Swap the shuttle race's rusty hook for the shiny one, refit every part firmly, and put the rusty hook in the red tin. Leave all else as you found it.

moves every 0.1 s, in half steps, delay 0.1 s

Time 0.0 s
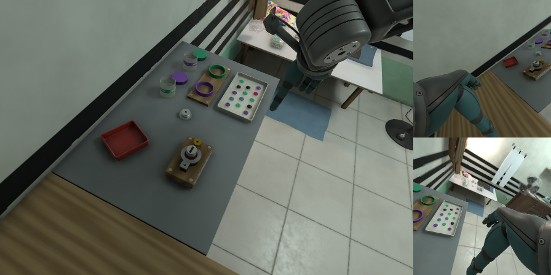C555 R557586344493600500567505574096t515488623i521606624m504606625r487607622e625498329 L498578241502600509584504445096t515512623i521394624m504394625r487393622e540598166

hold
Rm500498500
Ri498500500m500481499r500489501
Ri496500500m500456485r500458494
Ri495500500m502445462r502436467
Rm502458456r503449447
Ri498500500m502482468r502477457
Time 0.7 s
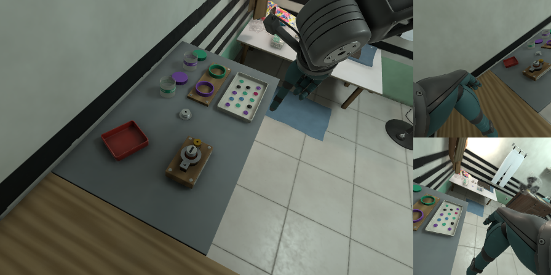C555 R557586344493600500567505574077t515488623i517605624m505553600r488551604e625498329 L498578241502600509584504445096t515512623i521394624m504394625r487393622e540598166

Rr501496478
Rm500499494r500499493
Rt500501500i500499500m500500496r500500495
R492502498500494500500t500512501i500489501
R480504494500484500500t500514501i500488501m500500498
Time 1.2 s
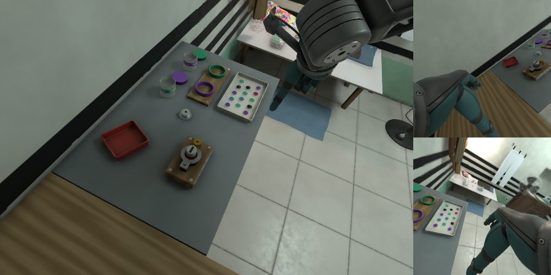C555 R557586344493600500566505575067t515491624i516601625m506544575r490540567e625498329 L498578241502600509584504445096t515512623i521394624m504394625r487393622e540598166

R464504488500474500500t500515501i500485501
R454506486502468498500t500513500i500486500
R448508486502462498500t500513500i500487500
R446508484502460500500t500507500i500494500r500500499
R446508484502462500500t501525497i501478497m500500498r500500497
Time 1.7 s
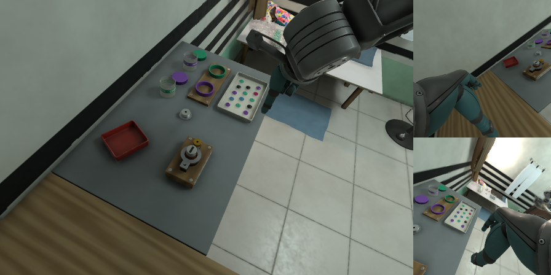C555 R545587341494600499541503591035t515512624i516581625m506544574r490540566e616494328 L498578241502600509584504445096t515512623i521394624m504394625r487393622e540598166

R446508484500462500500t500503500i500497500m501500500r500500499
R446508484500462500500t500503500i500495500
R448508484502460500500t499492501i499509501m500500501r500500502
R448508484502460500500r500500501
R446506484502462500500t500497500
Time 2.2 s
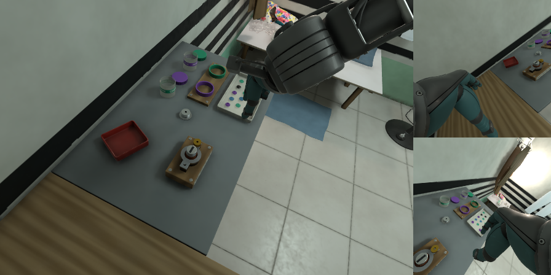C555 R533589337496600499510502599027t515518624i515575625m506544574r490540566e609493327 L498578241502600509584504445096t515512623i521394624m504394625r487393622e540598166

R448508486502462500500i500501500
R452510486500462500500
R454514486500462500500
R456516486502462500500
R462520488502462500500
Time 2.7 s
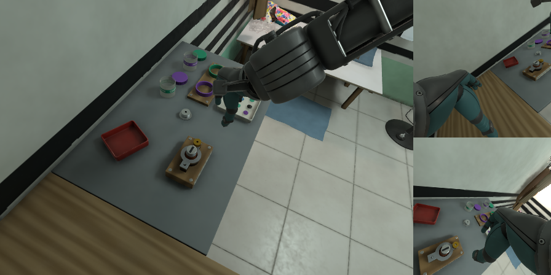C555 R518593333497600499472501596030t515516624i515578625m506544574r490540566e600493325 L498578241502600509584504445096t515512623i521394624m504394625r487393622e540598166

R464522490502462500500
R470526492500462498500
R472530492500462500500
R476534494502462500500
R480538494502462500500
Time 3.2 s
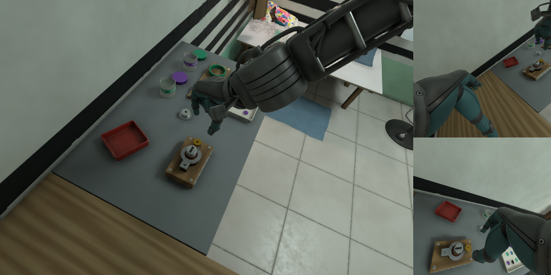C555 R510600331499600499441500580030t515516624i515578625m506544574r490540566e596496326 L498578241502600509584504445096t515512623i521394624m504394625r487393622e540598166

R484540496502462500500
R488544496500462500500
R494542498500466500500
R496536498502472500500
R498524500502482500500
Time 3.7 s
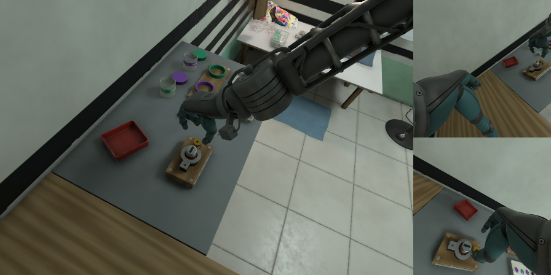C555 R508611330500600500418500558030t515516624i515578625m506544574r490540566e594502327 L498578241502600509584504445096t515512623i521394624m504394625r487393622e540598166

R498510500500492500500
R500502500
hold
hold
R502498502
R508494510
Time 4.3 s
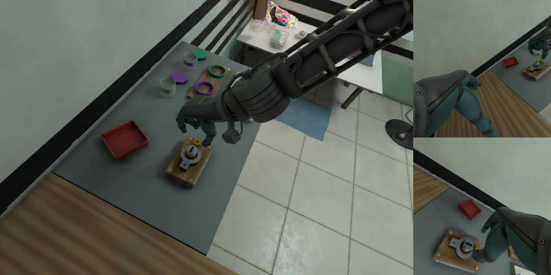C555 R508612330500600500416500555030t515516624i515578625m506544574r490540566e594502327 L498578241502600509584504445096t515512623i521394624m504394625r487393622e540598166

R520486524502502502500
R532480538504502502500
R544474548506502502500e564498515
R554472550506504502500e582504517
R560474547504504504500e592512515
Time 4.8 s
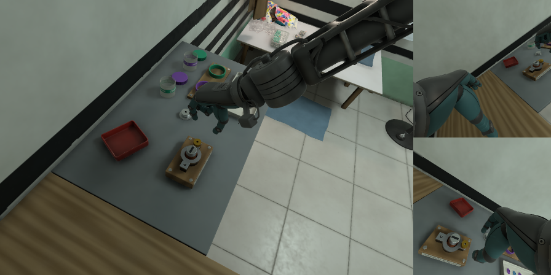C555 R515607338498600503417497556030t515516624i515578625m506544574r490540566e603502329 L498578241502600509584504445096t515512623i521394624m504394625r487393622e540598166

R560478537502502504500e596520511
R556484520500500504500e600536509
R548490504496498506500e594546505
R538496490496496508500e584554501
R524498480496494510500e570558497
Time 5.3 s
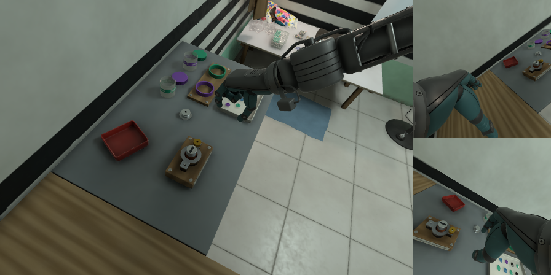C555 R530603343492600502417492556030t515516624i515578625m506544574r490540566e633512332 L498578241502600509584504445096t515512623i521394624m504394625r487393622e540597165

R512500472494492510500e554556494
R504500468494492508500e542554492
R500500470496492506500
R498500476498494506500
R496498486
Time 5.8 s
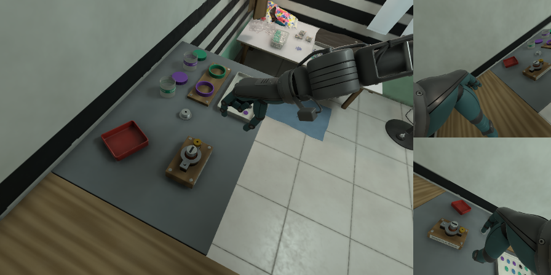C555 R531603336486599498414489551030t515516624i515578625m506544574r490540566e643523330 L498578241502600509584503445096t515512623i521394624m504394625r487393622e540598166

R498500494
hold
hold
hold
hold
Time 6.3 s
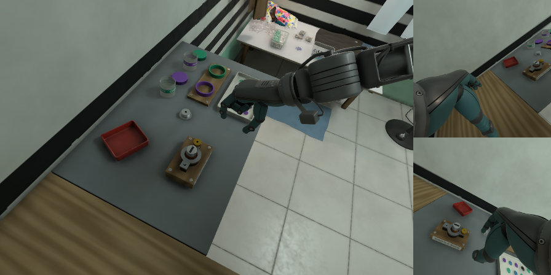C555 R530603334485599498414488550030t515516624i515578625m506544574r490540566e643525330 L498578241502600509584504445096t515512623i521394624m504394625r487393622e540598166

R502500504
R504502510500502500500
R504504518502506500500
R508508526502508498500e506522496
R508510530502510496500e508536494
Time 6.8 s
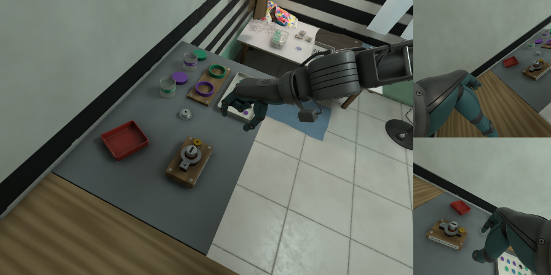C555 R531603338485599499416488553030t515516624i515578625m506544574r490540566e645529329 L498578241502600509584504445096t515512623i521394624m504394625r487393622e540598166

R506514528502512496500e506552492
R500518522502512496500e502556492
R494524516500510494500e494562492
R486526508500508494500e484570490
R476524496500504494500e474568490
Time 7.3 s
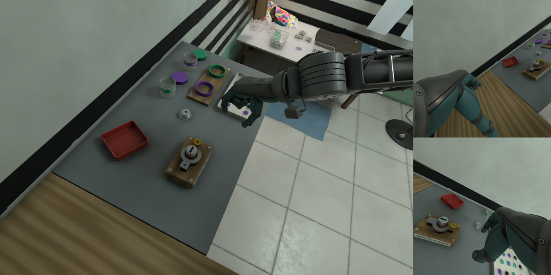C555 R530609343490599501421491560030t515516624i515578625m506544574r490540566e645545327 L498578241502600509584504445096t515512623i521394624m504394625r487393622e540598166

R468522484498500492500e462562492
R460520474498498492500e456560492
R454514470498496492500e450554492
R452508466500492494500e448544492
R454504464500492494500e450534494
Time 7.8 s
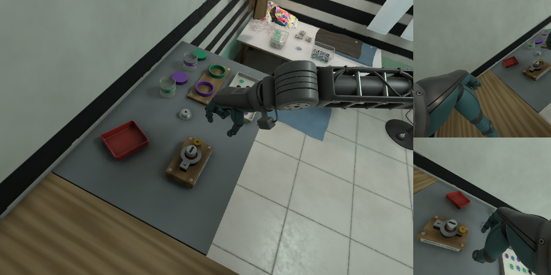C555 R521613337496600499419497559030t515516624i515578625m506544574r490540566e636557325 L498578241502600509584504445096t515512623i521394624m504394625r487393622e540598166

R460502468500492494500e454524496
R466498474500494496500
R476496482500494498500
R488500488
hold
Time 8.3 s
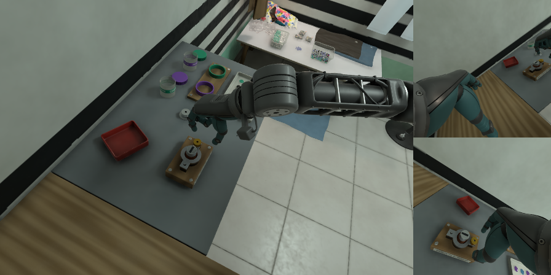C555 R512613330500600500415500553030t515516624i515578625m506544574r490540566e625564324 L498578241502600509584504445096t515512623i521394624m504394625r487393622e540598166

hold
hold
R492506494t500505500i500496500
R482514488
R472522480t500505500i500496500
R470526476t500504500i500496500
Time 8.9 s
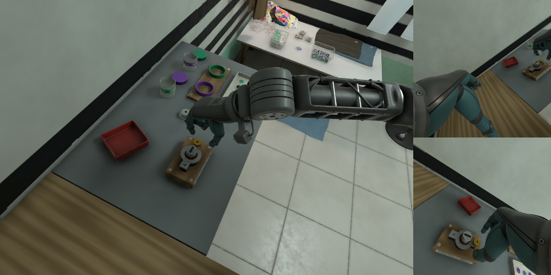C555 R509614328500600500415500553025t515520624i515574625m506544574r490540566e621568322 L498578241502600509584504445096t515512623i521394624m504394625r487393622e540598166

R476530482t500504500i500496500
R486528490t500504500i500496500
R494524496t500504500i500496500
R498518498t500504500i500496500
R500512500t500504500i500496500
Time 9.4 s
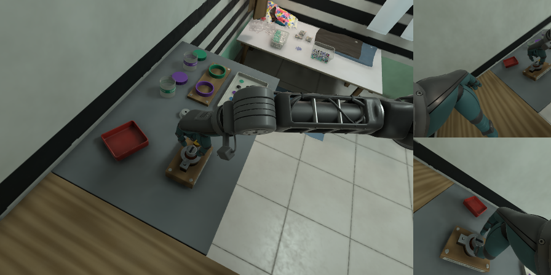C555 R505621325500600500415500553017t515525624i516569625m506544574r490540566e618572319 L498578241502600509584504445096t515512623i521394624m504394625r487393622e540598166

Rt500499500i500496500
Ri500496500
Ri500496500
Ri500495500
Rt500507499i500494499
Rt501520495i502483494m500500498r500500498
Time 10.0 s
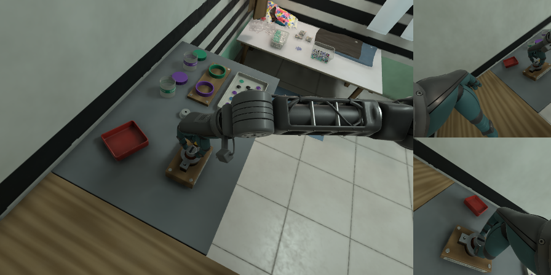C555 R505622325499600500415500553014t515525624i516564626m506544574r490540566e618572319 L498578241502600509584504445096t515512623i521394624m504394625r487393622e540598166

Rt503531489i505472487m500500497r500500497
Rt503533487i506469485m500500497
R500494500t503534486i506468484m500500497r500500497
R500490500m500500497r500500497
R500486500t503533487m500500497
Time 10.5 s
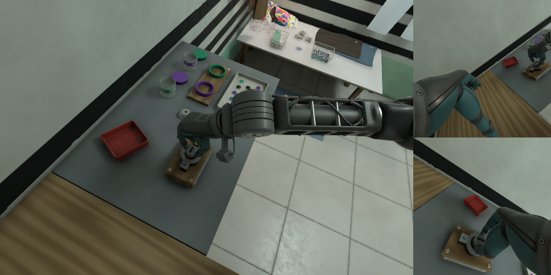C555 R505622325500600500415500553010t515528624i516562625m506544570r490540562e618572319 L498578241502600509584504445096t515512623i521394624m504394625r487393622e540598166

R500482500i505468485m500500497r500501497
R498484500500500500500
Ri505467484m500500497r500501497
R500500498
R500500498t505532487m500500497r500501498
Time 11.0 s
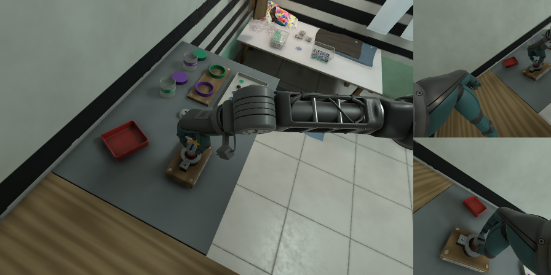C555 R505620325500600500415500553010t514529624i516563626m506544566r490541558e618571320 L498578241502600509584504445096t515512623i521394624m504394625r487393622e540598166

R500498500t505529488i504470486
R500486498t505525491i504474489m500501498r500501499
R502476488t504522493i502477491r500501499
R506476458t503520494i503480493
R511482424t501518494i503482493
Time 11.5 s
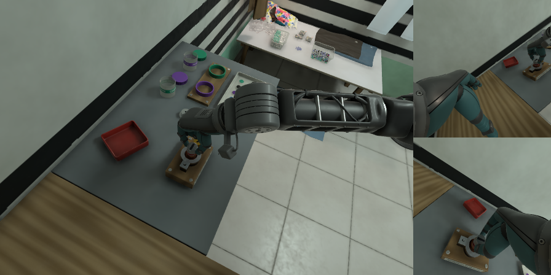C555 R505616321500600500415500553011t516528624i515563625m506545563r490543556e618571320 L498578241502600509584504445096t515512623i521394624m504394625r487393622e540598166

R513490398500500498500t501517495i503483494e494514490
R515498390
R515514392t501516496i502484495
R517534396t501515496
R513560414i502485495
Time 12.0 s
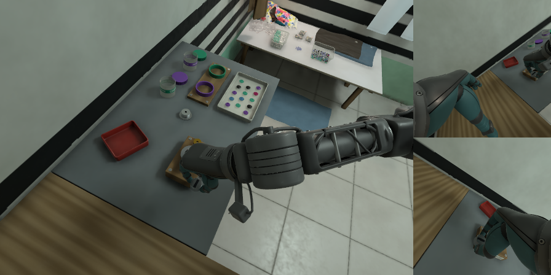C555 R509616297500600500416500554012t516528624i515563625m506545563r490543556e616576316 L498578241502600509584504445096t515512623i521394624m504394625r487393622e540598166

R511578436
R506580464
R504570484
R500552498
R500534502e500502498
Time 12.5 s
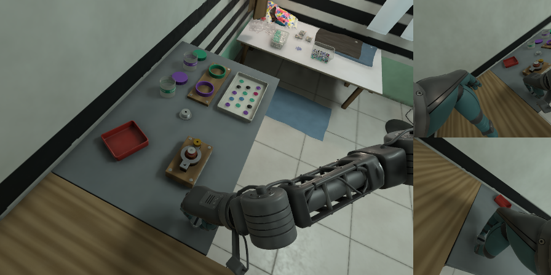C555 R510635284500600500416500554012t516528624i515563625m506545563r490543556e616585308 L498578241502600509584504445096t515512623i521394624m504394625r487393622e540598166

R500516500
R502508500
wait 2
R502508500500498498500t500508498i501493498
Rt500501500i500499500
Rt500498500i500502500
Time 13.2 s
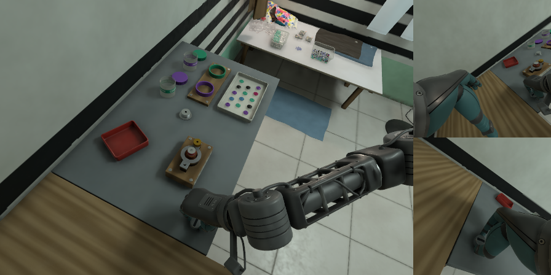C555 R510637285500600500415500553013t516526624i515562625m506545563r490543556e616585308 L498578241502600509584504445096t515512623i521394624m504394625r487393622e540598166

R504506498t500496500i500505500
R504492498t500494500i500509500m500500502r500499502
R504474500500502502500t500494500i500510501m500497504r500498506
R500450506494510510500t500497500m500498508r500497507
R502438512486516518500t500501500i500502500m500499507r500498506
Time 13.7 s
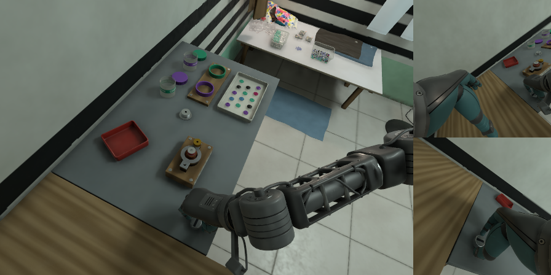C555 R510633284499600499416499554023t515520625i515572625m506543566r490541560e617584309 L498578241502600509584504445096t515512623i521394624m504394625r487393622e540598166

R504438518480520522500m500501506r500500504
R504446524480522524500m500501504r500500503
R502454534480522526500
R502462542480522526500
R504472550480522524500
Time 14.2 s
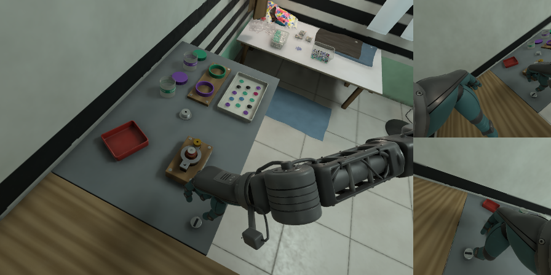C555 R510620289479597485427494568022t516521625i515572625m506543574r490540565e626581312 L498578241502600509584504445096t515512623i521394624m504394625r487393622e540598166

R504480556480520524500e546476512
R503488566480520526500e546474510
R503494572480522526500e544480504
R503500574480522524500
R501504574480522524500
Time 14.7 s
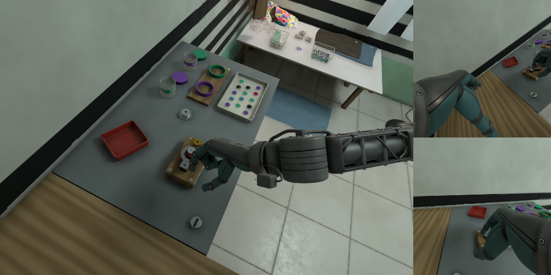C555 R510614305454585475443494582022t516522625i515572625m506544574r490540566e637575314 L498578241502600509584504445096t515512623i521394624m504394625r487393622e540598166

R501508574480522526500
R503512568482522526500
R504518550484518520500
R504520532488514516500
R500514516494508510500
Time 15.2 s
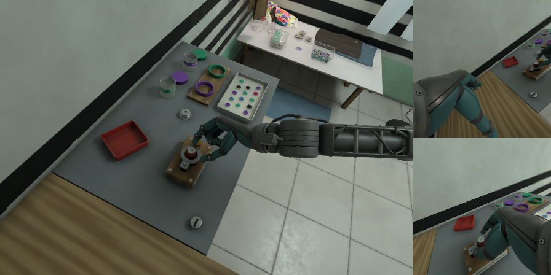C555 R510616322432568471460499592022t516522625i515573625m506544574r490540566e644578309 L498578241502600509584504445096t515512623i521394624m504394625r487393622e540598166

R500506504
R500500502500502500500
hold
hold
hold
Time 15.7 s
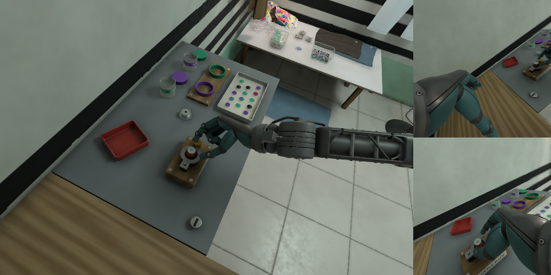C555 R510618324428564472464500593022t516522625i515572625m506544574r490540566e645580306 L498578241502600509584504445096t515512623i521394624m504394625r487393622e540598166

hold
R488502502t500505500i500496500
R480506502
R478512502t500505500
R484518502t499505500i499496500
R492520502t499505500
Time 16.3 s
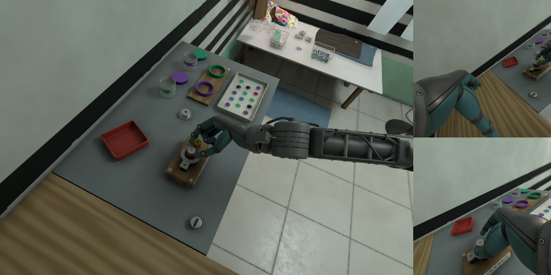C555 R507620325429564472464500593015t516527625i516569625m506544574r490540566e641583306 L498578241502600509584504445096t515512623i521394624m504394625r487393622e540598166

R496518500t500505500i500496500
Rt500504500i500495500
R500504500t500500499
Ri501495500
Rt500503499i500498499
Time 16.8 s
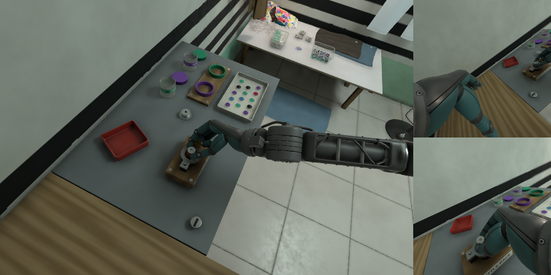C555 R506623325428564472464500593008t515531625i515564625m507544574r490540566e640584305 L498578241502600509584504445096t515512623i521394624m504394625r487393622e540598166

Rt501510498i501494498m500500499r500500499
Rt501516496i501490496m500500497r500500497
R500498500t501516495i502488496e500492508
R500486502t501515496m500500497r500500497e502488512
R500472500i502487496m500500497r500500497
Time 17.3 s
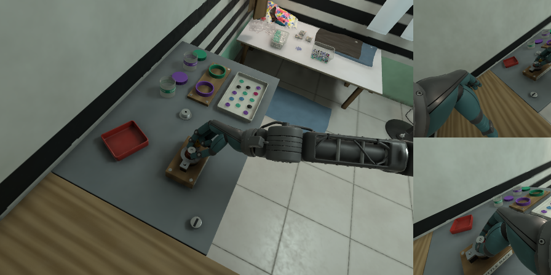C555 R506623325429564472464500593006t515533624i515562625m507544571r490540563e640583306 L498578241502600509584504445096t515512623i521394624m504394625r487393622e540598166

R506464488m500500497
R514464472m500500497r500501497
R528476442
R541490418m500500497r500501497
R543514412e542518456
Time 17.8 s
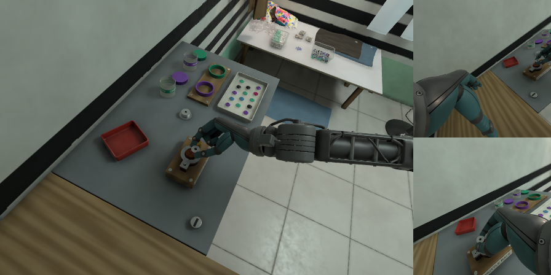C555 R509615319428564473464500593005t515533624i515562625m507544567r490541559e644582305 L498578241502600509584504445096t515512623i521394624m504394625r487393622e540598166

R539534422500498500500e536520450
R528564442m500500497r500501499e526528442
R520584460e517532440
R512584478e504528452
R506566492m500501499r500501499e498520468
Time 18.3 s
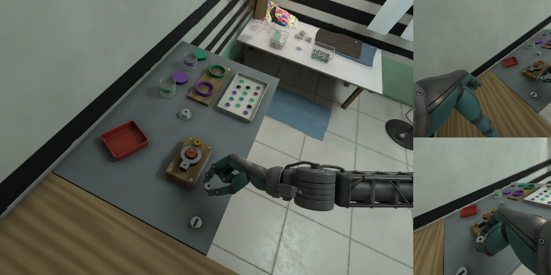C555 R518626301429564472464500593006t515533624i515563625m507544563r490542557e652588291 L498578241502600509584503445096t515512623i521394624m504394625r487393622e540598166

R502546500e494512480
R500532500
R500518500
hold
hold
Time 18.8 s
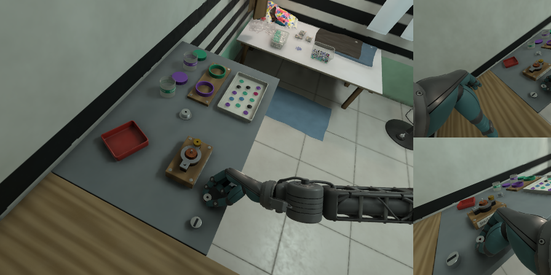C555 R518637300428564472463500593006t516533624i515562625m507545562r490543556e652592285 L498578241502600509584504445096t515512623i521394624m504394625r487393622e540598166

Rt500507498i501494498
R500508500500498498500t499500500i500501500
Rt500498500i500502500
R502504500t499496500i499505501
R502492498500502498500t498489500i499511501m500499503r500499502
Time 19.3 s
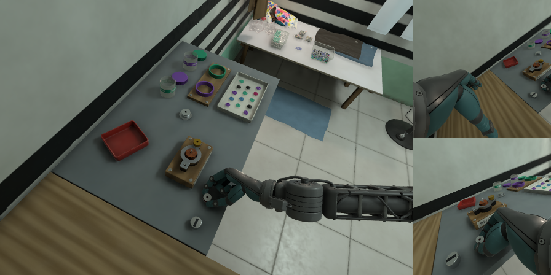C555 R518637300429564471462499593009t517530625i516563625m507545562r490543556e652591286 L498578241502600509584504445096t515512623i521394624m504394625r487393622e540598166

R500476498500502496500t498489500i499513501m500498507r500498506
R496454502506494492500t498492500m500498507r500497507
R494438506514486486500t499498500i500501500m499499507r500498506
R492436512518482482500m499501505r500500504
R490442514518480478500t500501500i500497500r500500503e473440592
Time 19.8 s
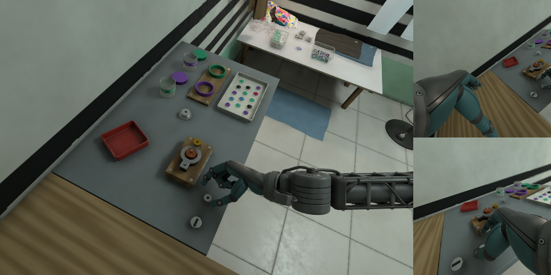C555 R518626301437572472456496590023t515520625i515574626m506543572r490540564e650585298 L498578241502600509584504445096t515512623i521394624m504394625r487393622e540598166

R488450518518478478500e467436590
R488456526518478478500m500500501
R488464532518478478500m500500501
R484468538518478478500
R482476546518480478500
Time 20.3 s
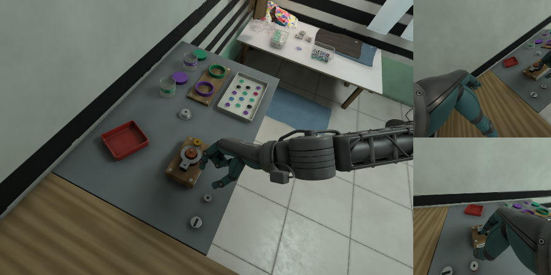C555 R516617307456586475439492579023t515521625i515573626m506543574r490540566e643572314 L498578241502600509584504445096t515512623i521394624m504394625r487393622e540598166

R482484552518480478500
R480490556518478480500
R479496560518478480500
R480502558520480478500
R480508554520480478500
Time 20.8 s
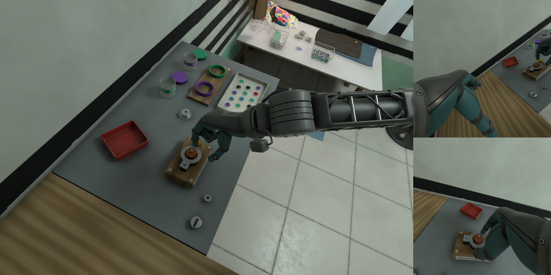C555 R511615324481597486423494563023t515521625i515573626m506543574r490540566e631564323 L498578241502600509584504445096t515512623i521394624m504394625r487393622e540598166

R482516546518478478500
R484522538518480480500
R490524524516484484500
R494524512512488488500
R498516506506492492500
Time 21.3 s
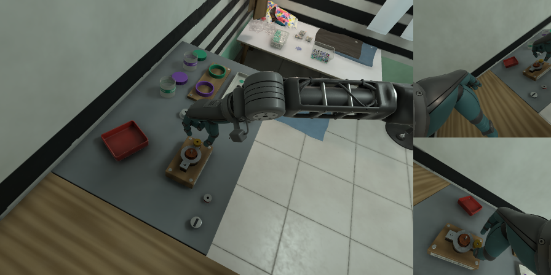C555 R508620332499600499413499549023t515521625i515573626m506543574r490540566e622565323 L498578241502600509584504445096t515512623i521394624m504394625r487393622e540598166

hold
hold
hold
R510508474
R522516452
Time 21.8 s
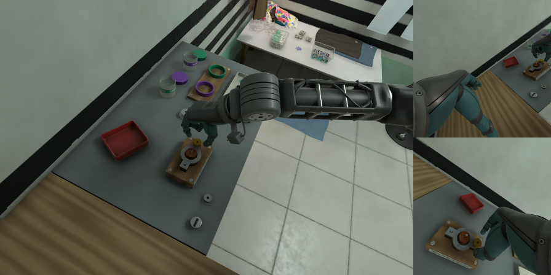C555 R509621331500600500412500548023t515521625i515573626m506543574r490540566e622566323 L498578241502600509584504445096t515512623i521394624m504394625r487393622e540598166

R534514456
R540504482
R536498512
R524498534
R504500544
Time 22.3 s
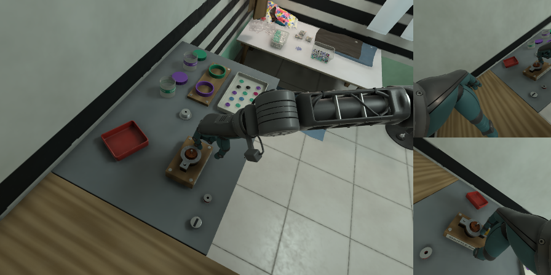C555 R517623326500600499412500548021t515521625i516570625m506544574r490540566e629563324 L498578241502600509584504445096t515512623i521394624m504394625r487393622e540598166

R480498538i498504500
R462498514
R456498490i498510501
R470500466i499510501
R492506454i500506501
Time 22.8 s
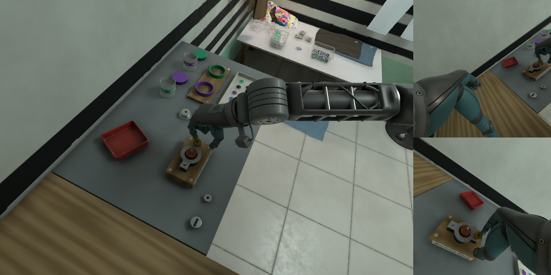C555 R511622331500600500412500548023t515521625i514573625m506544574r490540566e625565324 L498578242502600509584504445096t515512623i521394624m504394625r487393622e540598166

R520502468
R536500490502500500500i501498500e530476510
R534498514i501496500
R526500532i500493499
R508500546i498494499
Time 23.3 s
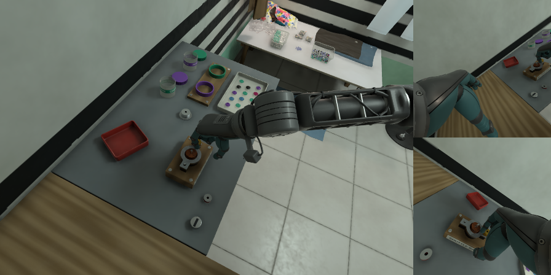C555 R516623326499600499412499547022t515521625i518571626m506544574r490540566e629561325 L498578240502600509584504446096t515512623i521394624m504394625r487393622e540598166

R486500552
R448502534i497505501
R426504513i497508502
R444506498i498508501
R480502500i500503500
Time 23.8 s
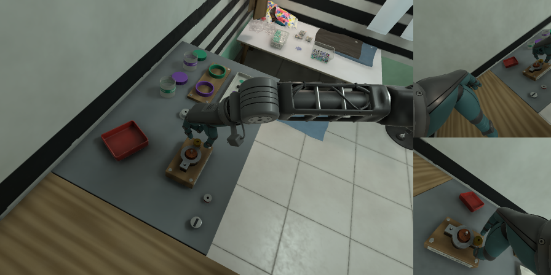C555 R507624333500600500412500548022t515521625i514571626m506544574r490540566e622566323 L498578241502600509584504445096t515512623i521394624m504394625r487393622e540598166

Ri501501500
Rt500502499
hold
hold
R518496472t500503500
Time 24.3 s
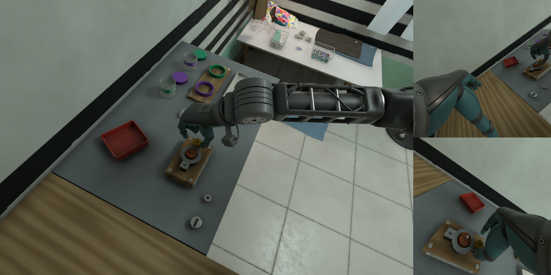C555 R506624333500600500412500548024t515520624i515573626m506544574r490540566e619567322 L498578241502600509584504445096t515512623i521394624m504394625r487393622e540598166

R538492446
R548496452t500501500
R544498480t500499500
R534498512
R522498534i499499499
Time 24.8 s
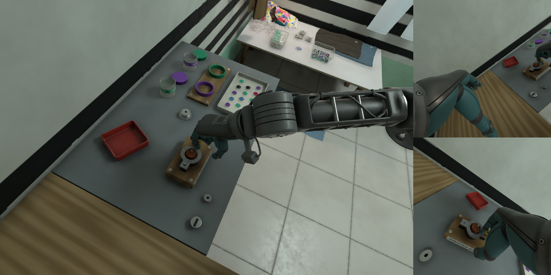C555 R515623325499600500412499548022t515522624i516573626m506544574r490540566e627564324 L498578241502600509584504445096t515512623i521394624m504394625r487393622e540598166

R502500544
R480498538
R464498516i498506501
R458498490i498509502
R470502466i499510502
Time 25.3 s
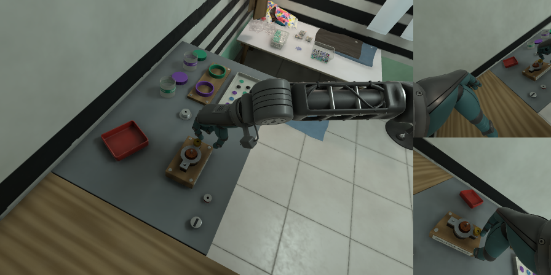C555 R513622332500600501412499548020t515521624i515569624m506544574r490540566e625564324 L498578242502600509584504445096t515512623i521394624m504394625r487393622e540598166

R492508454i499508501
R520506466i500503500
R536500490i501499500
R534498514i501496500
R526500534i500493500
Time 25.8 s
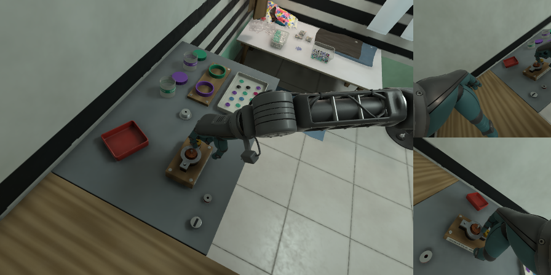C555 R515622325499600500412499547025t515521624i516578626m506544574r490540566e627564323 L498578241502600509584504445096t515512623i521394624m504394625r487393622e540598166

R506500546i498495499
R486500546
R464498518
R456498492i498507501
R468500466i499509502
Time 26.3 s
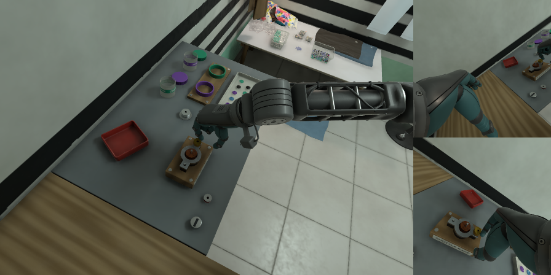C555 R513622333500600501413499548020t515521624i515568624m506544574r490540566e625564324 L498578242502600509584504445096t515512623i521394624m504394625r487393622e540598166

R492508452i499507501
R520508464i500505501e514492504
R536502488
R534496514i500499500
R524498534i499495499
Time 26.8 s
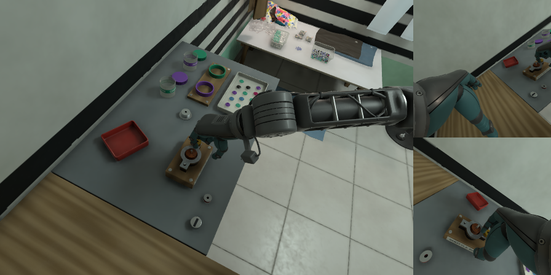C555 R516623325499600500412500547024t515521624i517577626m506544574r490540566e629563324 L498578241502600509584504445096t515512623i521394624m504394625r487393622e540598166

R506498548i498495499
R486498548
R464498520i498506501
R456500488i498506501
R472502466i499506501
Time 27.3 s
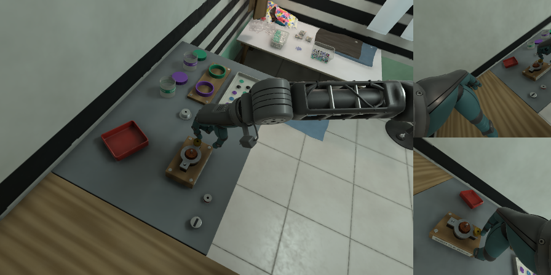C555 R513622333500600501412500548021t515521624i514571625m506544574r490540566e627563324 L498578241502600509584504445096t515512623i521394624m504394625r487393622e540598166

R496504458
R522502468
R536500488i501498500
R534498514
R524498534i500498500
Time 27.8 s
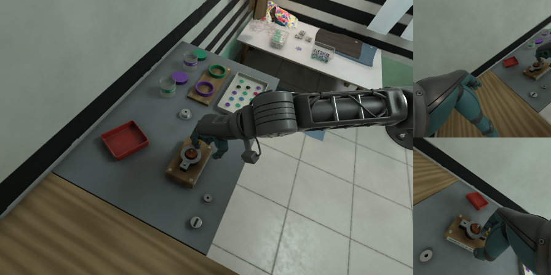C555 R516623326500600500412500548022t515521624i515571625m506544574r490540566e629563324 L498578241502600509584504445096t515512623i521394624m504394625r487393622e540598166

R500498542
R474500536
R444502524i499504500
R430506509i500504500
R450506502
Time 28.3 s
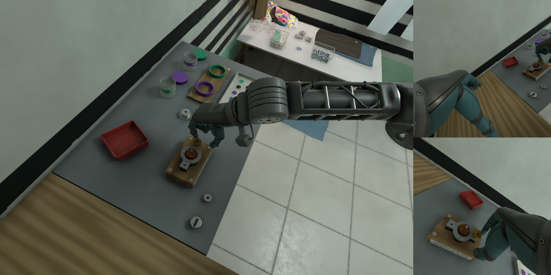C555 R508623333500600500412500548022t515521624i515573625m506544574r490540566e622566323 L498578241502600509584504445096t515512623i521394624m504394625r487393622e540598166

R482502502500500500500i501500500
R500500502i500499500
hold
Rt500502500
hold
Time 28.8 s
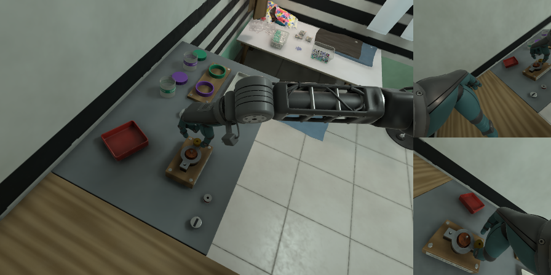C555 R506623333500600500412500548023t515520624i515573625m506544574r490540566e619567322 L498578241502600509584504445096t515512623i521394624m504394625r487393622e540598166

hold
R506502498t500501500i500495500
R510502494t500499500
R510502496t500499500i500495500
Ri500495500
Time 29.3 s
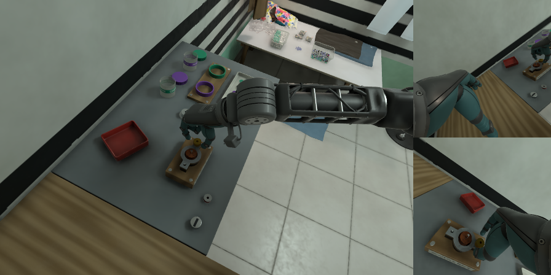C555 R508624333500600500412500548021t515520624i515569626m506544574r490540566e621567323 L498578241502600509584504445096t515512623i521394624m504394625r487393622e540598166

Ri500495500
Ri500494500
Ri500494500
Ri500494500
Ri501494500
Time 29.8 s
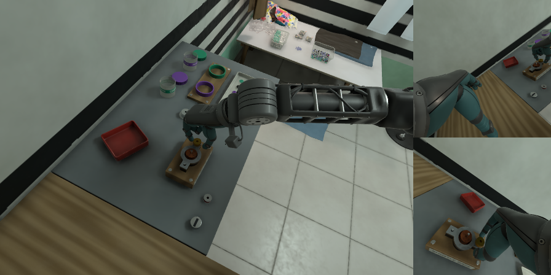C555 R508624333500600500412500548017t515520624i515561626m506544574r490540566e621567323 L498578241502600509584504445096t515512623i521394624m504394625r487393622e540598166

Ri501494500
Rt500504500i500496499
Rt501509499i501492497m500500498r500501499
Rt501514498i502488495m500500497r500500497
Rt501513497i503486494m500500497r500500497
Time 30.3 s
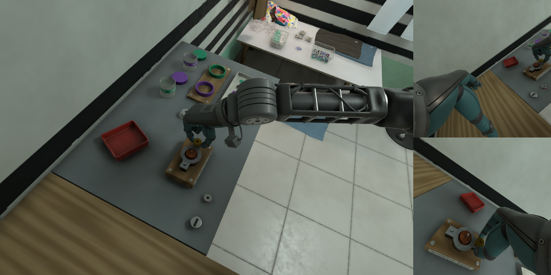C555 R508624333500600500412500548011t515525624i516557626m506544573r490540565e621567323 L498578241502600509584504445096t515512623i521394624m504394625r487393622e540598166

R502502498500498500500t501513497i503484495m500500497r500500497
R502500498500484500500m500500497r500500497
R502496498500470500500m500500497
R500494500500462500500m500500497r500501497
R500494498500462500500m500500497r500501497
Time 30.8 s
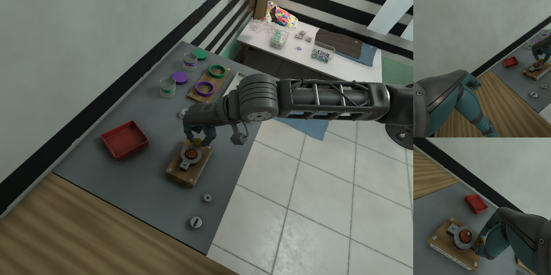C555 R508623333500600500406500535009t515527624i517557626m506544568r490540560e622565323 L498578241502600509584504445096t515512623i521394624m504394625r487393622e540598166

R502482498500476500500
R504470504t502512497m500500497r500501498
R512462518498508500500
R522464536498516500500e520470512
R532482550500518500500t502513497m500501498r500501499e524468512
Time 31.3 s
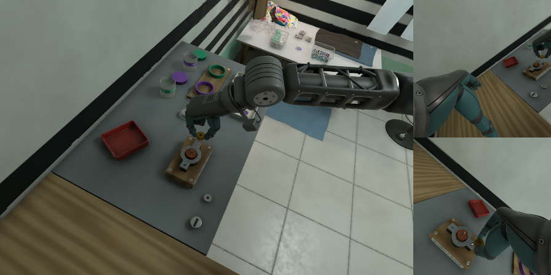C555 R510616336500600500404500527009t515526624i517556626m506544564r490542557e624559326 L498578241502600509584504445096t515512623i521394624m504394625r487393622e540598166

R534510556500520500500
R530552544500522500500
R520582530500524500500
R510588516500520500500
R504572506502516500500
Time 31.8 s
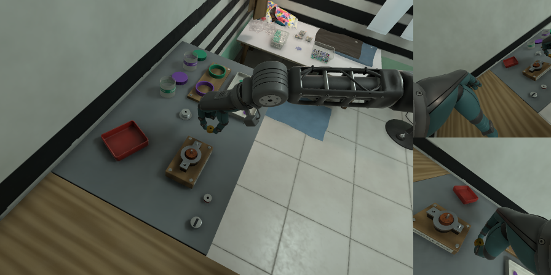C555 R516630346500600499411500545010t515526624i517556626m506545563r490543556e627561325 L498578241502600509584504445096t515512623i521394624m504394625r487393622e540598166

R502552502t503514497i501486494
R502536500
R500518500500500500500
hold
R500502500
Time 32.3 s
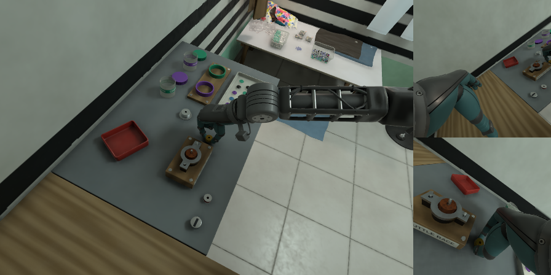C555 R517637347500600500412500548010t517525624i516555625m506545563r490543556e626565323 L498578241502600509584504445096t515512623i521394624m504394625r487393622e540598166

hold
Rt501511498i502491497
Rt500504499i500497499
R500502500500498500500t500499500i500501500
Rt500497500i499503500
R500498500t500495500i499505500
R500486500t499485499i499525499m500499505r500498504
R500470500498504502500t499476499i499537498m500499504r500497506
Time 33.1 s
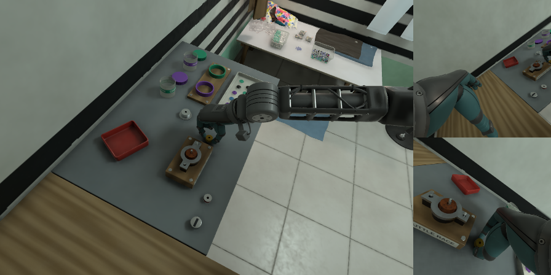C555 R517637346500600500412500547021t516518624i515563626m506545563r490542557e626565323 L498578241502600509584504445096t515512623i521394624m504394625r487393622e540598166

R500456500494512508500t499484500i500527500m500499508r500497507
R502448500490518514500t499495500i500512500m500500506r500499506
R502448496486522518500i500500501m500500506
R500450494484524520500m500500504
R498456490484524522500
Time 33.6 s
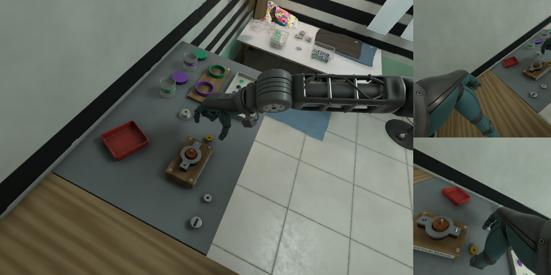C555 R517625346489599492420495559048t515504624i515589625m506544573r490540565e630561325 L498578241502600509584504445096t515512623i521394624m504394625r487393622e540598166

R498460486484524522500r500500501
R498468478484524520500
R496472474484524520500
R494480466484524522500
R492488460484524522500
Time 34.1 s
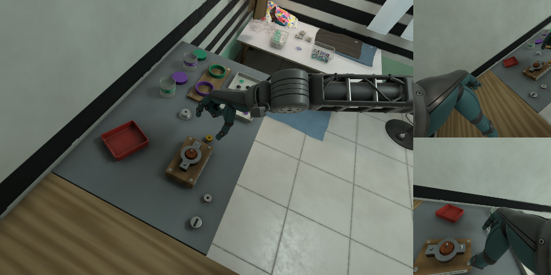C555 R515615339465592483438491578047t515505624i515589626m506544574r490540566e638560323 L498578241502600509584504445096t515512623i521394624m504394625r487393622e540598166

R490498454482524520500
R488504452482526520500e508546470
R490512454484526520500
R492518458484524520500
R494528464484524520500
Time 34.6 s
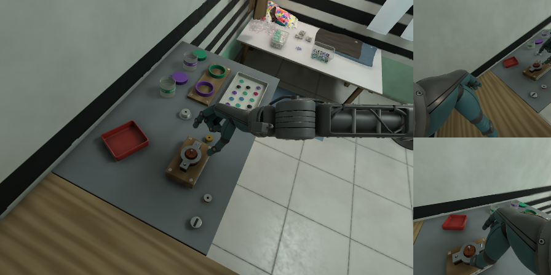C555 R512615329446582480457494590047t515505624i515589626m506544574r490540566e640569317 L498578241502600509584504445096t515512623i521394624m504394625r487393622e540598166

R496532472486524520500
R500534482488522518500
R502532492490516514500
R500520498494508508500
hold
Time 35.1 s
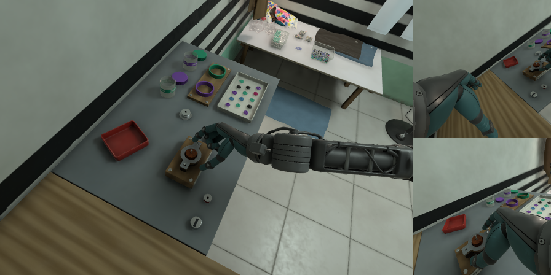C555 R510623323430569482475500597047t515505624i515589626m506544574r490540566e641585302 L498578241502600509584503445096t515512623i521394624m504394625r487393622e540598166

hold
hold
R492502504t500505500i500496500
R482504508
R478512508t500505500i500496500
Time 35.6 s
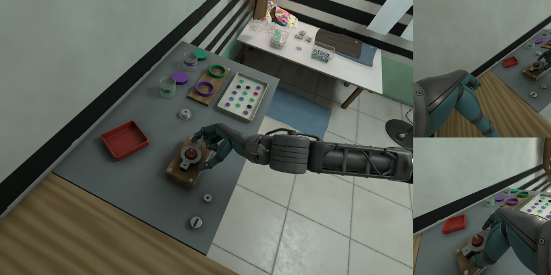C555 R509623324430569482475500597042t515508624i515586626m506544574r490540566e640586302 L498578241502600509584504445096t515512623i521394624m504394625r487393622e540598166

R482518506t500504500i500496500
R490520504t500504500i500496500e488506500
R498518502t500504500i500496500e494504500
R500510500t500504500i500495500e498502498
Rt500504500i500495500
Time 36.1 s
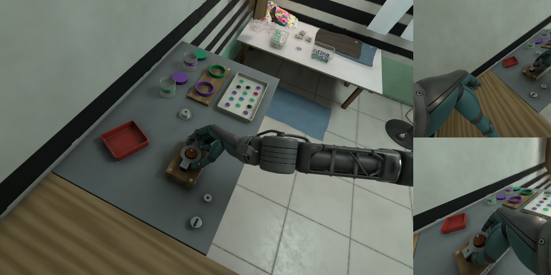C555 R506627325430569482475500597035t515512624i515581626m506544574r490540566e637588301 L498578241502600509584504445096t515512623i521394624m504394625r487393622e540598166

Rt500498500i500495500
Rt500503500r500500499
Rt500510499i501491499m500500497r500500497
Rt501517498i502487498
R500498500t501515498m500500497r500500497
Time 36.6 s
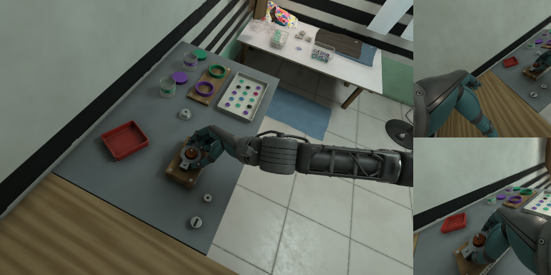C555 R506627325430569482475500597032t515513624i515577626m506544573r490540564e637588301 L498578241502600509584504445096t515512623i521394624m504394625r487393622e540598166

R500488500t501517498i501485497m500500497r500500497
R500474502t501516498m500500497
R500460502m500500497r500500497
R500454496m500500497r500501497
R504456480
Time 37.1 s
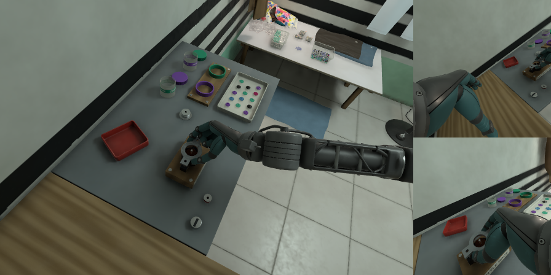C555 R506620325430569482475500597031t515514624i515577625m506544568r490540559e637586303 L498578241502600509584504445096t515512623i521394624m504394625r487393622e540598166

R510464456498500500500m500500497r500501497e512496500
R521476426496500500500e520506486
R527490406496500500500m500500497r500501498e526518468
R529508398496500502500e526526452
R527526402496500502500e526526446
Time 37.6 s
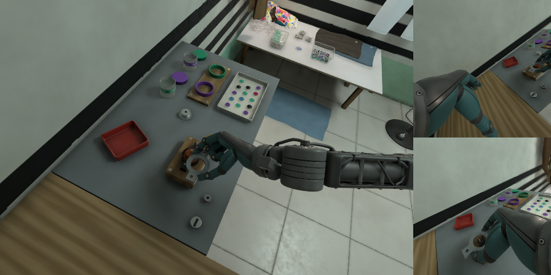C555 R511615306430568481475502597031t515514624i515577625m506544564r490542556e643589297 L498578241502600509584503445096t515512623i521394624m504394625r487393622e540598166

R523554422496500502500m500501499r500501499e524524446
R516574446496500500500
R510576470496498500500
R504566486
R502548498
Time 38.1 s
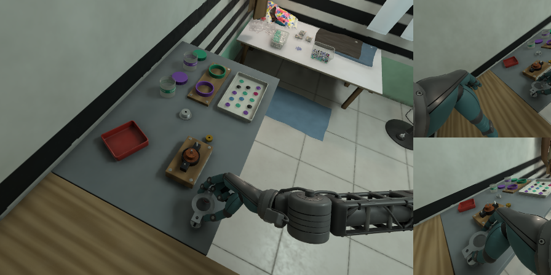C555 R515630293429567478475505597032t515514624i515577625m506545563r490543555e646593287 L498578241502600509584503445096t515512623i521394624m504394625r487393622e540598166

R502532500e500504492
R502516500e500502498
hold
R500504500
R500504500
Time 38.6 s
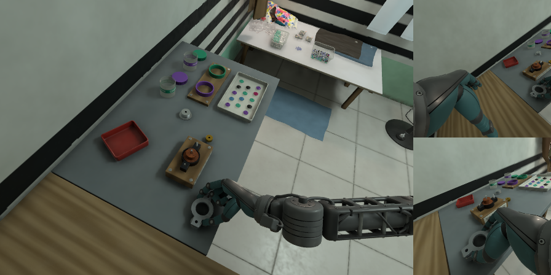C555 R515635292429567478475505597032t516514624i515577625m506545563r490543555e647595284 L498578241502600509584504445096t515512623i521394624m504394625r487393622e540598166

Rt499512499i501489499
Rt500504500i501496500
R500504500500498500500t500499500i500501500
Rt500497500i500503500
R500500502t500495500i500505500
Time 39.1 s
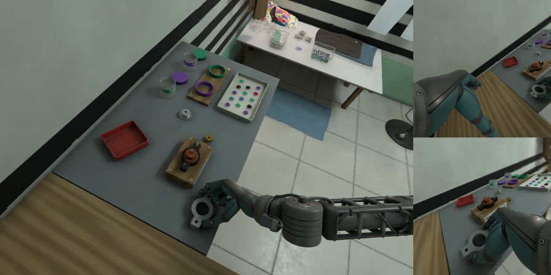C555 R515636292429567477474505596034t516513624i515578625m506545563r490543555e647595284 L498578241502600509584504445096t515512623i521394624m504394625r487393622e540598166

R500492500500502500500t500490500i500512500m500499505r500498505
R500484500t499493500i500509500m500498507r500499506
R500478500500502500500t499496500m500498508r500500507
R500474500t499500500m500500506r500499506
R498482500m500501504
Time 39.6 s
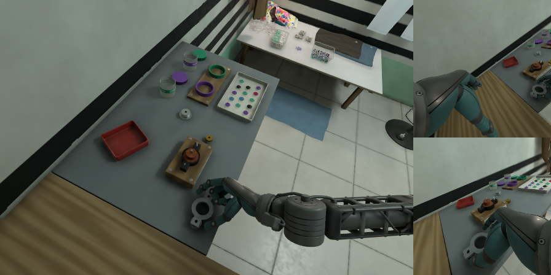C555 R515632293429567478475505597047t515504625i515589625m506543571r490541563e647594285 L498578241502600509584504445096t515512623i521394624m504394625r487393622e540598166

Rm500501503r500499503
hold
hold
R500486500500500498500t500511500i500488500e498494514
R500468504502500496500
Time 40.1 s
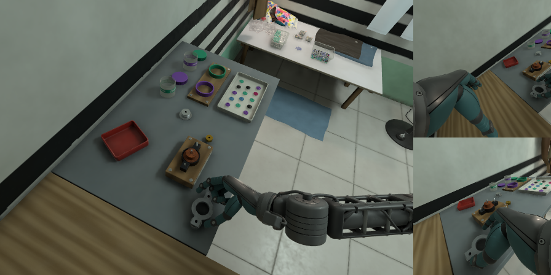C555 R515630292429567478475505597044t515507625i515586626m506544574r490540566e646594286 L498578241502600509584504445096t515512623i521394624m504394625r487393622e540598166

R496446514504498494500t500510500i500489500
R494432526504498490500t500502500i500496500
R490434548506498488500t500502500
R487448568506498488500t500502500e473468564
R487470588506498488500t500501500i500497500
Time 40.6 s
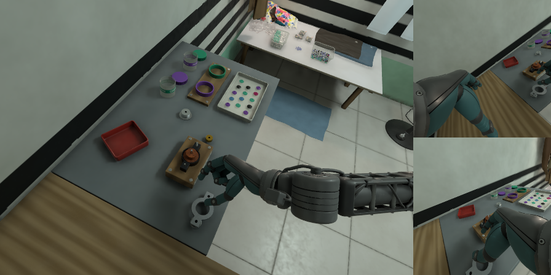C555 R513616302436574480474503597029t515516625i515576626m506544574r490540566e642589298 L498578241502600509584504445096t515512623i521394624m504394625r487393622e540598166

R487490596506498488500t501506499i501492499m500500498r500500498
R485508590506498488500t500501500i500501500m500500501r500499500
R487520576506498490500i500503500m500500501r500500501
R494526550506498492500r500500501
R498526524504498494500
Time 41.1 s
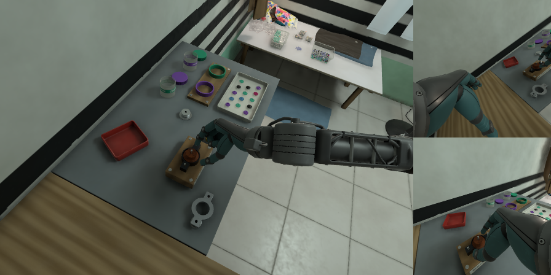C555 R511618323444581483472500596027t515518625i515576625m506543574r490540566e637583307 L498578241502600509584504445096t515512623i521394624m504394625r487393622e540598166

R500518506
hold
hold
hold
R488502502t500506500i500495500
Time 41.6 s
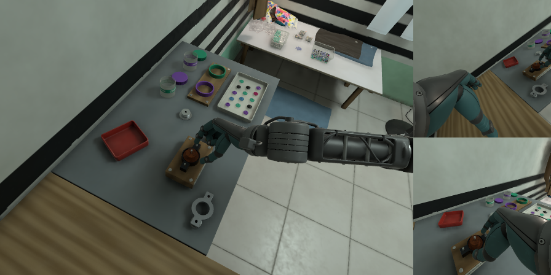C555 R511620324445582484471500596027t515518625i515576625m506543574r490540566e637583307 L498578241502600509584504445096t515512623i521394624m504394625r487393622e540598166

R478506504e476506500
R476514504t500506500i500495500e476508498
R480518502t500505500i500495500e480508494
R490522500t500505500i500495500e488508494
R496518500t500505500i500495500
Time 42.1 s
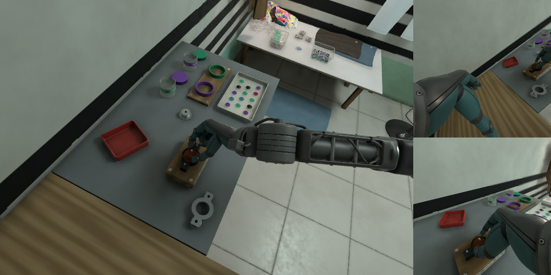C555 R506623325445582484471500596017t515525625i515569625m506543574r490540566e632585306 L498578241502600509584504445096t515512623i521394624m504394625r487393622e540598166

R500512500t500505500i500495500
Rt500501500i500499500
Rt500506498i500494498m500500499r500500499
Rt500512497i501489497m500500497r500500497
Rt501515496i502486496
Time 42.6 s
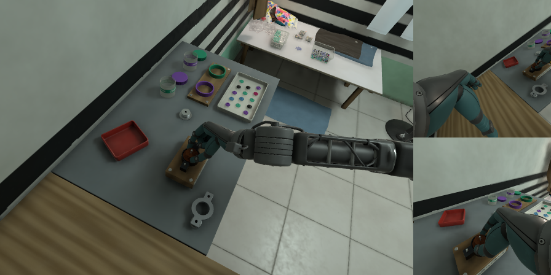C555 R506625325445582484471500596012t515528625i515566625m506544574r490540565e632586306 L498578241502600509584504445096t515512623i521394624m504394625r487393622e540598166

Rt501514496m500500497r500500497
R500498500t501515496i502486496m500500497r500500497
R500486500m500500497
R500472500m500500497r500500497
R500460502
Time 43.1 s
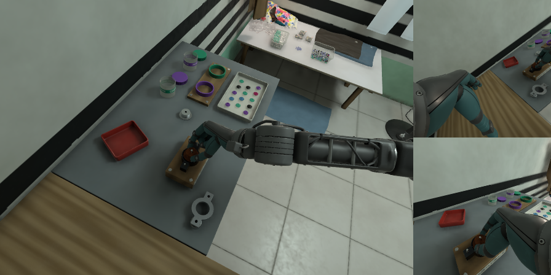C555 R506624324445582484472500596011t515529624i515566625m506544569r490540561e632585306 L498578241502600509584504445096t515512623i521394624m504394625r487393622e540598166

R496456502500502500500m500500497r500501497
R480460506500504500500
R458470512500506500500m500500497r500501498
R430482521500510500500
R406490527500514500500m500501498r500501499e394514487
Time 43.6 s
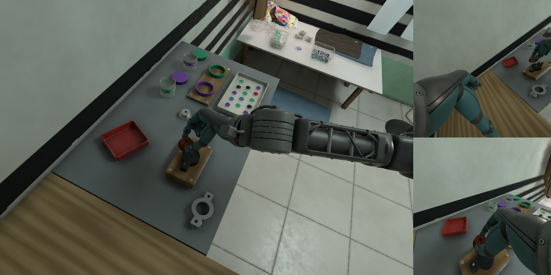C555 R498614328444582486476500597011t515529624i515566625m507544565r490542557e622586307 L498578241502600509584504445096t515512623i521394624m504394625r487393622e540598166

R394496529500514500500e382506483
R392500531500514500500e380498479
R394510533500514500500
R398520531500516500500
R412538525500516500500
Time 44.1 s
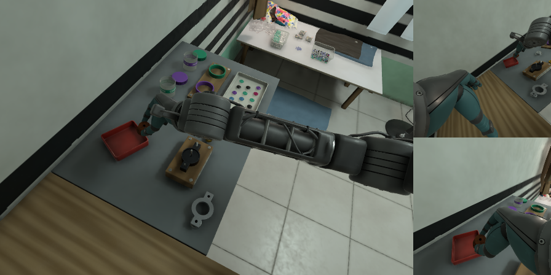C555 R472615335444582492487500599012t515529624i515566625m507545564r490542556e597586303 L498578241502600509584504445096t515512623i521394624m504394625r487393622e540598166

R432554517500516500500
R462556512500512502500
R484546506502508502500
R498528502502504500500
hold
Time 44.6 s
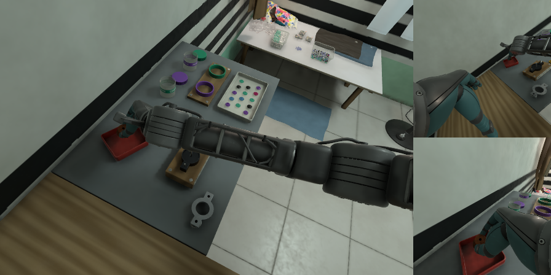C555 R459626339443582498497500600012t515529624i515566625m507545564r490542556e577582295 L498578241502600509584504445096t515512623i521394624m504394625r487393622e540598166

hold
R502500502
hold
hold
R500510502
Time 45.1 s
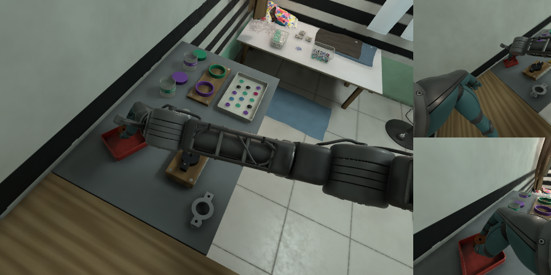C555 R459626339443582499497500600012t515529624i515566625m507545564r490542556e577582294 L498578241502600509584504445096t515512623i521394624m504394625r487393622e540598166

R502522504
R502532502
R502536500
R500532500
R500522500
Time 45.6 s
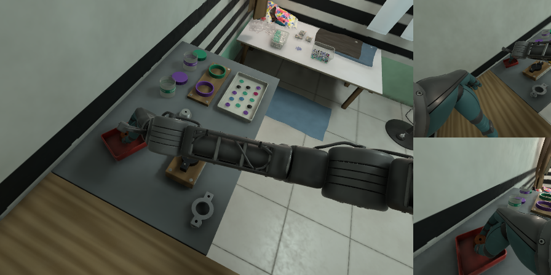C555 R460633340443582499497500600012t515529624i515566625m507545564r490542556e576583293 L498578241502600509584504445096t515512623i521394624m504394625r487393622e540598166

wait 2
R502506498
hold
Rt500511497i501489497m500500499r500501499
Rt500504499i500496499r500501500
R502506498500498498500t500499500i500501500m500500501r500499500
Rt500497500i500503500m500500501r500499501
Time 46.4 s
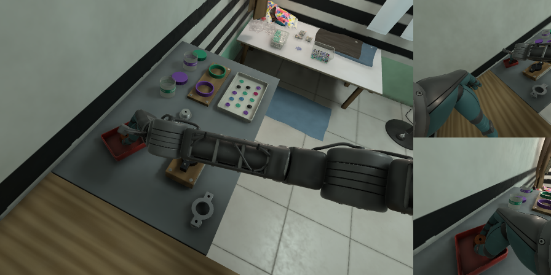C555 R459634340443582499497499600013t516528625i515566625m507545563r490543556e576583292 L498578241502600509584504445096t515512623i521394624m504394625r487393622e540598166

R502504498t500495500i500505500
R500488498500502500500t500489500i500511500m500499504r500500503
R500468500t500491500i500507500m500499507r500499505e508496512
R506440506500502506500t500495500m500499507r500499506e524500524
R518422514500500510500m500500506r500499506
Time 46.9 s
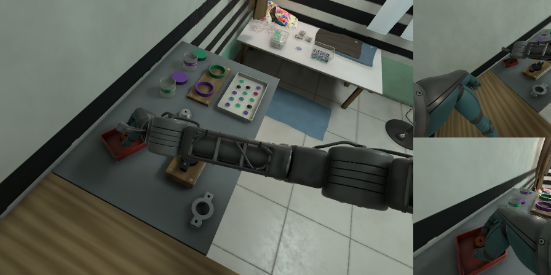C555 R460628340442581499498499600027t515518625i515576625m507543570r490541561e578582295 L498578241502600509584504445096t515512623i521394624m504394625r487393622e540598166

R544426526498500512500
R566438537498500514500r500499503
R582460549500500514500m500500501
R592478555500500514500
R596492557500500514500e606500535
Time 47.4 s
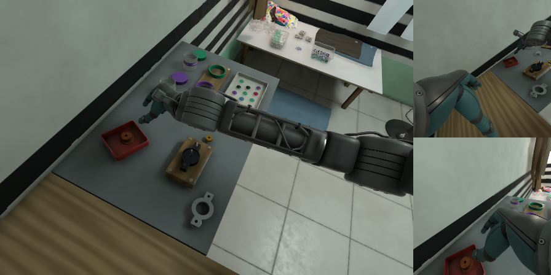C555 R477614350433574499498500600027t515518625i515576625m507543574r490540566e599586304 L498578241502600509584504445096t515512623i521394624m504394625r487393622e540598166

R596502557500500514500
R594518557500498514500
R586534551500498514500
R570556541500500514500
R550570530500502514500
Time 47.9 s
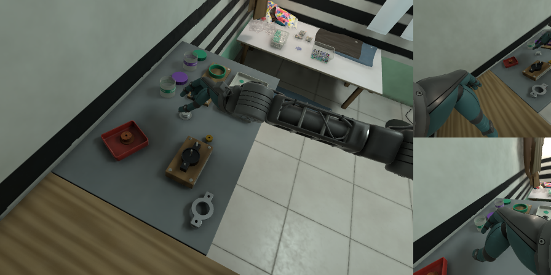C555 R500621364424565498497500600027t515518625i515576625m507543574r490540566e623586307 L498578241502600509584504445096t515512623i521394624m504394625r487393622e540598166

R528566516500502512500e514516480
R512548506e502512486
R502524502500500502500e498508492
R500508500e498504496
Re500500498
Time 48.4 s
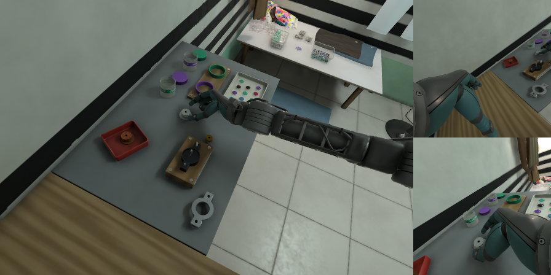C555 R504631366420560498498500600027t515518625i515576625m507543574r490540566e624588304 L498578241502600509584504445096t515512623i521394624m504394625r487393622e540598166

hold
R498500500t500506500i500496500
R490504506
R484508510i500496500
R484514510t500505500i500496500
R488518508t500505500i500496500
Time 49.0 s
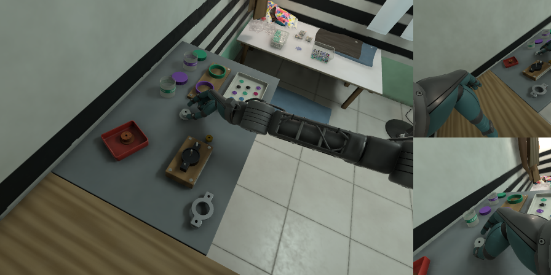C555 R501632367420560498498500600020t516523625i515572625m507543574r490540566e621589304 L498578241502600509584504445096t515512623i521394624m504394625r487393622e540598166

R494522504i500496500
R498518502t500505500i500496500
R500512500t499505500i500496500
R500504500t499501500i500499500
Rt500506498i501495499r500500499
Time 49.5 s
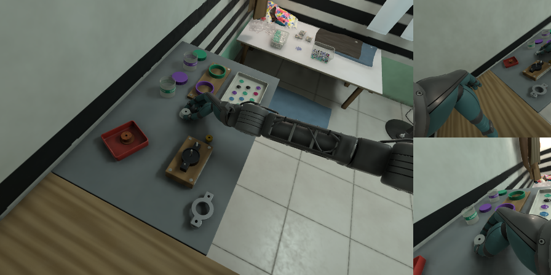C555 R500637368420560498498500600012t516528625i515568626m507543574r490540566e618589303 L498578241502600509584504445096t515512623i521394624m504394625r487393622e540598166

Rt500511496i501489497m500500497r500500497
Rt501514495i502486496
Rt501513496m500500497r500500497
Rt501513496i502486496m500500497r500500497
Rm500500497
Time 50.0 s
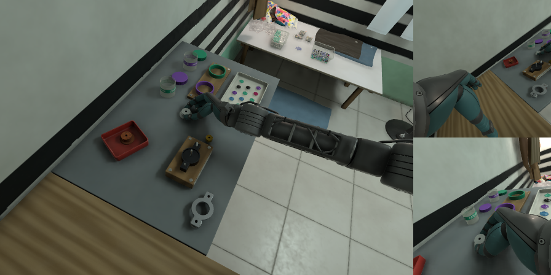C555 R500637368420560498498500600011t515530624i516567625m507544571r490540563e618590302 L498578241502600509584504445096t515512623i521394624m504394625r487393622e540598166

R500498500m500500497r500500497
R500486500
R500468500m500500497r500501497
R500442496500496500500
R500424486500494500500
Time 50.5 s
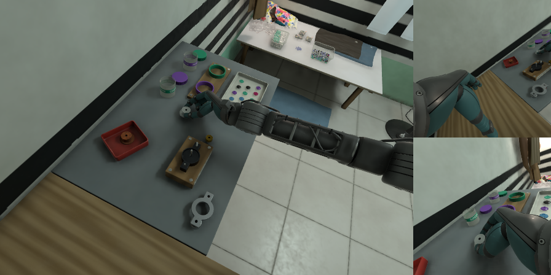C555 R500634368420560498498500600011t515530624i516567625m507544567r490540559e619589303 L498578241502600509584504445096t515512623i521394624m504394625r487393622e540598166

R504422466500490500500m500501498r500501498e542472528
R506432442500490500500e546476522
R511452422500490500500e546488506
R513470408500488500500t502513497m500501499r500502499
R513486400500488500500
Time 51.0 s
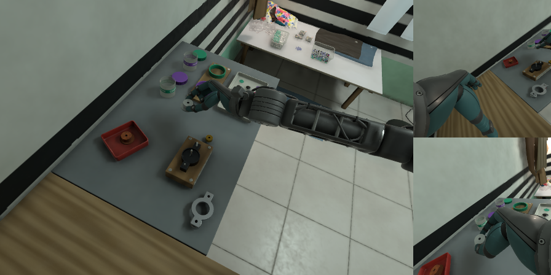C555 R502615354421561492490500599011t515530624i516567625m507545564r490542556e632584308 L498578241502600509584504445096t515512623i521394624m504394625r487393622e540598166

R513496400500490500500
R513504402498492500500
R513508410498492500500e526516472
R509510434500494500500e518510480
R506512460500496500500
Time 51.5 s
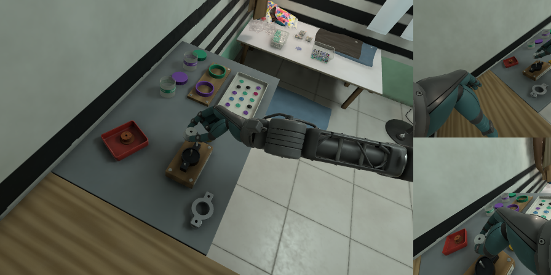C555 R506615328422560485482500598012t516530624i516567625m507545563r490544555e639588300 L498578241502600509584503445096t515512623i521394624m504394625r487393622e540598166

R502506482
R500502496500498500500
hold
R500500502
hold
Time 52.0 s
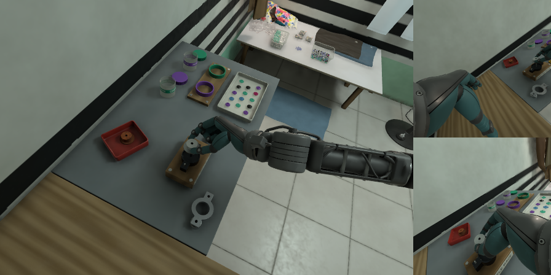C555 R506616325422560484480500598012t516530624i516567625m507545563r490544555e640588299 L498578241502600509584504445096t515512623i521394624m504394625r487393622e540598166

R502506498
R502512496502500500500
R500518498
R500520498
R500524500
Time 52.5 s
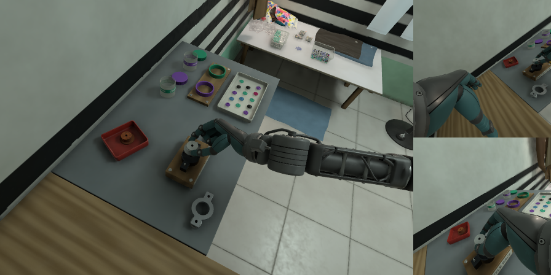C555 R506618325422561485480499598012t516530624i516567625m507545563r490544555e640589298 L498578241502600509584504445096t515512623i521394624m504394625r487393622e540598166

R500530500
R500530500
R500526500
R500516500
hold
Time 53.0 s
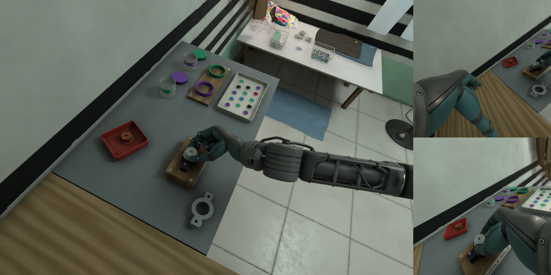C555 R506625324422561485480499598012t516530624i516566625m507545563r490544555e639592295 L498578241502600509584504445096t515512623i521394624m504394625r487393622e540598166

hold
Rt501510497i501490497
R500500502500498500500t500503499i500497499
Rt500499500i500501500
R500498502t500497500i500503500
R500488500t500496500i500505500
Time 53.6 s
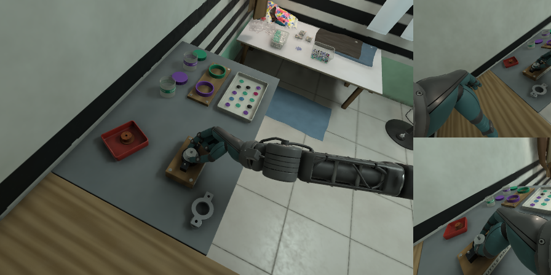C555 R506626325422560484479499598014t516528624i515568625m507545563r490544555e639592295 L498578241502600509584504445096t515512623i521394624m504394625r487393622e540598166

R500472498500502500500t499481499i500518500m500499505r500498504e504490512
R504458490t499478500i500519501m500500506r500499505
R508454478500498498500m500500506r500499505
R518462452498496496500t500492500i500506500m500500505r500499506
R527472428498496494500m500499504
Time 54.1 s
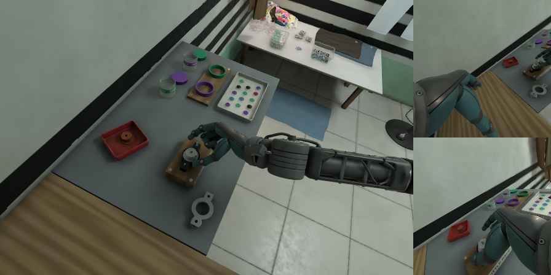C555 R508617321423561484479499598046t515506624i515588626m507545569r490542560e642589297 L498578241502600509584504445096t515512623i521394624m504394625r487393622e540598166

R533486410498496494500m500499504r500499504e530504476
R535500404498496496500e530508470
R533518410498496496500r500499502e530510464
R531536420498496494500
R523556440498496494500
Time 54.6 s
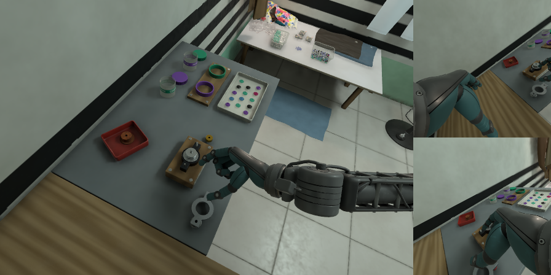C555 R516617299426564481476502597047t515505624i515589625m507544574r490540566e650591288 L498578241502600509584503445096t515512623i521394624m504394625r487393622e540598166

R516568460500496494500
R508558480500496496500
R504540494e500502494
R500520500
hold
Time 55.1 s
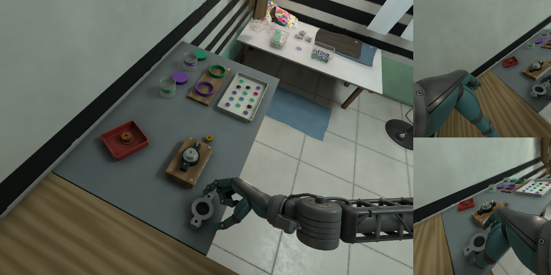C555 R519630291429567478474503596047t515505624i515589625m507544574r490540566e651593283 L498578241502600509584504445096t515512623i521394624m504394625r487393622e540598166

hold
R490502506498502500500t500505500i500495500
R482506510
R478512510t500505500i500495500
R484518506500502500500t500504500i500495500
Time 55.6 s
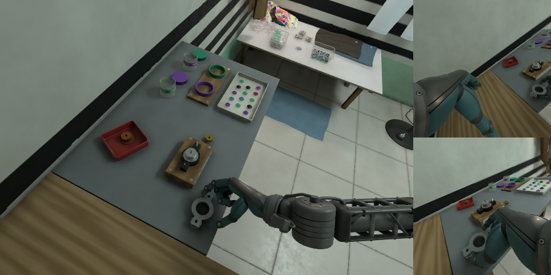C555 R517631292428566478475504597042t515508624i515585625m507544574r490540566e649594283 L498578241502600509584504445096t515512623i521394624m504394625r487393622e540598166

R492520504t500504500i500495500
R498518500t500504500i500495500
R500510500t500504500i500495500
Rt500499500i500495500
Rt500502500i500497500
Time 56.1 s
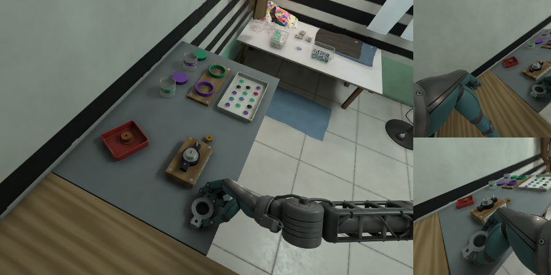C555 R515635293428566479475504597034t515513624i515579626m507544574r490540566e647596281 L498578241502600509584504445096t515512623i521394624m504394625r487393622e540598166

Rt500509499i501493499m500500498r500501498
Rt500516498i501488498m500500497r500500497
Ri501487498m500500497
Rt500516498i501485497m500500497r500500497
R500490500m500500497r500500497
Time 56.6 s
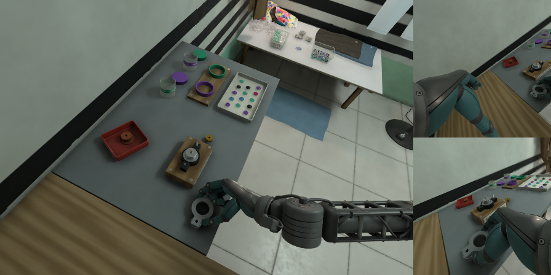C555 R515635293428566479476504597032t516514624i515577625m507544571r490540564e647596281 L498578241502600509584504445096t515512623i521394624m504394625r487393622e540598166

R500472502m500500497
R496444510502500498500m500500497r500500497e498486532
R492416522e492480548
R484410546504498498500t502516498m500500497r500501497
R479428568504498498500
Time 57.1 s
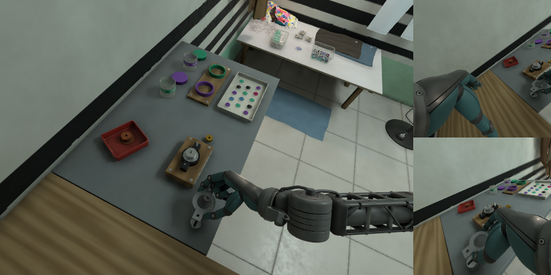C555 R514622296429567480476503597032t515514624i515576625m507544567r490540559e645592290 L498578241502600509584504445096t515512623i521394624m504394625r487393622e540598166

R473456588504500498500m500500497r500501498
R469480604e470472556
R471502602502500498500
R477518588504500498500i501486498m500501499r500501499
R486530556
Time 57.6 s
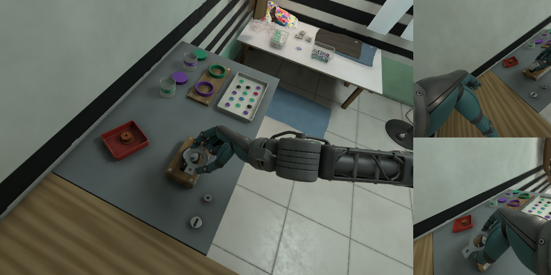C555 R507616320431570481475501597032t515514624i515576625m507544563r490542557e638586303 L498578241502600509584504445096t515512623i521394624m504394625r487393622e540598166

R494534522
R500528502
hold
hold
hold
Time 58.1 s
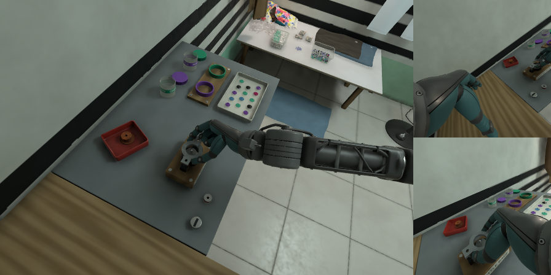C555 R506622325431570482475500597032t515514624i514577625m507545563r490543556e637587302 L498578241502600509584504445096t515512623i521394624m504394625r487393622e540598166

R498500500
R498506500500502500500
R498512500500504500500
R498514500
R500516500
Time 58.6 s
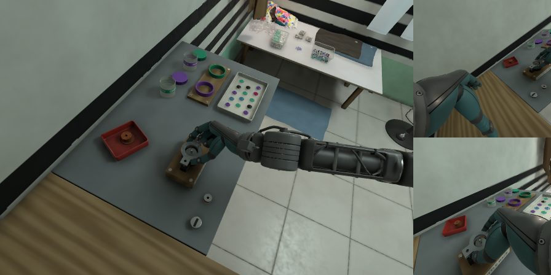C555 R506624325431570483477500597032t515514624i514577625m507545563r490543556e636589300 L498578241502600509584504445096t515512623i521394624m504394625r487393622e540598166

R500518500
R500522500e500504496
R500514500e500502498
hold
hold
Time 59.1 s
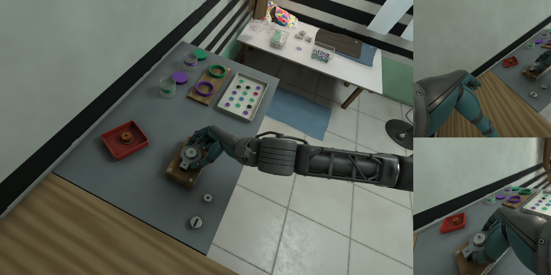C555 R506627325431570483477500597032t515514624i514577625m507545563r490543556e636590299 L498578241502600509584504445096t515512623i521394624m504394625r487393622e540598166

hold
Rt500512499i502489499
R500500500500498500500t500504500i501496500
Rt500499500i500501500
Rt500497500i499503500
R500494500t500495500i499505500
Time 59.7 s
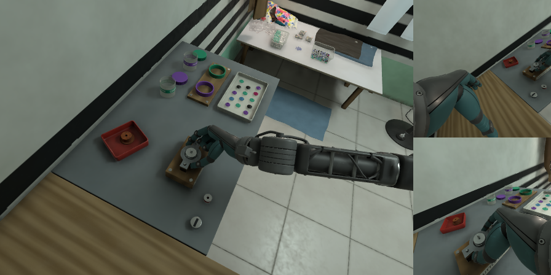C555 R506627325431570483476500597034t515513624i515579626m507545563r490543556e636589299 L498578241502600509584504445096t515512623i521394624m504394625r487393622e540598166

R500486500500502500500t500490500i500512500m500499505r500499504
R500476500t500493500i500509500m500499506r500498506
R498474500i501505500m500500506r500498507
R498482500m500500506r500499505
Rm499500505r500500504
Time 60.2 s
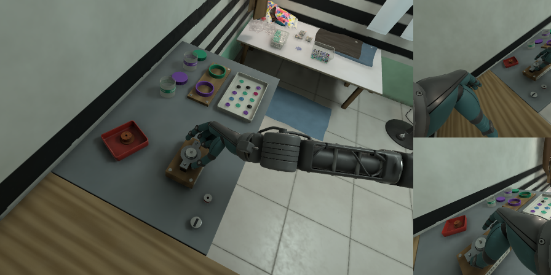C555 R506623325430570483477500597048t515504624i515589626m507544569r490540563e636589300 L498578241502600509584504445096t515512623i521394624m504394625r487393622e540598166

Rt500501500
Rm500500502
R500498500t500506500i500496500r500500501
R502486502504494496500t500512500i500489500
R504474508510486490500t500512500e504464542
R508468518514480484500t500511500i500489500e503444560
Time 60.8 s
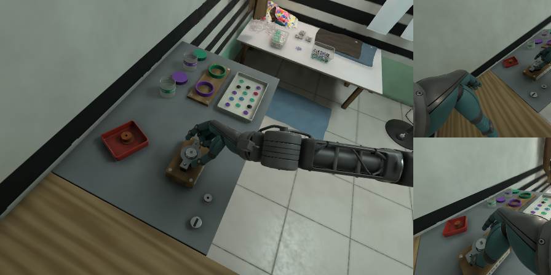C555 R506621325431571483475499597040t515510624i515585626m506544574r490540566e636588302 L498578241502600509584504445096t515512623i521394624m504394625r487393622e540598166

R514468528514476480500t500501500i500498500
R520474534514474478500t501505499i501493499m500500499r500500498
R526482540516474478500t500502500i500496500m500500501r500499500
R528488546516474478500t500503500r500500501
R530492548516474478500t500502500i500497500m500499500r500500501
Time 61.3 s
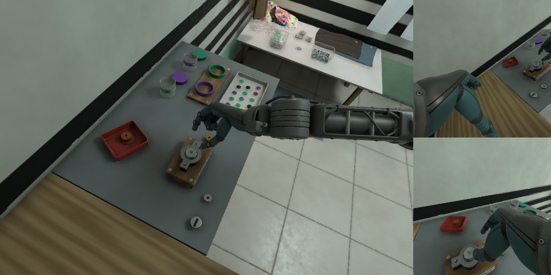C555 R512615333451585481452492588023t515520624i516572625m507544574r490540565e639567319 L498578241502600509584504445096t515512623i521394624m504394625r487393622e540598166

R528500546516474478500t501509499i501490498m500500497r500501498
R526508540516474478500t500501500i500501500m499500500r500500499
R522516534516474478500i499503500m500500501
R520522530516474478500m500500502r500500501
R516530524516474478500r500500501
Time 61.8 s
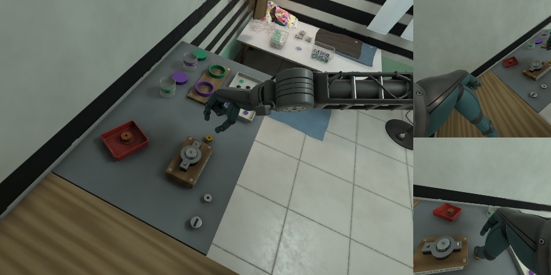C555 R519618344474595486431492572020t515523624i515571625m506543574r490540565e638555325 L498578241502600509584504445096t515512623i521394624m504394625r487393622e540598166

R512536520516474478500
R506544512516472478500
R504548508516474480500
R502546504514478482500
R502536502512484486500
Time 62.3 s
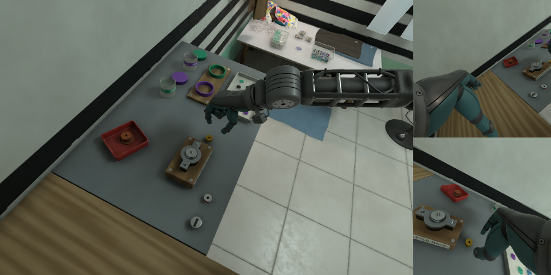C555 R523629349495600496415498553021t515522624i515572625m506544574r490540566e633558325 L498578241502600509584504445096t515512623i521394624m504394625r487393622e540598166

R498520500
R500508500502498498500
hold
hold
R490500492t500505500i500496500
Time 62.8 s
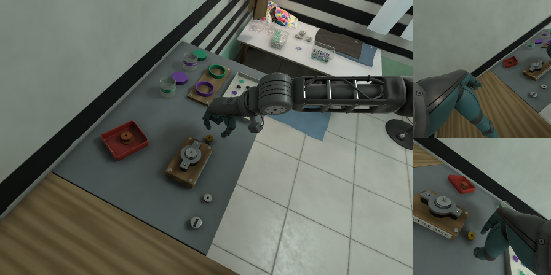C555 R523632349500600500412500548021t515522624i515572625m506544574r490540566e632560325 L498578241502600509584504445096t515512623i521394624m504394625r487393622e540598166

R480504484
R476512482i500496500
R482518486t500504500i500496500
R490522492i500496500
R496520496t500503500i500496500
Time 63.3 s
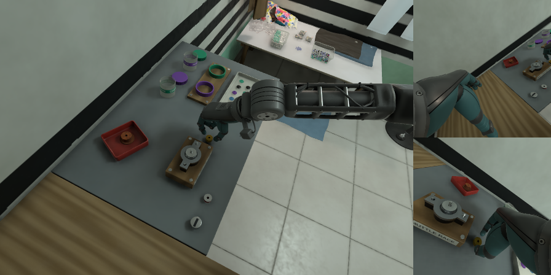C555 R518636346500600500412500548012t515528624i515566625m506544574r490540566e628565323 L498578241502600509584504445096t515512623i521394624m504394625r487393622e540598166

R500512500t499503500i500495500
Rt499504500i500495500
Rt500504500i501495500
Rt501503499i501497499
Rt501508497i501492497m500500497r500500498
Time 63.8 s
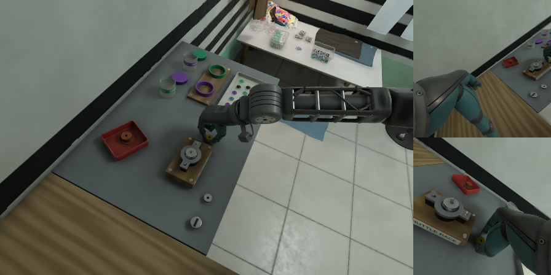C555 R518637346500600500412500548008t515530625i515563626m506544574r490540566e627565323 L498578241502600509584504445096t515512623i521394624m504394625r487393622e540598166

Rt502513495i502487495r500500497
R500498500m500500497
R500488500t501513496i502487496m500500497r500500497
R498472500500498500500m500500497r500500497
R498448498500490500500m500500497
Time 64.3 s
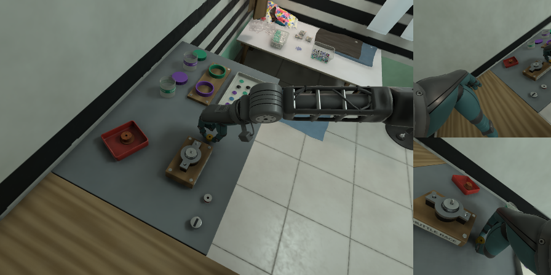C555 R518635345500600500412500548007t515531623i516561625m507544570r490540562e628564323 L498578241502600509584504445096t515512623i521394624m504394625r487393622e540598166

R496428496500482500500m500500497r500500497
R490418490500474500500
R484422480500470500500t502513497m500500497r500501497
R474442466498472500500
R470470458498478500500m500500497r500501498
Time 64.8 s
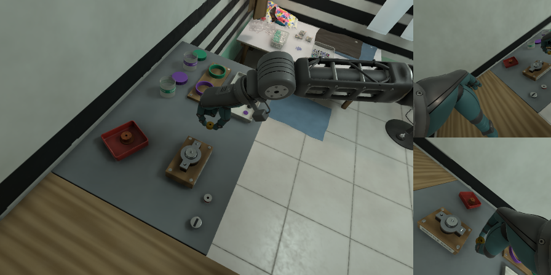C555 R516617343500600501404500530007t515531624i516561625m507544566r490541558e629557327 L498578241502600509584504445096t515512623i521394624m504394625r487393622e540598166

R466498452498478500500
R468516456500478500500
R476526470500482500500t501513496m500501498r500501499
R488526486500488500500
R498516496
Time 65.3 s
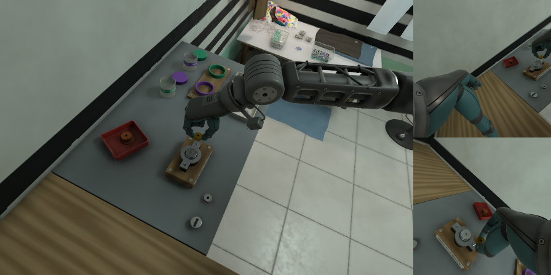C555 R508619332500600500401500512007t516531624i516561625m507545563r490542556e623561326 L498578241502600509584504445096t515512623i521394624m504394625r487393622e540598166

hold
hold
hold
R502506500502500502500e502494504
R502510498506500502500
R502512498
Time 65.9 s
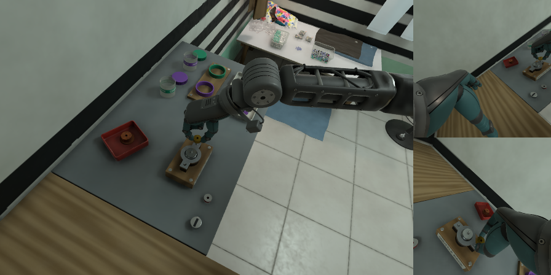C555 R508621332499600501401499510007t516531624i516561625m507545562r490543556e623561326 L498578241502600509584504445096t515512623i521394624m504394625r487393622e540598166

R500512498
R500514500
R500512502
hold
R500502500
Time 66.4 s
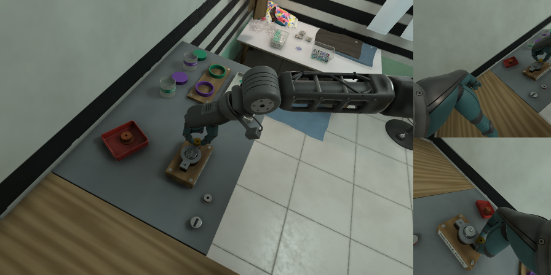C555 R509624332499600503401499510007t516531624i516561625m507545562r490543556e623562325 L498578241502600509584504445096t515512623i521394624m504394625r487393622e540598166

hold
hold
R500504498500536498500e502538478
R502504500500572500500e498570458
R502504500500568502500
R502502502500534502500
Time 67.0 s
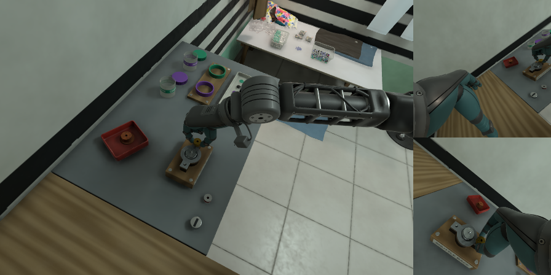C555 R508624332499600502410498544007t514532624i516562625m507545562r490543556e622571320 L498578241502600509584504445096t515512623i521394624m504394625r487393622e540598166

hold
hold
Ri502488496r500501500
Rt501506498i501494498
R502504500500498498500t500499500i500501500r500499500
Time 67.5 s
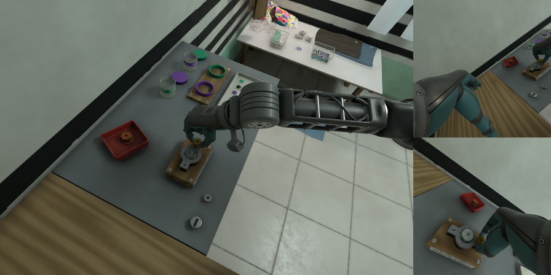C555 R508624332499600502412498548007t515532624i516562625m507545562r490543556e622572319 L498578241502600509584504445096t515512623i521394624m504394625r487393622e540598166

Rt500497500i500502500r500499500
Rt500495500i500504500
Rt500491500i500509500m500499503r500499503
R504498502i499510500m500498507r500499505
R524492506498500500500i500506500m500499509r500500506
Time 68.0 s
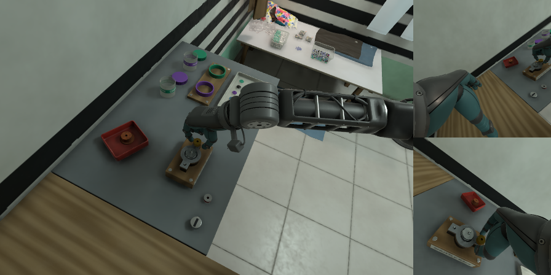C555 R509624332500600502412499547020t515523624i515571625m507544565r490541558e622572319 L498578241502600509584504445096t515512623i521394624m504394625r487393622e540598166

R544488508496502500500i500501500m500499507r500499506
R548492494496502500500i500499500m499500505r500499505
R534498476
R508500462m500501502r500500502
R486500462
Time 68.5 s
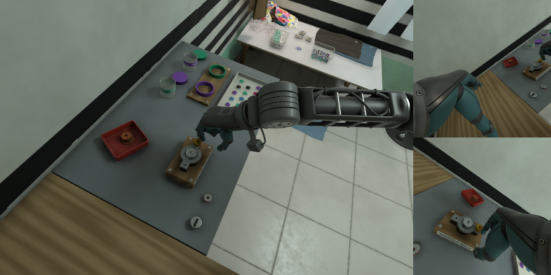C555 R518623330500600501413500549022t515521624i514572625m506543573r490540565e631567321 L498578241502600509584504445096t515512623i521394624m504394625r487393622e540598166

R466502472i501499500
R456500494
R466500522i500505501
R486498542i499509502
R512498544i499509502
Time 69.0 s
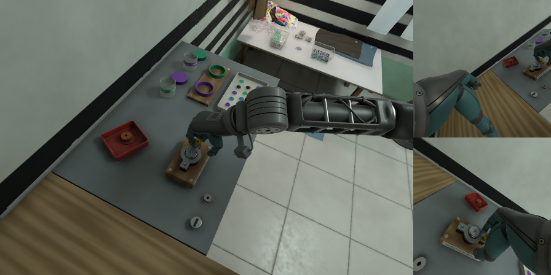C555 R511623328499600499412500547021t515521624i517570625m507544574r490540566e625571319 L498578241502600509584504446096t515512623i521394624m504394625r487393622e540598166

R534498536i498506501
R540500504
R530502476i499498499
R506502464i500497499
R486500464i501496499
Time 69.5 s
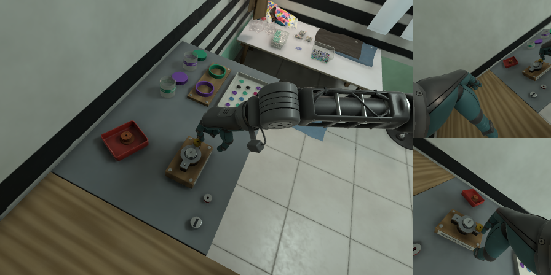C555 R518623330500600500412500548025t515521624i513577626m507544574r490540566e631567321 L498578241502600509584504445096t515512623i521394624m504394625r487393622e540598166

R466500470i502494499
R452500478i502495500
R456500504
R478498538i500509502
R512496546i499507501
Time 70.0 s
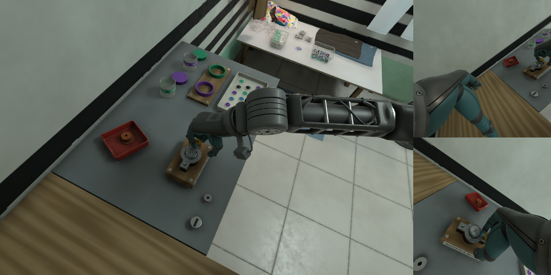C555 R511623327500600499412500548019t515521624i517567625m507544574r490540566e625572319 L498578240502600509584504446096t515512623i521394624m504394625r487393622e540598166

R534498534i498505500
R540500502
R530502476
R508502464i500498500
R486502462
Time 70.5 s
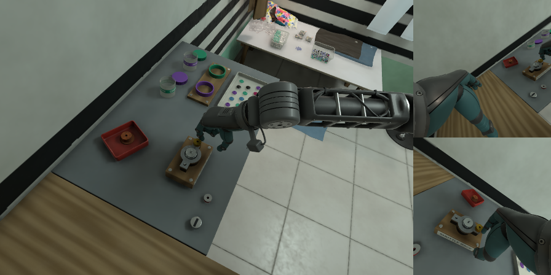C555 R518623330500600500412500548024t515521624i514576625m507544574r490540566e631568321 L498578241502600509584504445096t515512623i521394624m504394625r487393622e540598166

R466502470i502496500
R452502484
R464500520
R484496542i500506501
R514498542i499505501
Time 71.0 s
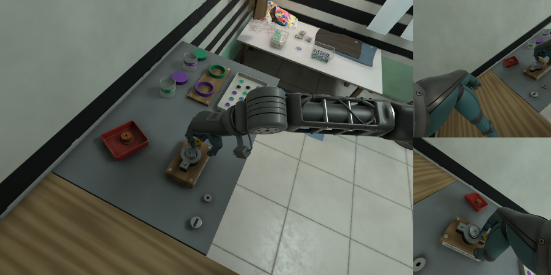C555 R510623329500600500412500548022t515521624i517572625m507544574r490540566e624572319 L498578241502600509584504446096t515512623i521394624m504394625r487393622e540598166

R534500530i498503500
R538502502
R530502476i499498500
R508500464i500497500
R488500462
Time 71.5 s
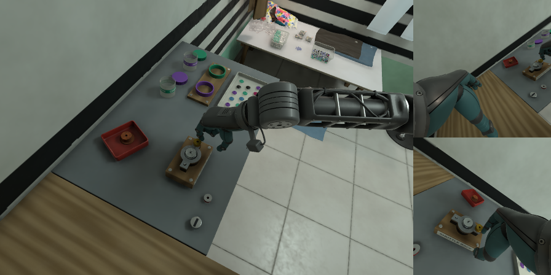C555 R518623330500600500412500548024t515521624i514576626m507544574r490540566e631568321 L498578241502600509584504445096t515512623i521394624m504394625r487393622e540598166

R466502470i502496500
R452502486
R464500520
R484496542i500507501
R512498542i499507500
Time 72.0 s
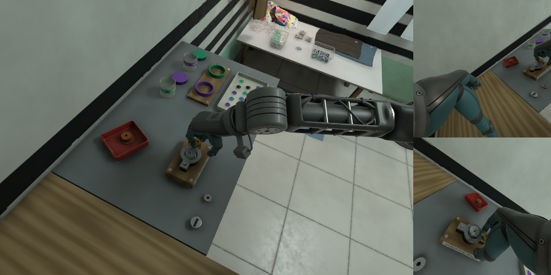C555 R510623329499600499412500547021t515521624i517570626m507544574r490540566e624572319 L498578241502600509584504446096t515512623i521394624m504394625r487393622e540598166

R534498532i498504500
R540500504i498500499
R532502478i499498500
R508502464i500498500
R486502464i501497500
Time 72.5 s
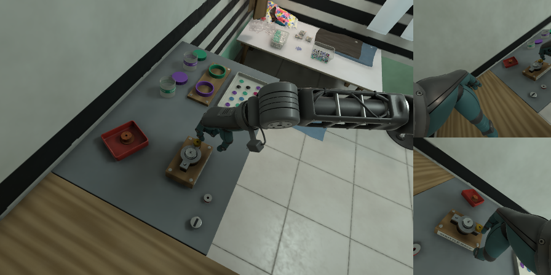C555 R518623330500600501413500549024t515521624i514575625m507544574r490540566e631569320 L498578241502600509584504445096t515512623i521394624m504394625r487393622e540598166

R466502470i501497500
R450502486i501501500
R454504524i500505501
R464502548i500508502
R482502542i499509502
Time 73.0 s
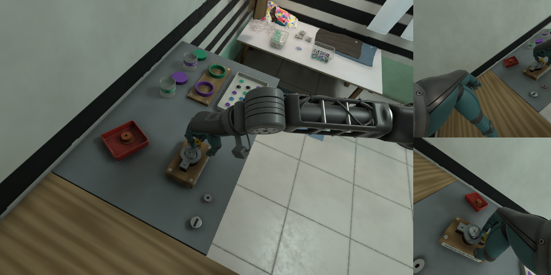C555 R510624329500600500412500548020t515521624i516568625m507544574r490540566e624573318 L498578241502600509584504446096t515512623i521394624m504394625r487393622e540598166

hold
Ri499500500
Ri500498499
Rt500503500i500495499
R500502500t500504500i500494499
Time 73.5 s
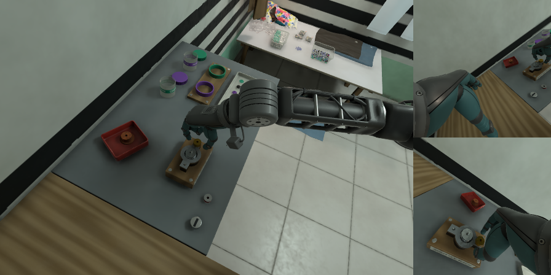C555 R508624333500600500412500548022t515522624i515572625m507544574r490540566e622573318 L498578241502600509584504445096t515512623i521394624m504394625r487393622e540598166

R500506500500494500500i500497500
R498506500500464500500t500503500i500496500
R498500500500434500500t500500501i500500501e504460528
R500496502500420500500t500503499i500495499m500500499
R500496502500418502500t500499500i500501500m499500500
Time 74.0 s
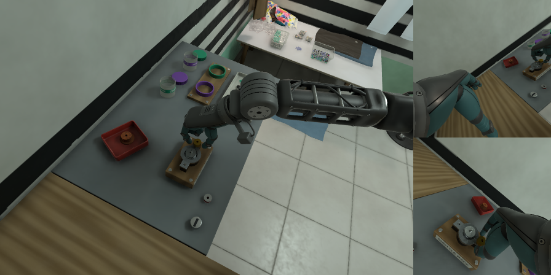C555 R508625332501600501401501510016t515525624i515568626m507544574r490540566e622567322 L498578241502600509584504445096t515512623i521394624m504394625r487393622e540598166

R498498500498418502500
R500500500498418500500m500500501
R500500496498430500500
R500500494500462502500
hold
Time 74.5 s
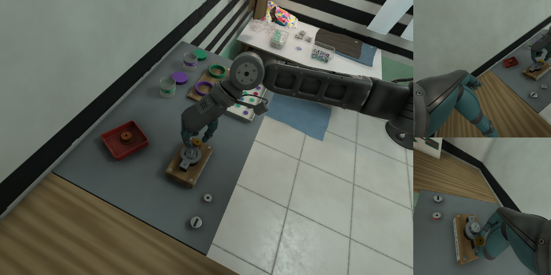C555 R508624332500600500412500452017t515525624i515568625m506544574r490540566e615567323 L498578241502600509584504445096t515512623i521394624m504394625r487393622e540598166

hold
R500500502500500500500
hold
hold
R500500500500498500500t500505500i500495500
hold
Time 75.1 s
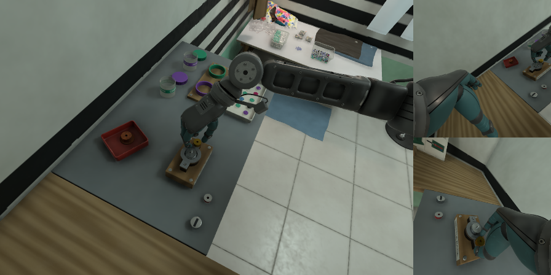C555 R508625332500600500413499451017t515525624i515568625m506544575r490540566e614567323 L498578241502600509584504445096t515512623i521394624m504394625r487393622e540598166

Ri500495500
R500500500500506498500t500499500i500495500
R500502500500536498500i500495500
R500502500500570498500i501494500e544506496
R502504498500588500500t500503500i500497499e546534478
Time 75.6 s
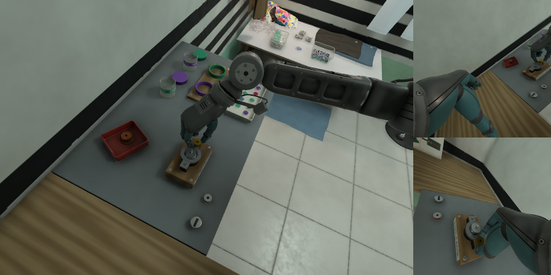C555 R508624332500600500409500460011t515527624i515561626m506544575r490540566e615566323 L498578241502600509584504445096t515512623i521394624m504394625r487393622e540598166

R502504500502592500500t500509498i501493497m500500498r500500498e530568452
R504506502502594500500t501514497i502488495m500500497r500500497e512578442
R504506504500600498500t501514496i502487495
R504504506500606498500t503512497m500500497r500500497
R506504506502610498500m500500497r500500497
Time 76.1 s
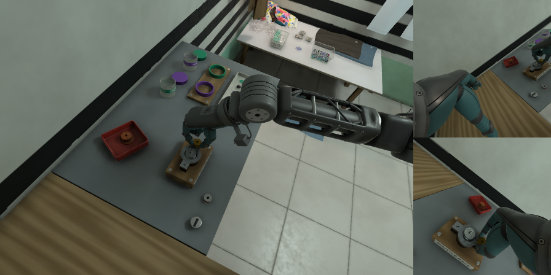C555 R508624332500600499413500549007t513530624i516559625m506544572r490541563e619583310 L498578241502600509584504445096t515512623i521394624m504394625r487393622e540598166

R506504502502602498500t505512497m500500497
R506504498502564498500m500500497r500500497
hold
Rt508512497m500500497r500501497
hold
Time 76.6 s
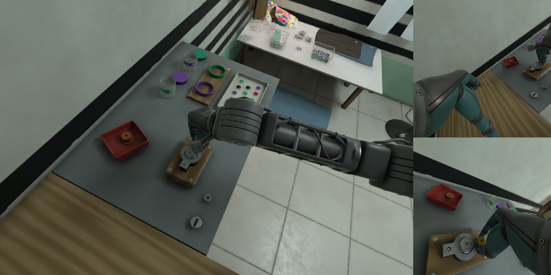C555 R508624333499600501455499589008t514529624i516560625m507544568r490541559e611590302 L498578241502600509584504445096t515512623i521394624m504394625r487393622e540598166

R500504496t503509498i501491498
Rt500502499i500497499m500500501r500499501
R500504496498498498500t499498500i500501500m500500502
Rt500496500i500503499
R500504498500488500500t500495500i500504500
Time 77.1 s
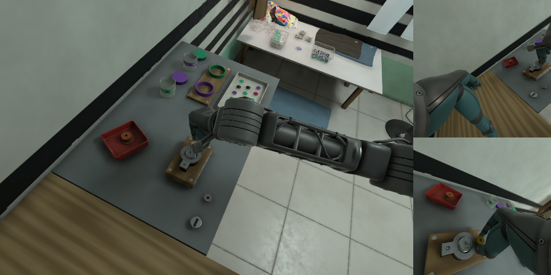C555 R508624333500600500454500589010t513528624i516562625m507544567r490540558e611589302 L498578241502600509584504445096t515512623i521394624m504394625r487393622e540598166

R500502498500450500500
R500500500498412500500i500503500
R500496502498396502500t500498500
R498494502498396502500t500501500
R498496500500402502500t501501500i500502500m500500502r500500504
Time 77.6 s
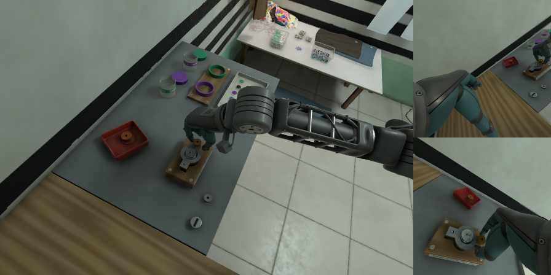C555 R509625332501600500411501546016t513524624i516566625m507544568r490540558e621580313 L498578241502600509584504445096t515512623i521394624m504394625r487393622e540598166

R498496500500408504500r500500505e498450540
R498496500498412504500t501500501i499502501r500500506
R498496502498410502500m500500502
R498496498498416502500
R498498492498448502500m499500502
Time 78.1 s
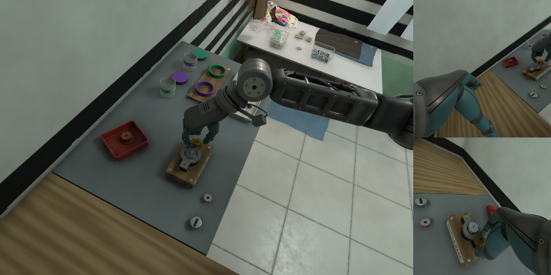C555 R509625334500600501406501465017t514525625i514569626m507544570r490540565e615572319 L498578241502600509584504445096t515512623i521394624m504394625r487393622e540598166

Rm499500502
Rt501500500m500500502
Rm500500502
Rt500506500i500498500m500500502r500500501
R500502500500498498500t500506500
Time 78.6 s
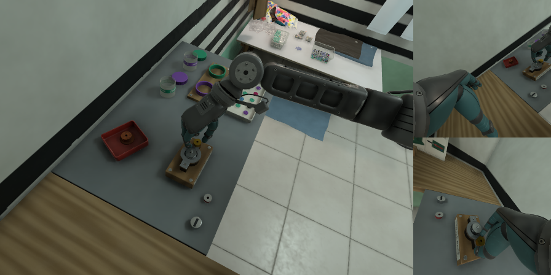C555 R508624332500600500413500451017t515525625i515569626m506544573r490540565e613572319 L498578241502600509584504445096t515512623i521394624m504394625r487393622e540598166

Rt500506500
Rt500501499i500496499
R500502500500508500500t501505498i501492498m500500499r500500499
R500504500500546500500t501508498i501490498m500500497r500500497e530524484
R500504500502584498500i501491498e540558456
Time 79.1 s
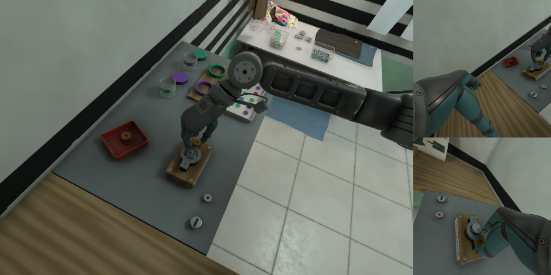C555 R508625332500600500411500455010t515529624i515564625m506544573r490540566e615574318 L498578241502600509584504445096t515512623i521394624m504394625r487393622e540598166

R500502498500600498500t501508498i501495499m500500497r500500497e534568442
R500504500500604500500t503509497i501494498m500500497r500500497
R502504504502606500500t504511497i501493498m500500497e504550446
R502504504502610498500t504512497i500493498m500500497r500500497
R502504500502612498500t504512497i501490497m500500497r500501497
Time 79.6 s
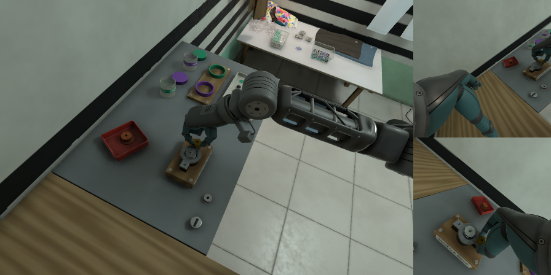C555 R508625332500600499406501534007t513531624i516562624m506544569r490540561e620586307 L498578241502600509584504445096t515512623i521394624m504394625r487393622e540598166

R500504498502610500500t505512497i501488497m500500497
R500502498502576500500
R500500498502534498500t507512497m500501497r500501498
hold
hold
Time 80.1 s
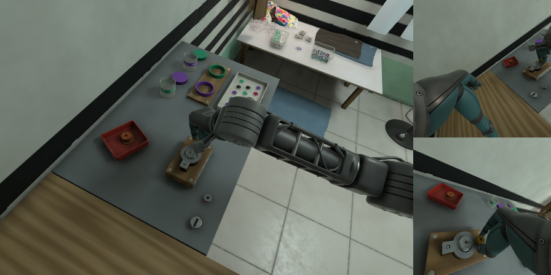C555 R509624333500600500454500589006t511532623i516561625m506544565r490542558e609595294 L498578241502600509584504445096t515512623i521394624m504394625r487393622e540598166

Rt507511497i501491497r500501499
R498502498500498500500t503504499i501496499
Rt500499500i500501500m500500501r500500501
R498500498t500497500i500503500r500499501
R498486498t501495500i500505500
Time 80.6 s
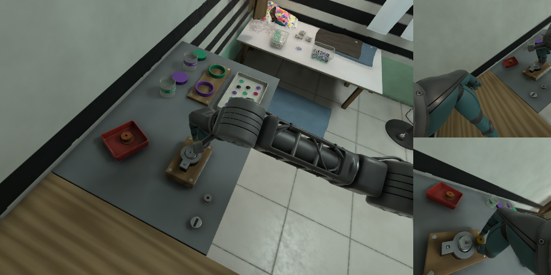C555 R509624333500600500454500589008t511531624i516562625m506545564r490543557e609595294 L498578241502600509584504445096t515512623i521394624m504394625r487393622e540598166

R500470496498502502500t502491500i499509500m500499503r500499503
R506458488494504512500t503493500i500509500m500499505r500499505
R514458474490504522500t502495501i499505501m500499507r500499506
R524468456486504530500t502498501m500500506r500499505
R531480438484504534500m500500505r500499504
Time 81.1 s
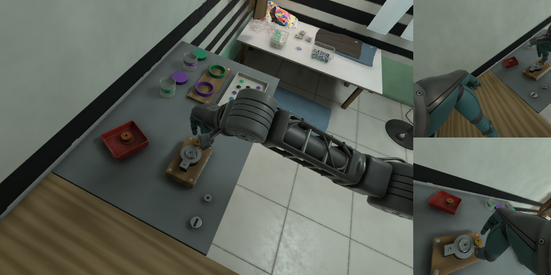C555 R509617330492600496456499590021t514522624i515572625m507543569r490541562e611595293 L498578241502600509584504445096t515512623i521394624m504394625r487393622e540598166

R535492428484504534500t501500500m500500502
R537500424486504534500m500500502
R535512428486504534500
R533522434484504534500e587508433
R528534446484504534500
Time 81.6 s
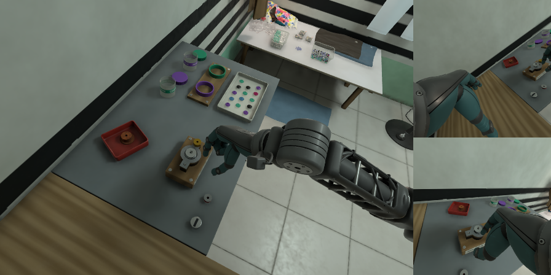C555 R518615310458589483460499592021t515521624i515572626m507543574r490540566e635602274 L498578241502600509584503445096t515512623i521394624m504394625r487393622e540598166

R524546456484504534500
R518560468484504534500
R514568478484504534500
R510558490488504528500
R506542498492502520500
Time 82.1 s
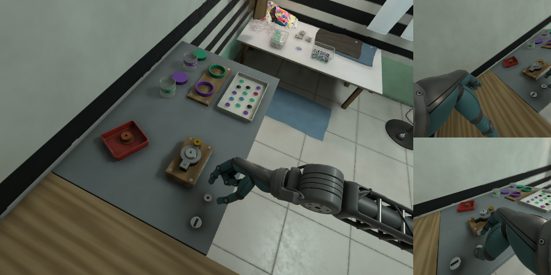C555 R522627300435571474463500593022t515521624i515572626m507543574r490540566e649600261 L498578241502600509584503445096t515512623i521394624m504394625r487393622e540598166

R502522500
R500508500
hold
hold
R490502502t500505500i500493500
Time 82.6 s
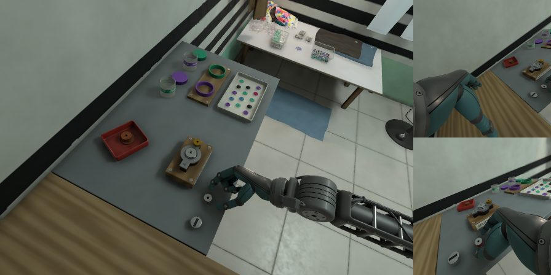C555 R522632300429564472463500593022t515521624i515572626m507543574r490540566e651599258 L498578241502600509584504445096t515512623i521394624m504394625r487393622e540598166

R480506504
R478514504t500505500i500493499
R486520502t500504500i501493499
R494520502t500504500i501494500
R498518502t500504500
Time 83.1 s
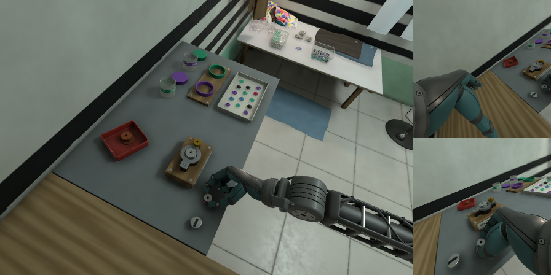C555 R518636301429564472463500593010t515528624i516562625m507543574r490540566e647601259 L498578241502600509584504445096t515512623i521394624m504394625r487393622e540598166

R500510500t500505500i500495500
Rt500504499i500495498
Rt500510497i501490496m500500497r500501498
Rt500514495i502486494r500500497
Rm500500497r500500497
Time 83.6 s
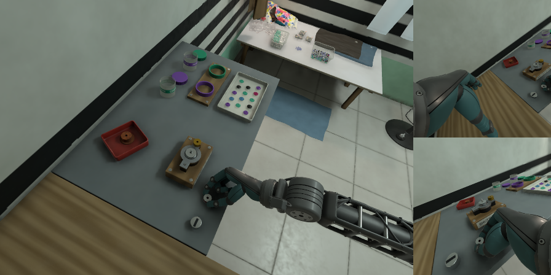C555 R518637301429564472463500593007t516529624i516560625m507544573r490540565e647601259 L498578241502600509584504445096t515512623i521394624m504394625r487393622e540598166

Rt499515496i502487496m500500497r500500497
R502500500m500500497r500500497
R500490500m500500497
R500472500t500514496m500500497r500501497
R496444504t501509498i502490497m500500497
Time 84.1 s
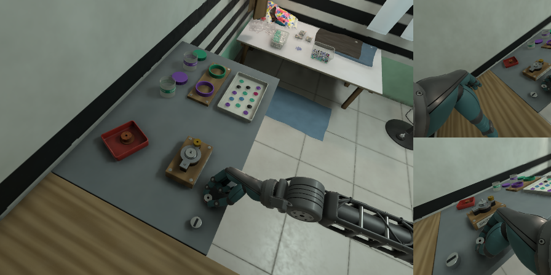C555 R518636300429565472463500593007t514531624i516560625m507544568r490540560e647601259 L498578241502600509584504445096t515512623i521394624m504394625r487393622e540598166

R494424508t501505499i501493498m500500497r500501497e500498520
R488418522r500501498e490500536
R480424538m500501499r500501499e478502548
R470444558i501494498e463502560
R461468572t501507498r500500501e457498566
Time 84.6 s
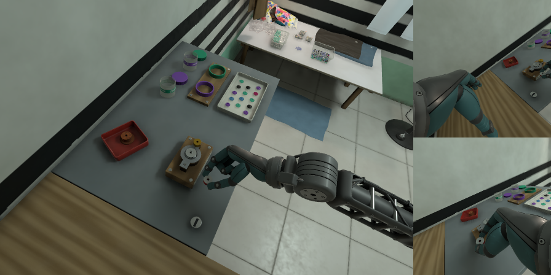C555 R514616308429565472463500593008t515529624i516560625m507545565r490542557e643601269 L498578241502600509584504445096t515512623i521394624m504394625r487393622e540598166

R459490580e453494566
R461502578e456492558
R474512558500502500500e468496538
R486516532
R496514512
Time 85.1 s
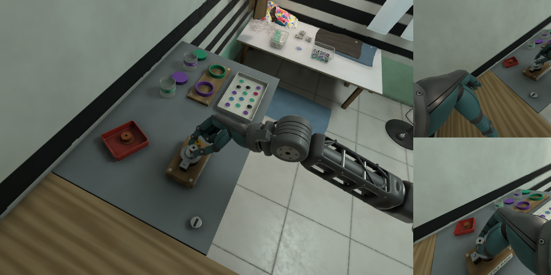C555 R506616324429565472464500593008t515530624i516560625m507545565r490542558e634600281 L498578241502600509584504445096t515512623i521394624m504394625r487393622e540598166

hold
hold
hold
R498504500
R496508502498500498500
R496512502
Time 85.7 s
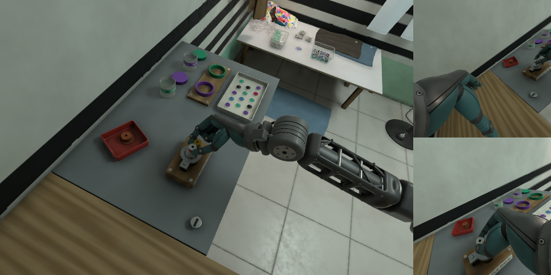C555 R506618325429565472464500593008t515530624i516560625m507545565r490542558e633600281 L498578241502600509584504445096t515512623i521394624m504394625r487393622e540598166

R498514502
R502518500
R502518500
R500512500
hold
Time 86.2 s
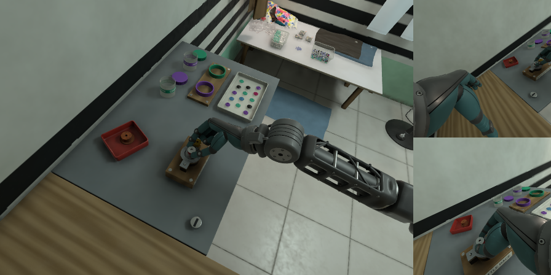C555 R506622325430565472464501593008t515530624i516560625m507545565r490542558e633600281 L498578241502600509584504445096t515512623i521394624m504394625r487393622e540598166

hold
hold
R500500500500498500500t500503499i500497499
Rt499500500i500499500
Rt500498500i500502500
R500498500t500496500i500504500
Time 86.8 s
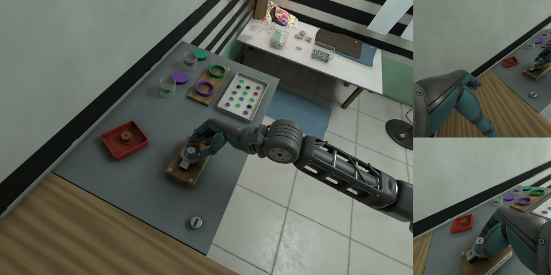C555 R506622325430565471463501593009t515529624i515561626m507545565r490542558e633600282 L498578241502600509584504445096t515512623i521394624m504394625r487393622e540598166

R500486500t501490500i500513500m500500502r500499502
R500474498t500490500i499513500r500499505
R502468488506496494500t500494500m500498505r500499506
R504470474510490486500m499499507r500499505
R506478456514484482500r500499503
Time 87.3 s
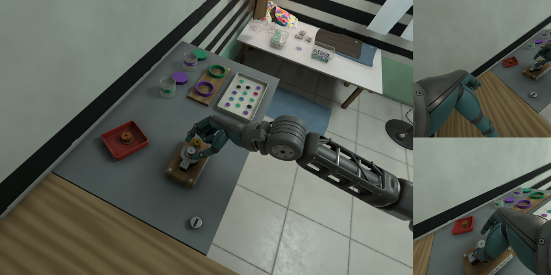C555 R506618324431567471462501593026t515519624i515574625m507544568r490541562e633600282 L498578241502600509584504445096t515512623i521394624m504394625r487393622e540598166

R510486446518480480500r500500502
R515492436520478478500m500500502
R515494434520478478500r500500501
R513498434518478478500i500499500
R513500436518480476500
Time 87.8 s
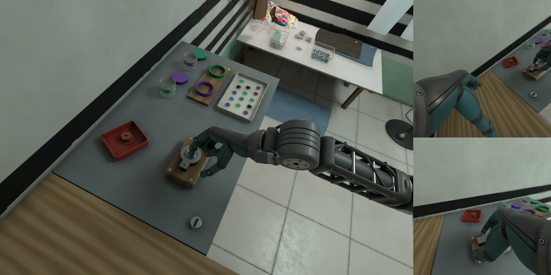C555 R510615309452584474445494583026t515519624i515575625m506543574r490540566e635597287 L498578241502600509584504445096t515512623i521394624m504394625r487393622e540598166

R513504440518480476500e494490520
R510510444518480478500e490492520
R508518450518478478500
R508524454518478478500
R506532462518480478500
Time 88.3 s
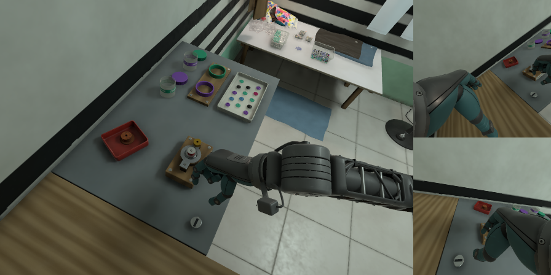C555 R513617295472594482431494572026t515519624i515575625m506543574r490540566e633596290 L498578241502600509584504445096t515512623i521394624m504394625r487393622e540598166

R504538470518480478500
R502546476518480478500
R500548482518480478500
R500544488514484482500
R500534494510488488500
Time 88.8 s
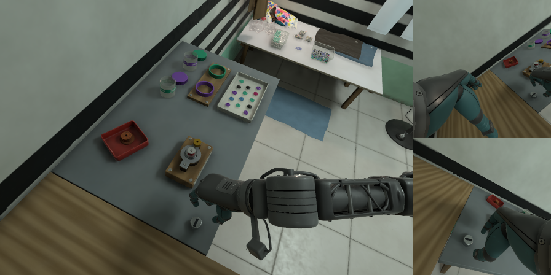C555 R515629288496600497417499556026t515519624i515575625m506543574r490540566e627596293 L498578241502600509584504445096t515512623i521394624m504394625r487393622e540598166

R500518498506494494500
hold
hold
R488502494t500505500i500495500
R476504488
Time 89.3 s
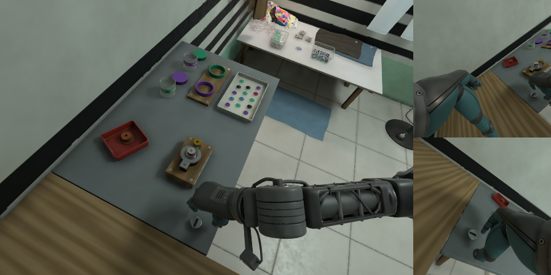C555 R515632287500600500415500553026t515519624i515575625m506543574r490540566e625596293 L498578241502600509584504445096t515512623i521394624m504394625r487393622e540598166

R472510486i500495500
R476516490t500504500i500494500
R488520496t500504500
R496518498t500504500i500494500
R502512500t500504500i500494500
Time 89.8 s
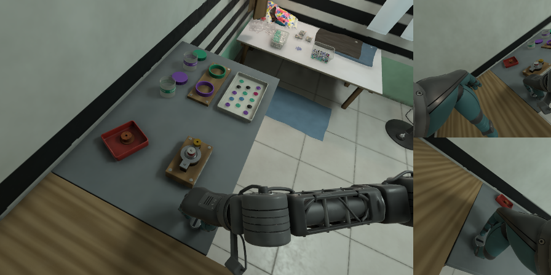C555 R510636285500600500415500553015t515526624i515567626m506543574r490540566e621598290 L498578241502600509584504445096t515512623i521394624m504394625r487393622e540598166

Rt500501500i501494500
Rt500503499i500496499
Rt501509498i502492497m500500498r500500498
Rt501515496i502487495m500500497r500500497
Ri502486495
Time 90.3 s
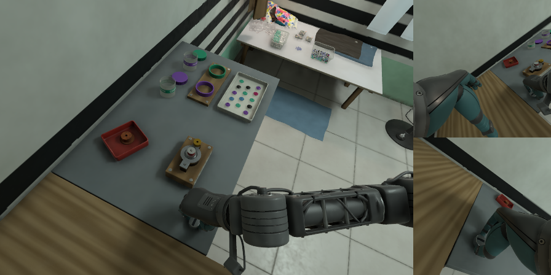C555 R509636285499600501415499553012t515527624i515564626m506543574r490540566e621598290 L498578241502600509584504445096t515512623i521394624m504394625r487393622e540598166

R502502498t501514496m500500497r500500497
R502488498i502486496m500500497r500500497
R502466500m500500497
R498434512m500500497r500500497
R494412528e480482530
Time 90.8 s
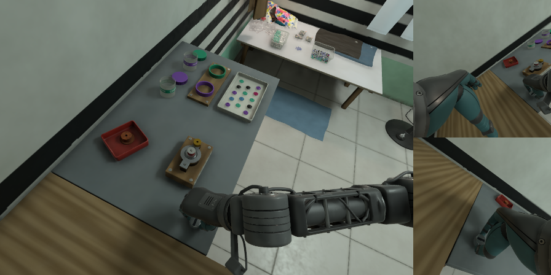C555 R510632285500600500415500553011t515528624i515564625m506544569r490540561e620597291 L498578241502600509584504445096t515512623i521394624m504394625r487393622e540598166

R492414554m500500497r500501497
R489432578
R487460598m500500497r500501498
R485482608
R485496612
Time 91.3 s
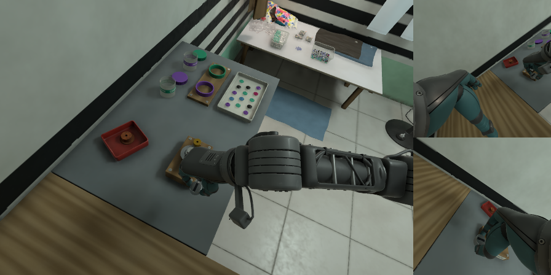C555 R507615304500600500415500553011t515528624i515564625m506544565r490541557e616590301 L498578241502600509584504445096t515512623i521394624m504394625r487393622e540598166

R485502606m500501498r500501499
R489510580500500502500
R494514548
R500512522
hold
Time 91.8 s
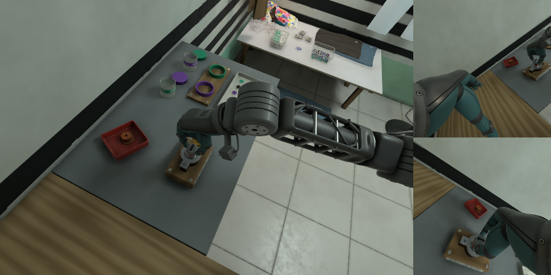C555 R505617324500600500415500552011t515528624i515564625m506545562r490542556e615587306 L498578241502600509584504445096t515512623i521394624m504394625r487393622e540598166

hold
hold
R500504500500500502500
R502510500500500506500
R502512502
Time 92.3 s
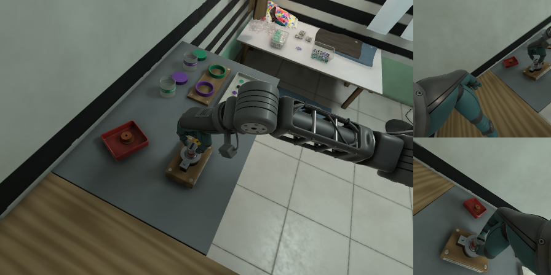C555 R505618325499600500415499552011t515528624i515564625m506545562r490542556e617587305 L498578241502600509584504445096t515512623i521394624m504394625r487393622e540598166

R500514500
R498514500
R500516500
R502512500
hold
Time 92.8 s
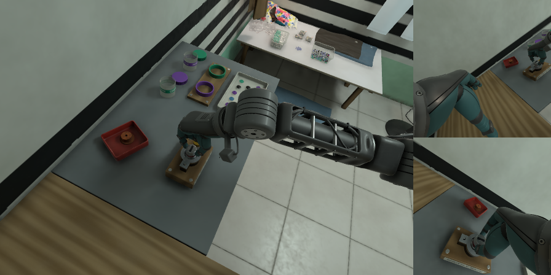C555 R505621325497600500415497552011t515528624i515564625m506545562r490542556e617588305 L498578241502600509584504445096t515512623i521394624m504394625r487393622e540598166

hold
Rt501510498i501489497r500501500
R500500500500498500500t500503499i500496499r500501500
Rt500499500i500501500r500499500
R500500500t500497500i500503500r500499500
R500488500t500495500i500505500
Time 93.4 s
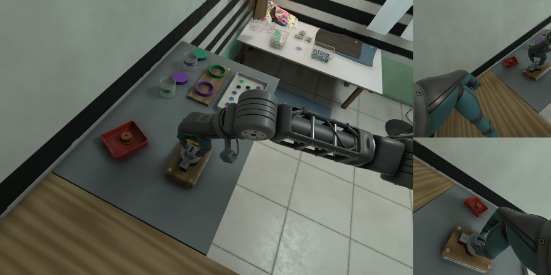C555 R505622325497600500414498552014t515526624i515566625m506545562r490542556e617588305 L498578241502600509584504445096t515512623i521394624m504394625r487393622e540598166

R502476498500502500500t500491500i500510500m500499505r500499504
R514468490t500494500i500508500m500499506r500499505
R526474482m500500506r500499505
R528492480i500501500m500500506r500499506
R522510484m500500506r500499505
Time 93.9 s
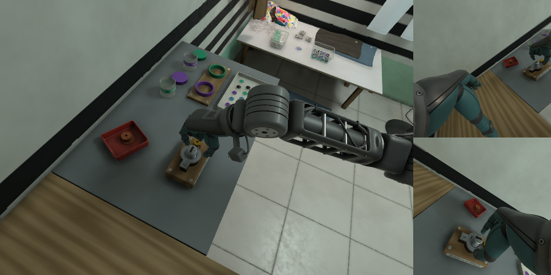C555 R509616322497600500415497553026t515519624i515575625m506544570r490541562e621587305 L498578241502600509584504445096t515512623i521394624m504394625r487393622e540598166

R514518490
R506520496r500500502
R504522498
R508528496
R510534494
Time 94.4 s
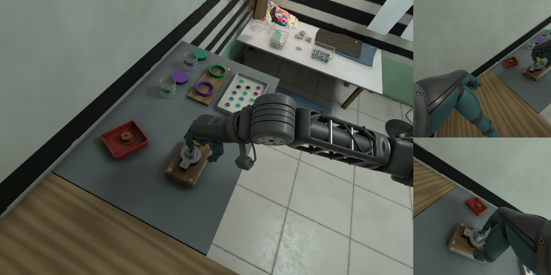C555 R510618321495600501415495552025t515519624i515573625m506544574r490540566e624588304 L498578241502600509584504445096t515512623i521394624m504394625r487393622e540598166

R512540492i500502501
hold
R512536492
R510528492i499503501
R508516494i499503502
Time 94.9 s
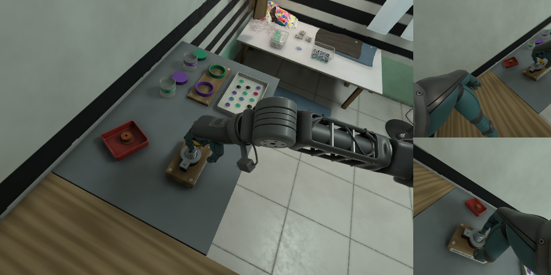C555 R510619321493600502415493552025t515519624i515573624m506544574r490540566e625588303 L498578242502600509584504445096t515512623i521394624m504394625r487393622e540598166

R504502496
R498490502
R482488512
R470490520
R468496520i500498499
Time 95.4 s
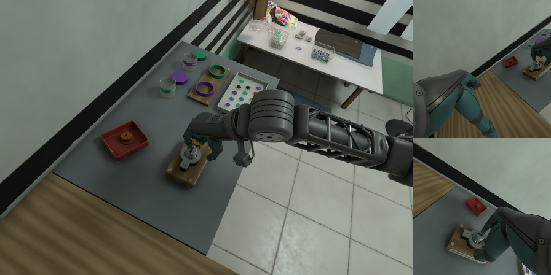C555 R508617323497600500415497553027t515519624i514577626m506544574r490540566e620588305 L498578241502600509584504445096t515512623i521394624m504394625r487393622e540598166

R476498514
R486500506
hold
hold
hold
R502510502t500504500i500494500
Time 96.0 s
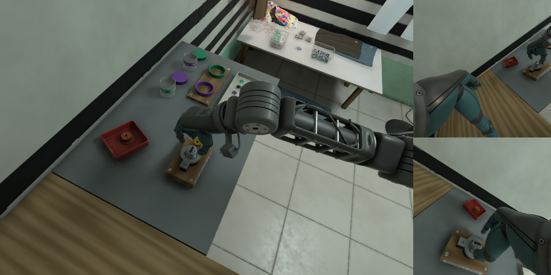C555 R504617324497600500415498552026t515519624i515575625m506544574r490540566e616587305 L498578241502600509584504445096t515512623i521394624m504394625r487393622e540598166

R502520504
R502526502t500504500i500494500
R500522500t500503500i500494500
R500512500t500503500i500494500
Rt500503500i500494500
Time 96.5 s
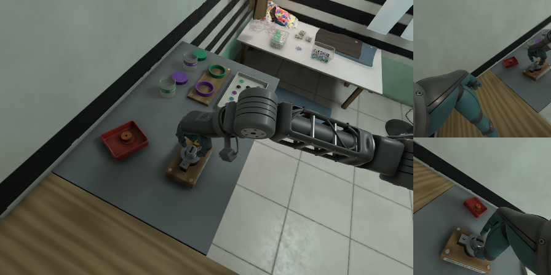C555 R505621325497600500415498552017t515524624i515567626m507544574r490540566e617588304 L498578241502600509584504445096t515512623i521394624m504394625r487393622e540598166

Rt500503500i501494500
Rt500504500i500498499
Rt500501500i501496499
Rt500505499i501492498m500500499r500500499
Rt501509498i502488497m500500497r500500497
Rt501511497i502487496
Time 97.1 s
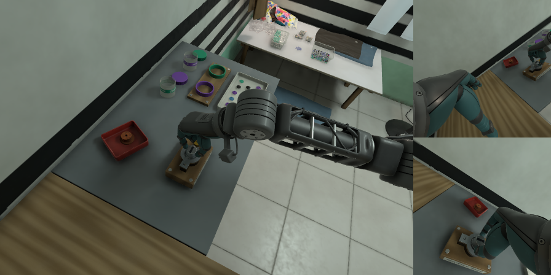C555 R505621325497600500415497552012t515526624i515563626m507544573r490540565e617588304 L498578241502600509584504445096t515512623i521394624m504394625r487393622e540598166

Rt501512497i502486496m500500497r500500497
R500498500i502487496m500500497r500500497
R500496500m500500497
Rm500500497r500500497
R500496500
Rm500500497r500501497
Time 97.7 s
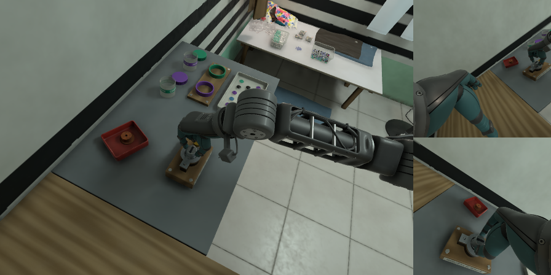C555 R505621325497600500415498552012t515527624i516562626m507544568r490540560e617588304 L498578241502600509584504445096t515512623i521394624m504394625r487393622e540598166

hold
Rt500508498i501490497
Rt500503499i500497499m500500501r500499501
R500496500500498500500t500499500i500501500m500500502
Rt500497500i500503500
R500496500t500495500i500505500
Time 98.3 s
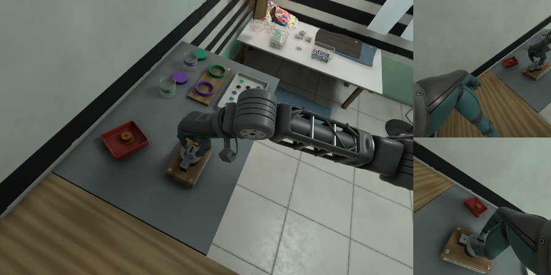C555 R505621325497600500414497552014t515525624i515564626m507544567r490540559e617588305 L498578241502600509584504445096t515512623i521394624m504394625r487393622e540598166

R500486500t500483500i500520499m500500502r500500504
R502474500498504500500i500520499m500501503r500500505
R504460500494510506500t500490500i500514499m499500505r500500505e502494508
R504454500490516512500i500504500m499499505r500500504
R510452502488520516500
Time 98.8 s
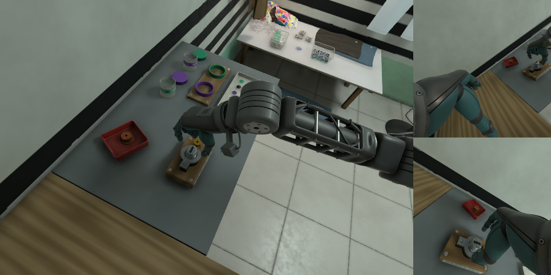C555 R505614325494600498417496556040t515509624i515584625m506544571r490540564e618587306 L498578241502600509584504445096t515512623i521394624m504394625r487393622e540598166

R516456502484524518500
R524460504484526520500
R530462504484526520500
R536466504484526520500
R540470504484526520500
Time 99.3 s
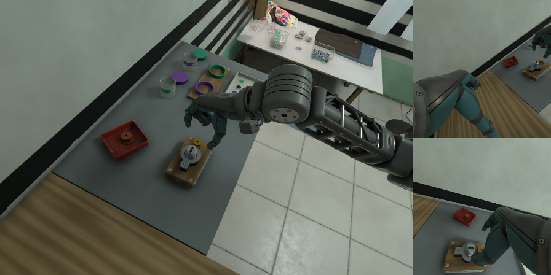C555 R509604325477597488431492572040t515509624i515584625m506543574r490540566e623589302 L498578241502600509584504445096t515512623i521394624m504394625r487393622e540598166

R544472504484526520500
R546472504484524520500
R546472504484524518500
R546472504484526518500
R546472504484526520500
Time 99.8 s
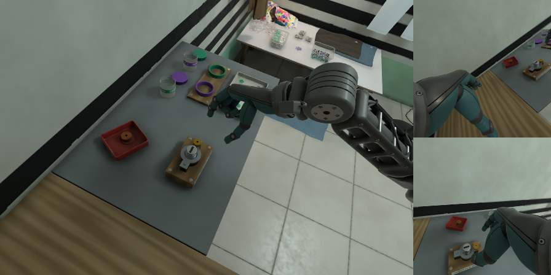C555 R521595327454587482453494588040t515509624i515584625m506543574r490540566e636595291 L498578241502600509584504445096t515512623i521394624m504394625r487393622e540598166

R546474502484526520500
R538478502486522516500
R528484502490516512500
R514492502
R506498502498502502500
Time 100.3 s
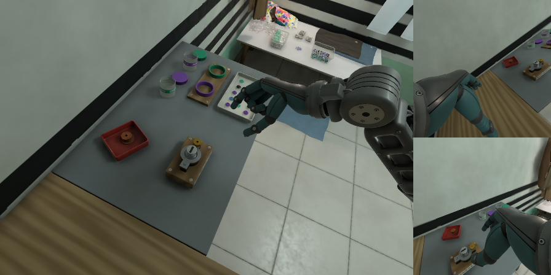C555 R530588327439577482472500596040t515509624i515584625m506543574r490540566e641598281 L498578241502600509584504445096t515512623i521394624m504394625r487393622e540598166

hold
hold
R498500498
hold
hold
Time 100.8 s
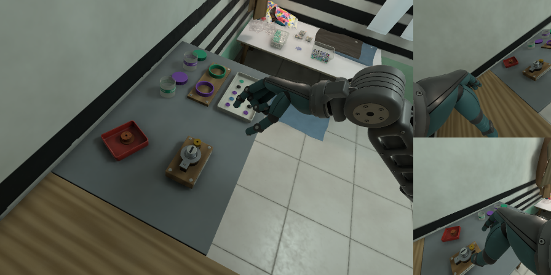C555 R531588327438577482472500596040t515509624i515584625m506543574r490540566e641598281 L498578241502600509584504445096t515512623i521394624m504394625r487393622e540598166

hold
hold
hold
hold
hold
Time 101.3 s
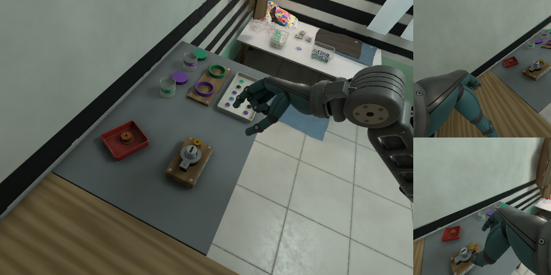C555 R531588327438577482472500596040t515509624i515584625m506543574r490540566e640598281 L498578241502600509584504445096t515512623i521394624m504394625r487393622e540598166

hold
hold
hold
hold
hold
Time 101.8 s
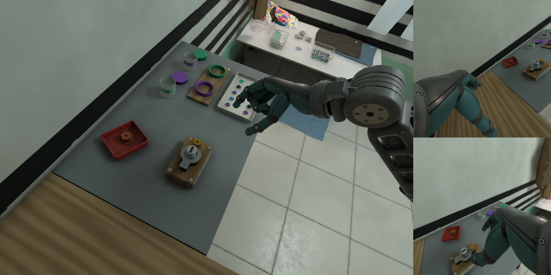C555 R531588327438577482472500596040t515509624i515584625m506543574r490540566e641598281 L498578241502600509584504445096t515512623i521394624m504394625r487393622e540598166

done
